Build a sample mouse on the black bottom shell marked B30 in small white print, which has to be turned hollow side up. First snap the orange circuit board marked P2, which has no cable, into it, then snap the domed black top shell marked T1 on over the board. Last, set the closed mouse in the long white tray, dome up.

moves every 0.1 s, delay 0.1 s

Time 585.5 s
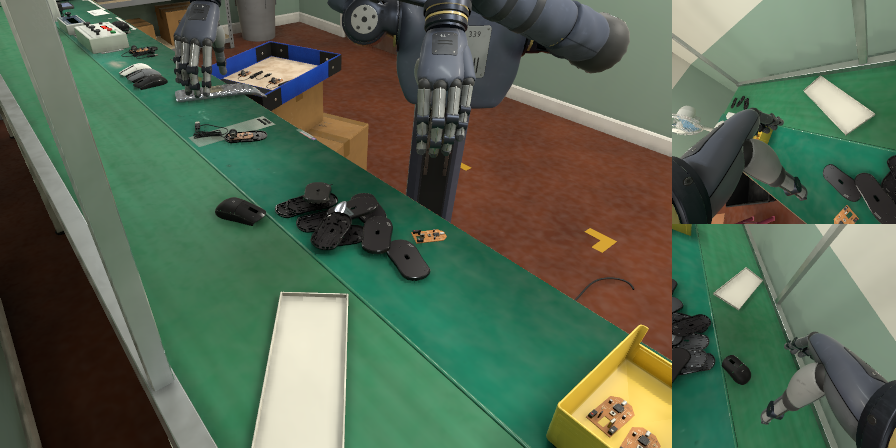C537 R442583479500600500487500401096t515488623i521606624m504606625r487607622l472604602e470512574 L535578413500600500513500599096t515512623i521394624m504394625r487393622l472396602e612559455

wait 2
Li501500500r500511501l500502501
Li502500500m501500500r500542494l502524507
Li502500500m502500500r502563467l506554496
Lr503550448l507561468
Ll505538455
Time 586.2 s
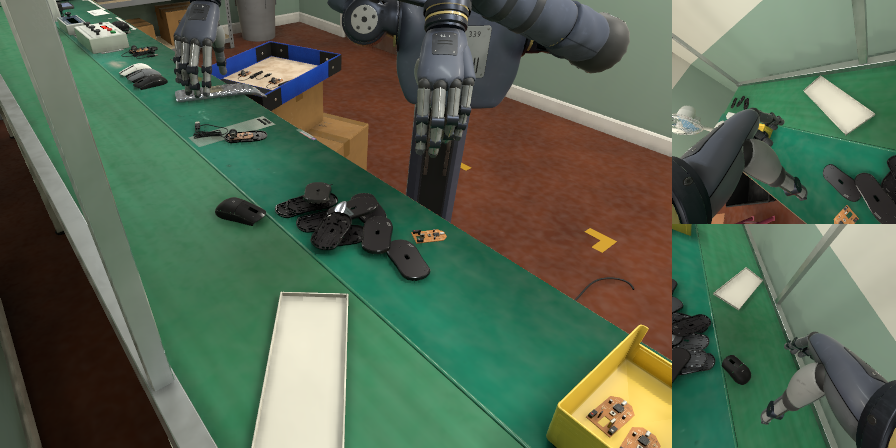C537 R442583479500600500487500401096t515488623i521606624m504606625r487607622l472604602e471512574 L535578413500600500513500599096t515512623i523395624m505394625r488450602l476438605e612559455

Ll501511465
Ll500500486
Rt500501500i500499500m500499500r500499500 Lt500499500i501502501m500501500r500499495l500499494
R502501500500499500500t500509501i500491501m500491500r500491500l500493504 L502501500500500501500t500491501i501512501m500509500
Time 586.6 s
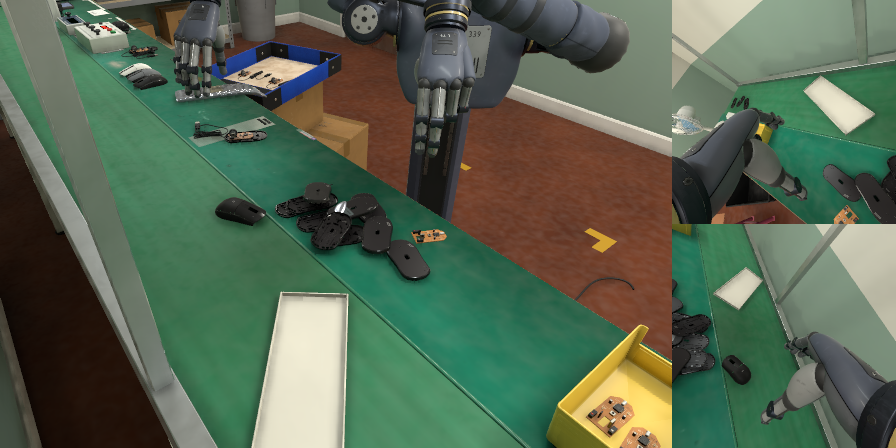C537 R442583479500600500487500401096t515488623i521606624m504606625r487607622l472604602e471512574 L535578413500600500513500599096t515512623i523394624m506394625r490460570l478462563e612559455

R504504501500497500500t500512501i500487501m500488500r500488500l500491505 L505503500501500503500t500489501i500514501m500512500
R508508501499493501500t500514501i500487501m500488500r500488500l501491504 L510506498502501507500t500486501i500511500m500512500r500500499
R512512502499489501500t500506500i500495500m500495500r500495500l501496502 L515509498503502510500t500495501i500499500m500502500
R515516503498486502500t500505500i500496500m500495500r500495500l500498501 L520513497504502514500t500483501i500506501m500508500r500500498l500499498
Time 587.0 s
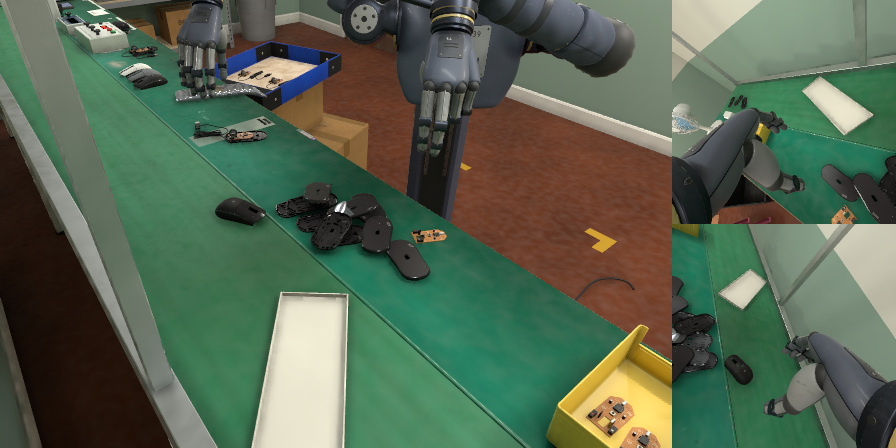C537 R445585479499600499494499400075t515502624i521591626m504593625r488594622l472595607e468515576 L538579412493600502514499599076t515499624i524409626m506407625r490460566l479461560e619564453

R518520503498483502500t500504500i500499500m500499500l500497501 L523516496505503516500t500496500i500501500m500502500r499500500l500499500
R519521503498482502500t500513500i500494500m500496500r500497500 L525518496506503517500t501485499i499508500m500508499r500500498l501499499
R520522503498482502500t500504500i500499500m500499500l500498501 L525518497506503518500t500506499i500499499m500501500r500500501l501500501
R520522504498481502500t500497500m500498500l500499501 L525517497506503518500
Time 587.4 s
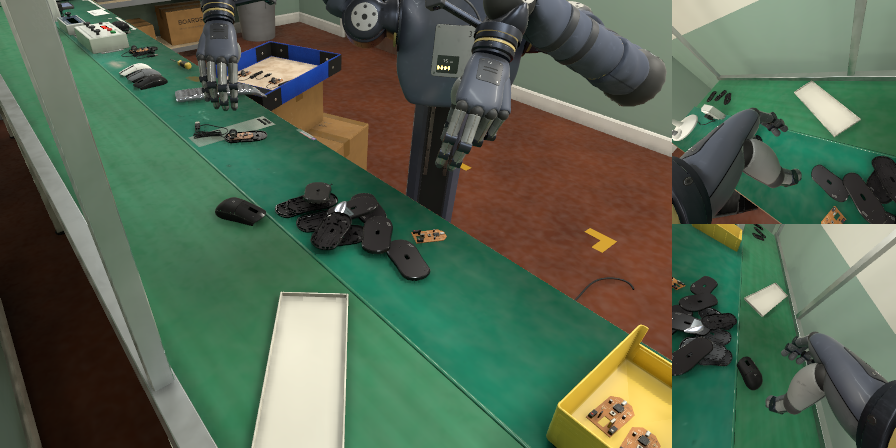C537 R452594480497600496519497402063t515511625i521587626m504590625r488590622l473591608e461524580 L547586411470595510519496598059t516487625i523413626m506412625r490460565l479460559e637579452

R520521504498481502500l500499500 L526517497506503518500
R519522504499482502500 L525518496506503518500
R519522503499482502500l500501500 L525519496506502517500t500501500e535532515
R519522503498482502500 L524518496505502517500e534530518
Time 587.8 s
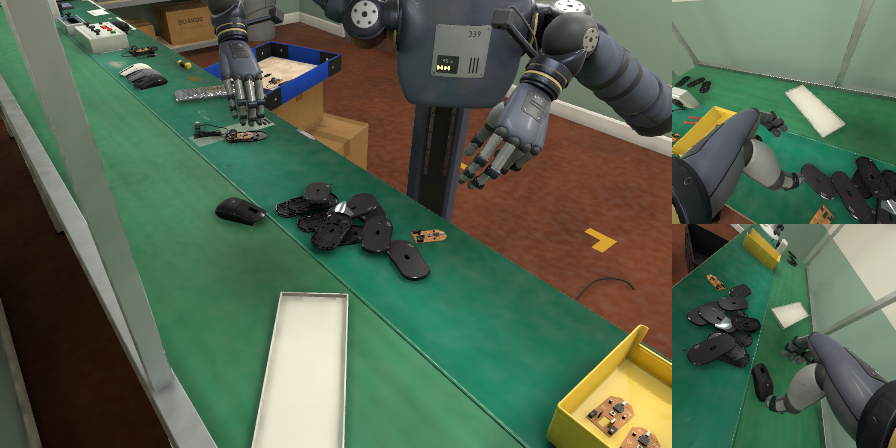C537 R460603482495600493545495411068t515505625i521588626m504589625r488590622l472590608e455533580 L556593410447583519524494597070t515496624i524410625m506411625r490460566l479461560e653594457

R519522504498482502500 L524518496505503518500
R519521504498481502500 L524519497506503518500
R520521503498481502500 L525519497506503518500
R520522503499482502500 L524519496505503518500
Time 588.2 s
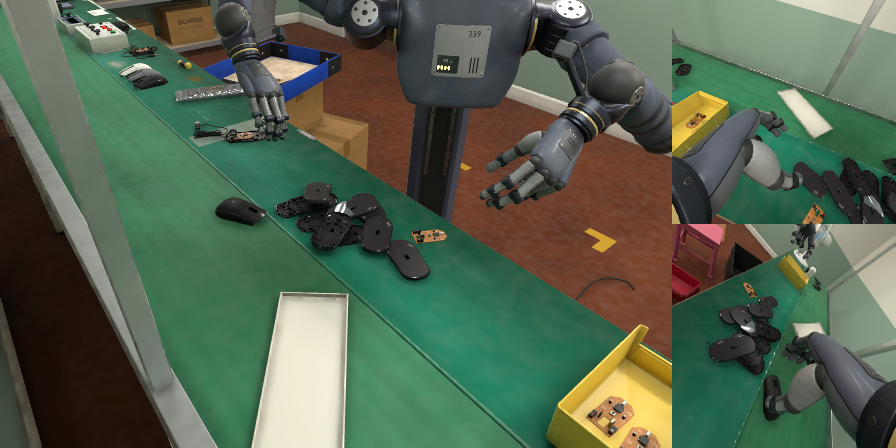C537 R469613483495599488568494427068t515505625i521588626m504589625r488590622l472591608e450542579 L566600409429564527530493595070t515496624i524410625m506411625r490460566l479461560e665607466

R519522504499482502500e489519491 L524519496505503517500
R519522504498482502500e489520491 L524519497506502517500
R519522504498482502500 L523519497506502518500
R519522504498481502500 L523520496505503518500
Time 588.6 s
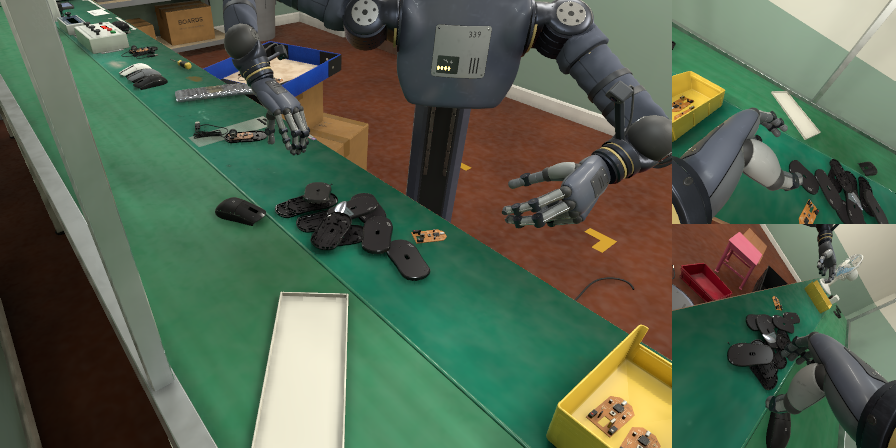C537 R477622484496599484585495448069t515505625i521588626m504589625r488590622l472591608e445549574 L576607408416542534535494593070t515496624i524410625m506411625r490460566l479461560e670618476

R519522503499481502500 L523520496505503518500
R519521503498482502500 L522519497506503518500
R519521504498482502500 L522520498506503517500
R518520504498483502500 L521518498505503516500
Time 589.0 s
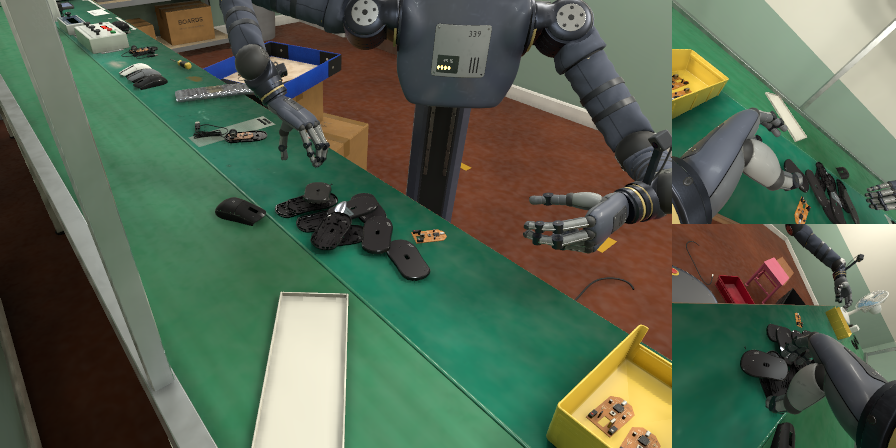C537 R485632486498598480596497473069t515505625i521588626m504589625r488590622l472591608e441557568 L585615407410515540540497592070t515496624i524410625m506411625r490460566l479461560e667628483

R515518502499485502500 L518516498504502515500
R511514502499488501500 L513512498503502511500
R508509501499492501500 L509509499502501507500
R505505501 L505503500501501504500
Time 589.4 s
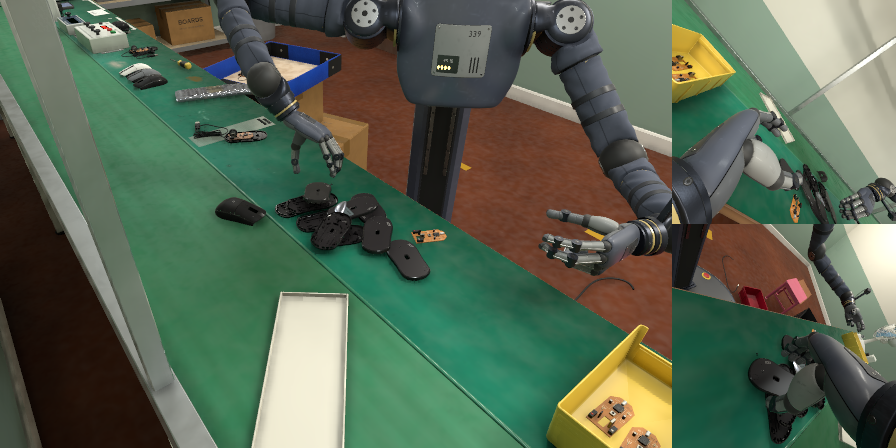C537 R491639487500598478600499494069t515505625i521588626m504589625r488590622l472591608e439564563 L593620406410496543543500590070t515496624i524410625m506411625r490460566l479461560e662632485

R502501501500499500500
hold
hold
R500501500
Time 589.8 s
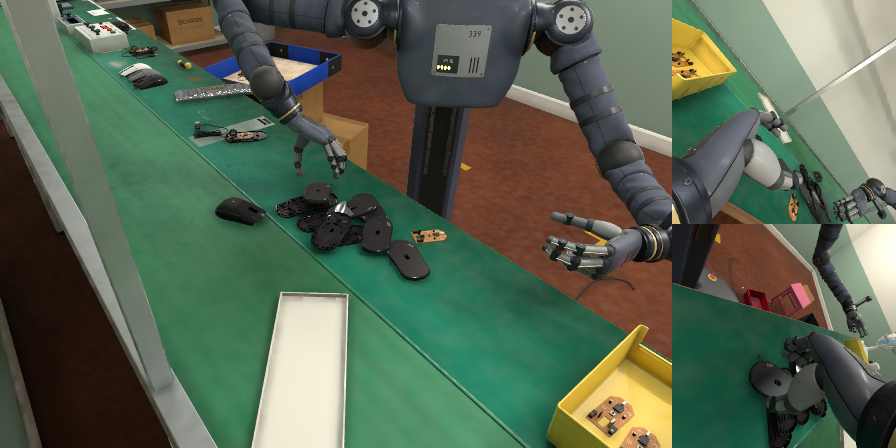C537 R492639487500598478600499496069t515505625i521588626m504589625r488590622l472591608e439564563 L593621406410493543544500590070t515496624i524410625m506411625r490460566l479461560e662632485

R500503499
R500505499 L500500500
R500509498
R500513497
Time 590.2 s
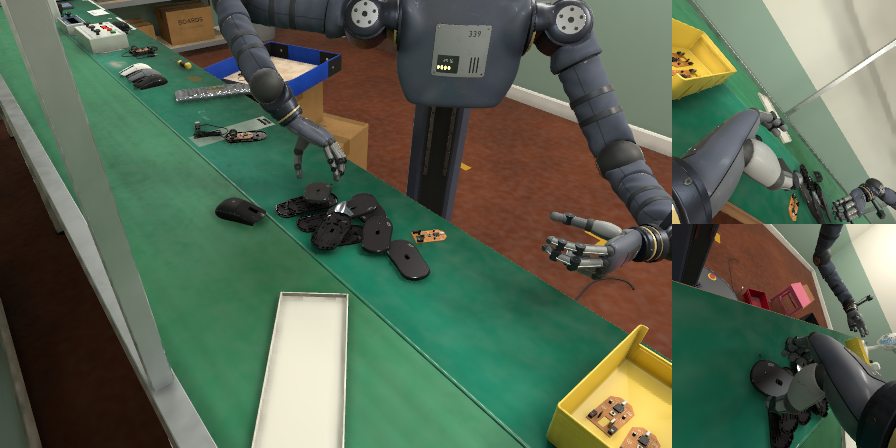C537 R492642486500598478600499496069t515505625i521588626m504589625r488590622l472591608e439565562 L593621406410493543544500590070t515496624i524410625m506411625r490460566l479461560e662632485

R500514497
R500512497
R500510498 L500500500
R500508498
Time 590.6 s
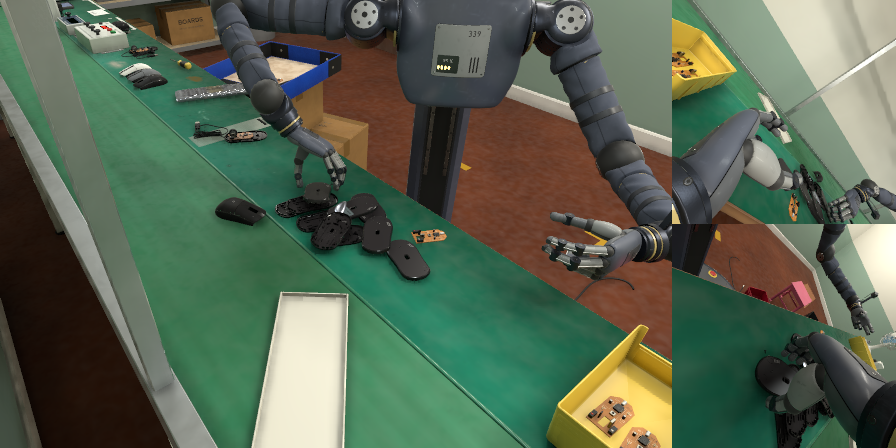C537 R492647485500598478600499496069t515505625i521588626m504589625r488590622l472591608e438569560 L593621406410493543544500590070t515496624i524410625m506411625r490460566l479461560e662632485

R500506498
R500504499
hold
hold
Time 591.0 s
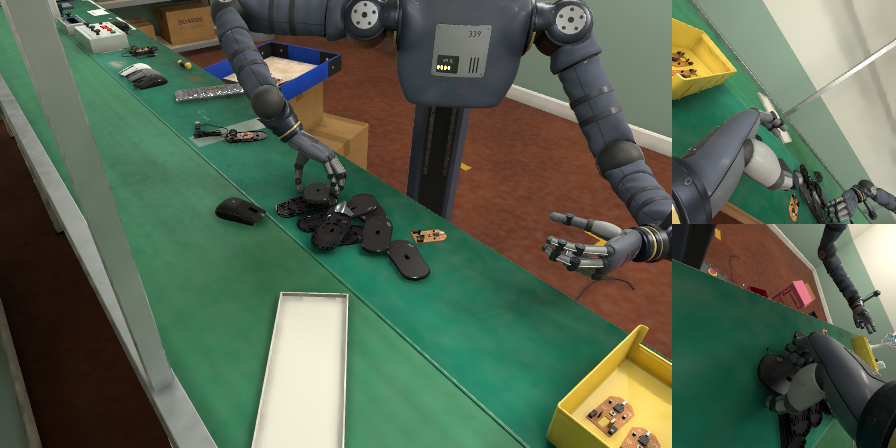C537 R492649485500598478600499496069t515505625i521588626m504589625r488590622l472591608e438570559 L593621406410493543544500590070t515496624i524410625m506411625r490460566l479461560e662632485

hold
Rt500508500i500492500m500492500r500492500l500492501
Rt500511500i500489500m500488500r500488500l500488501
Rt500511500i500489500m500488500r500488500l500488500
Rt500501500i500500499m500501500r500495500l500497499
Rt500506500i500499500m500501500r500499500
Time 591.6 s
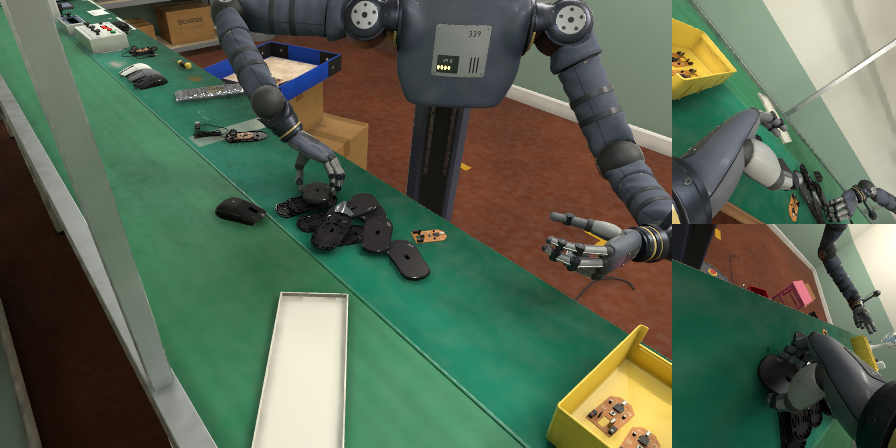C537 R492649485500598478600499496057t515509625i521581626m504581626r487579622l473578609e438570559 L593621406410493543544500590070t515496624i524410625m506411625r490460566l479461560e662632485

Rt500511499i500498499m500501499l500502500
Ri500497500m500498499
Ri500495500m500496499r500499500l500499500
Ri500494500l500498500
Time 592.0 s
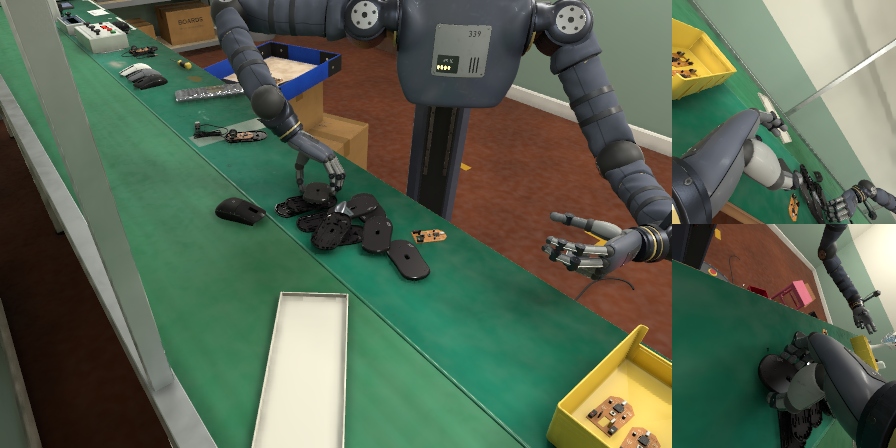C537 R492649485500598478600499496057t516511624i521583625m504583625r487581622l472580609e438570559 L593621406410493543544500590070t515496624i524410625m506411625r490460566l479461560e662632485

hold
hold
Rt500504500i500497500m500499500r500499500
Rt500501500i500501500m500501500r500501500l500501500
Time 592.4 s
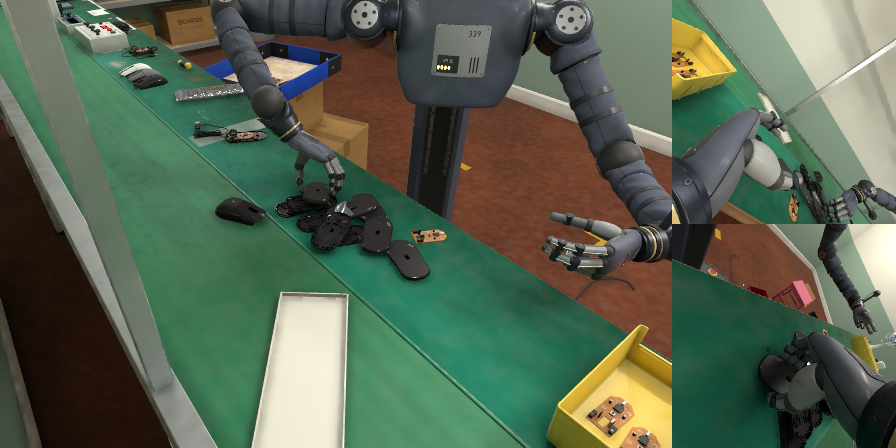C537 R492649485500598478600499496057t516510624i521582625m504582625r487581622l472578609e438570559 L593621406410493543544500590070t515496624i524410625m506411625r490460566l479461560e662632485

Rt500499500i500502500m500502500r500502500l500502500
Rt500498500i500503500m500503500r500503500l500504500
Rt500498500
Rt500498500
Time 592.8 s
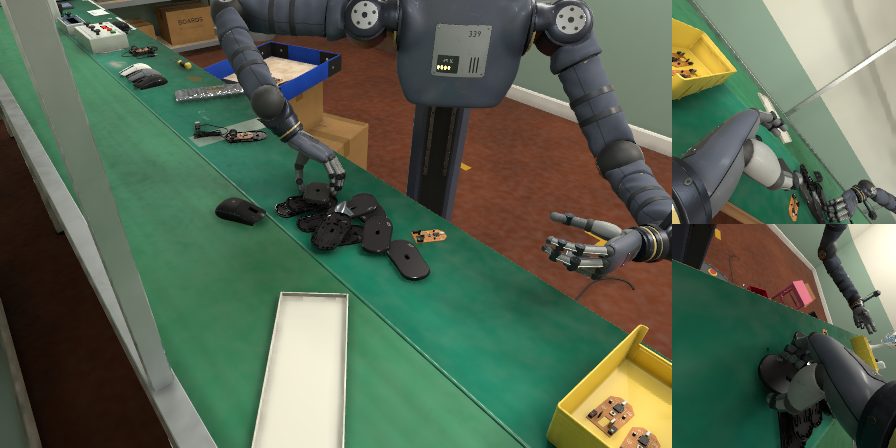C537 R492649485500598478600499496061t515509624i521585625m504585625r487583622l472581609e438570559 L593621406410493543544500590070t515496624i524410625m506411625r490460566l479461560e662632485

R500500500500500501500r500503500l500506500
R500499500500500502500l501504500
R501499500500501503500
R500499500500501503500l500502500
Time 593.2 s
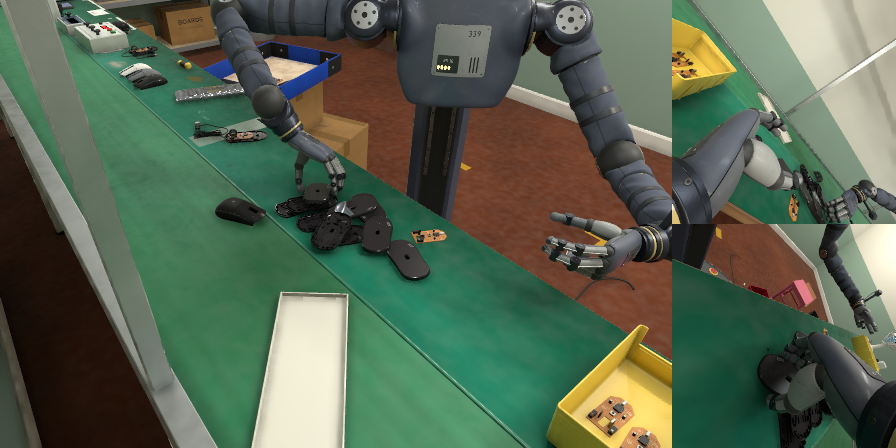C537 R492649485498598478600501496063t515507624i521586625m504585625r487586622l473587609e438570559 L593621406410493543544500590070t515496624i524410625m506411625r490460566l479461560e662632485

R500499500t500501500l500502500
R500499500500500501500
hold
hold
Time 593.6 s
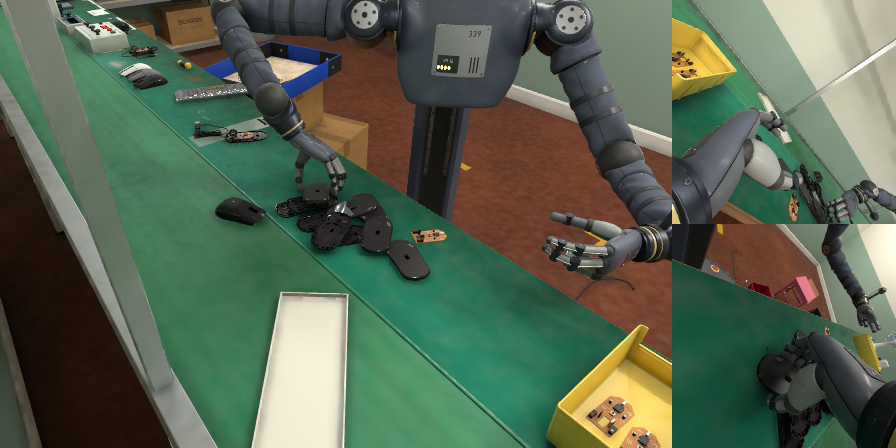C537 R492648485495597478600504495063t515508624i521586625m504585625r487586622l473588609e438570559 L593621406410493543544500590070t515496624i524410625m506411625r490460566l479461560e662632485

Rt500509500i500492500m500492500r500492500l500492500
Rt500512500i500488500m500488500r500488500l500488500
Rt499507500i500488500m500488500r500488499l500489500
Rt500504500i499500500m500501500r500499499l500499500
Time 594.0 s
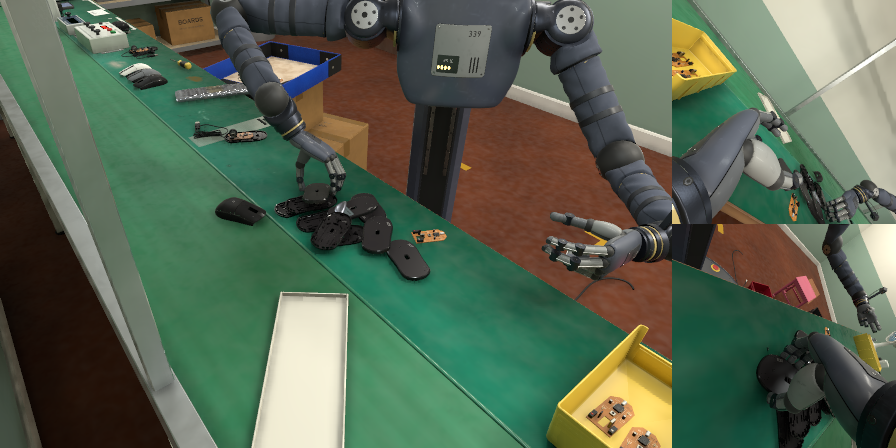C537 R492648485495597478600504495056t516510625i521581626m504580626r487578622l473578609e438570559 L593621406410493543544500590070t515496624i524410625m506411625r490460566l479461560e662632485

Rt500510499i500500499m500502499l500503500
Rt500513499
Rt500512499i500497500m500498499l500500499
Ri500495500l500499500
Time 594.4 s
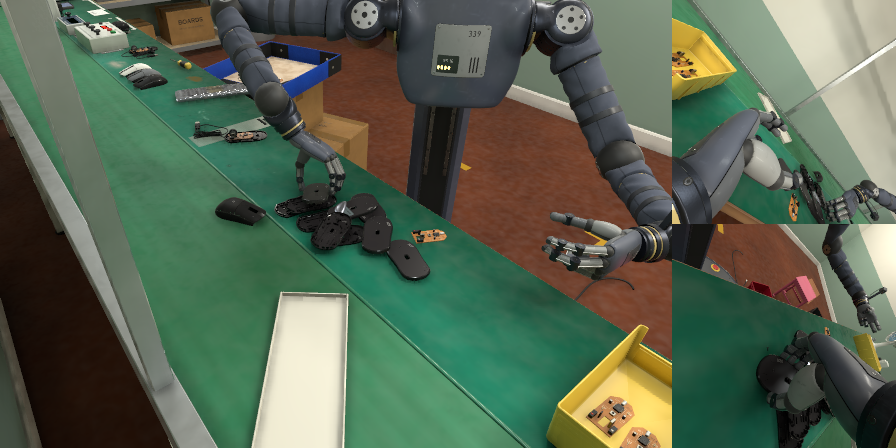C537 R492648485495597478600504495056t515511624i521583625m504582625r487580621l473580609e438570559 L593621406410493543544500590070t515496624i524410625m506411625r490460566l479461560e662632485

Rm501496499
hold
hold
R500501500500500499500
hold
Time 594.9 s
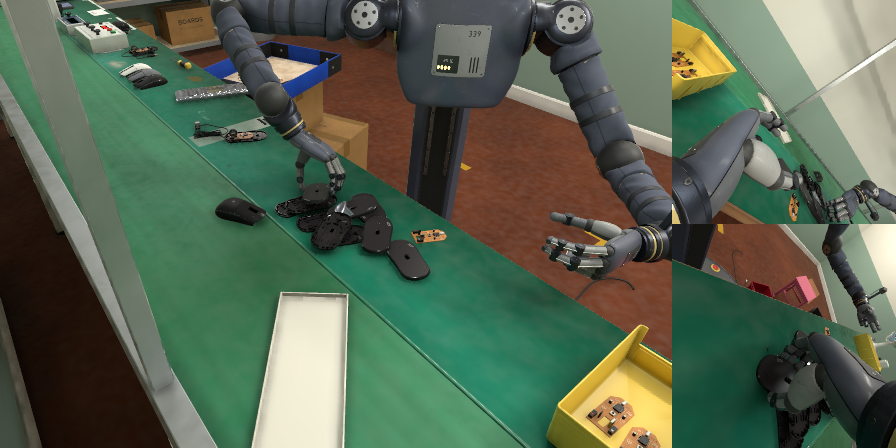C537 R492648485496597478600503495056t515511624i521582625m504582625r487580621l473579609e438570559 L593621406410493543544500590070t515496624i524410625m506411625r490460566l479461560e662632485

R500502500500499498500
R500502500500499497500
R500502500500499497500
R499503500500500497500
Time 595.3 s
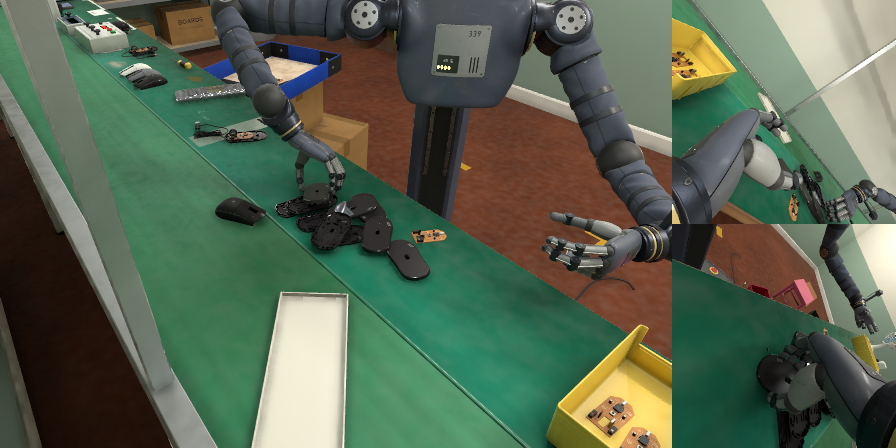C537 R492648485499597477600500496056t515511624i521582625m504582625r487580621l473579609e438570559 L593621406410493543544500590070t515496624i524410625m506411625r490460566l479461560e662632485

hold
R500503500501500498500
hold
hold
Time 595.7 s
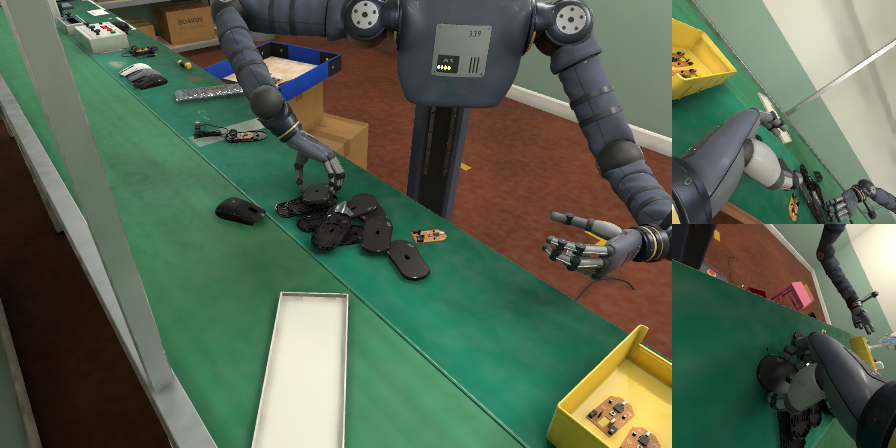C537 R492649485501598478600498496056t515511624i521582625m504582625r487580621l473579609e438570559 L593621406410493543544500590070t515496624i524410625m506411625r490460566l479461560e662632485

R500503500500499499500
R500503500500499498500
R500504500500500497500t502511500m499497500r501499500
R499504500500500497500
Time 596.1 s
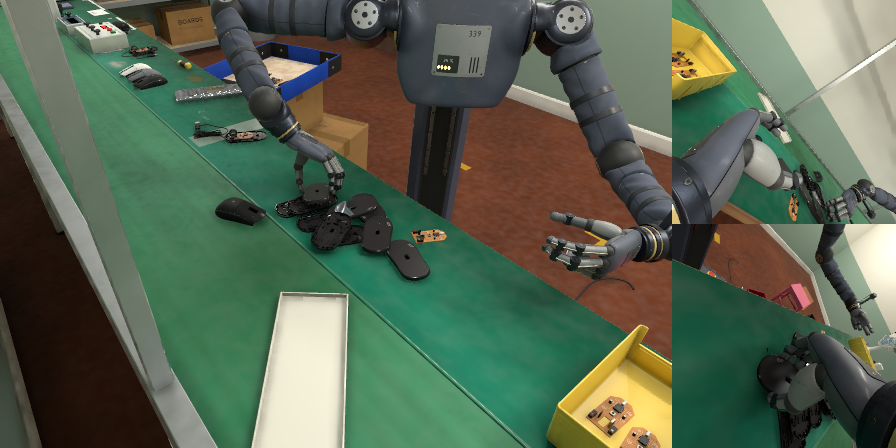C537 R492649485504597477600496497056t515510624i521582625m504582625r487580621l473579609e438570559 L593621406410493543544500590070t515496624i524410625m506411625r490460566l479461560e662632485

R499504499500499497500
R500504499
hold
hold
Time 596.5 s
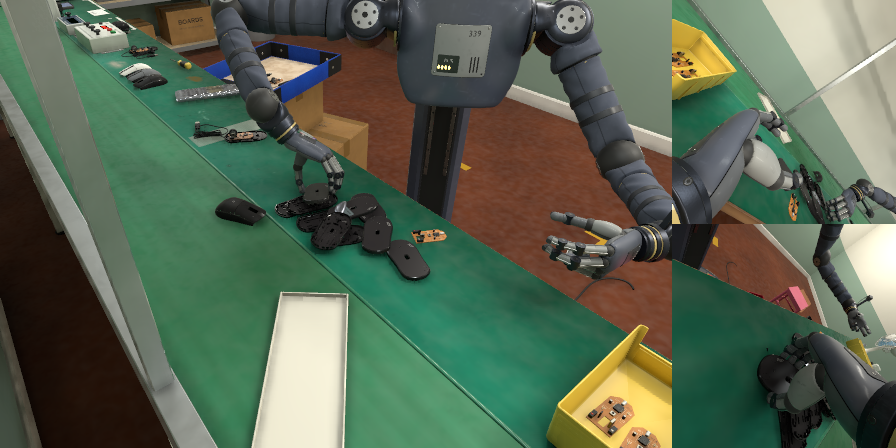C537 R492649484505597477600494498057t515510624i521582625m503582625r488580621l473579609e438571559 L593621406410493543544500590070t515496624i524410625m506411625r490460566l479461560e662632485

R500505499500500498500t502520497i499491499m501495499
Rt503531494i499485498m501492499r500497500
R500504500500500497500t504537491i499482497m500490498r500496500
R500503500501499496500t504537491i499481497m500489498l500499500
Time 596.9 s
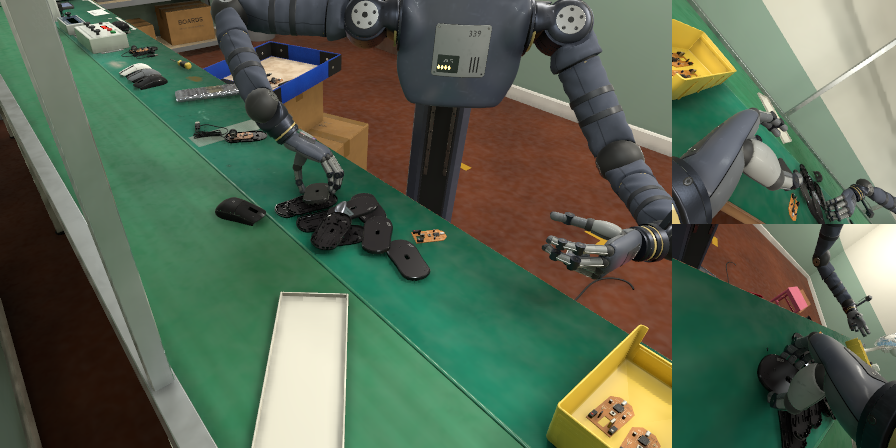C537 R492649485507597477600493498055t515512624i521582625m504582625r488580622l473579609e438570559 L593621406410493543544500590070t515496624i524410625m506411625r490460566l479461560e662632485

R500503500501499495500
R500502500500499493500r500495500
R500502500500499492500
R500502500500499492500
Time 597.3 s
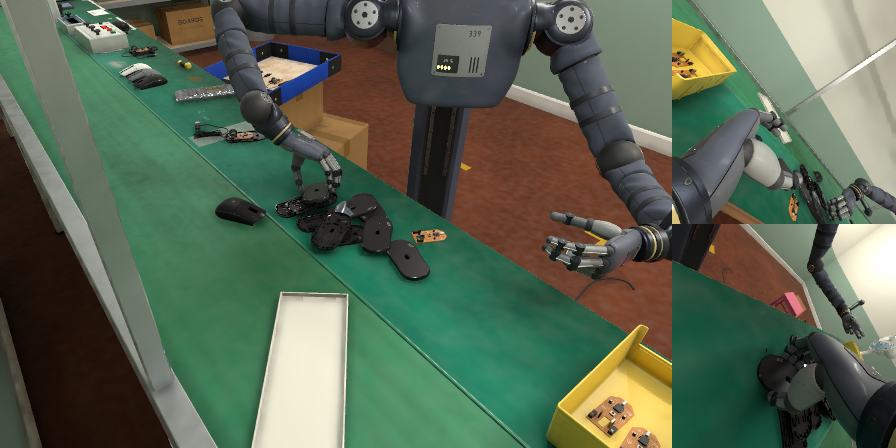C537 R491648485514596477599485499054t515512624i521582625m503582625r487580622l473578609e438570559 L593621406410493543544500590070t515496624i524410625m506411625r490460566l479461560e662632485

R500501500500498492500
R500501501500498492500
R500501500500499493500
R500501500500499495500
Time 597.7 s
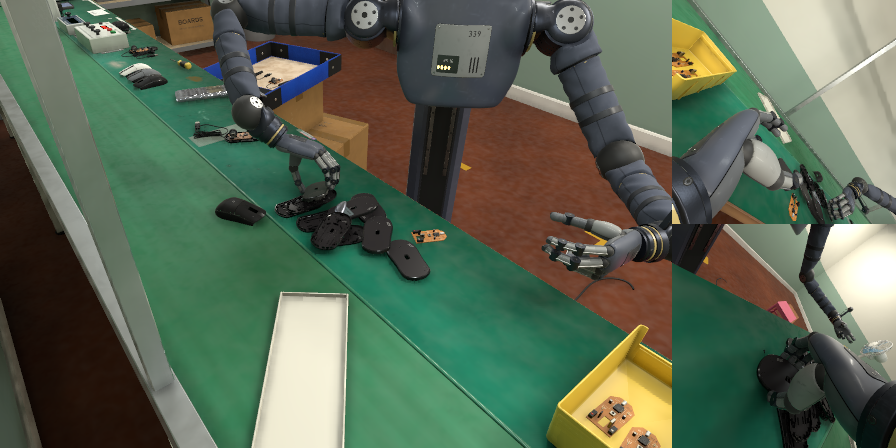C537 R491647485523594477597476502023t518534621i520569624m504575624r488577622l473578609e438571559 L593621406410493543544500590070t515496624i524410625m506411625r490460566l479461560e662632485

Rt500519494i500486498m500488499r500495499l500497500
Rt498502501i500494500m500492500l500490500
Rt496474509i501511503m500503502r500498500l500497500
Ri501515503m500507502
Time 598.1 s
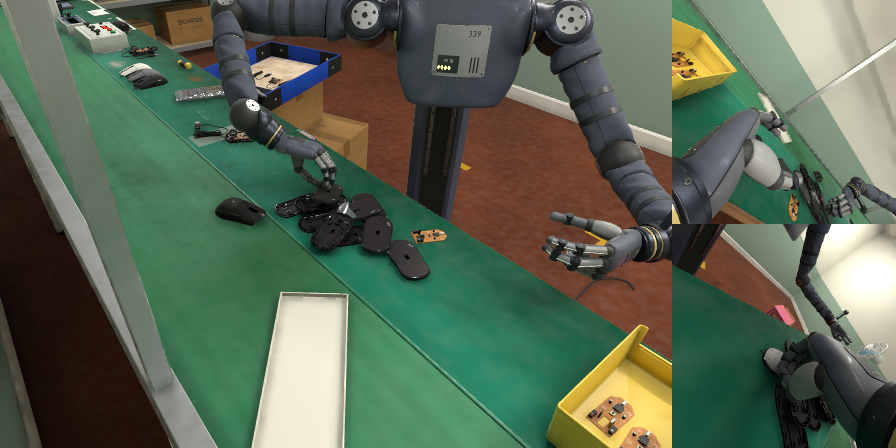C537 R492647485526594477597474502006t517543619i520562624m504566624r488572621l472571609e438571559 L593621406410493543544500590070t515496624i524410625m506411625r490460566l479461560e662632485

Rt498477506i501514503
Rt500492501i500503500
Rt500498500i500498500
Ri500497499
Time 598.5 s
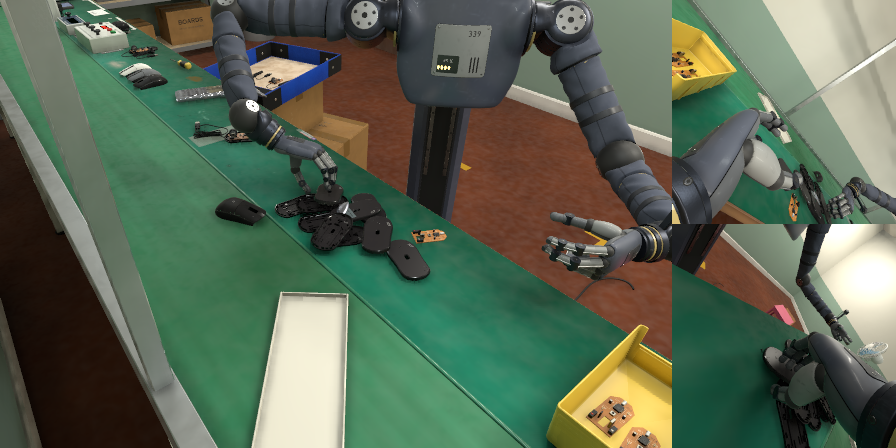C537 R491647485526594477597474502035t515522624i521573626m504572625r488573621l473574609e438571559 L593621406410493543544500590070t515496624i524410625m506411625r490460566l479461560e662632485

hold
R500498500
R500495500t500497500i500501500m500502500r500501500l500502500
R502492500500501501500t500489500i500510500m500510500r500510500l500508500
R504489501500502503500t500483500i500516500m500516500r500514501l500517499
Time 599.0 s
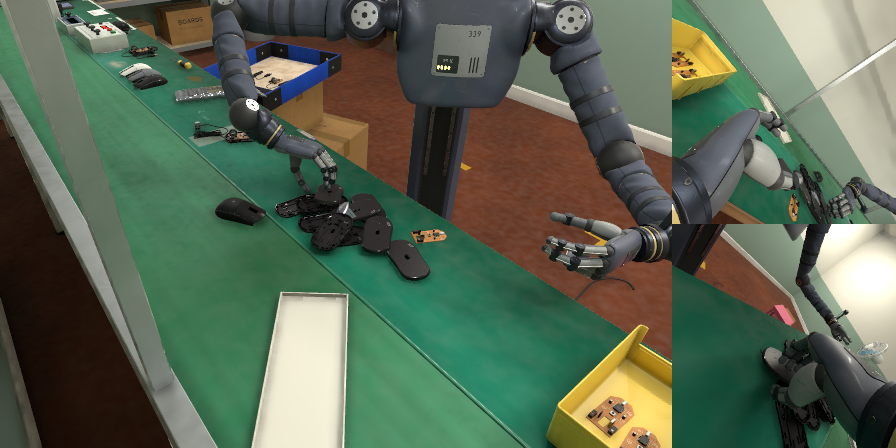C537 R491646485526594477597474502037t515521624i521573625m504573625r488574621l473575609e438570559 L593621406410493543544500590070t515496624i524410625m506411625r490460566l479461560e662632485

R508488501501504508500i500514500r500514500
R513489502502506512500
R516491502502507513500
R516492502502507514500
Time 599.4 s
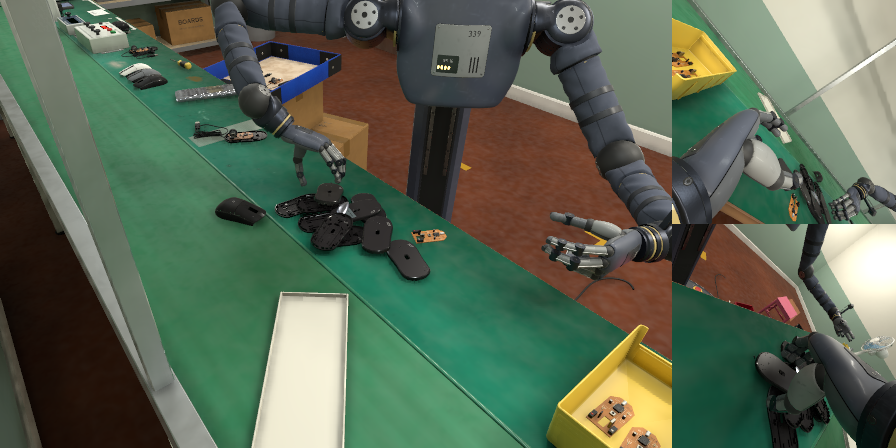C537 R495642485511597478599487495068t515505624i521588625m504588625r487589622l472591608e439566561 L593621406410493544544500590070t515496624i524410625m506411625r490460566l479461560e662632485

R513494502502506511500
R510496501501505507500
R505498500500503504500
R502499500500501502500
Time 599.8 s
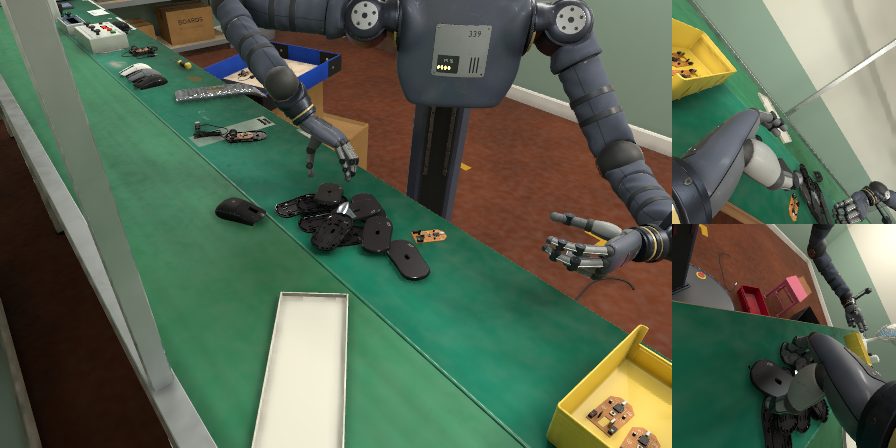C537 R499640486496598479599502487069t515505624i521589625m504588625r487589622l472591608e439567560 L593621406410493543544500590070t515496624i524410625m506411625r490460566l479461560e662632485

hold
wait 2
Rt500499500i500502500m500501500
Rt500495501i501506501m501504501r500489498l500496501
Rt500489500i502512500m501510501r501467487l503476502
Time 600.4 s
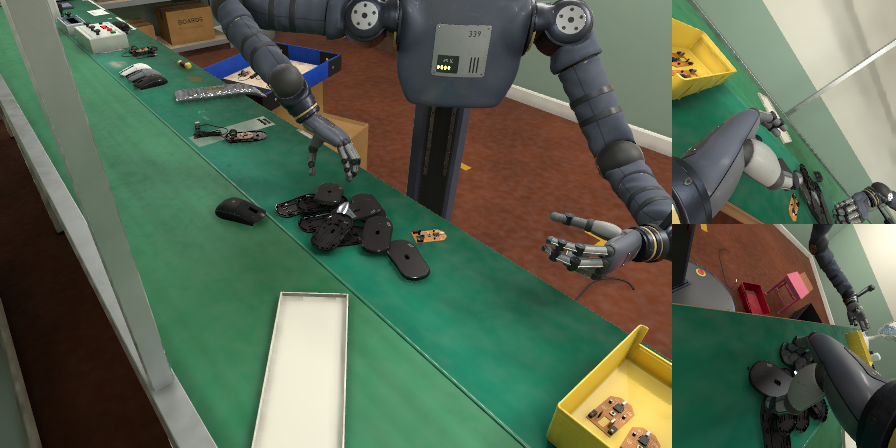C537 R500639486494598479599503487070t515504624i521590625m504589625r487589621l472591608e438567560 L593621406410493543544500590070t515496624i524410625m506411625r490460566l479461560e662632485

Rt500486499i502512499m502514500r502454463l507453486
Rt500489498i501507499m502513499r502465450l506452460
Ri501505499r501485465l502474455
Rl501496470
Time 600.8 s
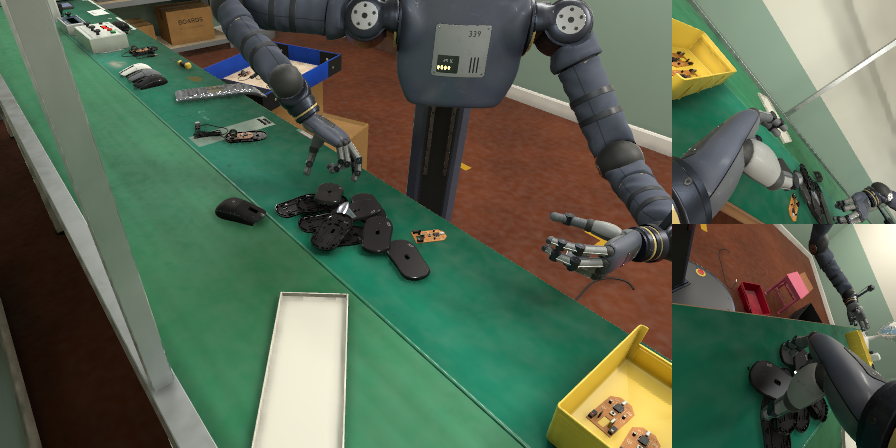C537 R500639486495598479599503487096t515489623i523603625m506604626r489540577l478537582e438567560 L593621406410493543544500590070t515496624i524410625m506411625r490460566l479461560e662632485

Rr501500498l500504488
Rr501500498l501501497
Rl501500498 Lt508495501i500495499m500498500
Rr500501496l500500498 Lt537475498i501481496m500485501r500503508l500501503
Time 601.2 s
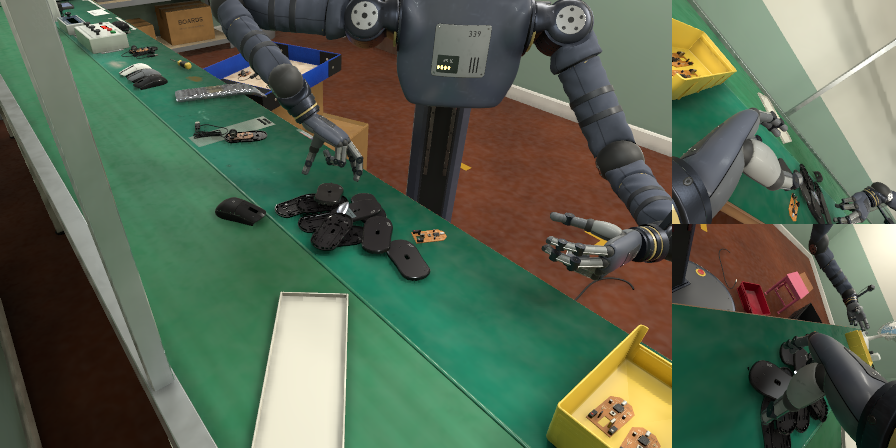C537 R500639486494598479599503487096t515488623i524605624m506606625r490540570l479539562e439567560 L593621406410493543544500590070t515496624i524410625m506411625r490460566l479461560e662632485

Rl500500498 Lt554450483i502465488m500463496r498485541l498498520
Rr500500498 Lt545430464i502460480m499452487r492438552l491472542
Lt508426454i501471481m498455477r493403525l483428530
Lt486447464i501485487m499473481r495418494l483425506
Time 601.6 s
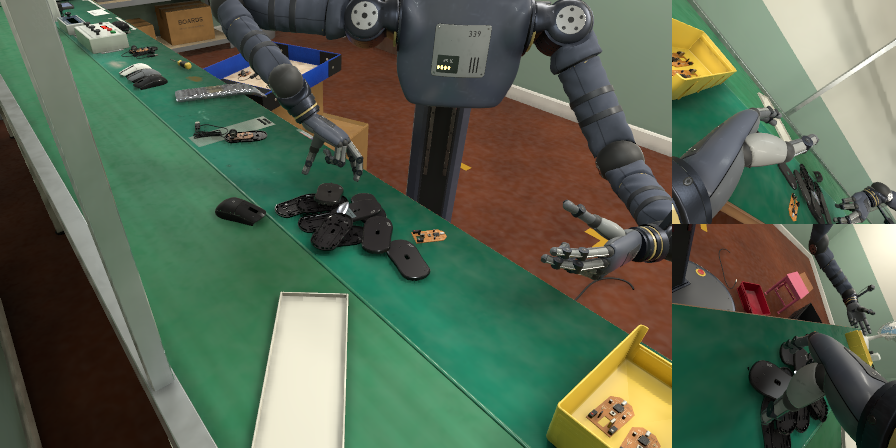C537 R500639486494598479599503487096t515488623i524605624m506606625r490540566l479539560e439567560 L593621406410493544544500590053t575436601i526370610m505367618r486424619l476447595e662632485

Lt486475482m499489491r499459482l488451486
Lt491493497i498504504m500501501l498487492
Lt497509507i493525519m499527518r501512508
Lt491523513i490558526m499579515r503556516l503525512
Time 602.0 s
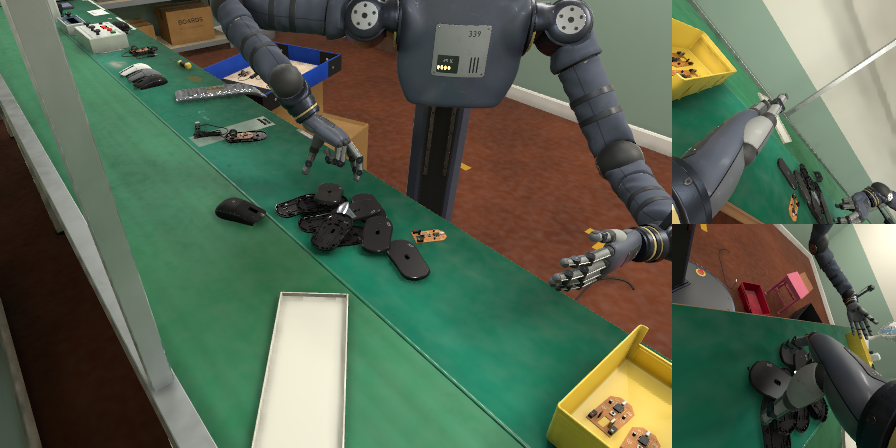C537 R500639486494598479599503487096t515488623i524605624m506606625r490540566l479539560e438567560 L593621406410493543544500590026t560398576i525364605m504351607r483362604l461384592e662632485

Lt482537511i494576518m501599477r506590488l512564502
Lt470544500i498559505m503571454r506577455l515572474
Lt472536493i501539495m502527460r504539453l510548459
Lt482520494i500514497m501505485l506514467
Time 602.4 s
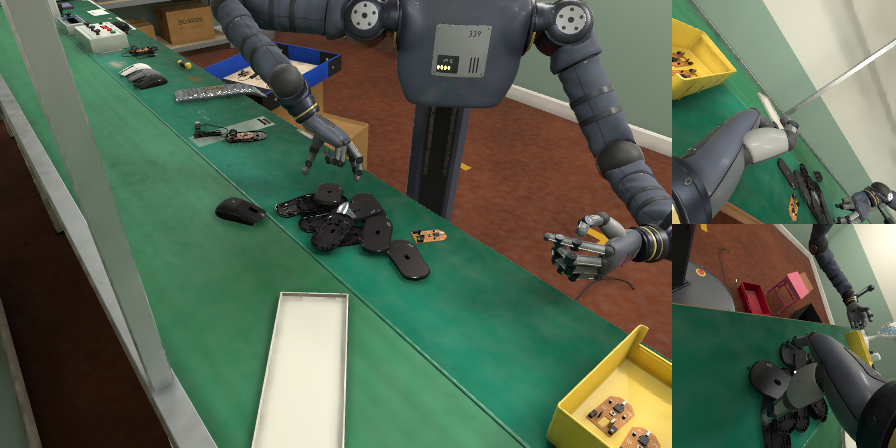C537 R500639486495598479599503487096t515488623i524605624m506606625r490540566l479539560e438567560 L593621406410493543544500590000t535440586i517442627m506454585r489458584l473457583e662632485

Lt492509497i500506498m500502493r501501493l503500487
Rt501501501i500497501m500498500 Lt497502499r500500495l501499496
Rt500510501i500487501m500490500 L496499502499501499500t498502499m500500497r500499495l501500498
Rt500511501i500486501m500488500 L491499504497502499500i500501500
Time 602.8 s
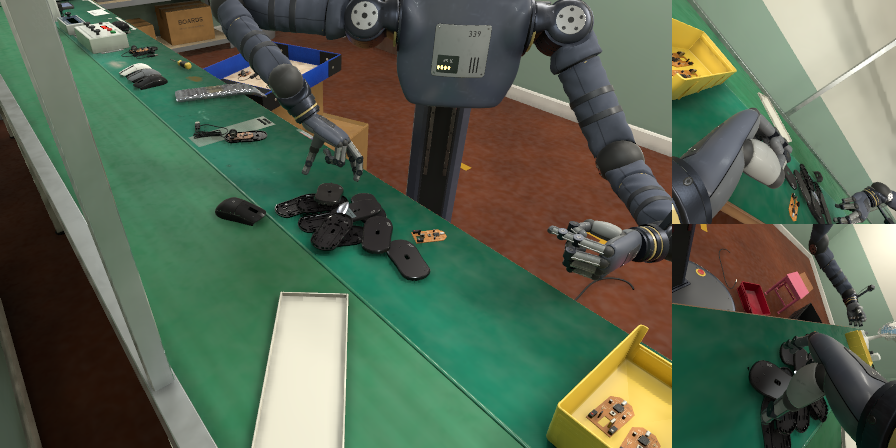C537 R500639486494598479599503487096t515489623i524603625m506605625r490540566l479539560e438567560 L593621406410494544544500590000t522455581i517452624m506457575r490460568l477461561e662632485

Rt500514501i500489500m500488500 L482499509495504497500i500501500l500500499
Rt500504501i500502500m500499500 L473499513492506495500i500500501
Rt500501500i500501500m500499500 L464498517490508494500
Rt500502500i500499500m500499500 L458497520488510494500
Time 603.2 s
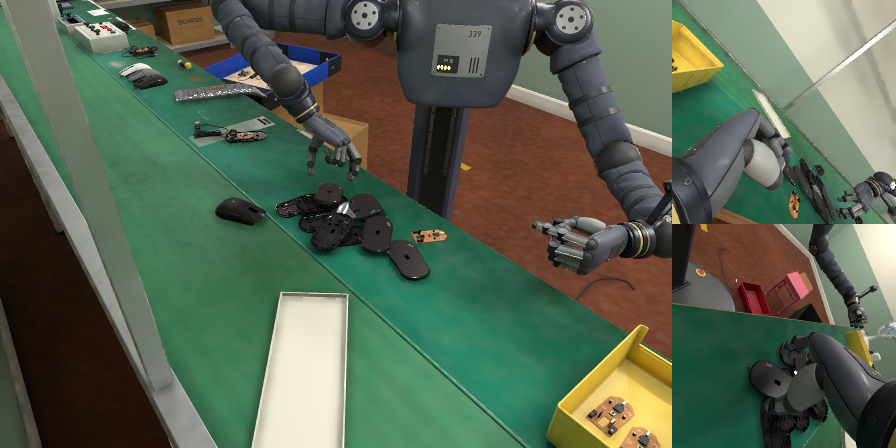C537 R500639486494598479599503487077t515501625i524593626m506594625r490540566l479539560e438567560 L584621410413503550550506586000t521456581i517452624m506457574r490460566l478461559e658632483

Rt500507500i500495500m500495500r500501498l500501499 L454497522487511493500
Rt500510500i500495500m500495500r500500497l501500497 L454497522486510492500
Rt500501500i500498500r499500500l500501500 L454498522487510492500
R500500500t500501500m500498500r500500501l500500501 L454497522487510493500e482492486
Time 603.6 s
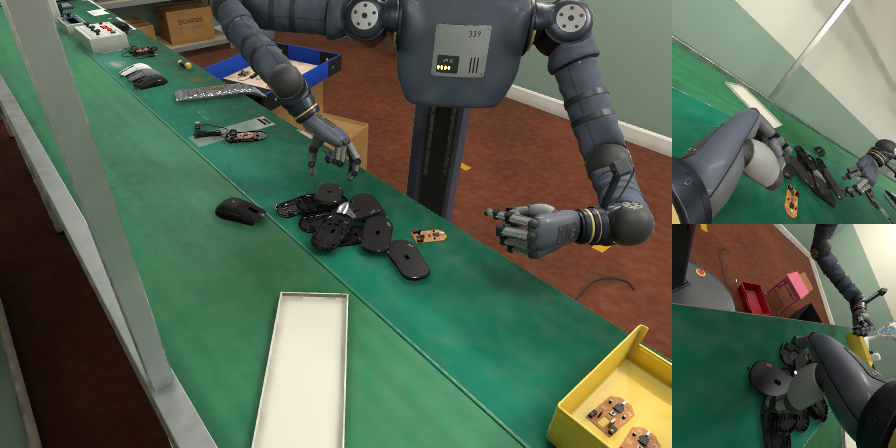C537 R500639486494598479599503487065t515509625i524588626m506589625r490540564l479539558e438567560 L565620420423522560564516575000t521456581i517453624m506457574r490460566l478461559e650631478

R500500500501500500500t500497500 L454497523487510493500
L455498523487510492500
R500500499501500499500 L454499523487511492500
R500501499501500499500 L454500523486511493500
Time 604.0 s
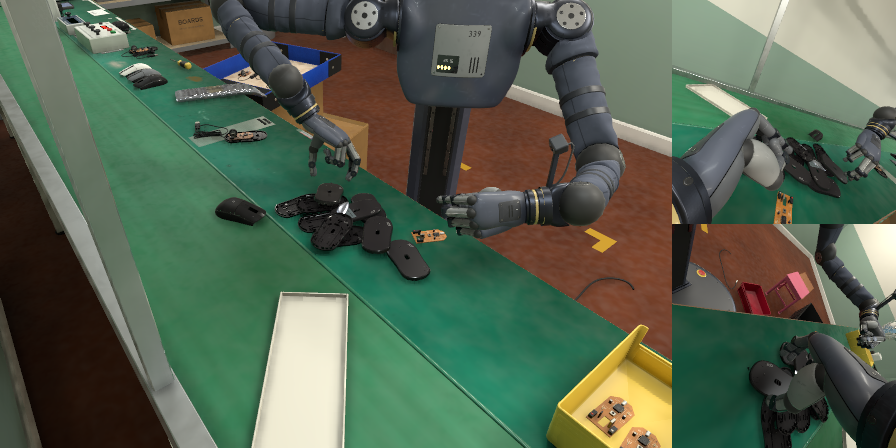C537 R500640486495598480599503487067t515506625i524588626m506588625r490540566l479539559e438568559 L546620430437542565577521561000t521456581i517453624m506457574r490460566l478461559e640627472

R499501499502500500500 L454503523486510493500
L454506523487510493500
R500500499501500499500 L454508523487510493500
R500501500501500499500 L454509523486510493500
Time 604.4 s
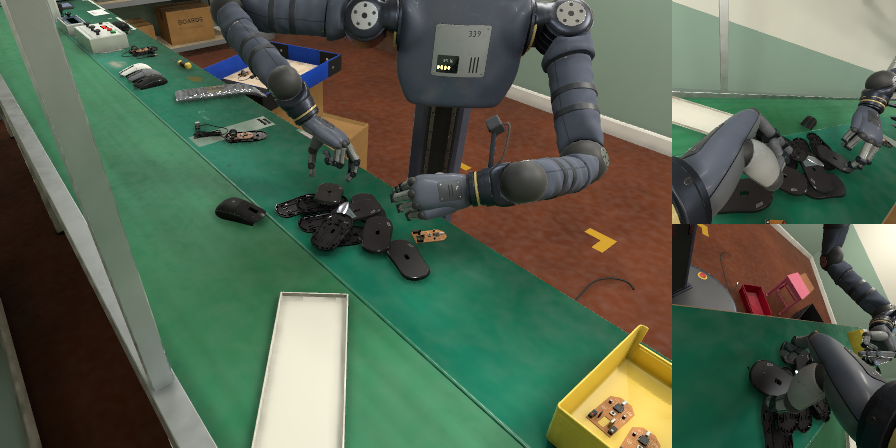C537 R499640485495598482599503487067t515506625i524588626m506588625r490540566l479539559e438569559 L526623440453561564587522543000t521456581i517453624m506457574r490460566l478461559e626622468

R500501500 L453510524486510492500e465480492
R500500499501500500500 L453510524487510492500e467471489
R500500499502500500500 L454511524487510493500e467466489
L455511524487509493500e464463492
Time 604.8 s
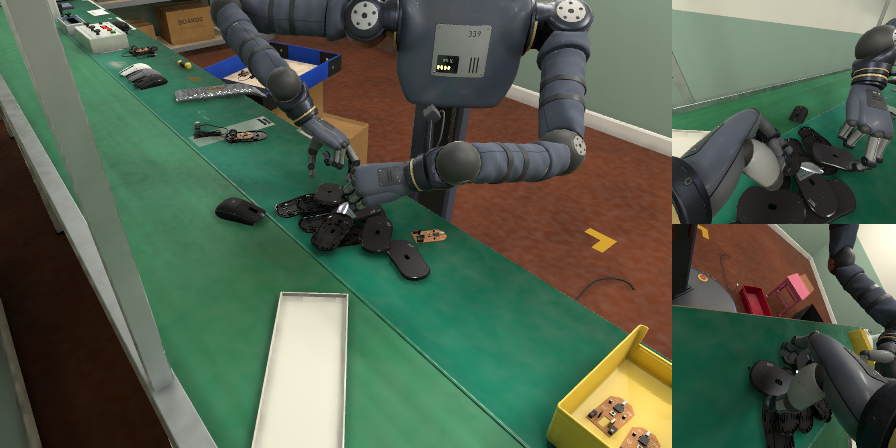C537 R499640485496599484599502487067t515506625i524588626m506588625r490540566l479539559e438571558 L507628450470577557595519525000t521456581i517453624m506457574r490460566l478461559e611611464

R500501499501500499500 L460513523488508494500e464466497
R500502499 L466514521490507495500e467472503
R500506499501500500500 L476516519493505497500e476484505
R500510499 L484518517496503498500e485492505
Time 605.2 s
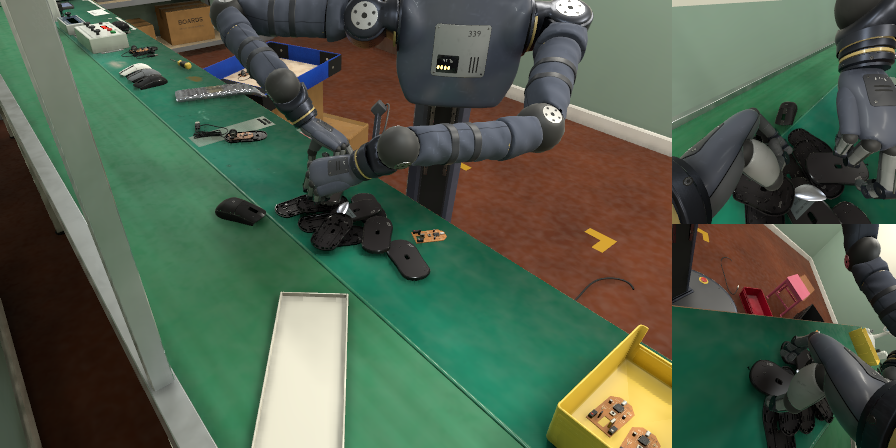C537 R499641485497599486599501487067t515506625i524588626m506588625r490540566l479539559e438572557 L491634459484587546599513510000t521456581i517453624m506457574r490460566l478461559e596599464

R500513498m500501500 L491519514498501499500e494497503
R500513498 L495518511e498499501
R500512499 L498515509e500502501
R500510499 L499511507e500504501
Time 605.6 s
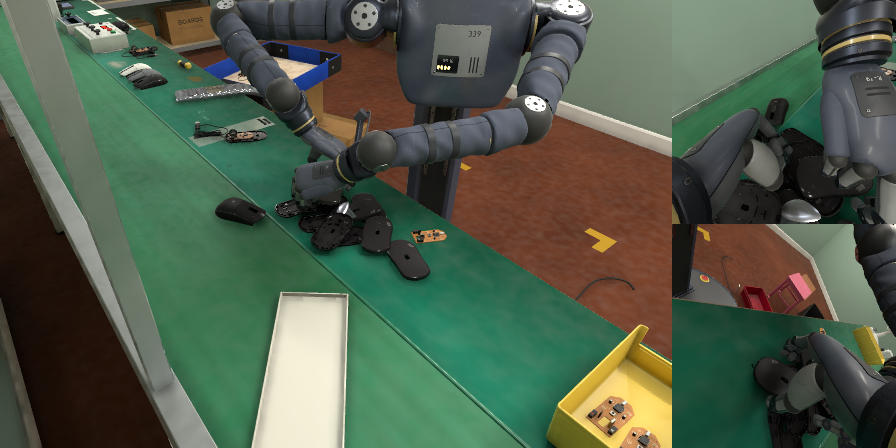C537 R499646484496599486599502487067t515506625i524588626m506589625r490540566l479539559e438576556 L488643464486589544599512508000t521456581i517453624m506457574r490460566l478461559e594598465

R500506499 L499507505
R500504499 L499504502
L500502501
hold
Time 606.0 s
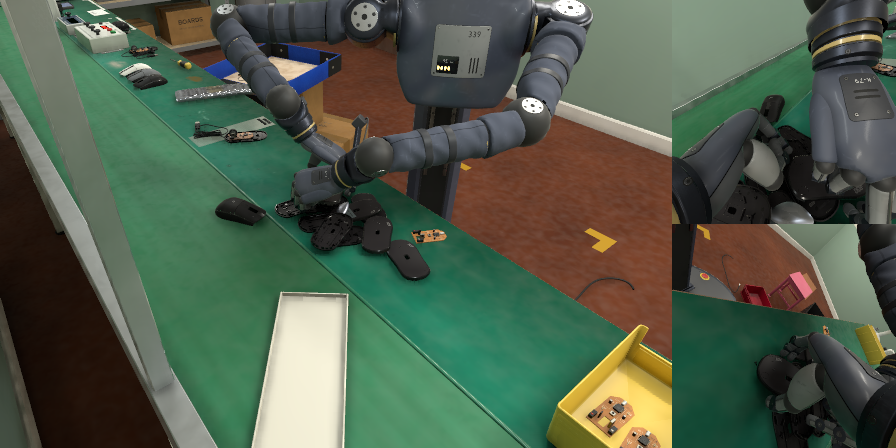C537 R499649484497599486599502487067t515506625i524588626m506589625r490540566l479539559e438577555 L487645466486589544599512508000t521456581i517453624m506457574r490460566l478461559e594600465

hold
R500501500m500498500
Rt500508500i500492500m500490500
Rt500510500i500490500m500488500
Rt500510500i500489500m500488500
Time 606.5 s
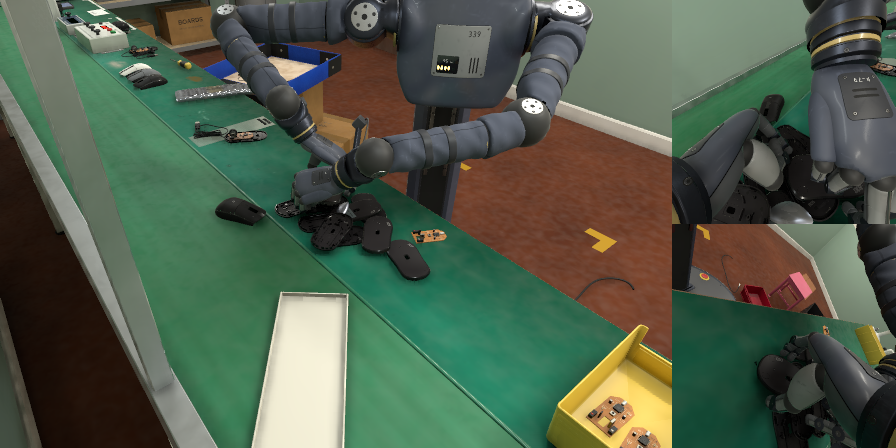C537 R499649484497599486599501487060t515509625i524586626m506583625r490540566l479539559e438577555 L487645466486589544599512508000t521456581i517453624m506457574r490460566l478461559e594600465

Rt500497500i500489500m500501500
Rt500499499i500500499m500499499
Rt500505500i500500499m500497499r500500499l500500499
Rt501511500i500499500m500494499r500500497l500500497
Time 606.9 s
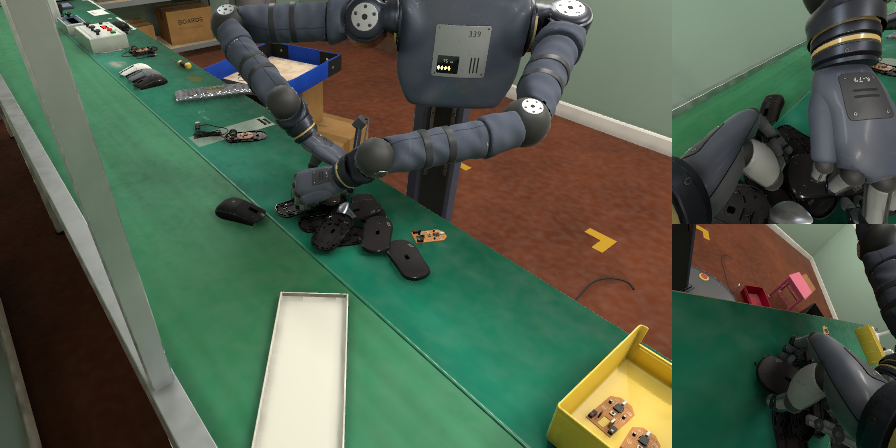C537 R499649484497599486599501487059t515507624i524582625m506582625r490540566l479539559e438577555 L487645466486589544599512508000t521456581i517453624m506457574r490460566l478461559e594600465

Rm500495499l501500497
Rt500509499i500496500m500494499r500500497
Rr500500497l501501498
Rl500500498
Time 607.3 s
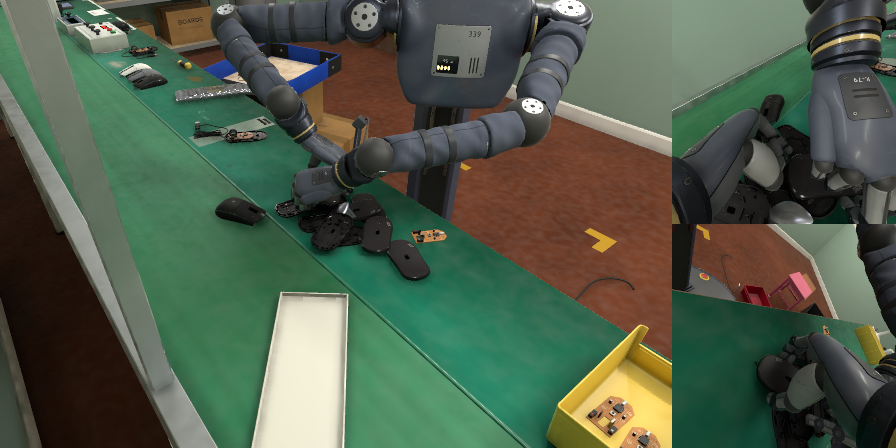C537 R499649484497599486599501487057t516510625i524582625m506582625r491540562l479539556e438577555 L487645466486589544599512508000t521456581i517453624m506457574r490460566l478461559e594600465

Rr499500497l500500498
Rr499500497l500500498
hold
Rr500501498l500501498
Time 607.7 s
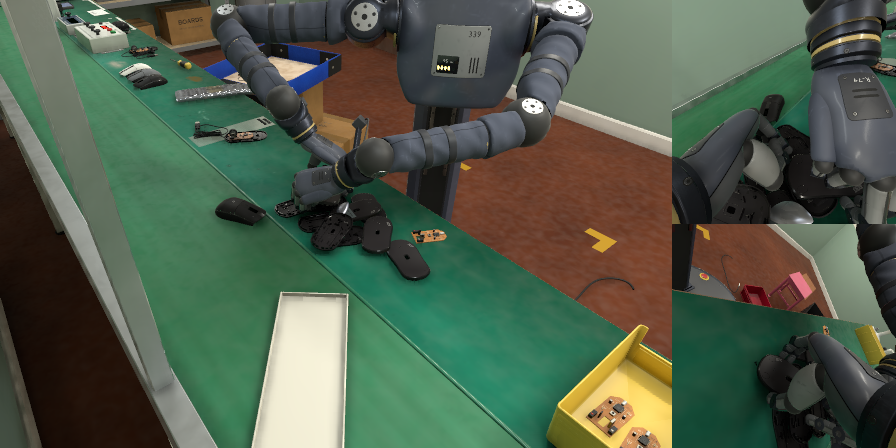C537 R499649484497599486599501487057t515510624i524582625m506582625r490540559l479540554e438577555 L487645466486589544599512508000t521456581i517453624m506457574r490460566l478461559e594600465

hold
hold
Rr500501499l500501499
Rm500493499
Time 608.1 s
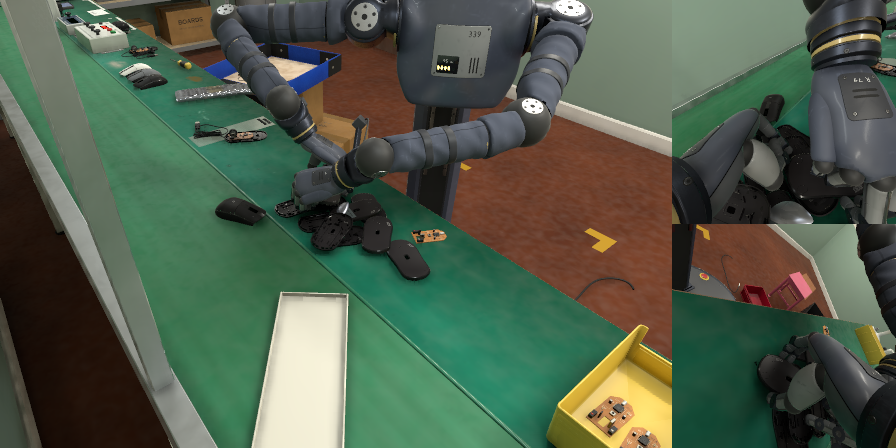C537 R499649484497599486599501487057t515510624i524582625m506582625r490541557l478541552e438577555 L487645466486589544599512508000t521456581i517453624m506457574r490460566l478461559e594600465

R500500500500500501500t500509500r500501499l500501499
R500499500500500503500i499496500r500501499 L500501500
R501498500501501504500
R502496500501501505500 L500501500
R502494500500501505500
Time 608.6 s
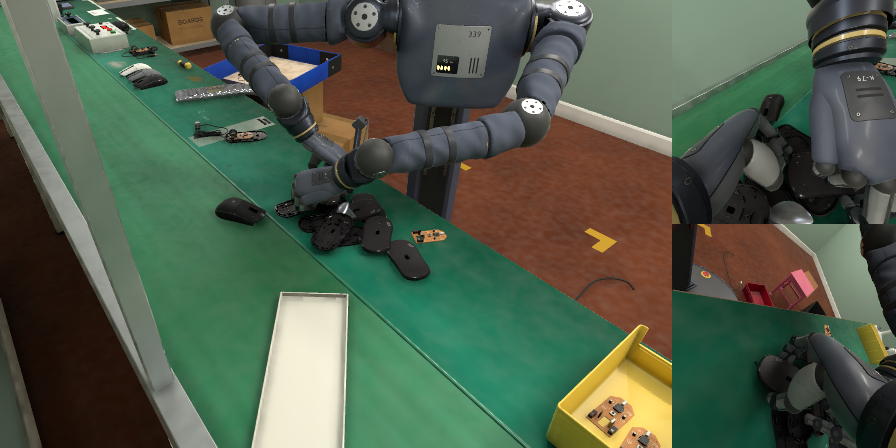C537 R499648484493599487599505486056t515510625i523582625m506581625r490542556l478542551e438578554 L487646466486589544599512508000t521456581i517453624m506457574r490460566l478461559e594600465

R501493500500501504500
R501494500501501503500
R501496500
R500498500500500501500
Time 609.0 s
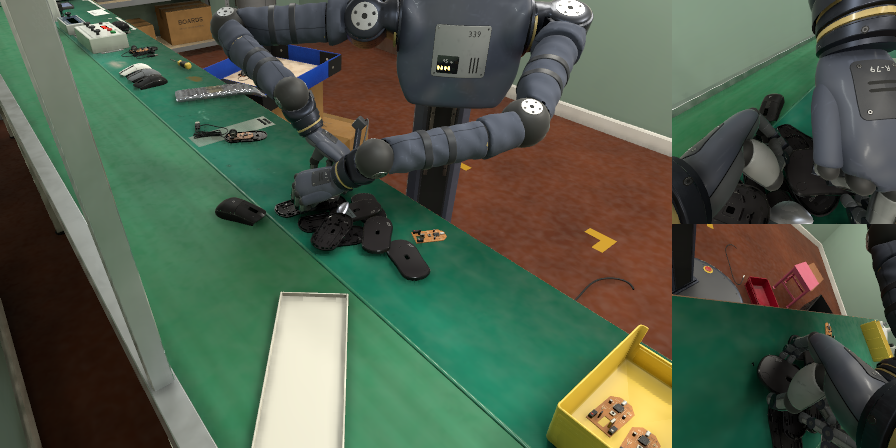C537 R499646484487598488598511485056t515510625i523582625m506581625r490542556l478542551e438579554 L487646466486589544599512508000t521456581i517453624m506457574r490460566l478461559e594600466

hold
R500499501
hold
hold
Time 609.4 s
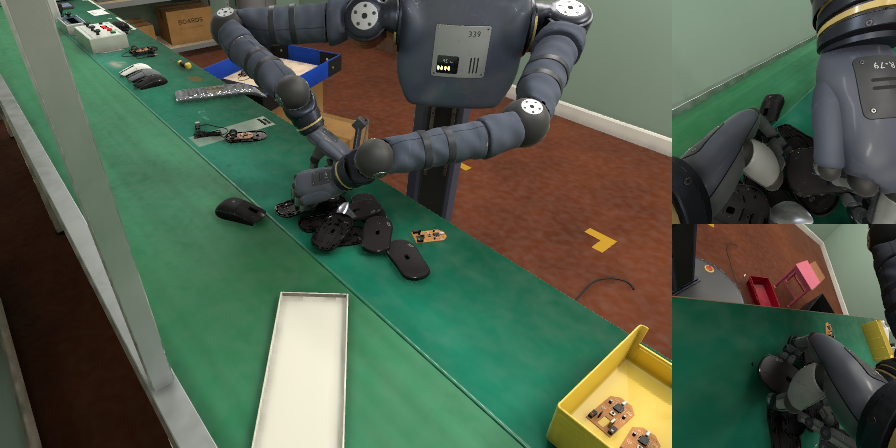C537 R499645484486598488598512485056t515510625i523582625m506581625r490542556l478542551e438578554 L487646466486589544599512508000t521456581i517453624m506457574r490460566l478461559e594600466

L500498499
L500496498
L501492495
R501499499 L503488491501499501500
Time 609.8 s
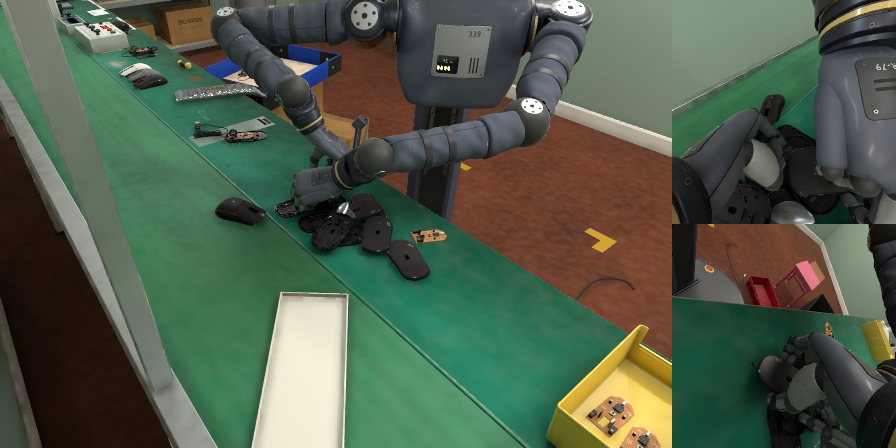C537 R499645484486598488598512485056t515510625i523582625m506581625r490542556l478542551e438578554 L487645465486589544599512508000t521456581i517453624m506457574r490460566l478461559e594599465

R502497498501501499500 L510484485504497502500
R503493497501502498500 L517481481506495504500e522494487
R505488495502503496500 L526480474508493505500e533494484
R507485493502504495500 L533479471511491506500e540503486
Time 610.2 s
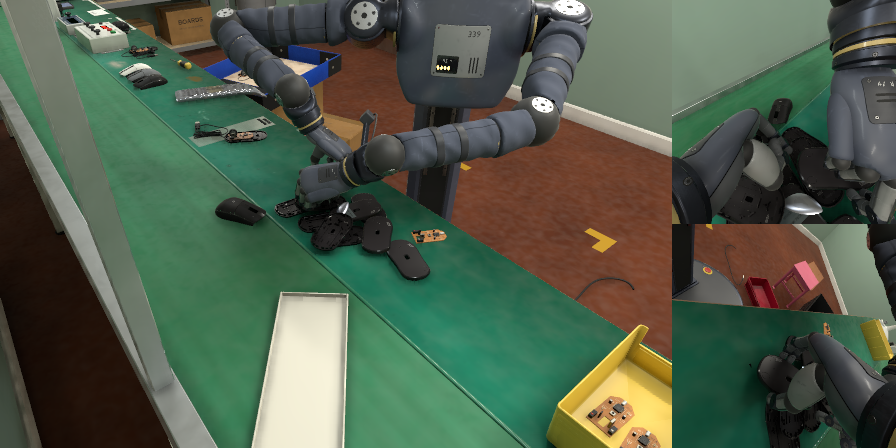C537 R500643483488599489598510483056t515510625i523582625m506581625r490542556l478542551e438579553 L492637459480585548598515514000t521456581i517453624m506457574r490460566l478461559e603597460

R508483491502505494500t499508500i501497500m500494499r499501500 L537481470513491507500
R508482490503506493500 L539483472513490508500
R509483489504507492500 L540486475513490508500
R511485487505508491500 L541490479513490507500
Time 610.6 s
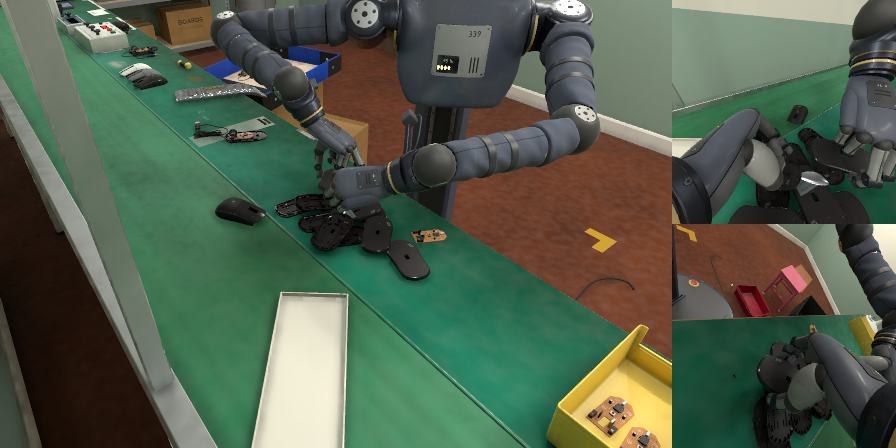C537 R504636479497600494597501475057t515510625i524581625m506581625r490543556l478542551e438582551 L507629447463573558592522532000t521456581i517453624m506457574r490460566l478461559e622603457

R513488485505510489500 L541493483513490507500
R515490483505511487500 L541494485513490508500e544515507
R516491482506511487500 L542495486513490508500
R516492482506512487500t501509499i499498500 L542495487513490508500
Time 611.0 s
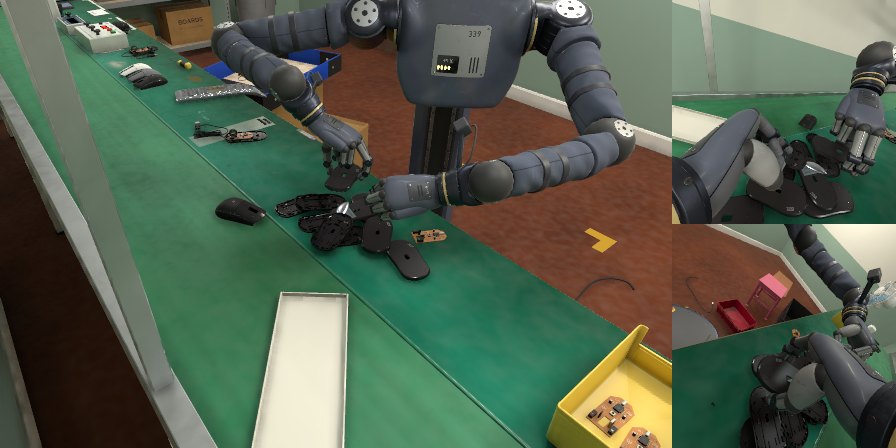C537 R510631473514599501591488461057t514509625i524581625m507581625r489543556l478542551e439588545 L524625440447556563584524549000t521456581i517453624m506457574r490460566l478461559e641609460

R516493482506512486500 L541496487514490508500
R515493482506512486500 L541496486514490507500
R516493482506512486500 L541497486513490507500e534511517
R516493482506512487500 L541497485513490508500e531510518
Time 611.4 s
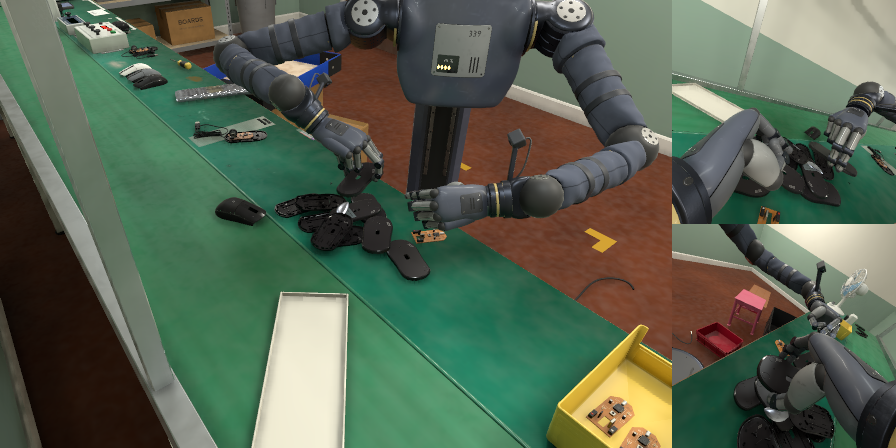C537 R518628465534594506579475444056t515510624i524582625m506581625r489543556l478542551e441594541 L542622434432537563572521566000t521456581i517453624m506457574r490460566l478461559e657615468

R516493482506511487500 L541498483513490508500e527511519
R516493482505511486500 L540500482513490508500e523510519
R516493483505512486500 L539501481513490508500e519512520
R516493483506512486500 L539502480513490508500e514516522
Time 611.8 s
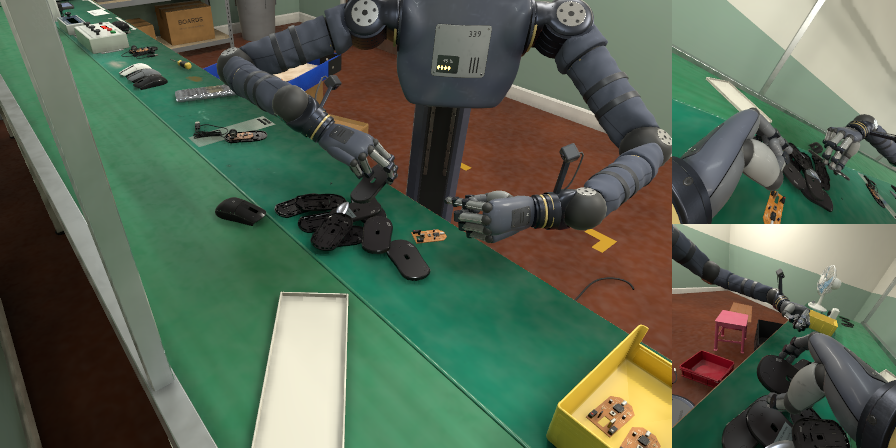C537 R525624458554584507562466429056t515510624i524582625m506581625r489543556l478542551e443599537 L559621426419517556559515580000t521456581i517453624m506457574r490460566l478461559e668620476

R516493483506512486500 L540502480513490508500e510518522
R517494483506512487500e501499490 L539502480513490507500e507517522
R516494485506511488500e496481487 L533502483511492506500
R514494486505510488500e494471485 L526502487509493506500
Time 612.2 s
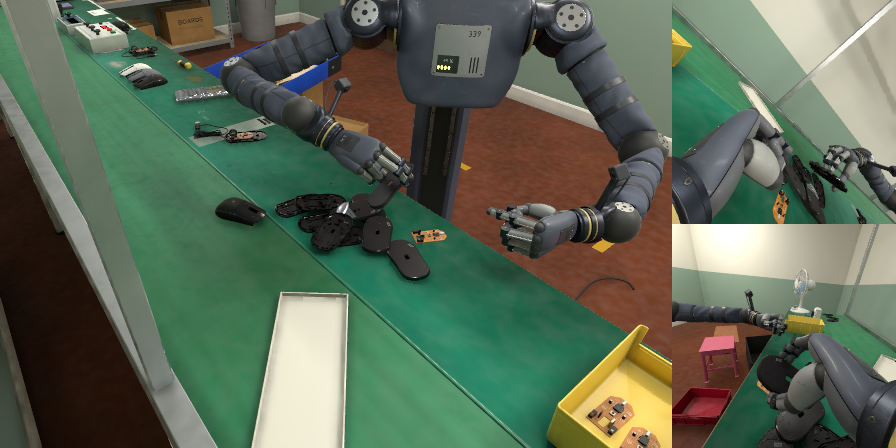C537 R533621450570571503542463417056t515510624i524582625m506581625r489543556l478542551e443598532 L575621417411498545545504589000t521456581i517453624m506457574r490460566l478461559e672626485

R513494485505511488500e497473483 L520501489507494505500e502507510
R515494484505512487500e500480482 L515500492505496503500e499508508
R517494484506512487500e502486480 L508500496503498502500
R517495484506512487500 L503500498
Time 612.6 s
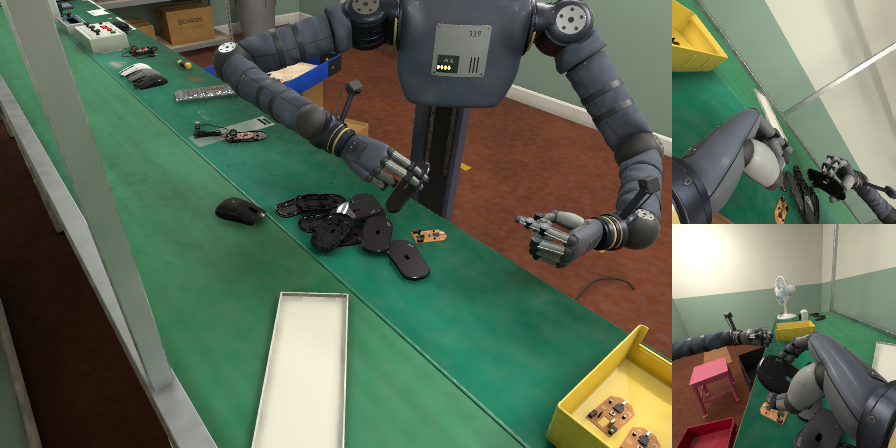C537 R540618443582557496520464409056t515510624i524582625m506581625r489543556l478542551e443589524 L583621413408489538538498593000t521456581i517453624m506457574r490460566l478461559e672629488

R516494484506512486500 L500500500500500500500
R517494484506512486500
R517494484506512487500e510511482
R518494484506512487500
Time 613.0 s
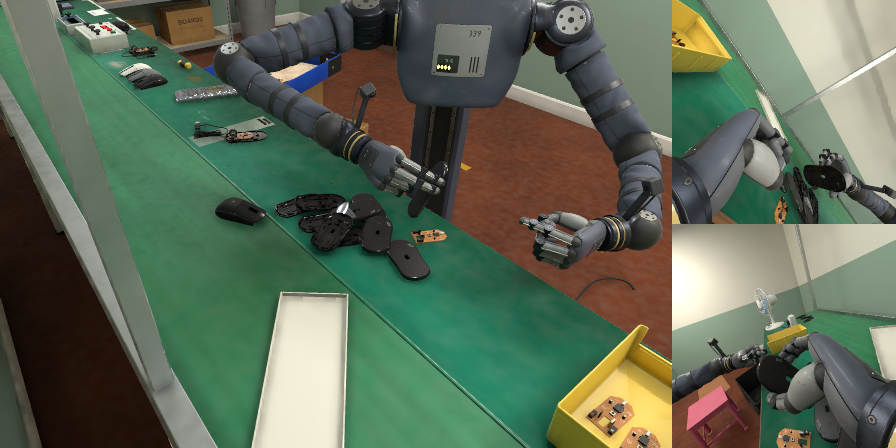C537 R548614436590540485497471404056t515510624i524582625m506581625r489543556l478542551e447590516 L583621413408488537538498593000t521456581i517453624m506457574r490460566l478461559e672629488

R518495484506512486500e514523484
R518493484506512486500e516526485 L500500500
R518494484506512486500e519532487
R518493484506511486500e523535487
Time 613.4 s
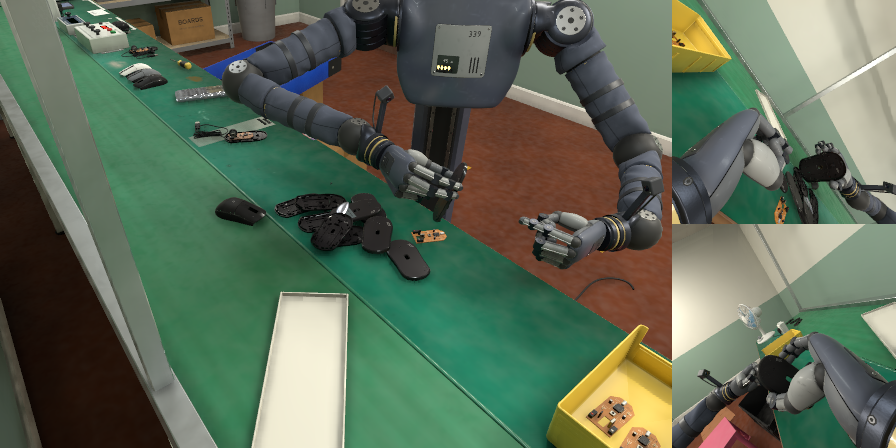C537 R555611428593524472476483404056t515510624i524582625m506581625r489543556l478542551e453601510 L583621413408488537538498593000t521456581i517453624m506457574r490460566l478461559e672629488

R517494485506511487500e524535489
R515495487505510489500e525532491
R512496490504508492500e522526494
R508497493502505494500e516518496
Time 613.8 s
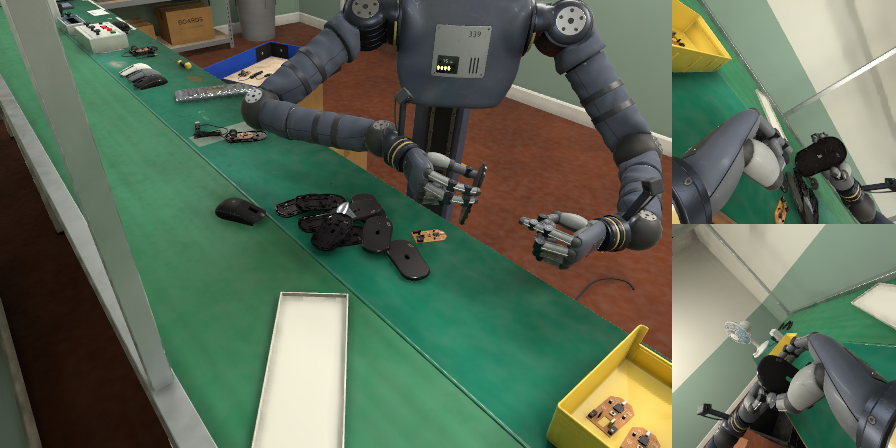C537 R562609421591510460460497408056t515510624i524582625m506581625r489543556l478542551e463614506 L583621412408488537538498593000t521456581i517453624m506457574r490460566l478461559e672629488

R504498497501503497500e509510498
R501499499
hold
hold
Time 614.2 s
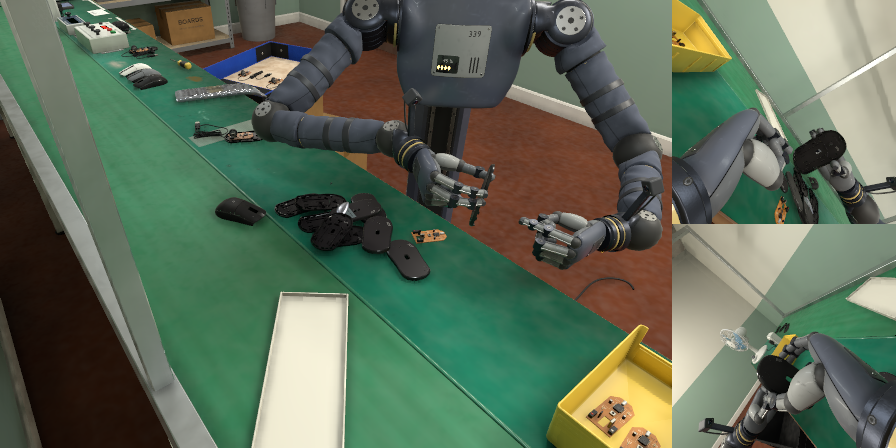C537 R564608420590507457456500410056t515510624i524582625m506581625r489543556l478542551e466617505 L583621413408488537538498593000t521456581i517453624m506457574r490460566l478461559e672629488

hold
Lt500500503i499496501m500500501
Lt499503520i499486504m499499513
Lt497521539i501465504m499486534
Lt494545539i506449500m500455546l501500500
Lt496548522i505461498m501447535
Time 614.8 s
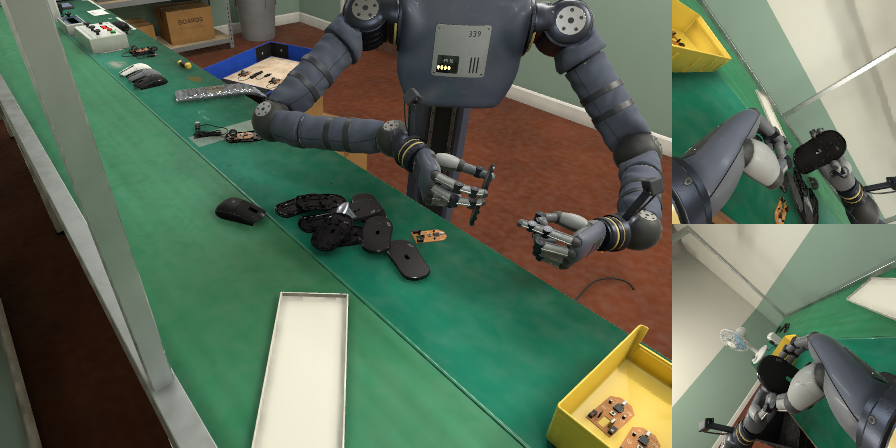C537 R564608420590507457456500410056t515510624i524582625m506581625r489543556l478542551e466617505 L583621413408488537538498593010t519466612i517431629m505451600r490460566l478461559e672629488

Lt498534505i503476497m501458515
Lt499517498i503488497m501476502
Li502491497m500488499
Lt500504499
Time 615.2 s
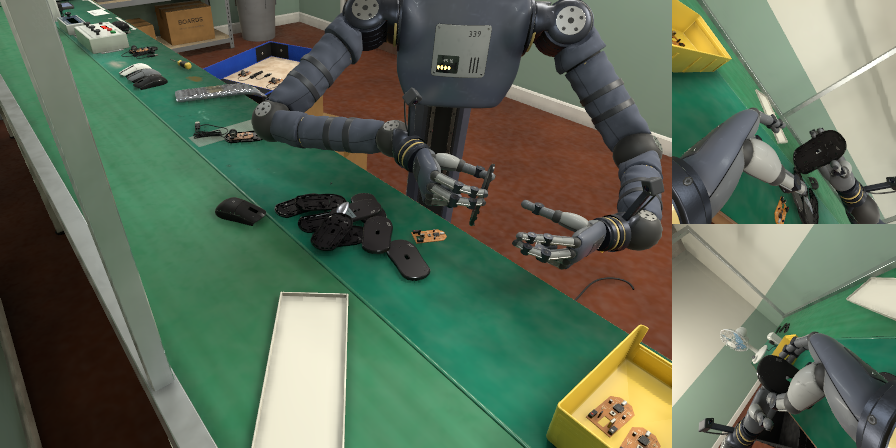C537 R564608420590507457456500410056t515510624i524582625m506581625r489543556l478542551e466617505 L583621413408488537538498593096t515510624i523398625m506398626r490460566l478461559e672629488

hold
Lm500499500
Lt500499500i500501500m500502500
L499499501t500491501i500514501m500511500
L496499502t500488501i500516501m500513500
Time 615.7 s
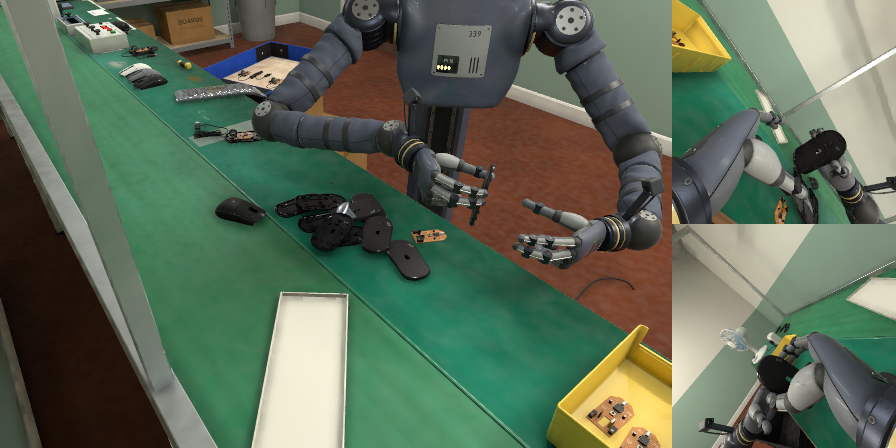C537 R564608420590507457456500410056t515510624i524582625m506581625r489543556l478542551e466617505 L583621413408488537538498593096t515511623i523396624m506395625r490460566l478461559e672629488

L491499504500499500500t500485501i500513501m500513501
L486498506500498501500t500494500m500506500
L483497508t500494500m500505500
L482497508500499501500t500496500i500502500m500502500
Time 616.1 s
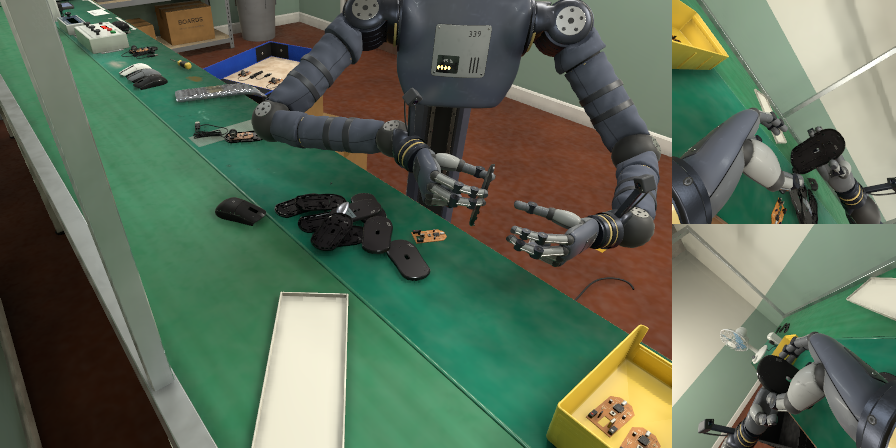C537 R564608420590507457456500410056t515510624i524582625m506581625r489543556l478542551e466617505 L579621414407487536536498593072t515497624i523412626m506409625r490460566l478461559e671630489

L482497508500498500500t500491500i500504500m500503500r500500498l501499498
L482497508500498500500t500497500i501500500m500501500r499500500l501500500
L484497507t500501500r500500501
L486497506i500498500r500500501l500500501
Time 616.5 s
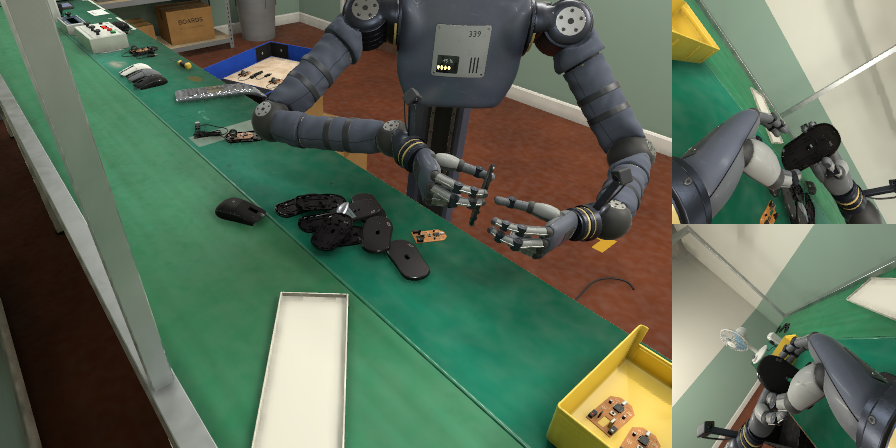C537 R564608420590507457456500410056t515510624i524582625m506581625r489543556l478542551e466617505 L571619418407487534534498594063t515491624i524414626m506412625r490460565l479461559e669632489

L489498504
L491498503
L493499503t500501500
L495499502
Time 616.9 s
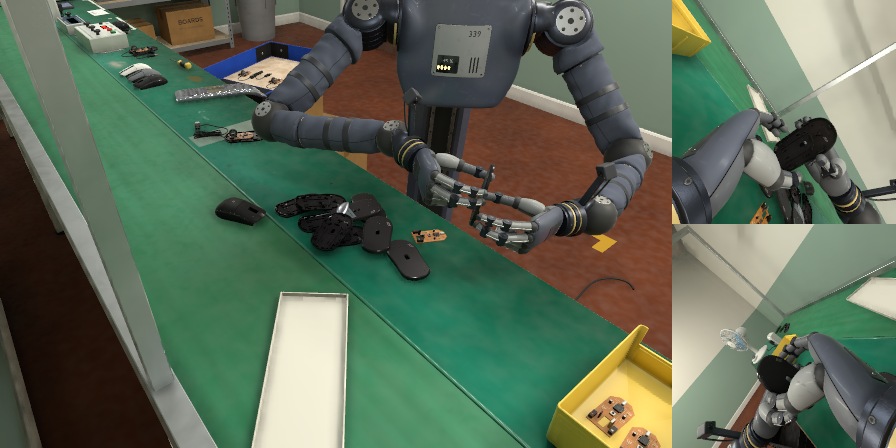C537 R564608420590507457456500410056t515510624i524582625m506581625r489543556l478542551e466617505 L566618419407487534534498594066t515493624i523412626m506412625r490460566l479461559e668632489

L497500501
hold
hold
Lt500495500i500503500m500505500
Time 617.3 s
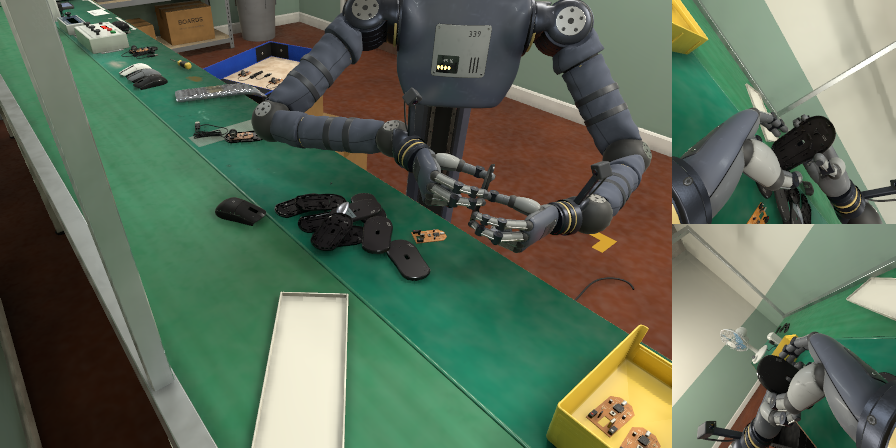C537 R564608420590507457457500410056t515510624i524582625m506581625r489543556l478542551e466617505 L565618420407487534534498594067t515494624i523412626m506412625r490460566l479461559e668632489

Lt500488500i500510500m500512500
Lt500488500i500510500m500512500
Lt500489500i500511500m500511500
Lt500498500i500500499m500501500
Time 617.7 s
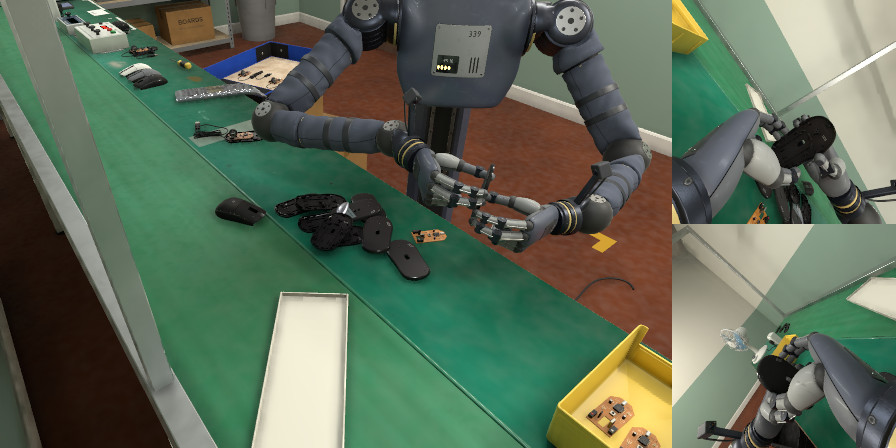C537 R564608420590507457457500410056t516510624i524582625m506581625r489543556l478542551e466617505 L565618420407487534534498594053t515488625i524420626m506420626r490460566l479461559e668632489

Lt500493499i500501499m500502499r500500498l500500499
Lt500489498i500502499m500503498r500500497l501500497
R500500500 Lt500490499r500500497
Lt500489499i499506500m500506499r500500497l501499497
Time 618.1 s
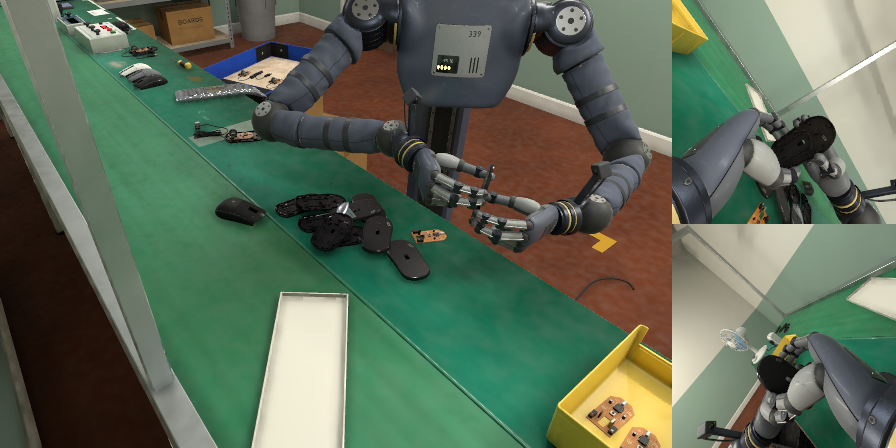C537 R564608420590507457456500410056t516510624i524582625m506581625r489543556l478542551e466617505 L565618420407487534534498594053t515487624i524418625m506419625r490460563l479461557e668632489

Lr500500497
Lr500500497l500500498
Rt500506500i500498500m500496499 Lr500500497l500500498
Rt500502500i500499500m500499500
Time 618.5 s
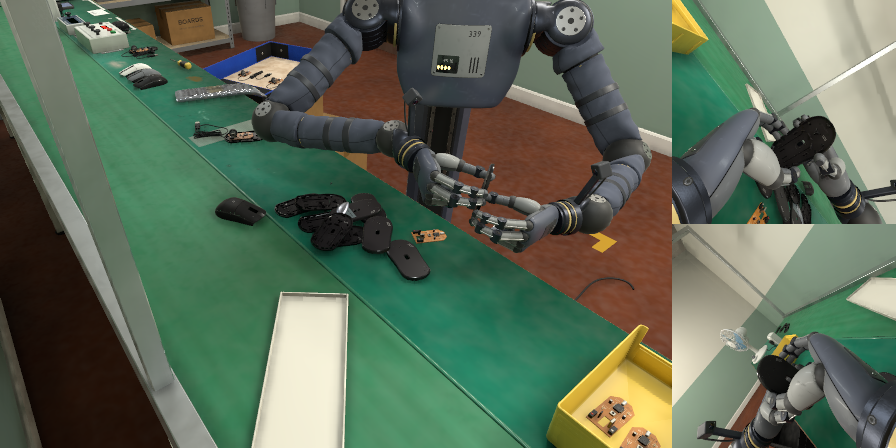C537 R564608420590507457456500410056t516510624i524582625m506581625r489543556l478542551e466617505 L565618420407487534534498594053t515487624i523419625m506420625r490460560l479460554e668632489

Rt500499500i500501500m500501500 Lt501489499r500499497l500499498
Rt500498500i500503500m500502500
Rt500497500i500504500m500503500
Rt500496500i500505500m500505500 Lr500499499l500499499
Rt500496500i500505500m500506500r500500503l500500503
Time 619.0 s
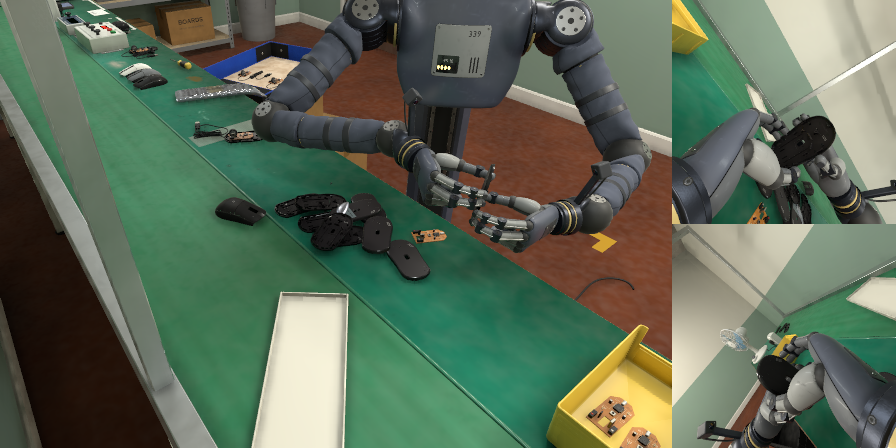C537 R564608420590507457456500410064t515506624i524586626m507585626r489543556l478542551e466617505 L565618420407487534534498594053t515487624i523419625m506420625r490459557l478459552e668632489

Rt500498500r500498506l501498505
Rr500499503l501497505 Lr499499499
Rr500498505l501498504
Rr500499504l500499504
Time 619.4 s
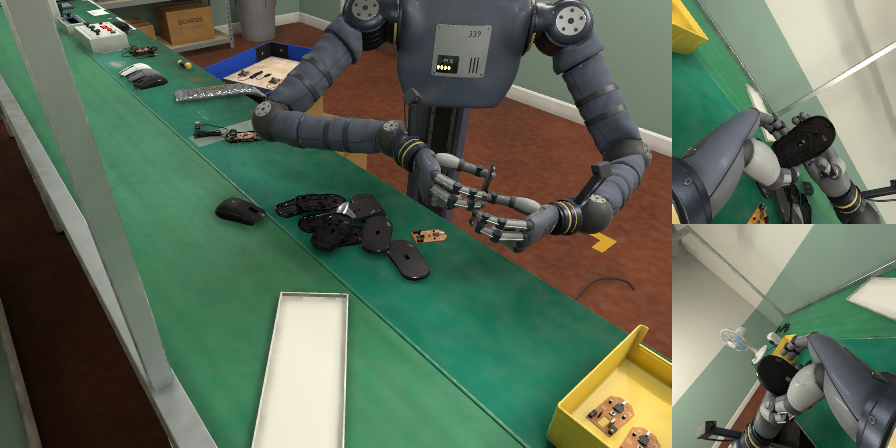C537 R564608420590507457457500410070t515504624i524589626m507589625r490541561l479539556e466617505 L565618420407487534534498594053t515487624i523419625m506420625r490458556l478459551e668632489

Rr501498503l500500502
R499500501t500497500i500503500m500503500r500500502l500500502
R495500503r500500502
R489499505e494503512 L502500500
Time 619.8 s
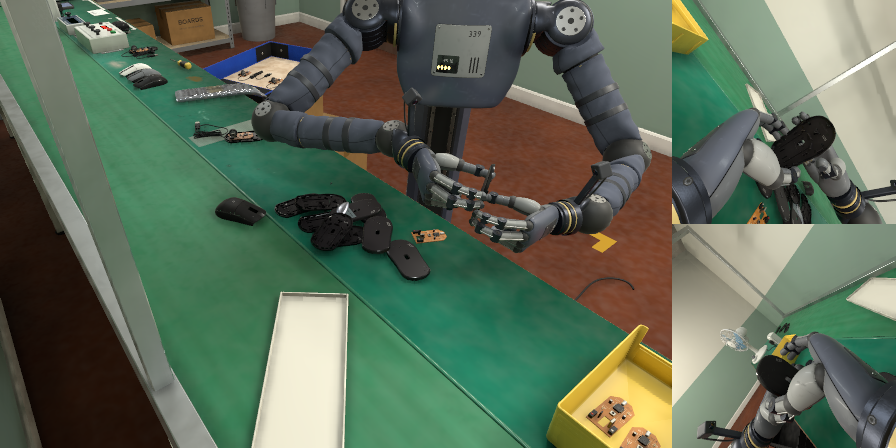C537 R563608420590507457456500410074t515502624i524591626m507591626r490540565l478539559e465617506 L565618420407487534534498594053t515487624i523419625m506420625r490457556l478459551e668632489

R481498509e490506521 L503500500
R472498513e484504528 L504500499
R465499517501500503500e477496533 L505501498498500499500
R460500518503500506500 L505502496497501496500
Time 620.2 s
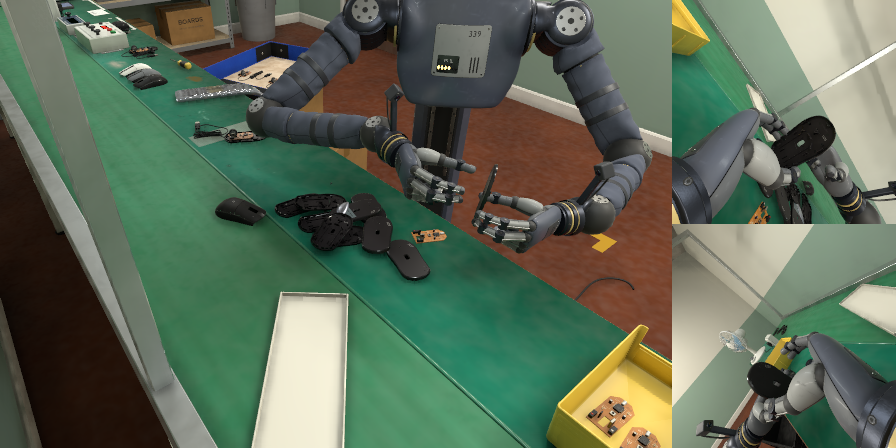C537 R552607426590509457456500410075t515501624i524592626m507592625r490540566l478539560e458617517 L567619419407488534534499594053t515487624i523419625m506420625r490457556l478459551e668632489

R458500517505500509500 L504503495495502493500
R458502516506499513500 L502504494493503490500
R458504516507499515500 L501504494491503487500e508479484
R458504516508499516500 L500504494490504485500
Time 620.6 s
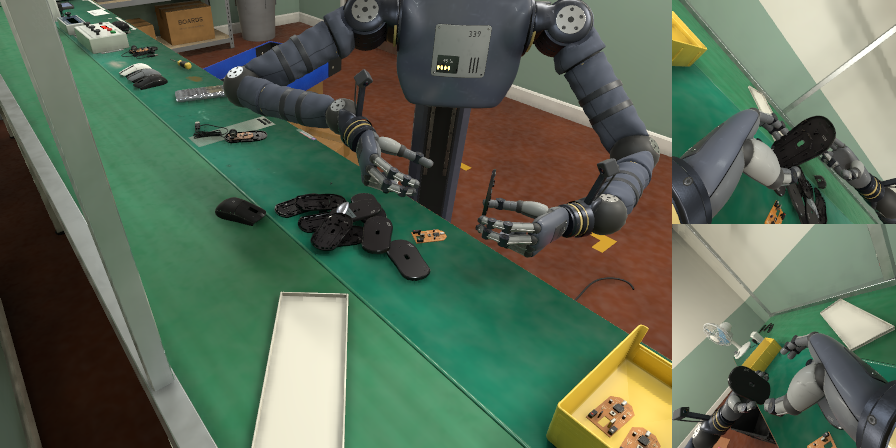C537 R534609433586528459457500410076t515501624i524592626m507592625r490540566l478539560e444599529 L568621417408505538538503592053t515487624i523419625m506420625r490457556l478459551e670626484

R458504516508499517500 L500505494489504484500
R457505515508500518500 L500505494489504484500
R458505515508500517500 L500505493490504484500
R459505515508499517500 L500505493490504484500
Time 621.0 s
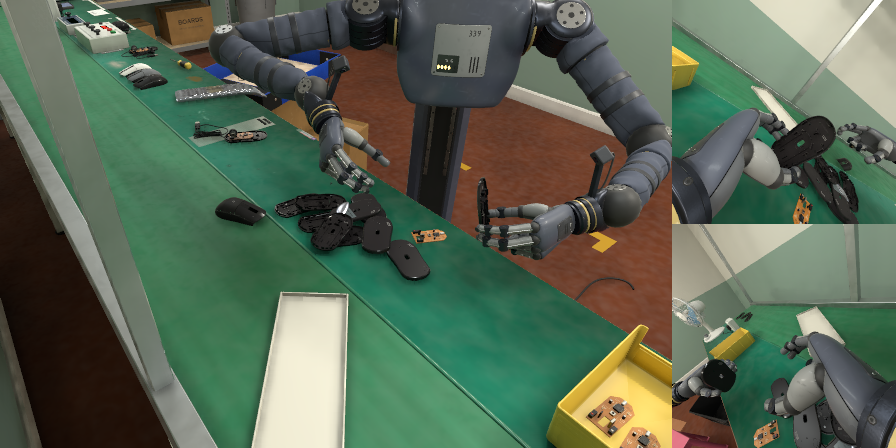C537 R515612440576554463457500410076t515501624i524592626m507592625r490540566l478539560e438582542 L568624414414532541545508589053t515487624i523419625m506420625r490457556l478459551e672617477

R459505515508499517500 L499505494489504485500
R459505515508499517500 L498505494489504485500
R459506515509499517500 L498505495489504484500
R459506515509499518500 L499505495490504484500
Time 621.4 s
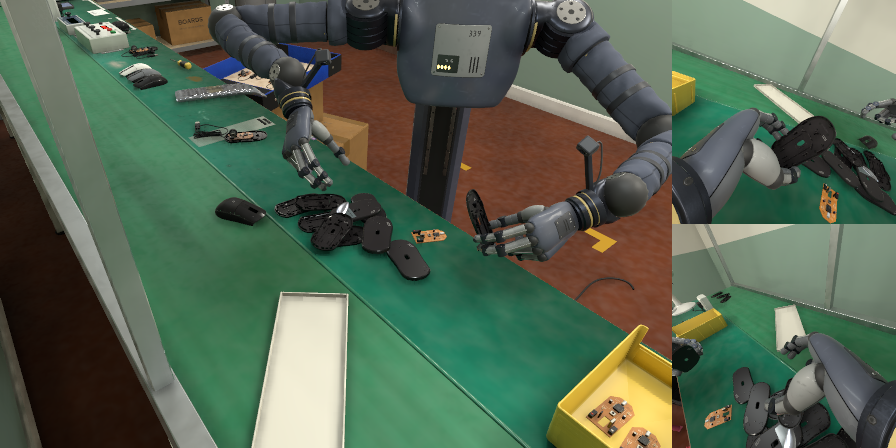C537 R496615446560575472458500409076t515501624i524592626m507592625r490540566l478539560e438575552 L568628412427556539553510584053t515487624i523419625m506420625r490457556l478459551e671610471

R460506515508499518500 L499505494490504485500
R460505515508499517500 L498506494489504485500
R459506514508500517500 L498506495489504484500e495481488
R459507514508500517500 L498506496489504484500e494480488
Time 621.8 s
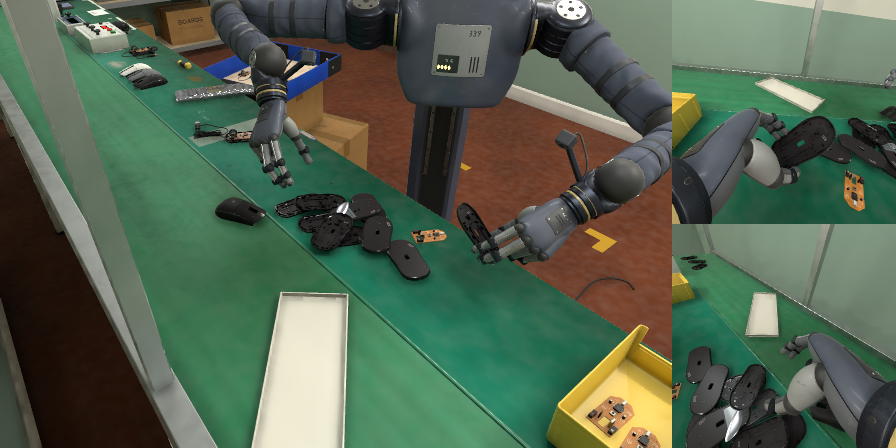C537 R478618453539590482459500409076t515501624i524592626m507592625r490540566l478539560e438572559 L568631409445577532560510579053t515487624i523419625m506420625r490457556l478459551e669603466

R459506514508500517500 L498505495489504484500
R460506515508499517500 L498506495490504485500
R462508514508499517500 L498506495490504485500
R465511513508500516500 L498506495489504484500
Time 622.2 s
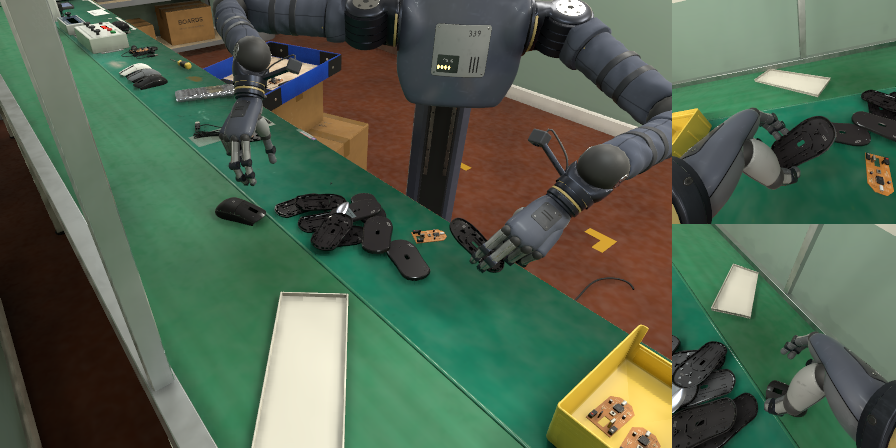C537 R460622460516599494460501409076t515501624i524592626m507592625r490540566l478539560e439570563 L568634406466591522566507574053t515487624i523419625m506420625r490457556l478459551e665596462

R471515510506500513500 L497507496489504484500
R478519508504500509500 L497508496490504485500
R488522505502500505500 L498508496490504486500
R495521502501500503500 L499510496491503487500
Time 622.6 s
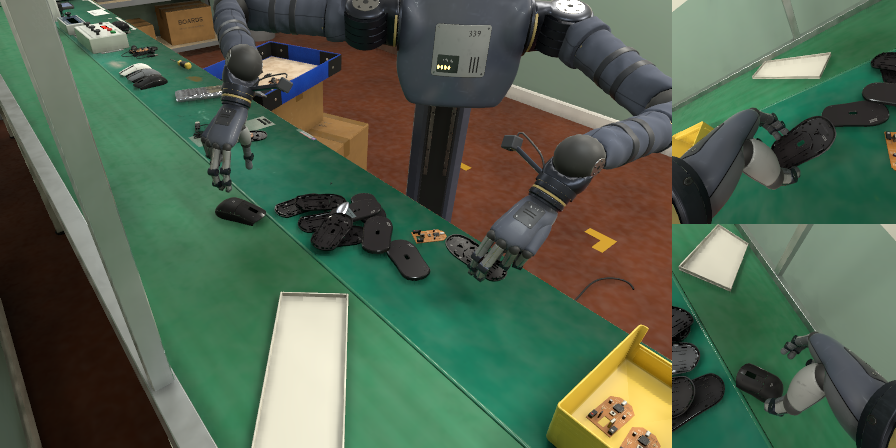C537 R450630463502600500459501409076t515501624i524592626m507592625r490540566l478539560e439570564 L568638404488599509572503569053t515487624i523419625m506420625r490457556l478459551e660592459

R499516500 L498514497493503490500
R500511500 L499517498495502493500
L500518499497501496500
L500517500
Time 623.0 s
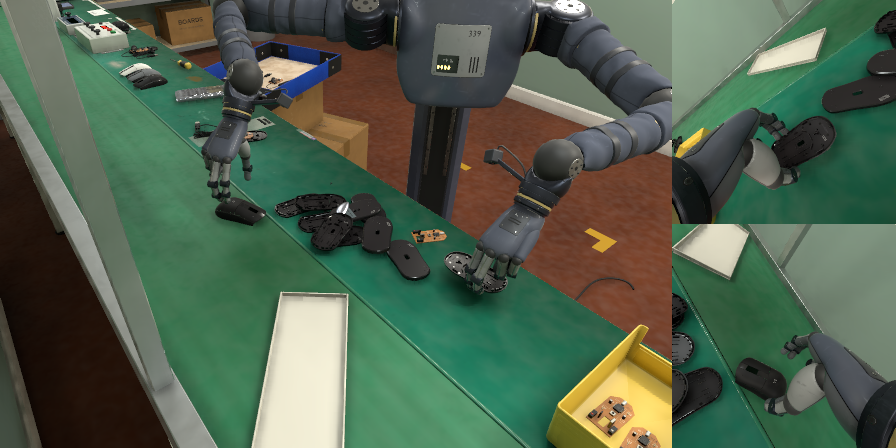C537 R449635464501600501460501409076t515501624i524592626m507592625r490540566l478539560e439570563 L568645403500600501574500567053t515487624i523419625m506420625r490457556l478459551e656593458

L500513500
L500509500
L500505500
R500500500 L500503500
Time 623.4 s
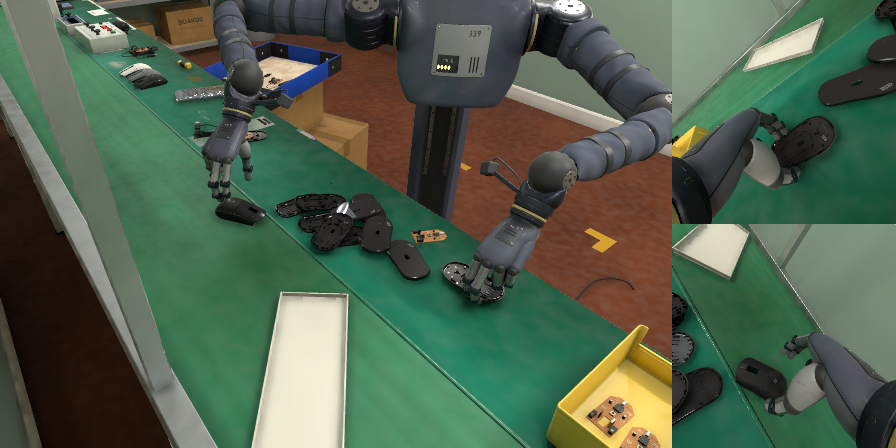C537 R449635463501600500460501409076t515501624i524592626m507592625r490540566l478539560e439570563 L568649403500600501574500567053t515487624i523419625m506420625r490457556l478459551e656595458

Le500497499
hold
hold
Lt500490499i500505500
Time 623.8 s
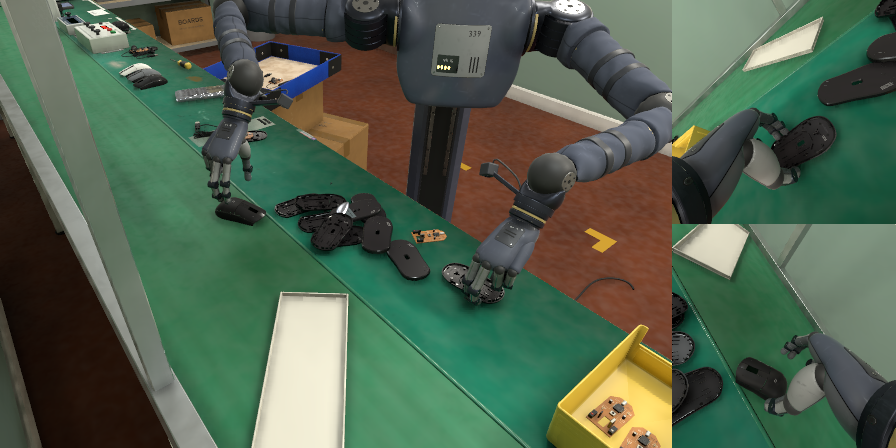C537 R449635463501600500459501409076t515501624i524592626m507592625r490540566l478539560e439570563 L568649403500600501574500567053t515487624i523419626m506420625r490457556l478459551e656594458

Lt500495500i500502500m500503500
Lt500501500i500499500m500499500
Lt500502500i500498500m500498500
Lt500502500i500497500m500497500
Lt500503500i500496500m500496500
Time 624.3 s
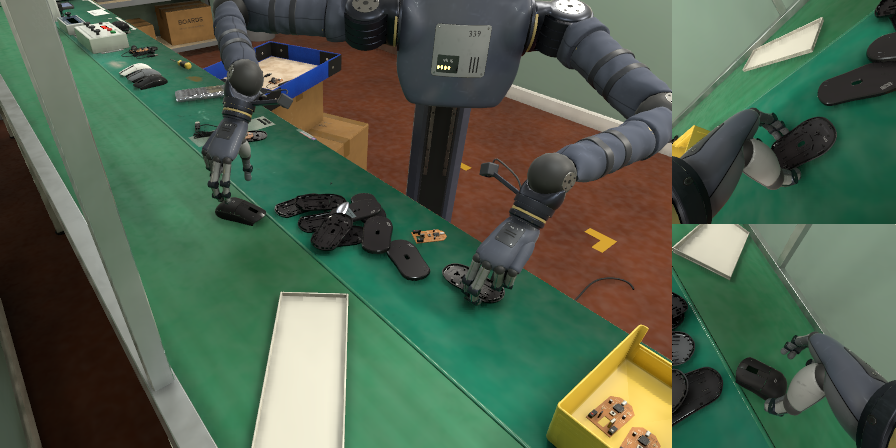C537 R449635464501600500460501409076t515501624i524592626m507592625r490540566l478539560e439570563 L568649403500600501574500567057t515490624i523418626m506419625r490457556l478459551e656594458

Lt500504500i500494500m500493500r500501502l500501502
Li500493500m500493500r500501504l501503503
Lm501494500r501503505l501502505
Li500496499r500501506
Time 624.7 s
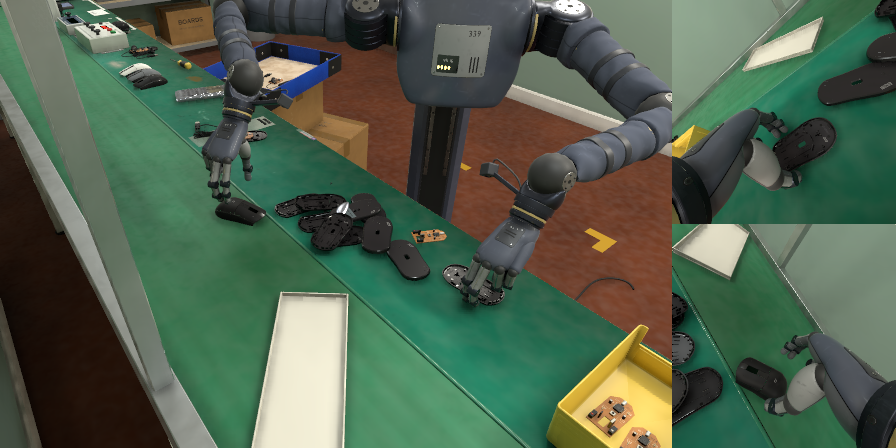C537 R449635463501600500459501409076t515501624i524592626m507592625r490540566l478539560e439570563 L568649403500600501574500567067t515493624i523411626m506413625r490459560l479461555e656594458

Li500500499m501497501
L500498500i500502500r500499503l500500502
L500494501i500503501m500498501r500500502
L500487500m499500500r500500502l500500502
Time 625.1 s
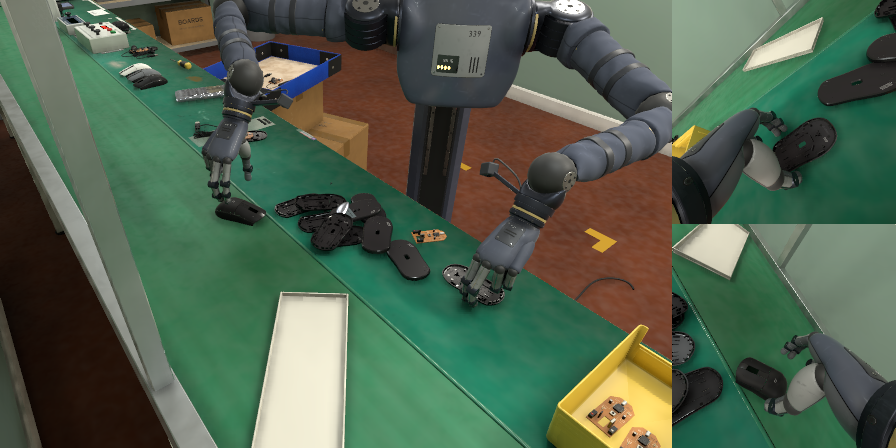C537 R449635463501600500459501409076t515501624i524592626m507592625r490540566l478539560e439570563 L568648403500600501574500567068t515494624i523412625m507410626r490460565l478461558e656594458

L500479500i500501500m500502500
L500475500
L500474501m500502500
L500479500
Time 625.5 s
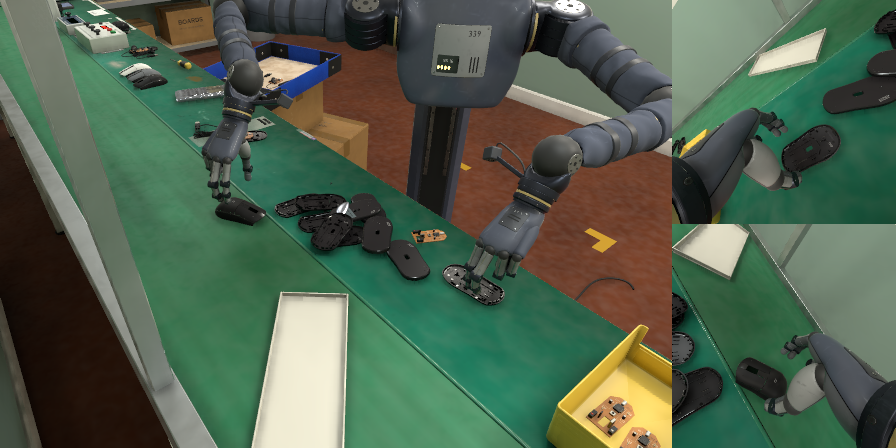C537 R449635463501600500459501409076t515501624i524592626m507592625r490540566l478539560e439570563 L568639403500600501574500567067t515494624i523413625m507412626r490460566l478461559e657590457

L500485500
L500492500
hold
hold
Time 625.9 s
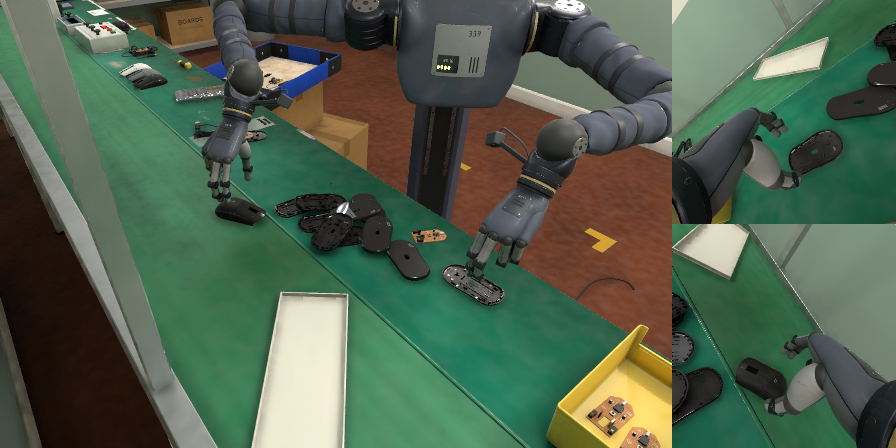C537 R449635463501600500459501409076t515501624i524592626m507592625r490540566l478539560e439570563 L568635403500600501574500567066t515494624i523413625m506412626r490460566l478461559e657588457

hold
Lt500501500i500499500m500502499
Lt500505501i498494501m499516494
Lt500511500i495488500m499531480
Lt500515499i494485499m500539460
Lt500513498i494489498m501526458
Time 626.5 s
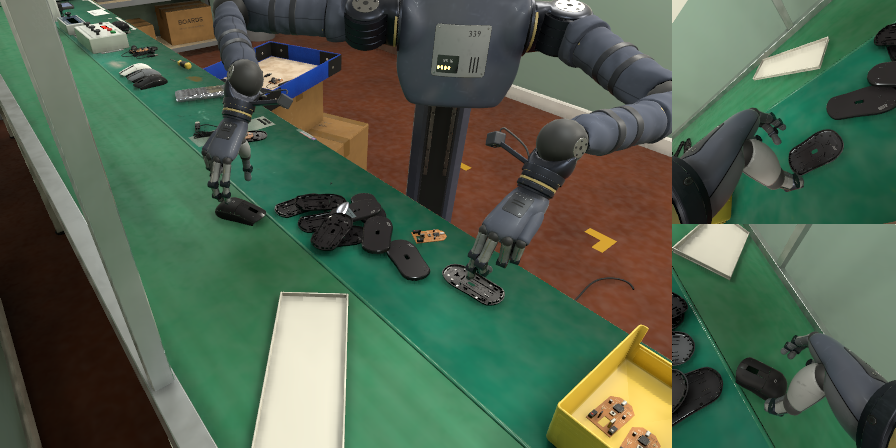C537 R449635463501600500460501409076t515501624i524592626m507592625r490540566l478539560e439570563 L568635403500600501574500567067t515505625i519400625m505446603r490460566l478461559e657588457

hold
hold
Lm500500496
hold
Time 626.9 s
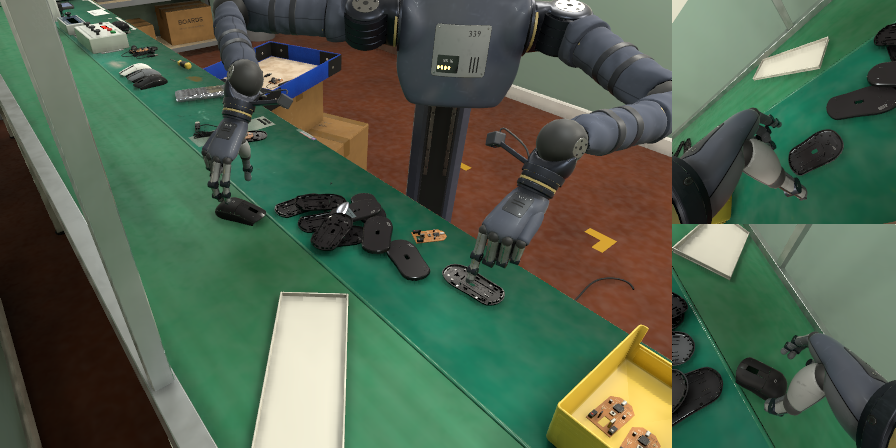C537 R449635463501600500460501409076t515501624i524592626m507592625r490540566l478539560e439570563 L568635403500600501574500567071t515512623i515396624m506456574r490460566l478461559e657588457

Lm500500499
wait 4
L500499501500502500500t500495501i500502500
L499500503500505500500t500486501i500510501
L498500506500508500500t500484500i500512501
L497500508500511500500t500487495i500510499
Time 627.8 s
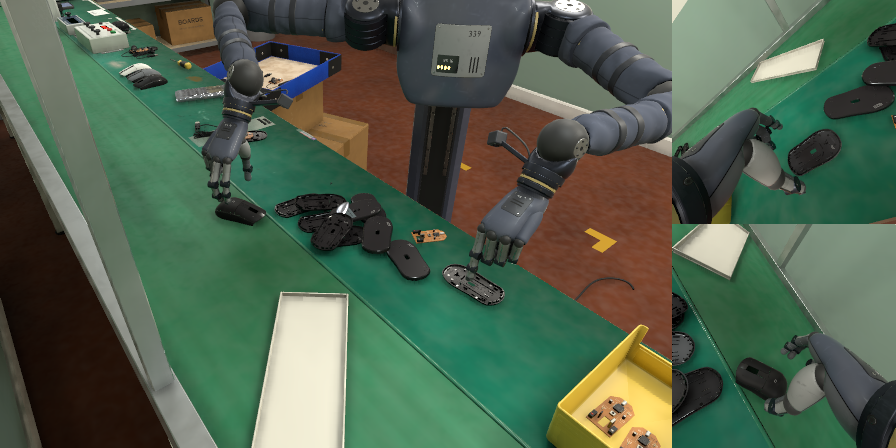C537 R449635463501600500460501409076t515501624i524592626m507592625r490540566l478539560e439570563 L568635404500600501579499562054t515500624i515406626m506456574r490460566l478461559e657588457

L496500510500515500500t500489489i500510490
L496501511500517500500t501489484i500512483e500500500
L496501512500518500500t500495491i501510484e498500499
L496500512500518500500t500496493i500503493e497501499
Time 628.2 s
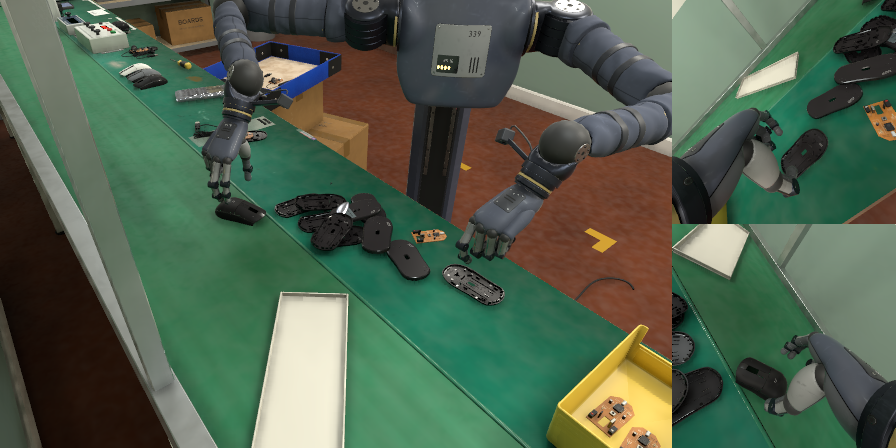C537 R449635463501600500459501409076t515501624i524592626m507592625r490540566l478539560e439571563 L566635409500600501591499541032t516486610i516421610m506456574r490460566l478461559e657589457

L495501512500518500500t500499499i500499501
L495501512500518500500t500495498i500502501m500500498r500500499l501500499
L496501512500518500500t499500500i500501499m500501500r500501500l501500501
L496500512500518500500t500498500i501503498m500500499r500500499l501500500
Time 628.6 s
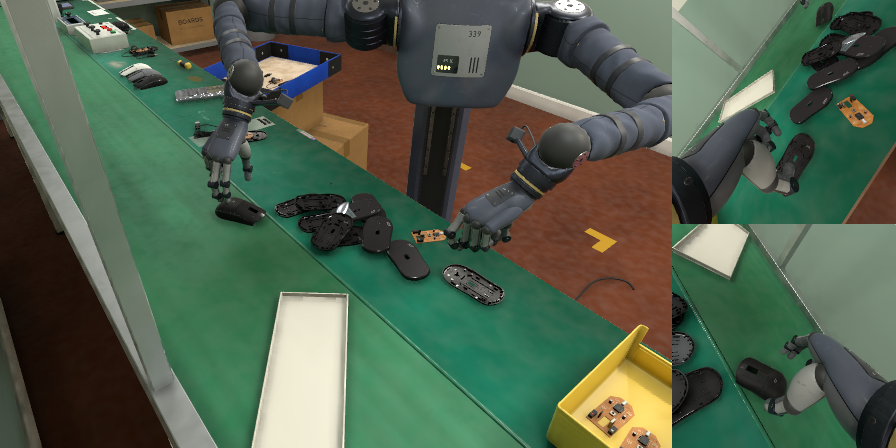C537 R449635463501600500459501409076t515501624i524592626m507592625r490540566l478539560e439571563 L564635414501600500599499516028t516483608i516423609m506456573r490460565l479461559e655590457

L495501512500518500500t500497500i500504498m500500497r500500497l500500498
L495501512500518500500t500496499m500500497l501500497
L496501512500518500500t500501499i499498500m500500502r500500501l500500501
L495500513500518500500l500500502
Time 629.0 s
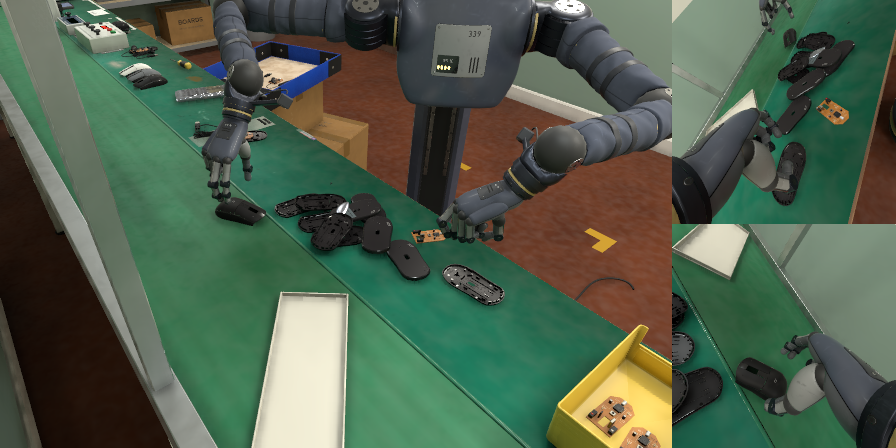C537 R449635463501600500459501409076t515501624i524592626m507592625r490540566l478539560e439571563 L562636419500600500599500489024t516480607i516426608m506457572r490460563l479461557e651592456

L496501512501518500500i500497500
L496501512501518500500r500500501l500500501
L496501512500518500500e488498497
L495500512500518499500
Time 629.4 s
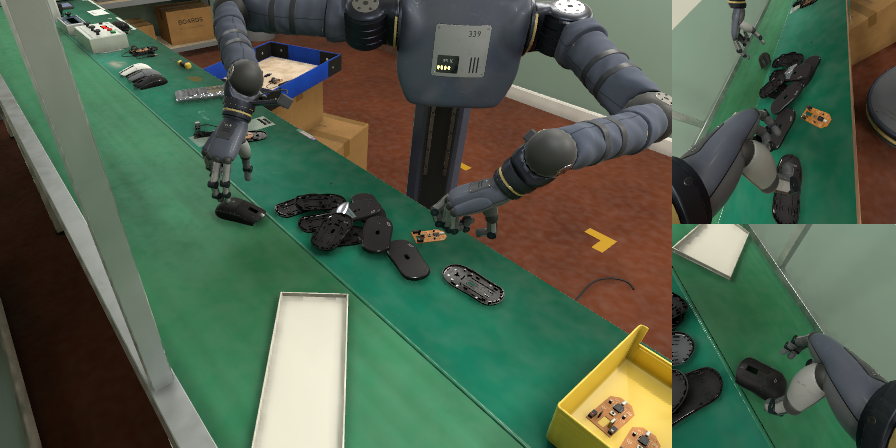C537 R449635463501600500459501409076t515501624i524592626m507592625r490540566l478539560e439571563 L560636424500600500593500462028t516483607i516423608m506456574r490460566l479461559e646593455

L495500512500518499500
L495501512500518500500
L496501512500518500500
L496500512500518500500
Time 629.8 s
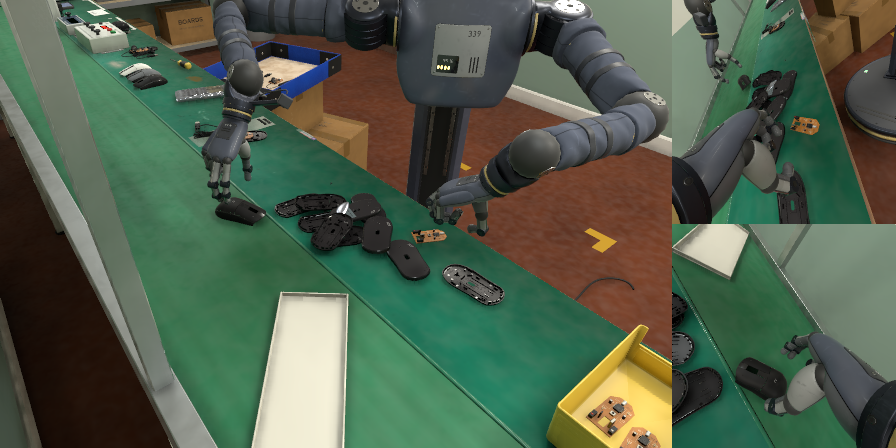C537 R449635463501600500459501409076t515501624i524592626m507592625r490540566l478539560e439571563 L558636429500600500579499439029t516483607i516423608m506456574r490460566l479461560e640593454

L496500512500518500500
L495501512500518500500
L495501512500518500500
L495501512500517500500
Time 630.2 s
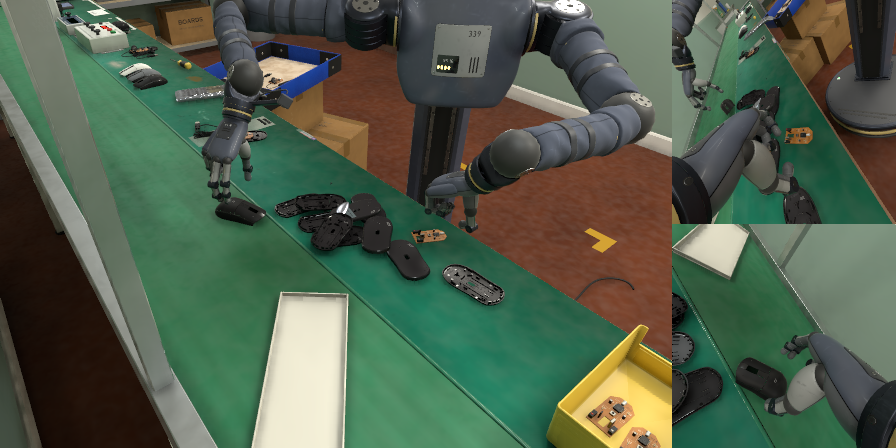C537 R449635463501600500459501409076t515501624i524592626m507592625r490540566l478539560e439571563 L556637435500600499560499420029t516483607i516423608m506456574r490460566l479461560e633593454

L496501512500517499500e485495499
L496501512500518499500
L495500512500518500500
L495502512501517500500
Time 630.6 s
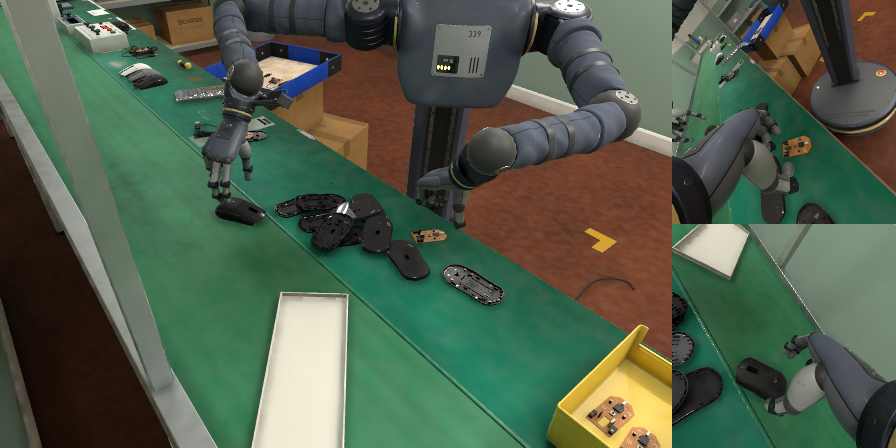C537 R449635463501600500459501409076t515501624i524592626m507592625r490540566l478539560e439571563 L554637440500600499537499407029t516483607i516423608m506456574r490460566l479461560e627591454

L496506510500515500500
L497510508500513500500
L498514506500509500500
L499516503500505500500
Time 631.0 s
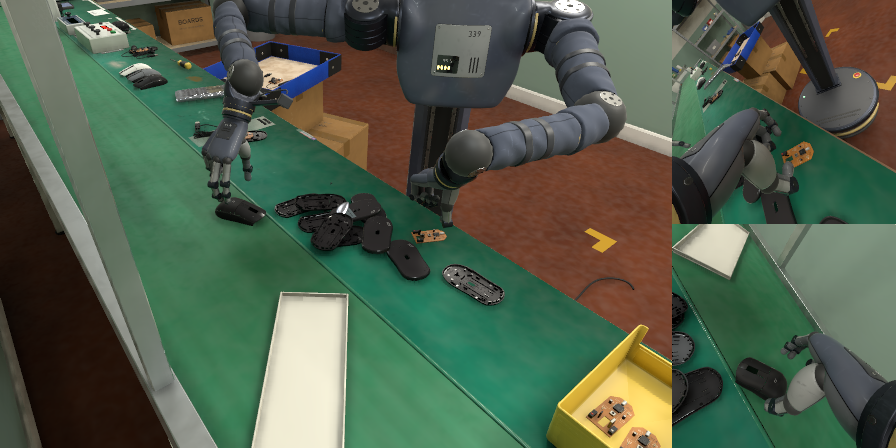C537 R449635463501600500459501409076t515501624i524592626m507592625r490540566l478539560e439571563 L552641443500600499519499402029t516483607i516423608m506456574r490460566l479461560e622593455

L500514502
L500510501
hold
hold
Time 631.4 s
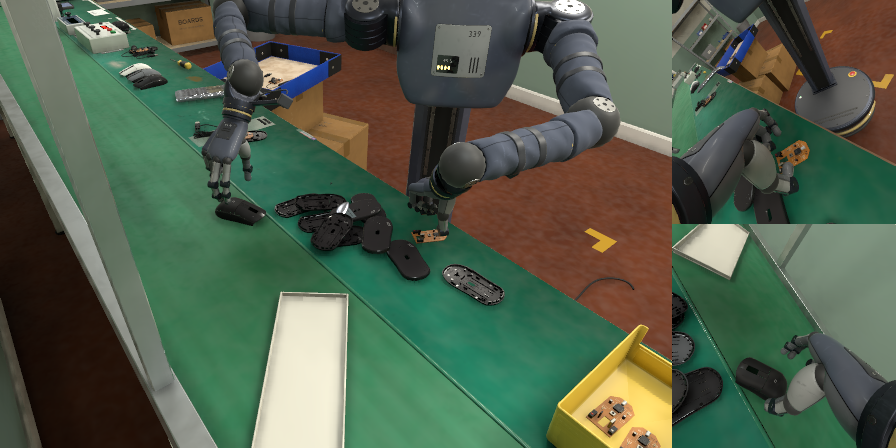C537 R449635463501600500459501409076t515501624i524592626m507592625r490540566l478539560e439571563 L552645444500600499517500401029t516483607i516423608m506456574r490460566l479461560e621595455

L500500500
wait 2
L501502500
L501506499
L500510499
L499512500
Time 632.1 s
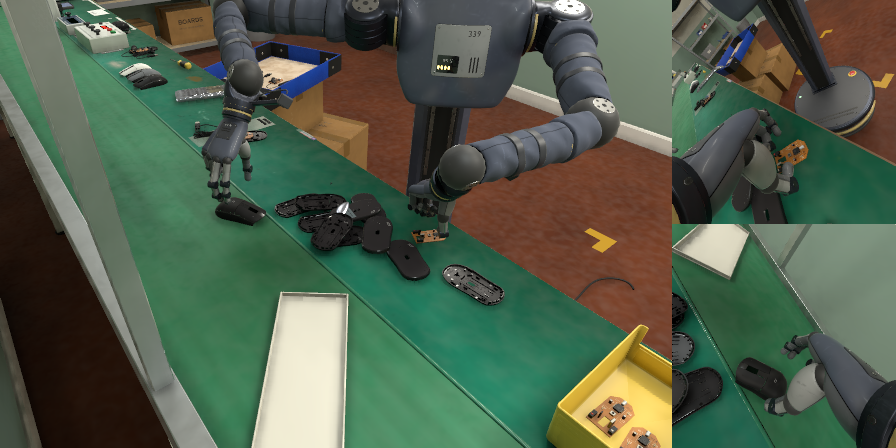C537 R449635463501600500459501409076t515501624i524592626m507592625r490540566l478539560e439571563 L552647443500600499517499401029t516483607i516423608m506456574r490460566l479461560e621596456

L500512500
L501511500
L501509500e499501500
L500507500
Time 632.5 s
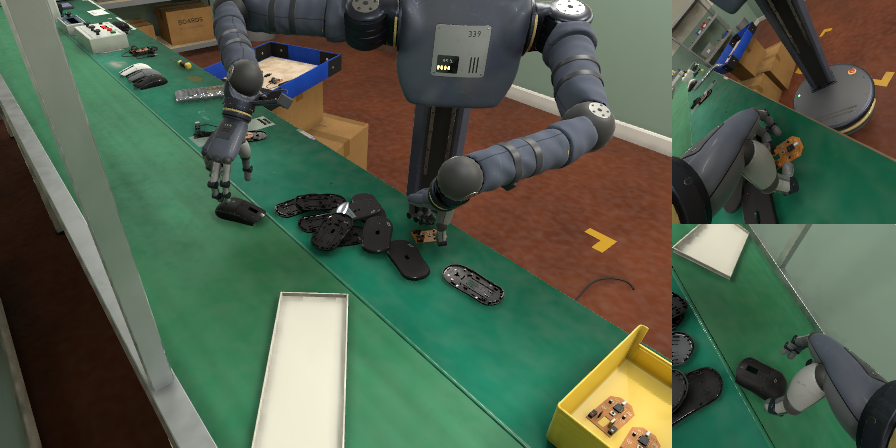C537 R449635463501600500459501409076t515501624i524592626m507592625r490540566l478539560e439571563 L552652444500600500517500401029t516483607i516423608m506456574r490460566l479461560e620598456

L500504499
L500503500
hold
L500501500
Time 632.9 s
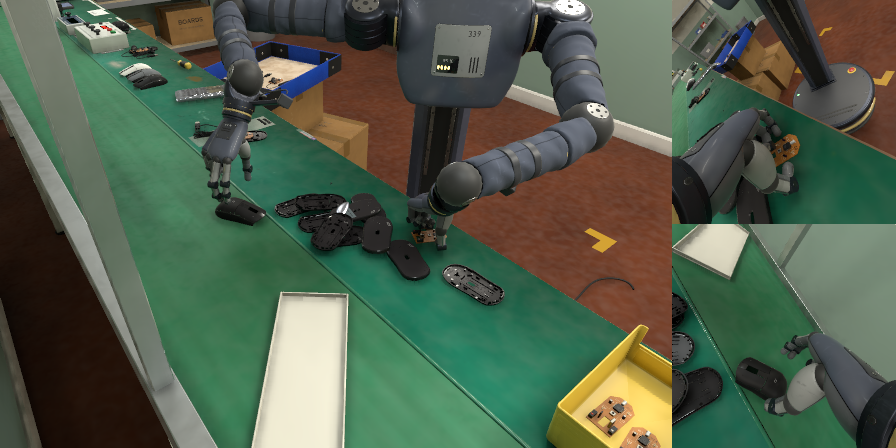C537 R449635464501600500459501409076t515501624i524592626m507592625r490540566l478539560e439571563 L552654443500600499517500401029t516483607i516423607m506456574r490460566l479461560e620598456

hold
Li499500500
Lt501495499i500504500
Lt501494499i500505500
hold
Li500505500
Lt500499500i500505500
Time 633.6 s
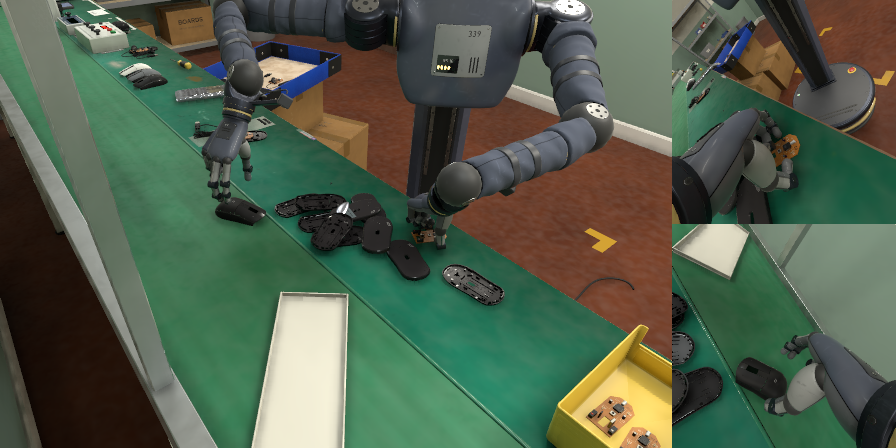C537 R449635464501600500459501409076t515501624i524592626m507592625r490540566l478539560e439571563 L552654443500600499517499401021t517478606i517427607m506456574r490460566l479461560e620599456

hold
Lt500504501i501504501
Lt500501500i500501500
Lt500496499i500503499m500500498r500500498l500500498
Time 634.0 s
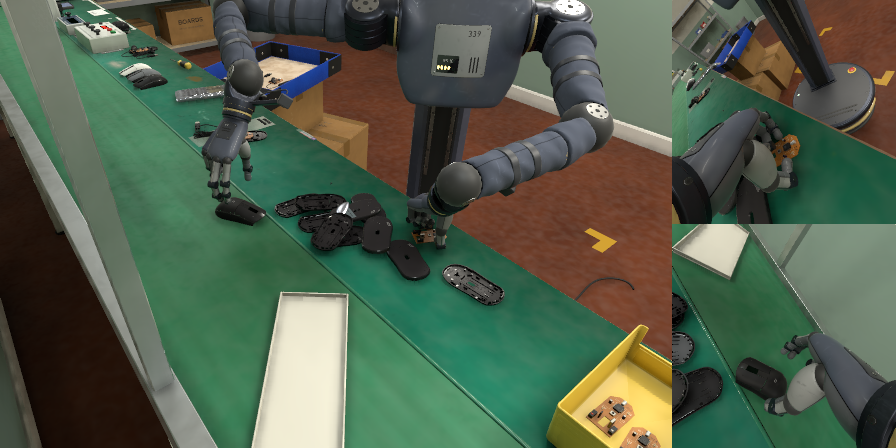C537 R449635464501600500459501409076t515501624i524592626m507592625r490540566l478539560e439571563 L552654444500600499517499401020t517479607i517432607m506456574r490460566l479461560e620599456

Lt500493498i500504498m500500497r500500497l501500497
Lm500500497r500500497
Li501506498m500500497r500500497l501499497
Lm500500497r500500497
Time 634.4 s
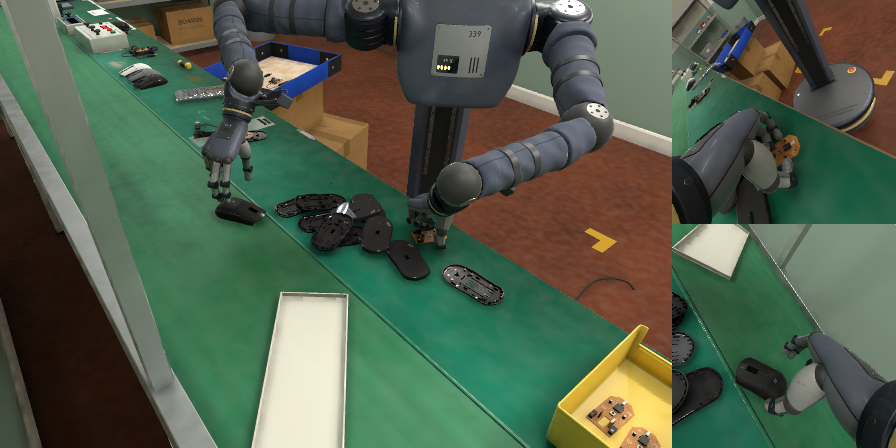C537 R449635463501600500459501409076t515501624i524592626m507592625r490540566l478539560e439571563 L552654443500600499517499401019t517477606i517431607m506456571r490460563l479461557e620598456

Lm500500497r500500497l500500498
Lm500500497r500500497l500500498
hold
Lm500500497r500499497l500499498
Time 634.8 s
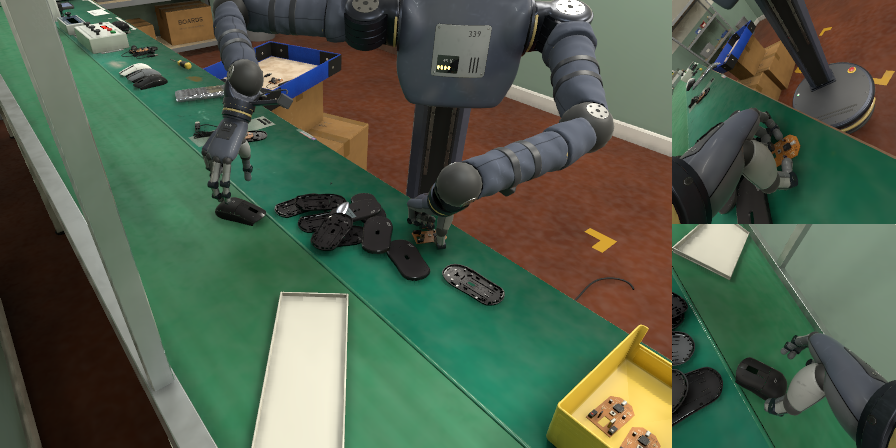C537 R449635463501600500459501409076t515501624i524592626m507592625r490540566l478539560e439571563 L552654443500600499517499401019t517477607i517431607m506456567r490460559l479460553e620598456

hold
L500499500m500500497l500499498
L500498500
L500496500m500499498r499499499l500499499
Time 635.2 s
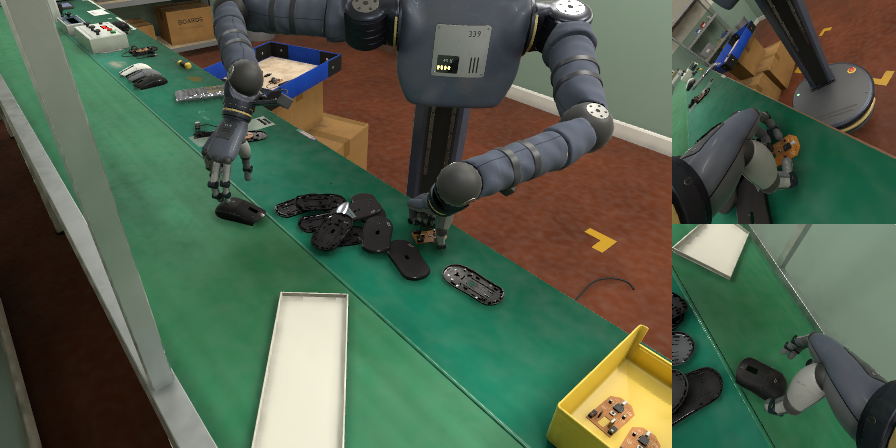C537 R449635463501600500459501409076t515501624i524592626m507592625r490540566l478539560e439571563 L552654443500600499517499401019t517477607i517431607m506456564r490459557l478459551e620598456

L500493500
L500489500
L500485500i501506498r500498499
L501481500
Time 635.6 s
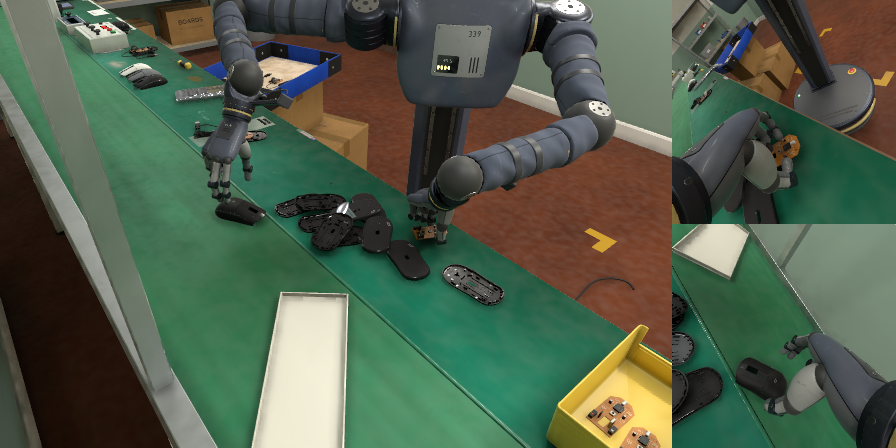C537 R449635463501600500459501409076t515501624i524592626m507592625r490540566l478539560e439571563 L552649443500600499517499401019t517477607i517431607m506455563r490458556l478458551e620597456

L501479500
L500483500
L500488501
L500494501
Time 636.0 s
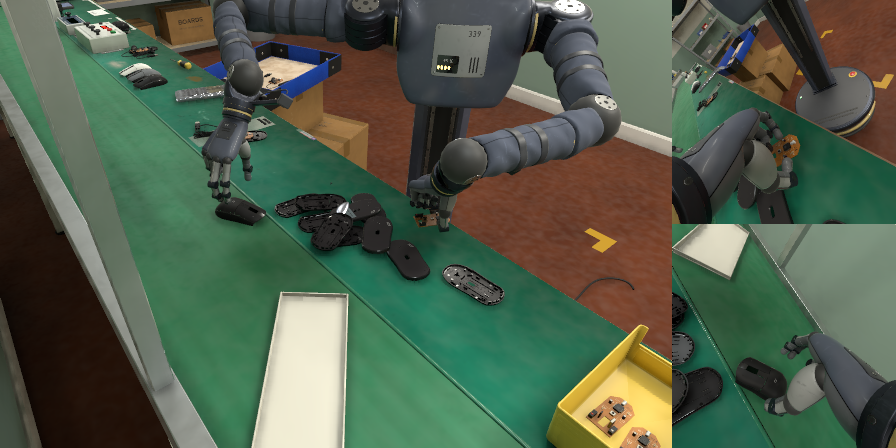C537 R449635463501600500459501409076t515501624i524592626m507592625r490540566l478539560e439571563 L552642443500600499517499401019t517477607i517430608m506455563r490457556l478458551e621594455

L500498500
hold
hold
L501500499500498500500
L501499497500495500500
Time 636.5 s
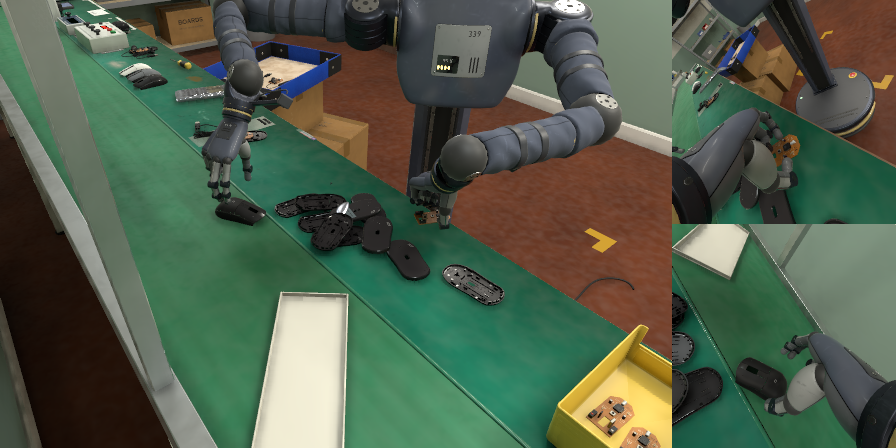C537 R449635463501600500459501409076t515501624i524592626m507592625r490540566l478539560e439571563 L552642443500600499518499402019t517477607i517430608m506455563r490457556l478458551e621594455

L502499495500492500500
L503499493500488500500e510498498
L504499491500485500500e514498498
L504498489500483501500
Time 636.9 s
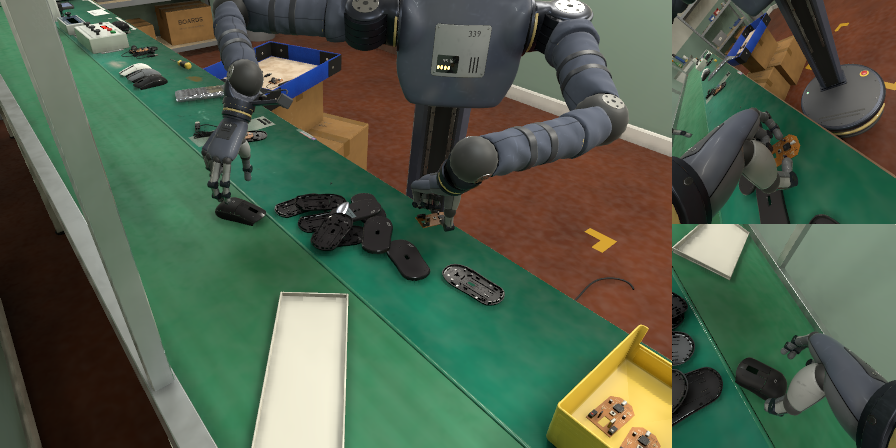C537 R449635463501600500460501409076t515501624i524592626m507592625r490540566l478539560e439570563 L553641440500600499534499406019t517477607i517430608m506455563r490457556l478458551e625593454

L504499489500482501500
L504499489500482500500
L504499489499482500500
L504498489499482501500
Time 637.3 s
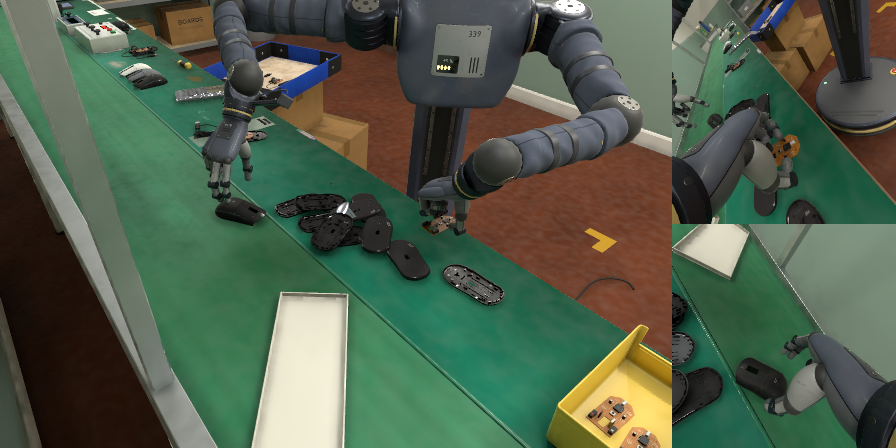C537 R449635463501600500460501409076t515501624i524592626m507592625r490540566l478539560e439571563 L555641436500600499558499418019t517477607i517430608m506455563r490457556l478458551e632594454

L505498489500482501500
L505499489500482501500
L504499489500482500500e517497501
L503498489500482500500
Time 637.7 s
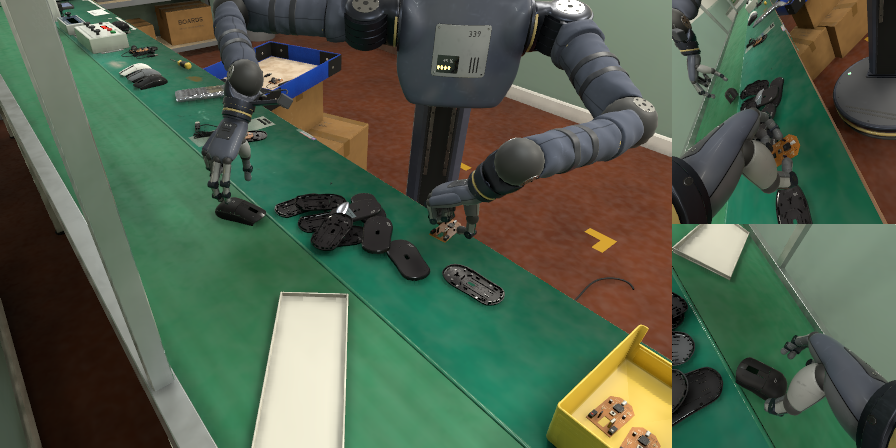C537 R449635463501600500460501409076t515501624i524592626m507592625r490540566l478539560e439571563 L557640431500600499578499437019t517477607i517430608m506455563r490457556l478458551e639595455

L504498489499482501500
L504499490499482501500
L504498489500482500500
L504498489500482500500
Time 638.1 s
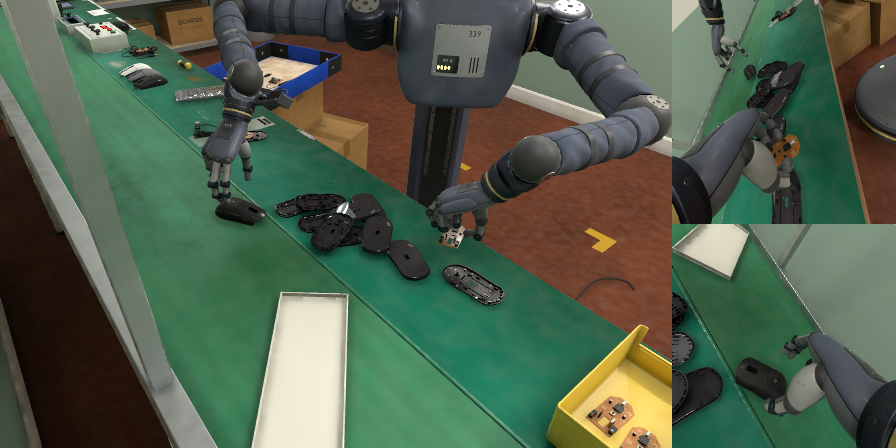C537 R449635463501600500459501409076t515501624i524592626m507592625r490540566l478539560e439571563 L558639426500600498592499460019t517477607i517430608m506455563r490457556l478458551e646594455

L504498489499482501500
L504499489499482501500
L504499489500482500500
L504499489500482500500
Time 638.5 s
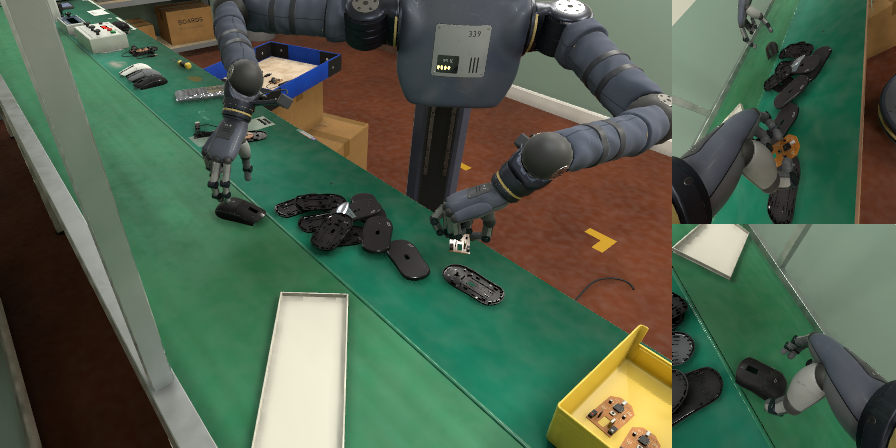C537 R449635463501600500459501409076t515501624i524592626m507592625r490540566l478539560e439571563 L560639421500600498599500486019t517477607i517430608m506455563r490457556l478458551e651594456

L504498489499482500500e510494501
L504498489499482500500e510492501
L504498490499482500500
L504498489500482500500
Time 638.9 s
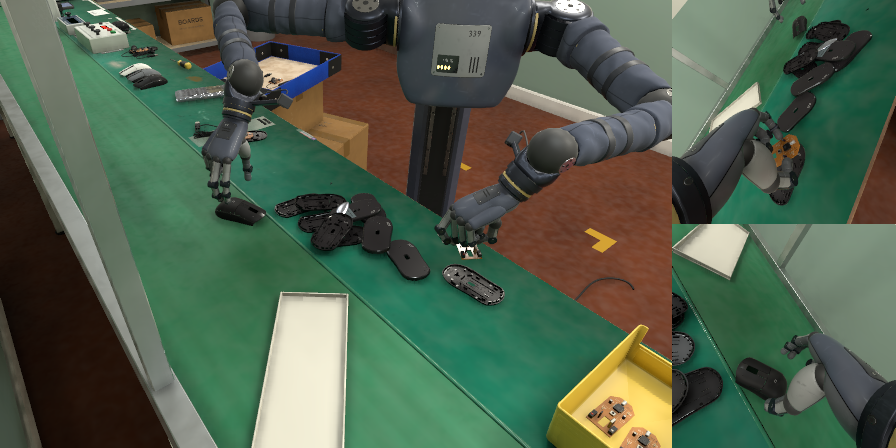C537 R449635463501600500459501409076t515501624i524592626m507592625r490540566l478539560e439570563 L562638417501600497599500513019t517477607i517430608m506455563r490457556l478458551e654591457

L504498489500482500500
L504499489499482500500
L504499489499482500500
L504498489500482500500
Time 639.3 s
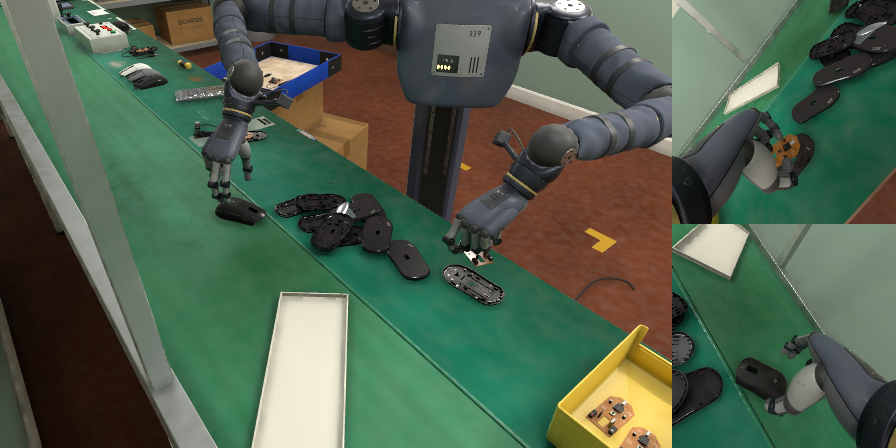C537 R449635463501600500459501409076t515501624i524592626m507592625r490540566l478539560e439570563 L563638412501600497592500539019t517477607i517430608m506455563r490457556l478458551e656590457

L504499489500482500500
L503500490499482500500
L503503491499485500500
L502507493499488500500e498499499
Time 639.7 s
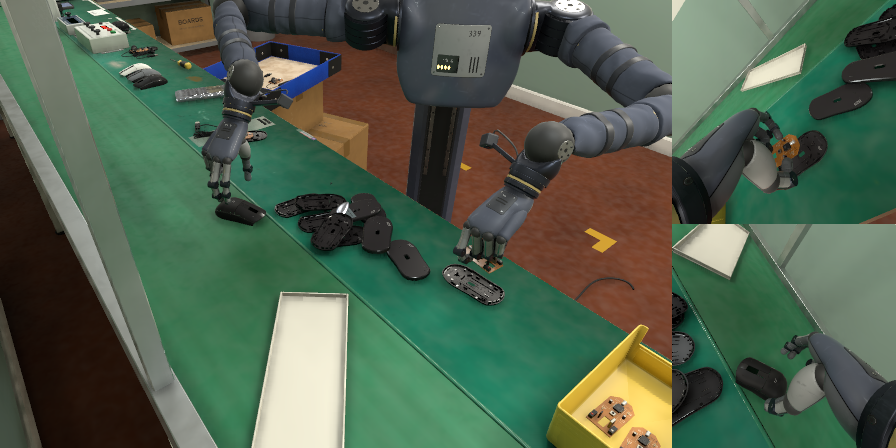C537 R449635463501600500459501409076t515501624i524592626m507592625r490540566l478539560e439570563 L565638407502600497579500561019t517477607i517430608m506455563r490457556l478458551e656590457

L502514495500492500500
L501518497500495500500
L501520499
L500519500
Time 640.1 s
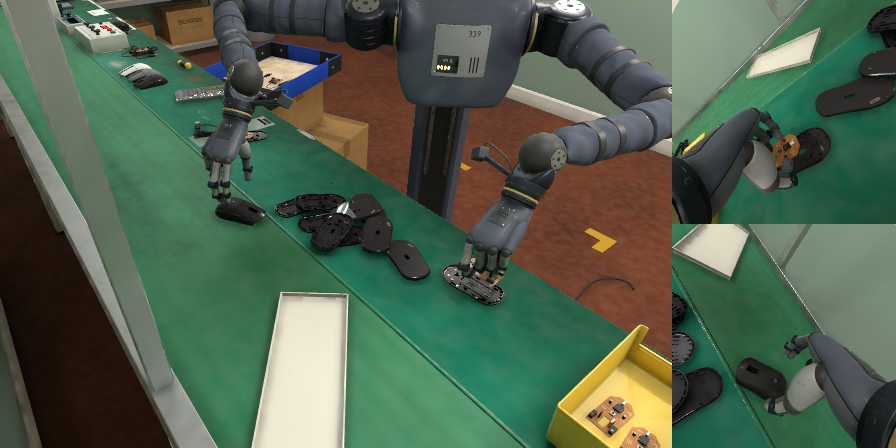C537 R449635463501600500460501409076t515501624i524592626m507592625r490540566l478539560e439571563 L565645406502600497574500568019t517477607i517430608m506455563r490457556l478458551e655592457

L500514500
L500509500
L500505500
hold
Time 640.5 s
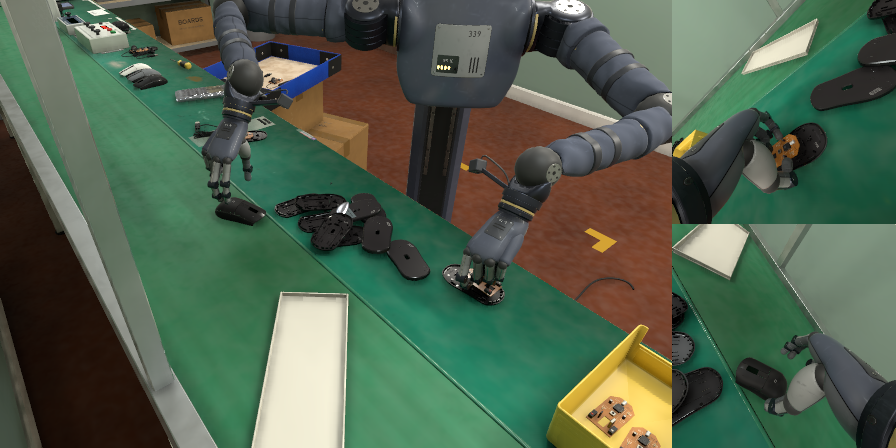C537 R449635463501600500459501409076t515501624i524592626m507592625r490540566l478539560e439571563 L565649406502600497574500567019t517477607i517430608m506455563r490457556l478458551e655595458

hold
hold
L500500500499500499500
L501501500499499498500
L501503501498499497500
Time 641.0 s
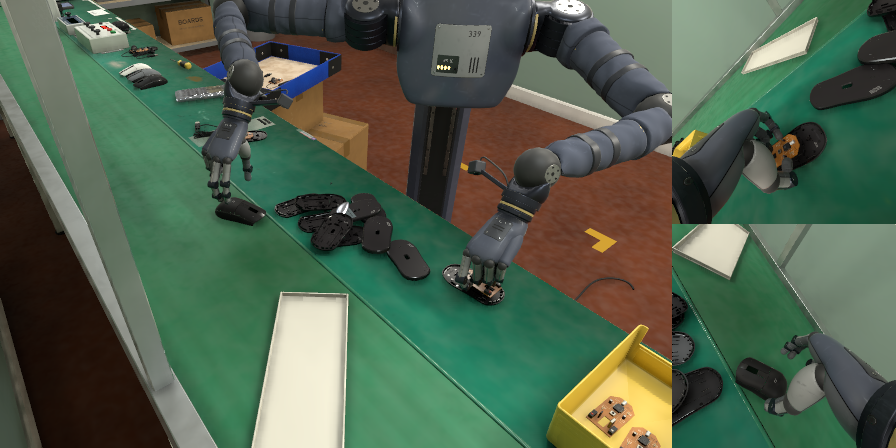C537 R449635463501600500459501409076t515501624i524592626m507592625r490540566l478539560e439571563 L566650406504600496574500568019t517477607i517430608m506455563r490457556l478458551e654595458

L500504500498499497500
L500504500
L501504500
L501503500
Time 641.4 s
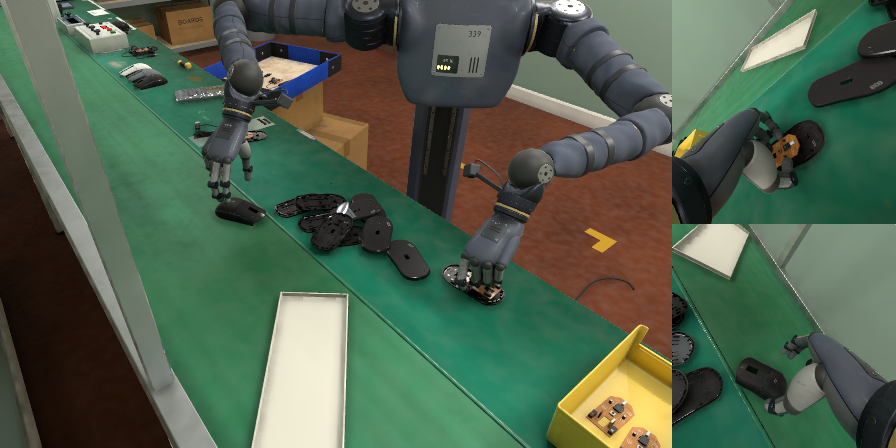C537 R449635463501600500459501409076t515501624i524592626m507592625r490540566l478539560e439571563 L566652406506600495573499568019t517477607i517430608m506455563r490457556l478458551e654595458

L500502500t500497499i501505498
L500501500t500499500i500502500
Lt500501500i500499500
Lt500502500i500498500
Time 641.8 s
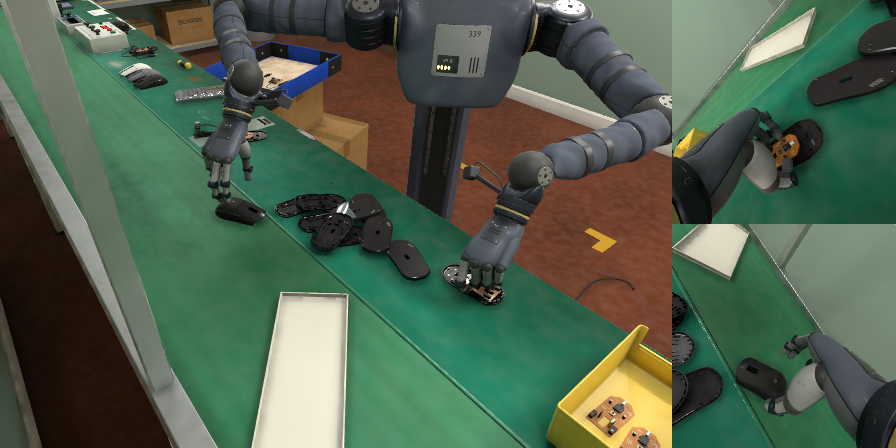C537 R449635463501600500459501409076t515501624i524592626m507592625r490540566l478539560e439571563 L566652406506600495573499568019t517477607i517430608m506455563r490457556l478458551e653595458

Lt500504501i500496500
Lt499504500i499495500m500501504r500502504l500501503
Lm500502507
Lm500501508r500502507l501502506
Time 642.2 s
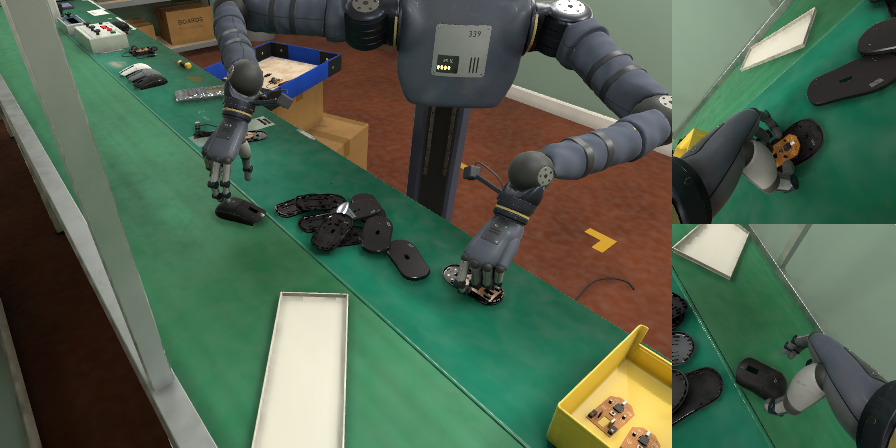C537 R449635463501600500459501409076t515501624i524592626m507592625r490540566l478539560e439571563 L566652406506600495573499568026t516481607i516425608m506457567r490459559l478459553e653595458

L500499500m500500506l500501503
L500496500m500499504r500500504l500500503
L500491500m500500503r500500502l500500502
L500480500r500500502
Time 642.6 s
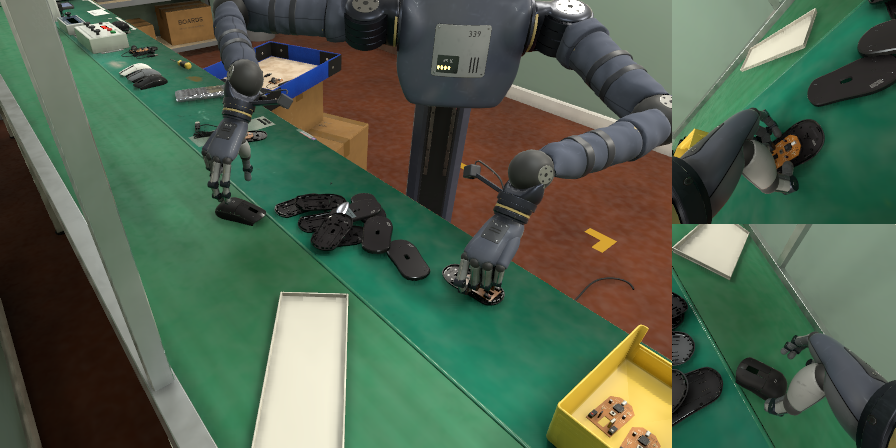C537 R449635463501600500459501409076t515501624i524592626m507592625r490540566l478539560e439571563 L566650406506600495573499568026t516482607i516425608m506456573r490459564l478460557e654595457

L500472500r500500502
L500472501l501500501
L500478501e501486497
L500487500
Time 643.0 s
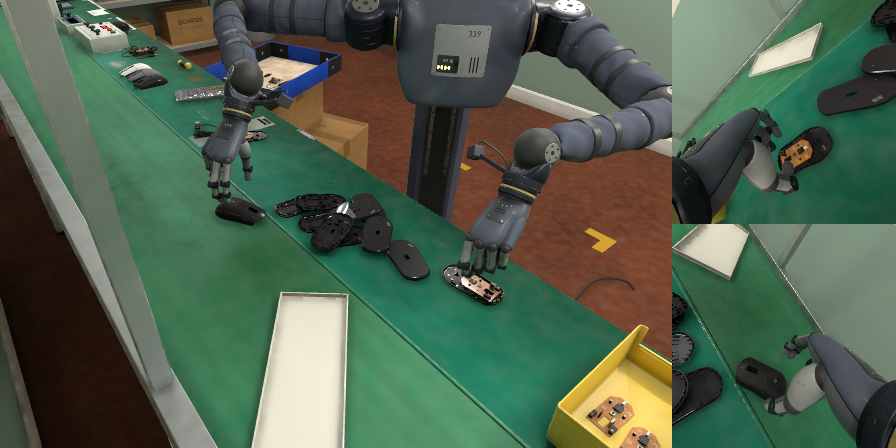C537 R449635464501600500459501409076t515501624i524592626m507592625r490540566l478539560e439571563 L566640406506600495573499568026t516482607i516425608m506457574r490459566l479460559e655589456

Ll500501501
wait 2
Lt504498501i500497502m500500501
Lt526485504i500482507m499501515r500501507l500500501
Lt546465497i503458505m497472545r499493532l500500514
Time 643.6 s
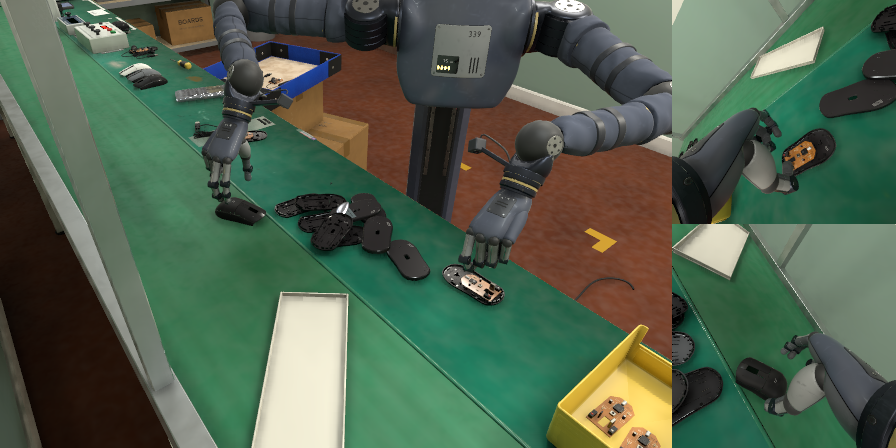C537 R449635463501600500460501409076t515501624i524592626m507592625r490540566l478539560e439571563 L566638406506600495573499568026t519481607i516423609m506457575r490459566l478461560e655588456

Lt547447482i505443490m497419544r494453553l492477540
Lt524438469i508458487m499399513r494408532l482434536
Lt496447469i508478487m501425486r494410500l481421509
Lt486468480i506491492m501468482l485443486
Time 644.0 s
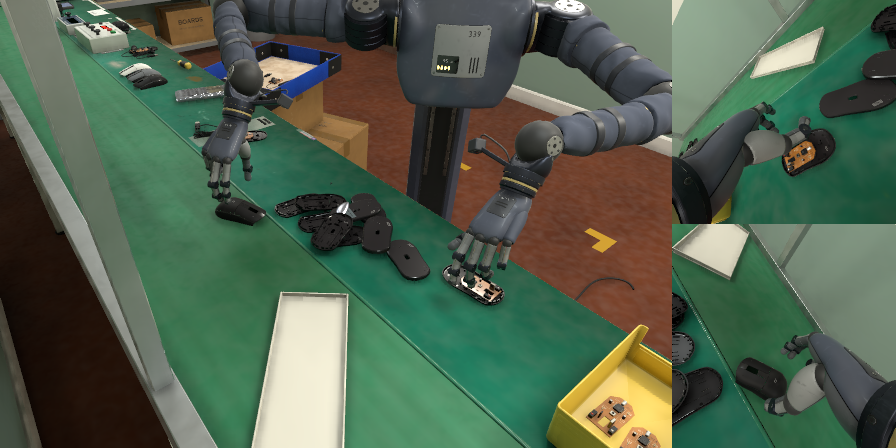C537 R449635463501600500459501409076t515501624i524592626m507592625r490540566l478539560e439571563 L566639406506600495573499568038t573419587i522364604m503369619r485392620l466418605e655588456

Lt490487491i502499499m500493495r499484488l496482490
Lt496505505i494521517m499521513r500506504l498496497
Lt493521513i490554529m500569515r502545517l503520512
Lt483535514i493581522m501596481r505586497l511556510
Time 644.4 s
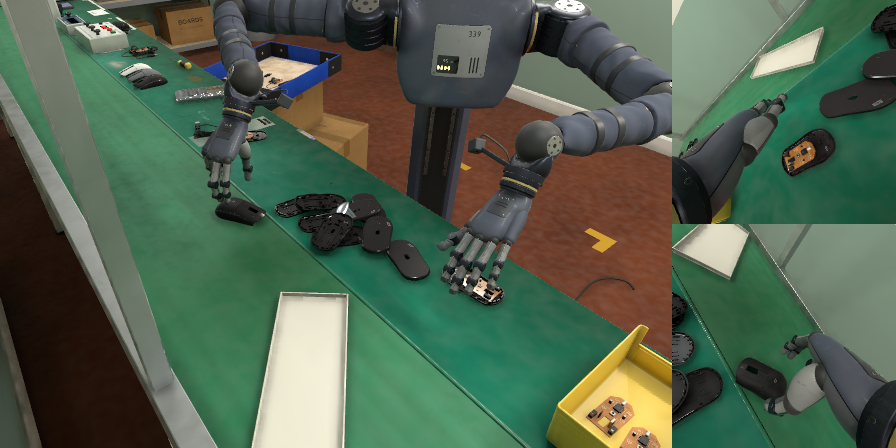C537 R449635463501600500459501409076t515501624i524592626m507592625r490540566l478539560e439571563 L566638406506600495573499568017t559401578i522372611m504367618r483367608l458383591e655588456

Lt471544503i498571506m502574454r507584460l519575480
Lt471537496i500540497m501532455r505548452l515555460
Lt481524495i501514497l511520465
Lt491511497i500503499r500502491
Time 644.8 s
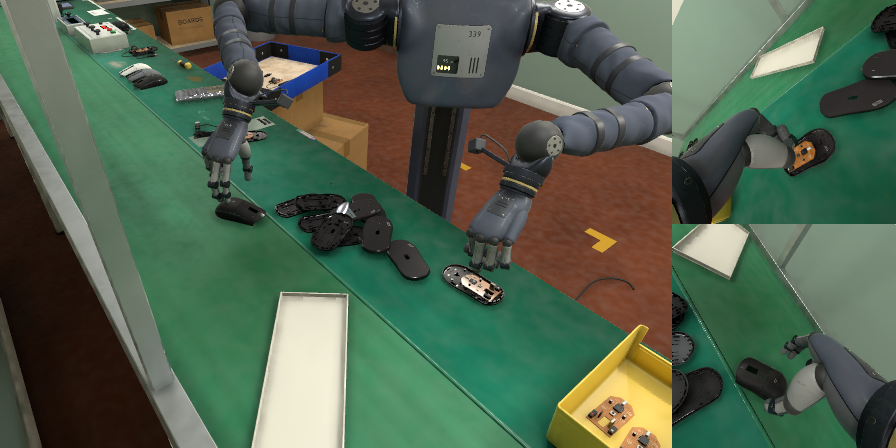C537 R449635463501600500459501409076t515501624i524592626m507592625r490540566l478539560e439571563 L566638406506600495573499568000t528449586i517449625m505456578r490460575l476461570e655588456

Lt496502496i501504499m501501498r500500494l501500494
L501501500499500502500t498501497i500502499r500500495l500500496
L502502500498501505500l500500497
L503504499497502509500t499501499m500500499
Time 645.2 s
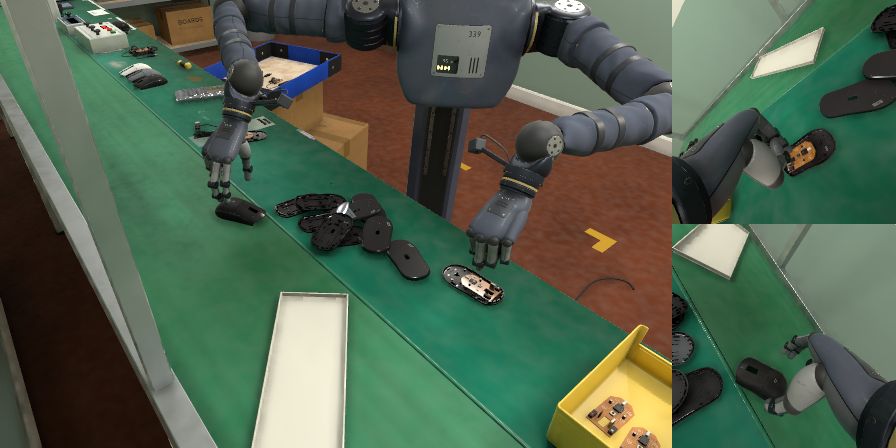C537 R449635463501600500459501409076t515501624i524592626m507592625r490540566l478539560e439571563 L566639406504600494573501568000t522456581i518453624m506457575r490460567l478462561e656590457

L505506498496502514500
L506508498495502517500
L507508499495502517500
L505508499496501515500i500498501
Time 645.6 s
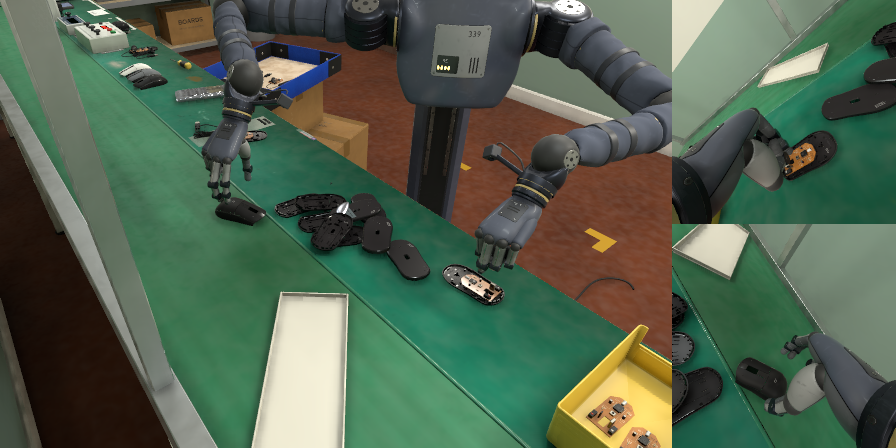C537 R449635463501600500460501409076t515501624i524592626m507592625r490540566l478539560e439571563 L567641405484598488573520565000t521457581i518455624m506457574r490460566l478461560e666597463

L503510499497501511500
L502511499498501506500
L501512500
L500511500
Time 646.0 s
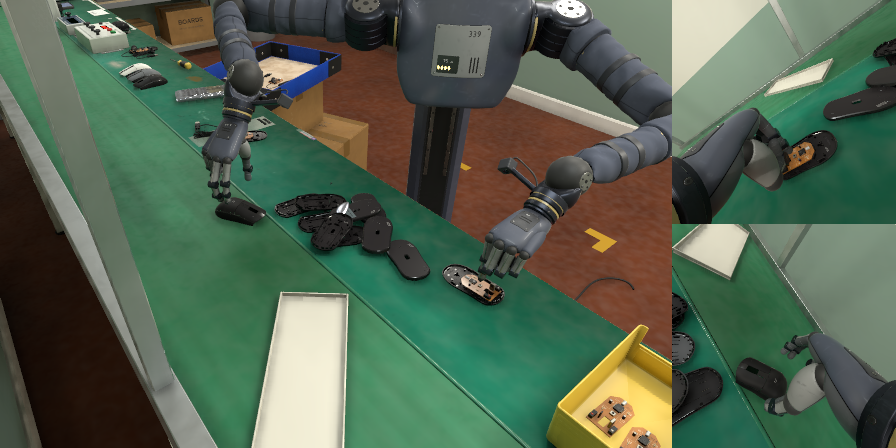C537 R449635463501600500459501409076t515501624i524592626m507592625r490540566l478539560e439571563 L568645404471594484570533563000t521456581i518453624m506457574r490460566l478461560e669602466

L500509501
L500507500i499499500
L501508500
L501510500
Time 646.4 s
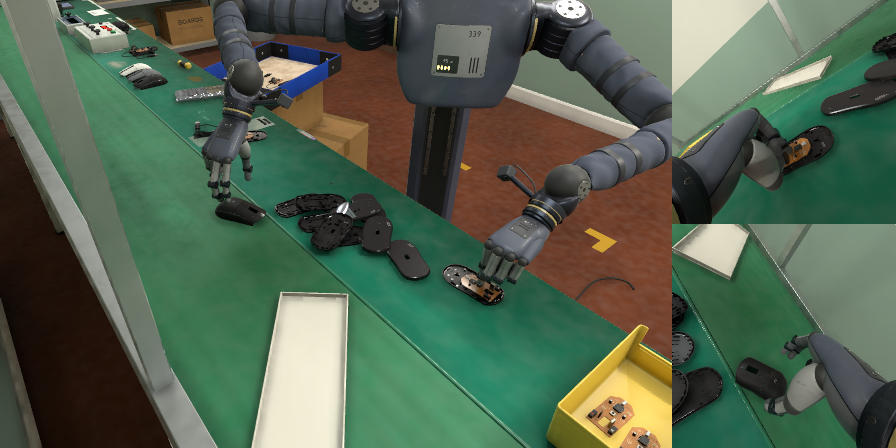C537 R449635464501600500459501409076t515501624i524592626m507592625r490540566l478539560e439571563 L568648404470594484570533563000t521456581i517454624m506457574r490460566l478461560e668603466

L501512500
L501514500
L501515501
L502515501i499497501
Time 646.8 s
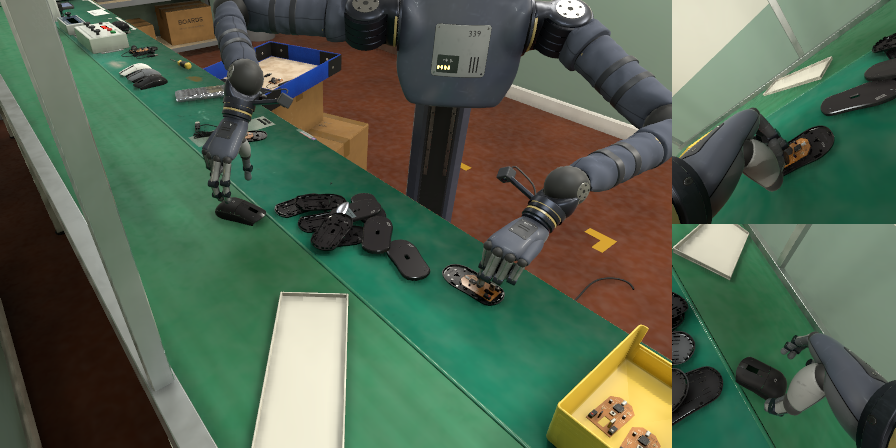C537 R449634464501600500459500409076t515501624i524592626m507592625r490540566l478539560e439571563 L567648404470594483570534563000t521456580i518454624m506457574r490460566l478461560e668604466

L502515501
Li499496501
hold
L501515500i499496501
L501514500
L501513500i499495502
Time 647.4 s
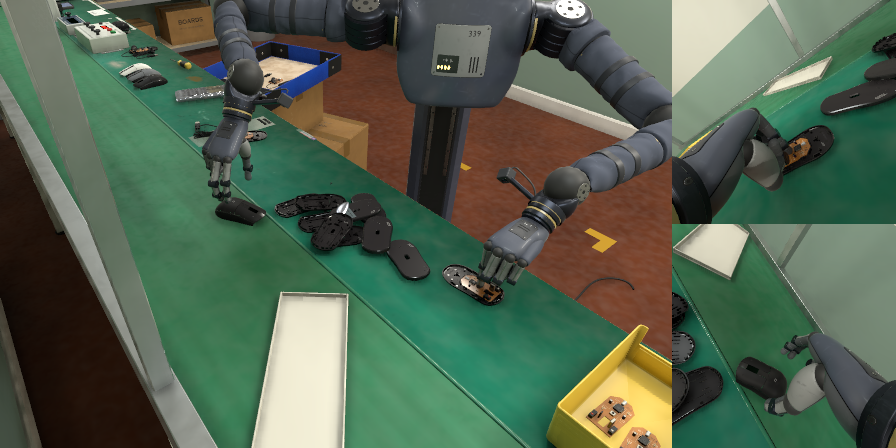C537 R449634464501600500460500409076t515501624i524592626m507592625r490540566l478539560e439571563 L567648404469594483570534563000t521456580i517454624m506457574r490460566l478461560e668604466

R500502498 L501510500
R500505498 L501507501
R500511498 L501504500
R500517499 L501500500i499498501
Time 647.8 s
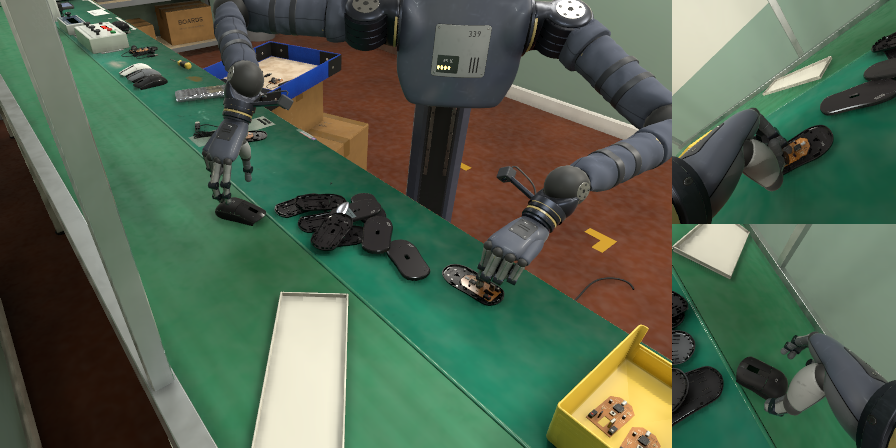C537 R449637464501600500459501409076t515501624i524592626m507592625r490540566l478539560e439571562 L568648404470594484570533563000t521456580i517451625m506457574r490460566l478461560e668603466

R500520499 L501493500e501493498
R500519500 L500485500i499498501e502489497
R500517500 L499476500i500499500e502487496
R500514501 L500470500i500501500e503485496
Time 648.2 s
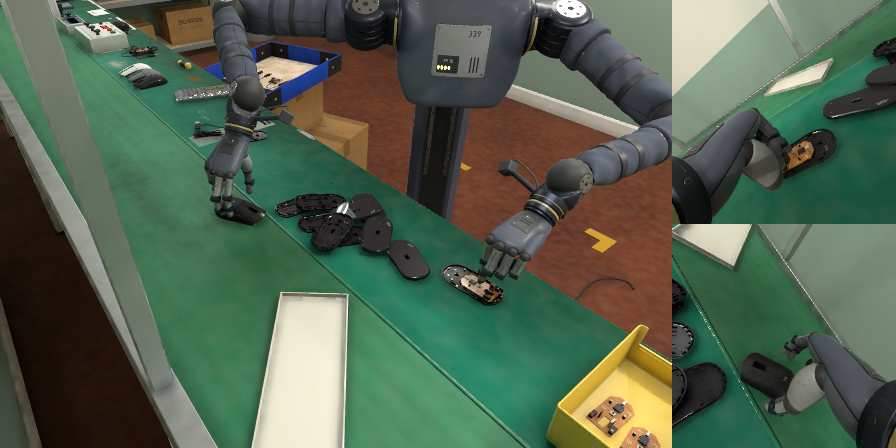C537 R449645463501600501459501409076t515501624i524592626m507592625r490540566l478539560e438572560 L568643404471594484570532563000t521456580i517450625m506457574r490460566l478461560e669600465

R500511500 L500470500i500502499
R500508500 L500478501
R500505500 L500487500i500501500
hold
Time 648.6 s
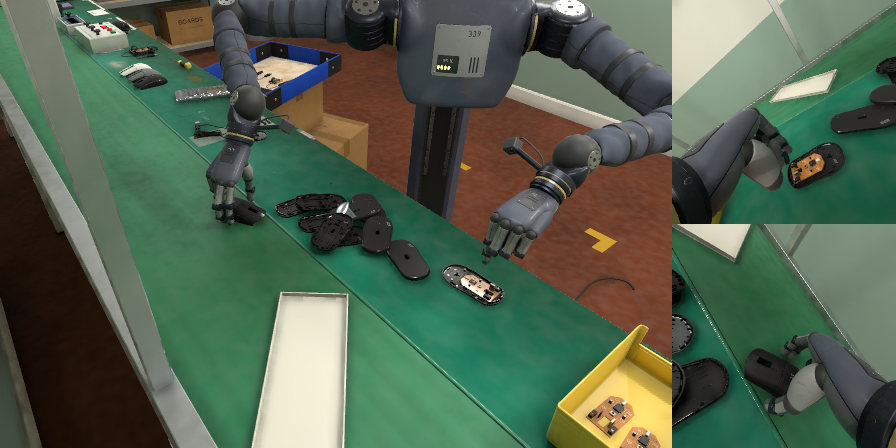C537 R449648463501600500460501409076t515501624i524592626m507592625r490540566l478539560e438573559 L568633404471594484570532563000t521456580i517452625m506457574r490460566l478461560e670595464

hold
hold
Rt500509500i500492500m500492500
Rt500513500i500489500m500488500
Rt500513500i500489500m500488500
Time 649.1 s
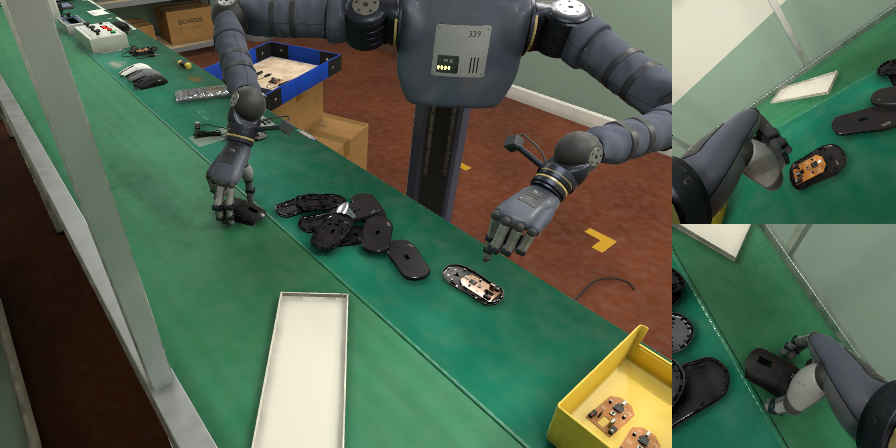C537 R449649463501600500460501409067t515506624i524587626m507588626r490540566l478539560e438573559 L568632404471594484570532563000t521456580i517452625m506457574r490460566l478461560e670595464

Rt500511500i500489500m500488500
Rt500504500i500499500m500498499
Rt501517498i499495499m499493498r500500497l501501498
Rt502529494i499490498m499488496
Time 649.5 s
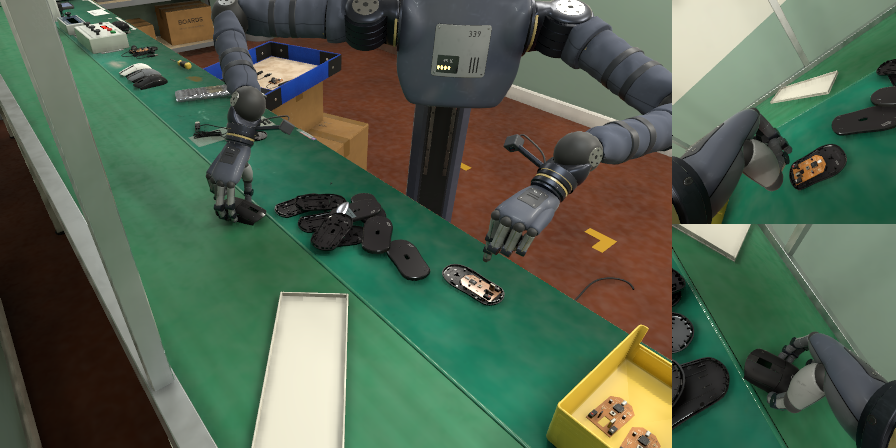C537 R449648463501600500460501409055t515511625i524581626m507581626r490540566l478539560e438573559 L568632404471594484570532563000t521456580i517452625m506457574r490460566l478461560e670595464

Rt502532493i499486498m499485496r500500497l501501497
Rt502532493i499483498m500482496r500500497
Rr500500497l500500498
Rt501532492r500500497l500500498
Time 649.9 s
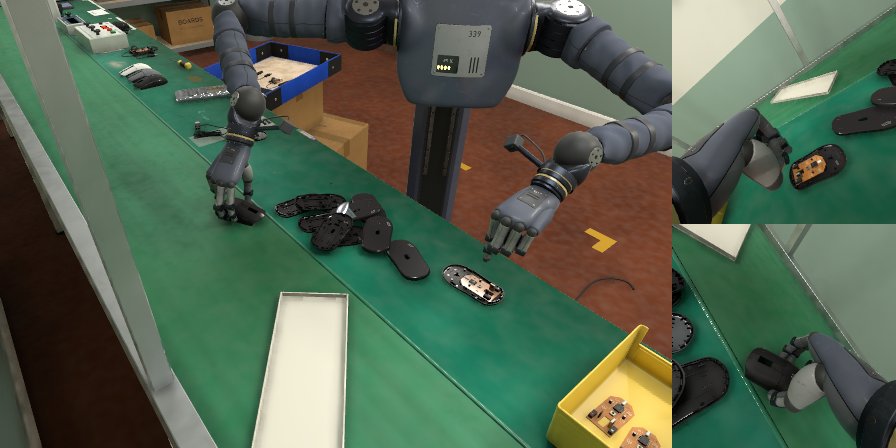C537 R449648463501600500460501409052t516513624i524580625m506581625r490540562l479540556e438573559 L568632404471594484570532563000t521456580i517452625m506457574r490460566l478461560e670595464

Rr500500497l500500498
hold
R500498500r500501497l500501498
R500495500
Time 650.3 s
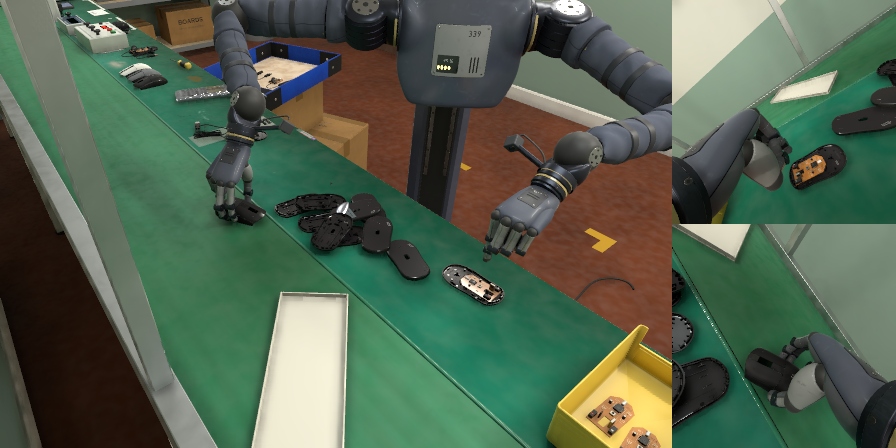C537 R449648463501600500459501409052t515514624i524580626m507581626r490540559l478540554e438573559 L568633404471594484570532563000t521456580i517452625m506457574r490460566l478461560e670595464

R500490500
R501483500m499482495r500501499l500501498
R501479500
R500478500
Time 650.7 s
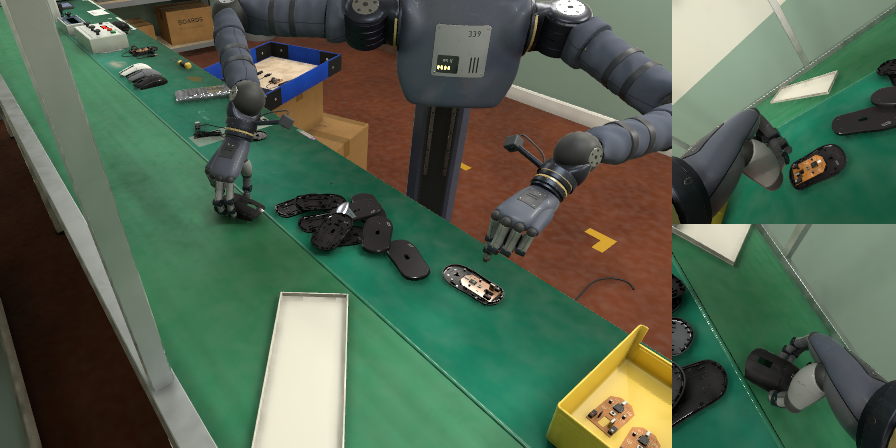C537 R449643463501600500459501409052t515514624i524580626m506581626r490541557l478542552e438572561 L568633404471594484570532563000t521456580i517452625m506457574r490460566l478461560e670595464

R500482500r500501499
R500487500
R500493500
R500497500
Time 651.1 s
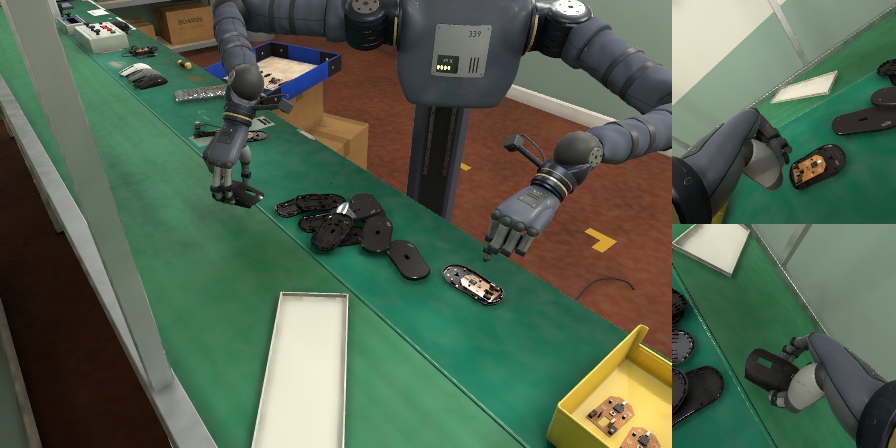C537 R449636463501600500459501409052t515514624i524580626m506581626r490542556l478542551e439571562 L568633404471594484570532563000t521456580i517452625m506457574r490460566l478461560e670595464

hold
hold
R505498497500501500500 L506498502
R512495494 L514496503501501499500
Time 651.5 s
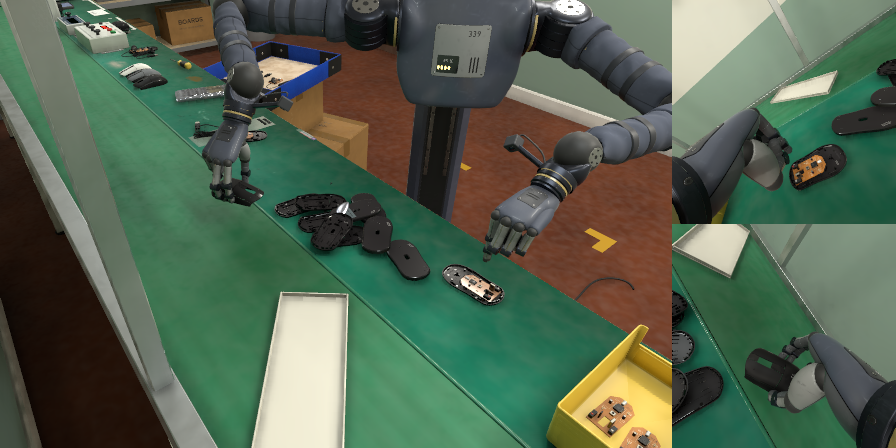C537 R450636463501600500459501409052t515514624i524580626m506581626r490542556l478542551e439571562 L568632405471594484570532563000t521456580i517452625m506457574r490460566l478461560e671595465

R522491489500502500500 L525493504501502497500
R531489485500503500500 L534491506502502495500
R540489481500504500500 L543488508503503494500
R545490478500505500500e499514454 L549486509503504493500
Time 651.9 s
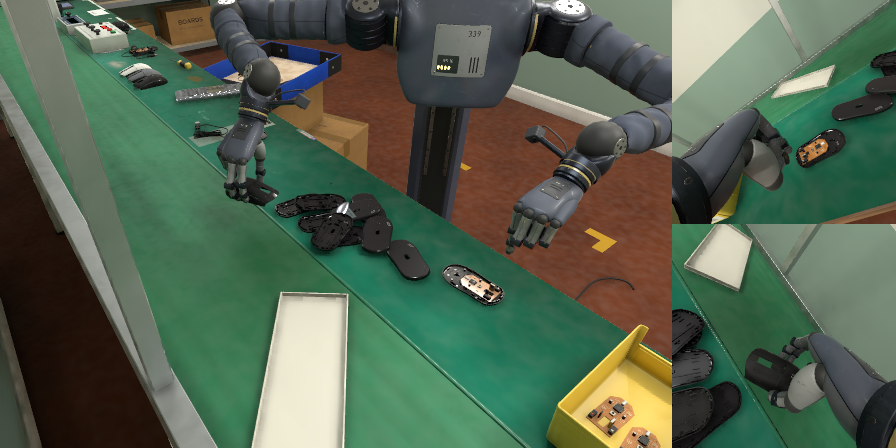C537 R462632457501600500455501411052t515514624i524580626m506581626r490542556l478542551e438576552 L582629407476596488574526562000t521456580i517452625m506457574r490460566l478461560e680589469

R548493476500505500500e503515448 L551485509503504493500
R549495476500505501500e507515444 L551486510504503493500
R550499477501505500500 L552486510504503493500
R549499476500505500500 L552486510503504492500
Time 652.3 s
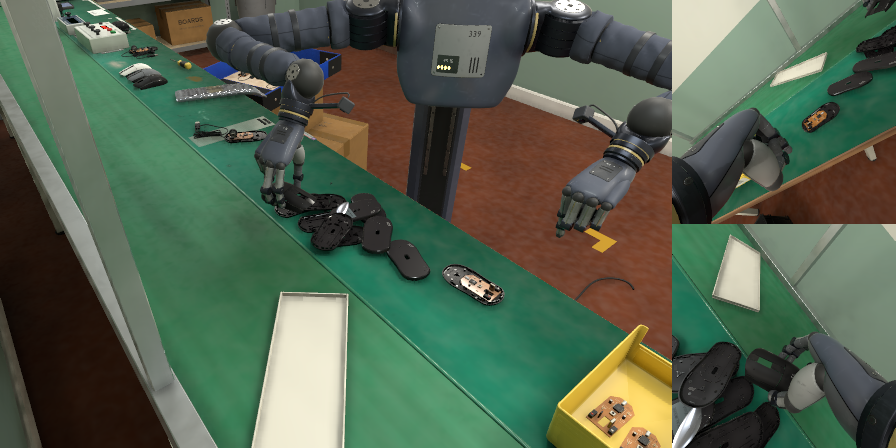C537 R483629447501600500448501414052t515514624i524580626m506581626r490542556l478542551e441582528 L605623412486599493579516559000t521456580i517452625m506457574r490460566l478461560e693583479

R549500476500505500500 L552486510503504492500
R549500476500505500500 L550486509504504493500
R549500476500505500500e533508445 L546487508504503494500
R549501476500505501500e535505449 L539489507503503494500
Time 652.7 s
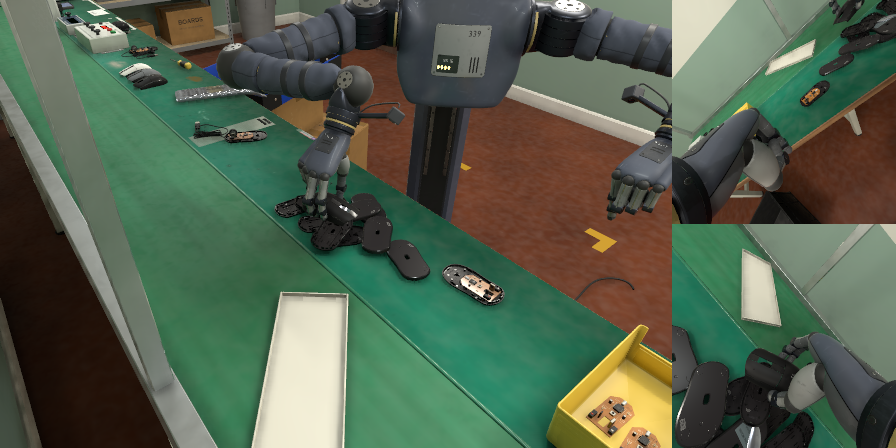C537 R504630437501600500442501419052t515514624i524580626m506581626r490542556l478542551e453588504 L626617416496600497583505555000t521456580i517452625m506457574r490460566l478461560e700579489

R549500476500505501500 L528492506502502495500
R549500476500505500500 L518495503
R549500476499505500500 L509498501501501499500
R549501476499505500500e547501465
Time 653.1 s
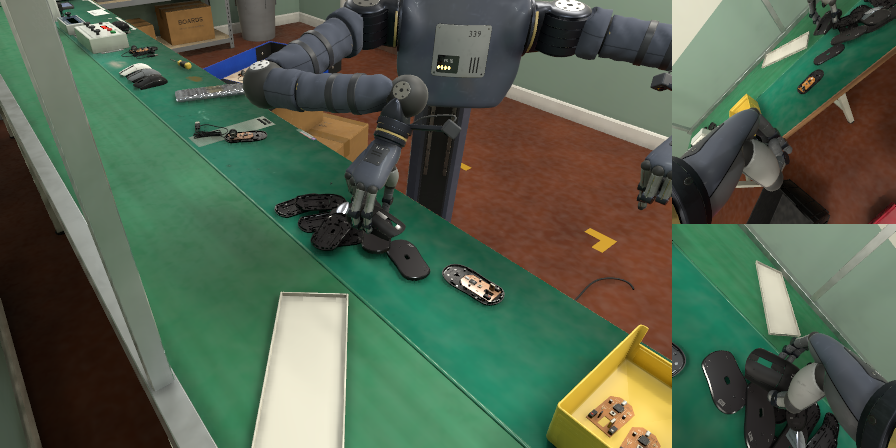C537 R525630426500600500436500423052t515514624i524580626m506581626r490542556l478542551e471590485 L635615418500600499585500553000t521456580i517452625m506457574r490460566l478461560e703577492

R549501476500505500500
R548502476500505500500
R548505477499505500500e552499477
R547508478499505500500t503533492e551491480 Le499497501
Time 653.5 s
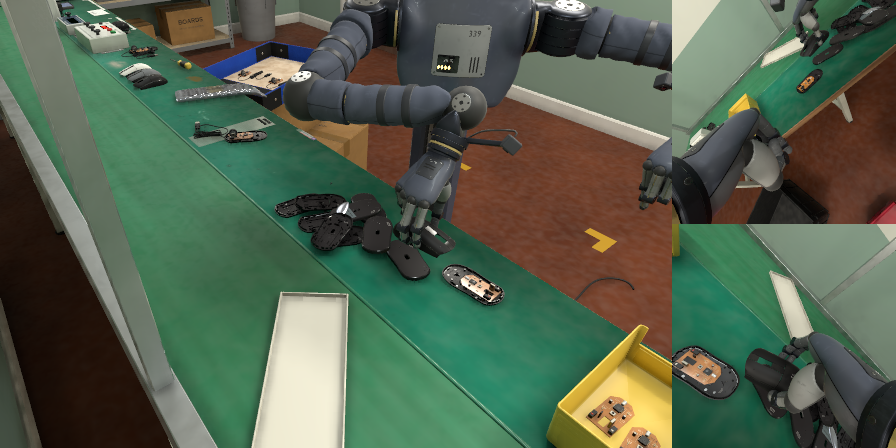C537 R546631416500600500430500428052t515514624i524580626m506581626r490542556l478542551e493590473 L635615418500600500585500553000t521456580i517452625m506457574r490460566l478461560e703577492

R542512480499504500500e548491485 L500499500
R535515482499503500500
R525517488500503500500
R516515492
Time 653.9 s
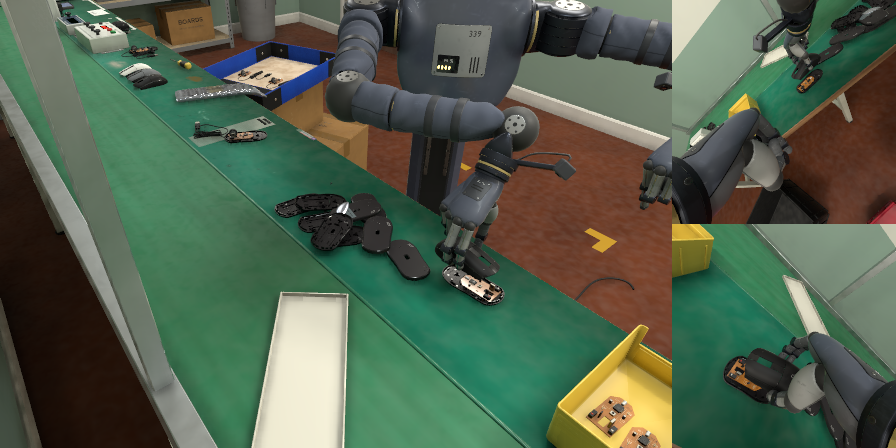C537 R562637409500600500426500433052t516514624i524580626m506581625r490542556l478542551e512589469 L635615418500600500585500553000t521456580i517452625m506457574r490460566l478461560e703576492

R507511496
R502507499499500499500
R500504500
hold
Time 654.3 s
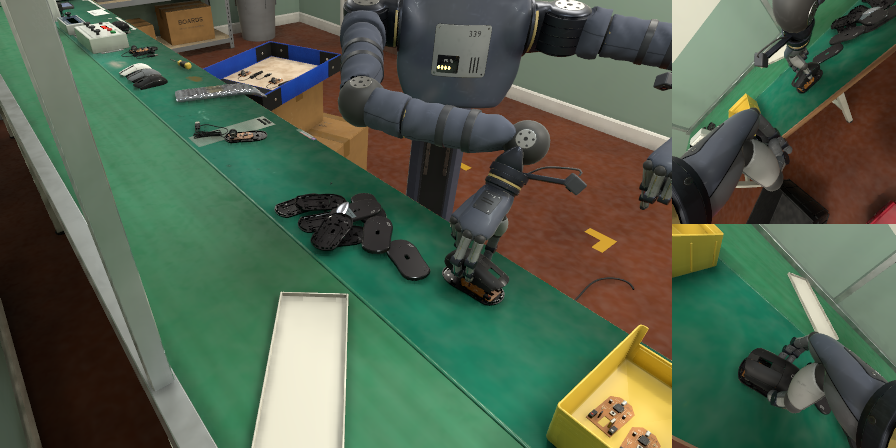C537 R564640407500600500426500433052t516514624i524580626m506581625r490542556l478542551e515591469 L635614418500600500585500553000t521456580i517452625m506457574r490460566l478461560e703576492

hold
hold
R500502501t502535491i498482497m500481495
R500505501
R500508501
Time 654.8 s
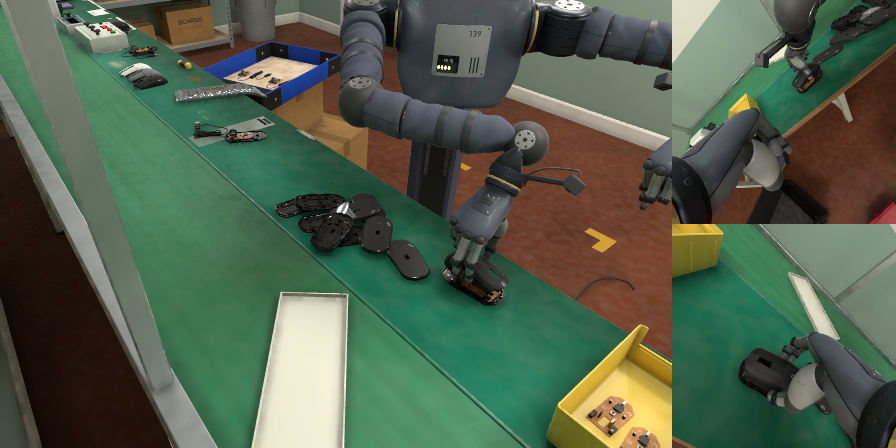C537 R564641408500600500426500433052t515514624i524580626m507581626r490542556l478542551e515591469 L635615418500600500585500553000t521456580i517452625m506457574r490460566l478461560e703576492

R500509500500499500500
R500509500
R499509500
R499507501
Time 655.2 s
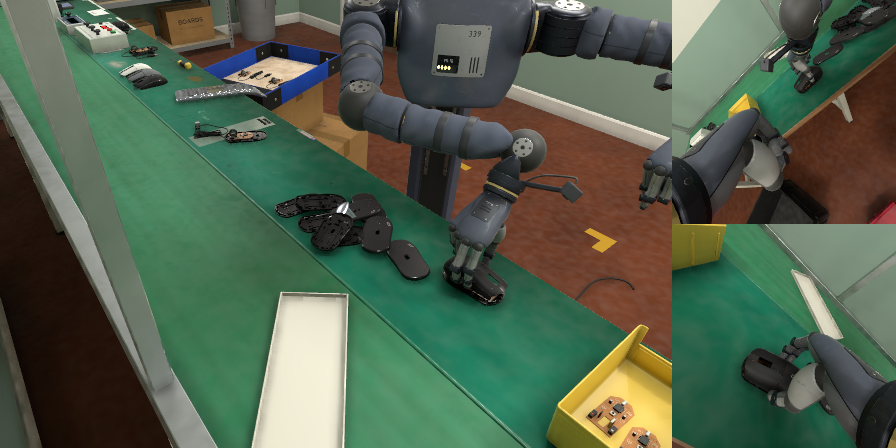C537 R564645408500600500426500432052t515514624i523580626m507581625r490542556l478542551e515593469 L635615418500600500585500553000t521456580i517452625m506457574r490460566l478461560e703576492

R500506501
R500505500
R500506500
R500508500
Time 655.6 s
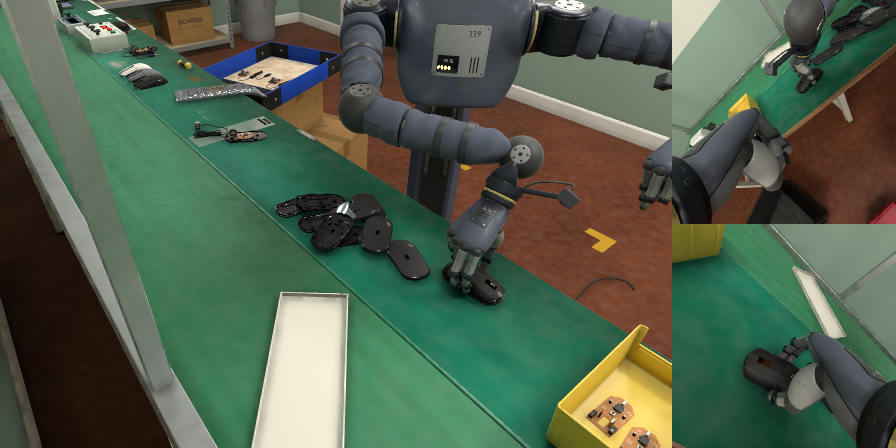C537 R564647408500600500426500432052t515513624i523580626m507581625r490542556l478542551e515594470 L635614418500600500585500553000t521456580i517452625m506457574r490460566l478461560e703576492

R500510500
R500512500
R500513500
hold
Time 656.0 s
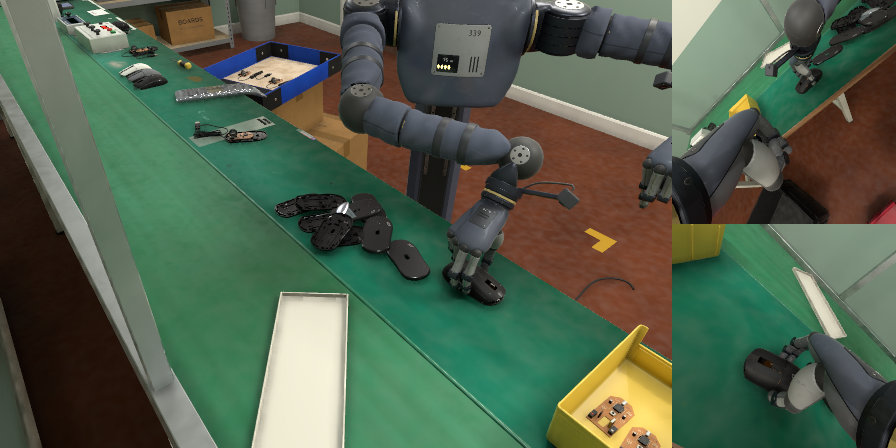C537 R564648407500600499426500432052t515513624i523580625m507581625r490542556l478542551e515595470 L635614418500600499585500553000t521456580i517452625m506457574r490460566l478461560e703576492

hold
R499511501
R499509501
R500506501
R500501501
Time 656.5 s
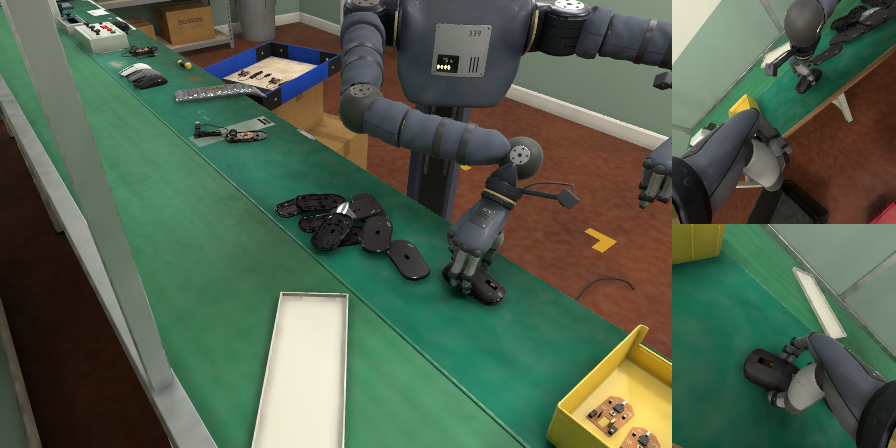C537 R564648407501600499426500432052t515513624i523580625m507581625r490542556l478542551e515595470 L635614418500600500585500553000t521456580i517452625m506457574r490460566l478461560e703576492

R500495501e500494498
R500489501e498491498
R500481500e499489497
R499477501
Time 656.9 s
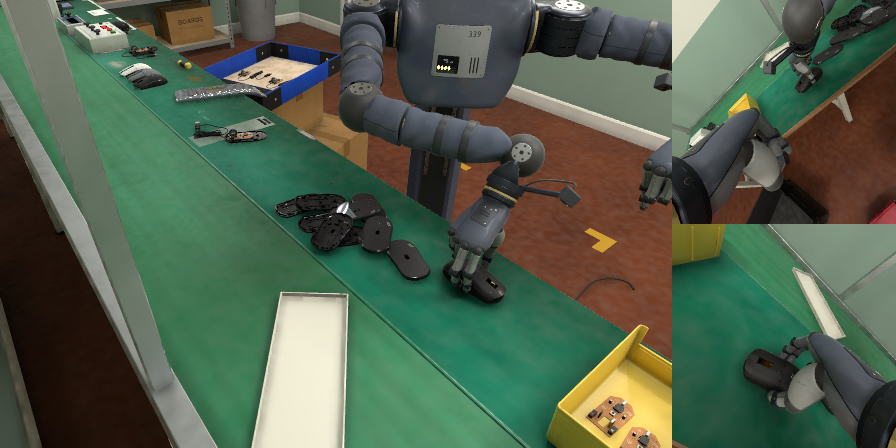C537 R564645408500600500426500432052t515513624i523579625m507580625r490542556l478542551e514592469 L635615418500600500585500553000t521456580i517452625m506457574r490460566l478461560e703577492

R499480500
R500487500
R500494500
hold
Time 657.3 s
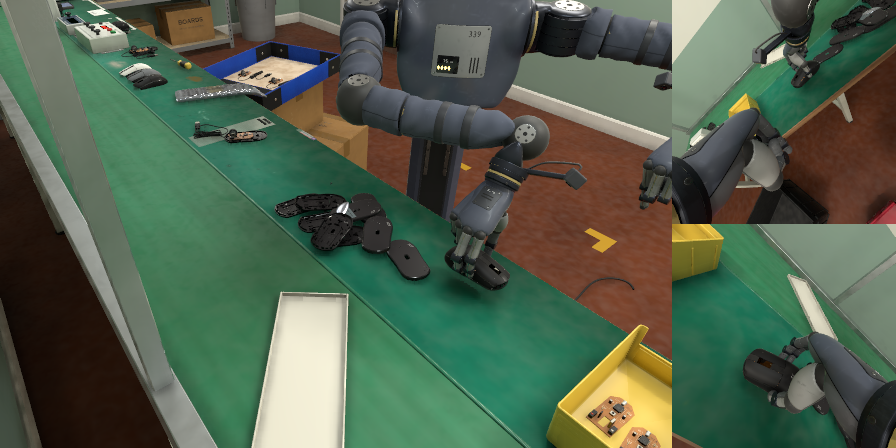C537 R564637408500600500426500432052t515513624i523579625m507580625r490542556l478542551e514589468 L635614418500600500585500553000t521456580i517452625m506457574r490460566l478461560e703577492

hold
R495499498500501500500
R488498496500502500500
R477496492500504500500
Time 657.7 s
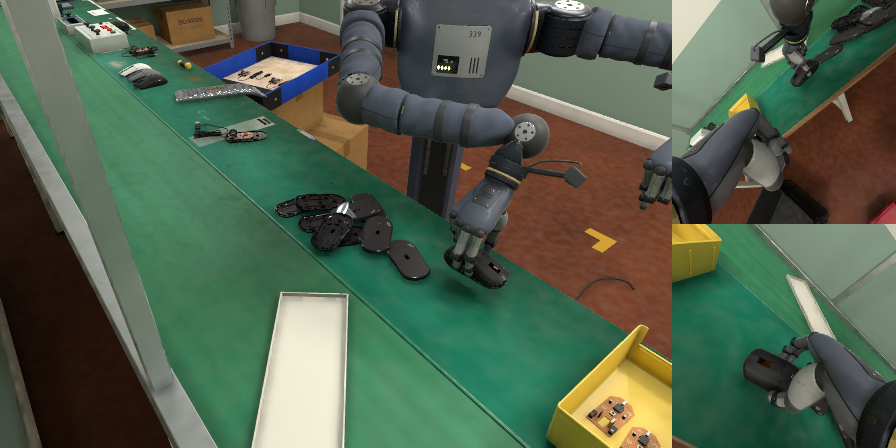C537 R562637407500600500425500433052t515513624i523579625m507580625r490542556l478542551e513589469 L635615418500600500585500553000t521456580i517452625m506457574r490460566l478461560e703577492

R468495488500505500500
R460495485500506500500
R455495483500507500500e478492503
R452496482500508500500
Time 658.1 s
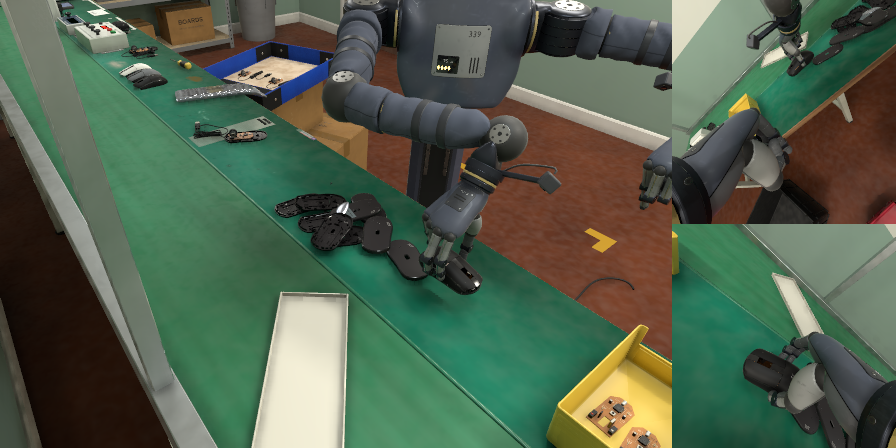C537 R546635401500600500420500440052t515513624i523579625m507580625r490542556l478542551e505587469 L635614418500600500585500553000t521456580i517452625m506457574r490460566l478461560e703577492

R452498482500508500500
R453500483500508500500
R453501483500507500500
R452501482499508500500
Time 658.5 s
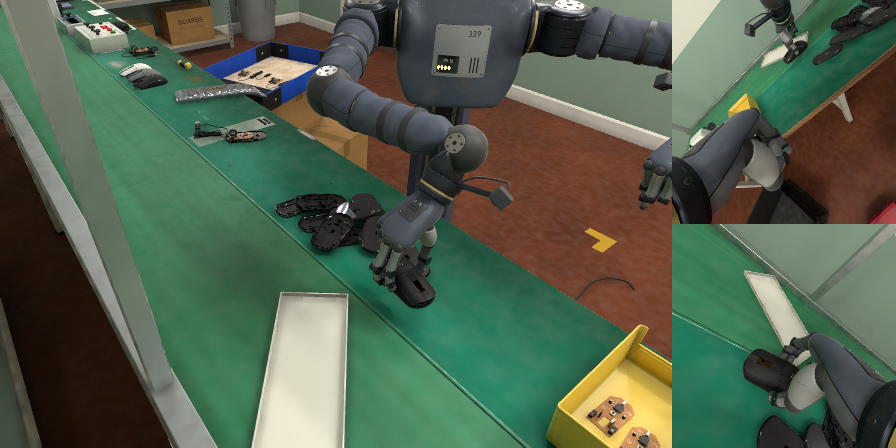C537 R525635393501600501414501450052t515513624i523579625m507580625r490542556l478542551e498586471 L635615418500600500585500553000t521456580i517452625m506457574r490460566l478461560e703577492

R452501482499508500500
R452501482500508500500
R453502483500507500500e501494499
R458504484499506500500e505495498
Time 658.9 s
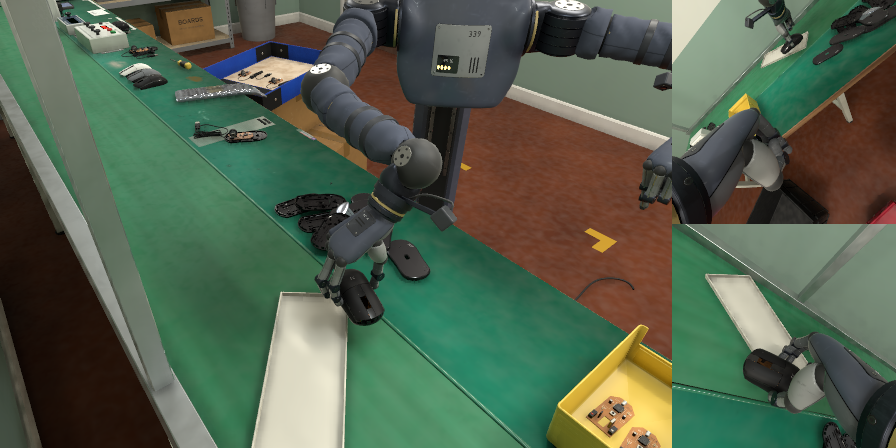C537 R505636385501600501408501460052t515513624i523579625m507580625r490542556l478542551e497585471 L635615418500600500585500553000t521456580i517452625m506457574r490460566l478461560e703577492

R463507486499506500500e512497496
R473511490500505500500
R483515493500503500500
R492517496
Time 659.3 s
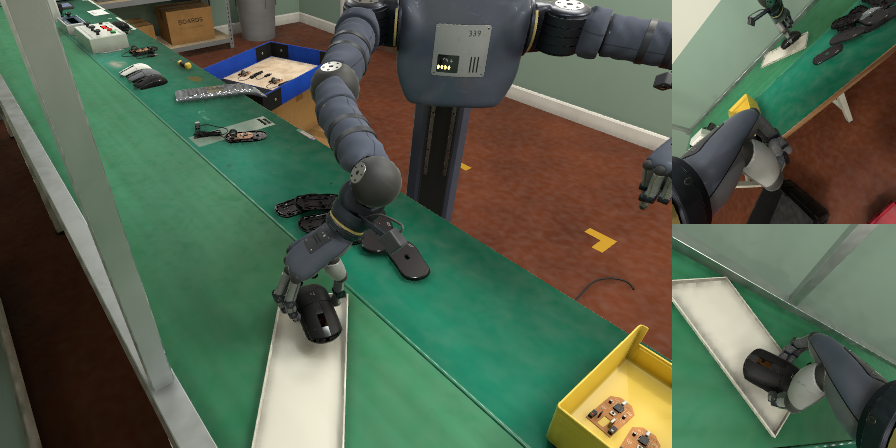C537 R492640380502600501406502467052t515513624i523579625m507580625r490542556l478542551e504584469 L635615418500600500585500553000t521456580i517452625m506457574r490460566l478461560e703576492

R497516499
R500512500
R500508500499500501500
R501505500
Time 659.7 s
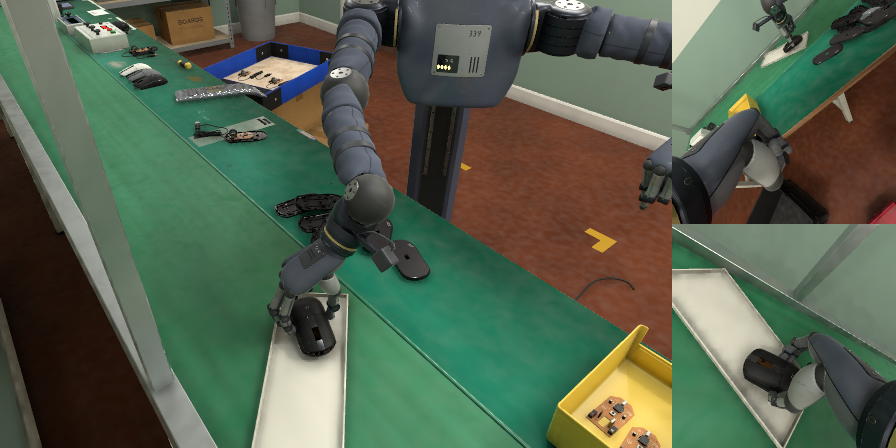C537 R491646380501600500406501467052t515513624i523579625m507580625r490542556l478542551e506587469 L635615418500600500585500553000t521456580i517452625m506457574r490460566l478461560e703576492

R500503500
R500501500
hold
hold
hold
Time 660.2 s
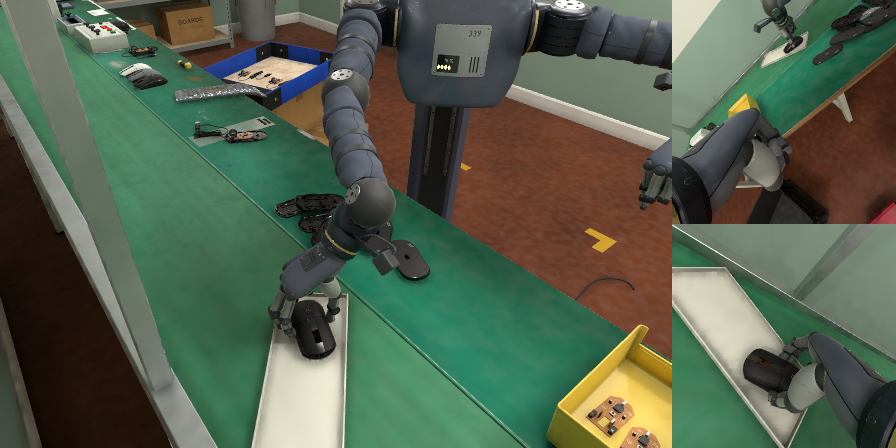C537 R491646380501600500406501467052t515513624i523580625m507581625r490542556l478542551e507587469 L635615418500600500585500553000t521456580i517452625m506457574r490460566l478461560e703576492

Rt501519497i499491499m499490498
Rt500501500i500499500m500499500
Rt500499500i500502500m500501500
Rt500498500i500503500m500503500
Rt500498500i500504500m500504500
Rt500492500i500507500m500508500r500499502l500499501
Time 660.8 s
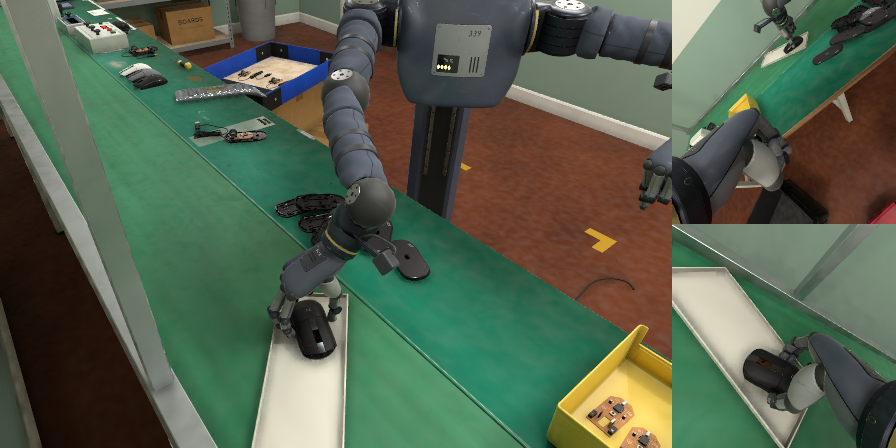C537 R491646380501600500406501467058t515510624i523583625m506584625r490542556l478542551e507587469 L635615418500600500585500553000t521456580i517452625m506457574r490460566l478461560e703576492

Rt500492500i500507500m500508500r500497503l500500503
Rt500495500m500504500r500498506l500499503
Rt500499500l501498506
Rr500500503
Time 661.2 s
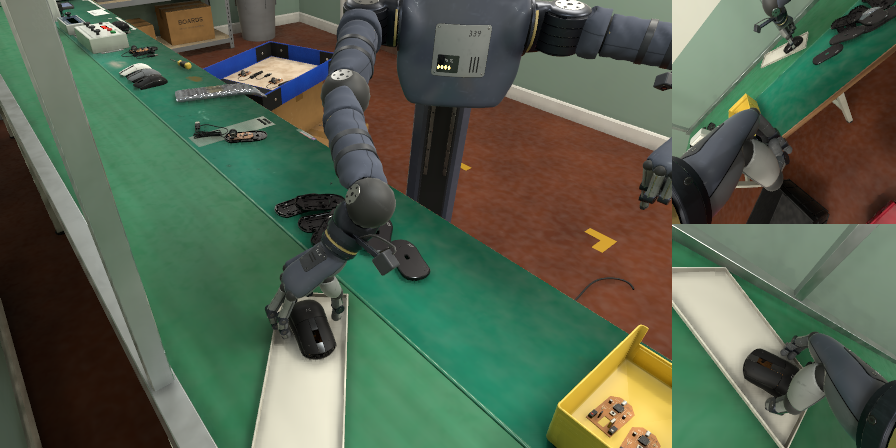C537 R491646380501600500406501467072t515503624i523589626m507590625r490540561l478540555e507587469 L635615418500600500585500553000t521456580i517452625m506457574r490460566l478461560e703576492

R500498500t500501500r500500502l500500503
R500495501r500500502l500500502
R500489501r500500502
R500483500r500500502
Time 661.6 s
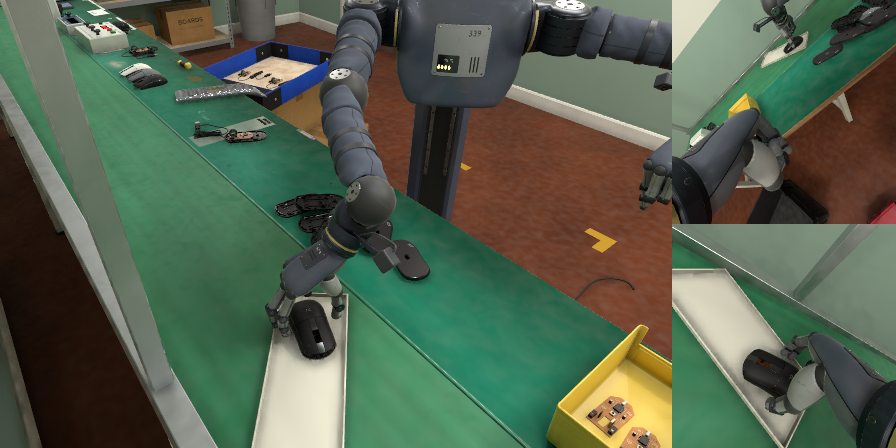C537 R492644380501600500406501467071t515503624i523590625m507590625r490540564l478540559e505587469 L635615418500600500585500553000t521456580i517452625m506457574r490460566l478461560e703576492

R500477502r500500502
R501472507
R502470513
R503469520
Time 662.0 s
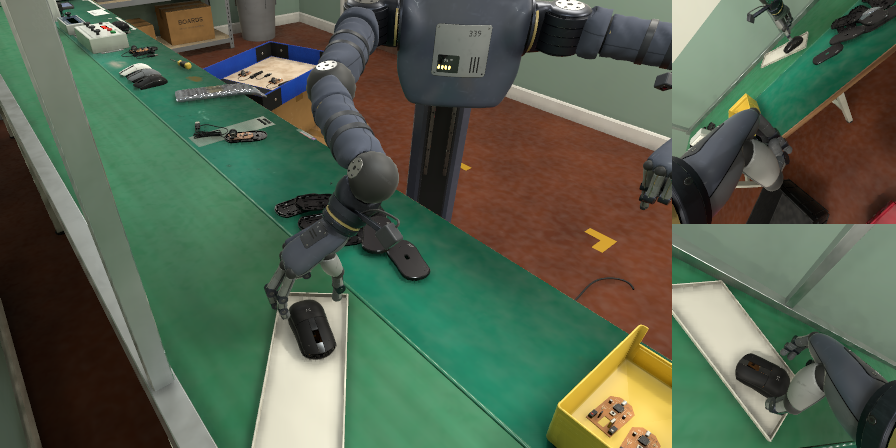C537 R492633383501600499406500467071t515503624i523590625m507590625r490540566l478539559e496583471 L635615418500600500585500553000t521456580i517452625m506457574r490460566l478461560e703576492

R504470527e464489511
R505470531e465488514
R505472532501500499500
R505475529
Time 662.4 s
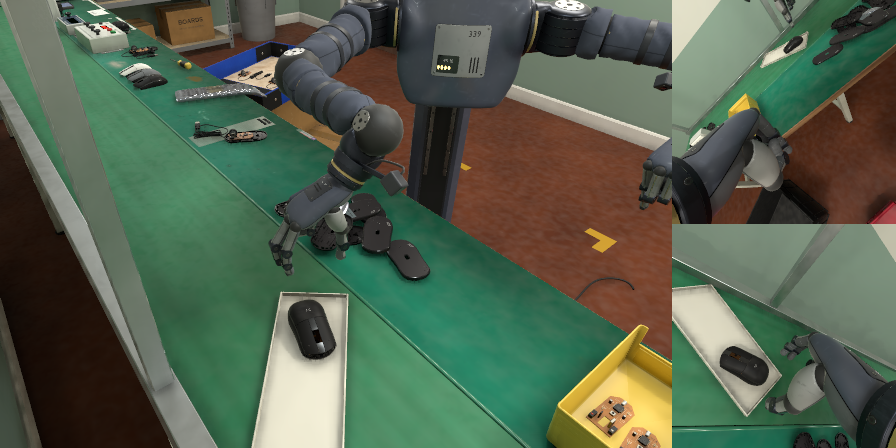C537 R494620395501600499406500467071t515503624i523590625m507590625r490540566l478539559e481578477 L635615418500600500585500553000t521456580i517452625m506457574r490460566l478461560e703576492

R504481522
R503487515
R502493508
R501497503
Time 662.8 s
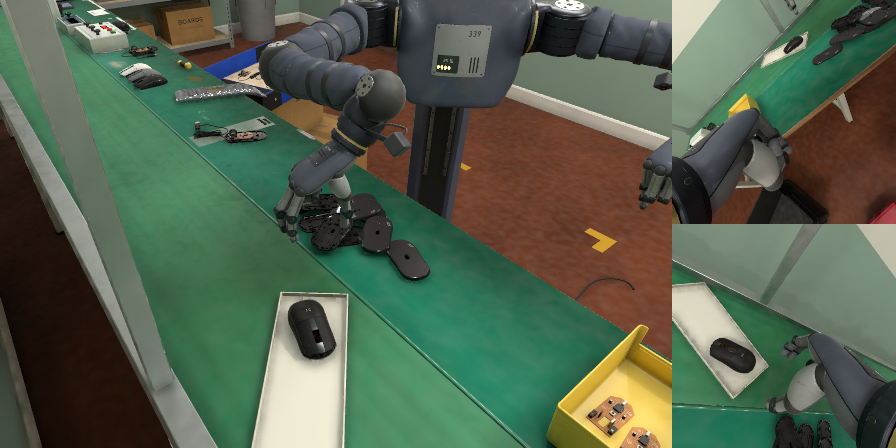C537 R495614402501600499406501467071t515503624i523590625m507590625r490540566l478539559e476577479 L635615418500600500585500553000t521456580i517452625m506457574r490460566l478461560e703576492

hold
hold
hold
hold
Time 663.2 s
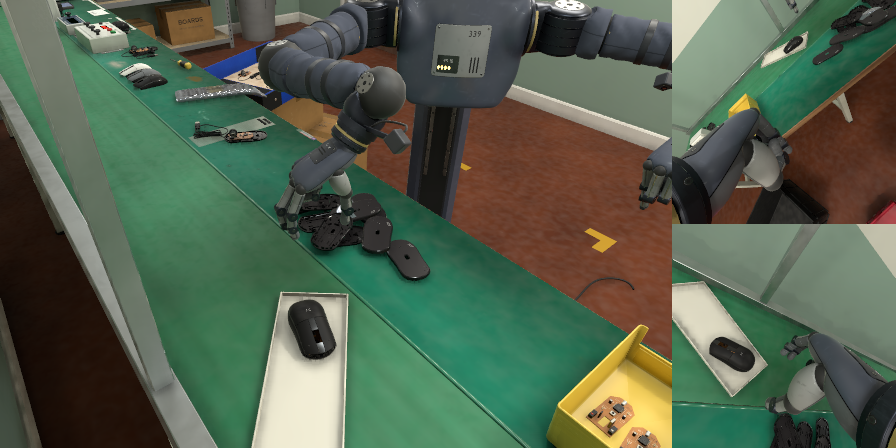C537 R495614402501600500406501467071t515503624i523590625m507590625r490540566l478539559e477577479 L635615418500600500585500553000t521456580i517452625m506457574r490460566l478461560e703576492

hold
hold
hold
hold
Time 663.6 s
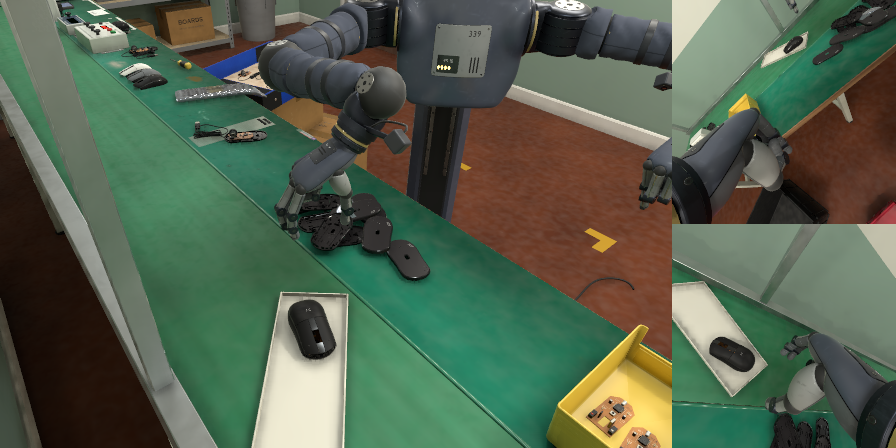C537 R495614402501600500406501467071t515503624i523590625m507590625r490540566l478539559e477577479 L635615418500600500585500553000t521456580i517452625m506457574r490460566l478461560e703576492

done
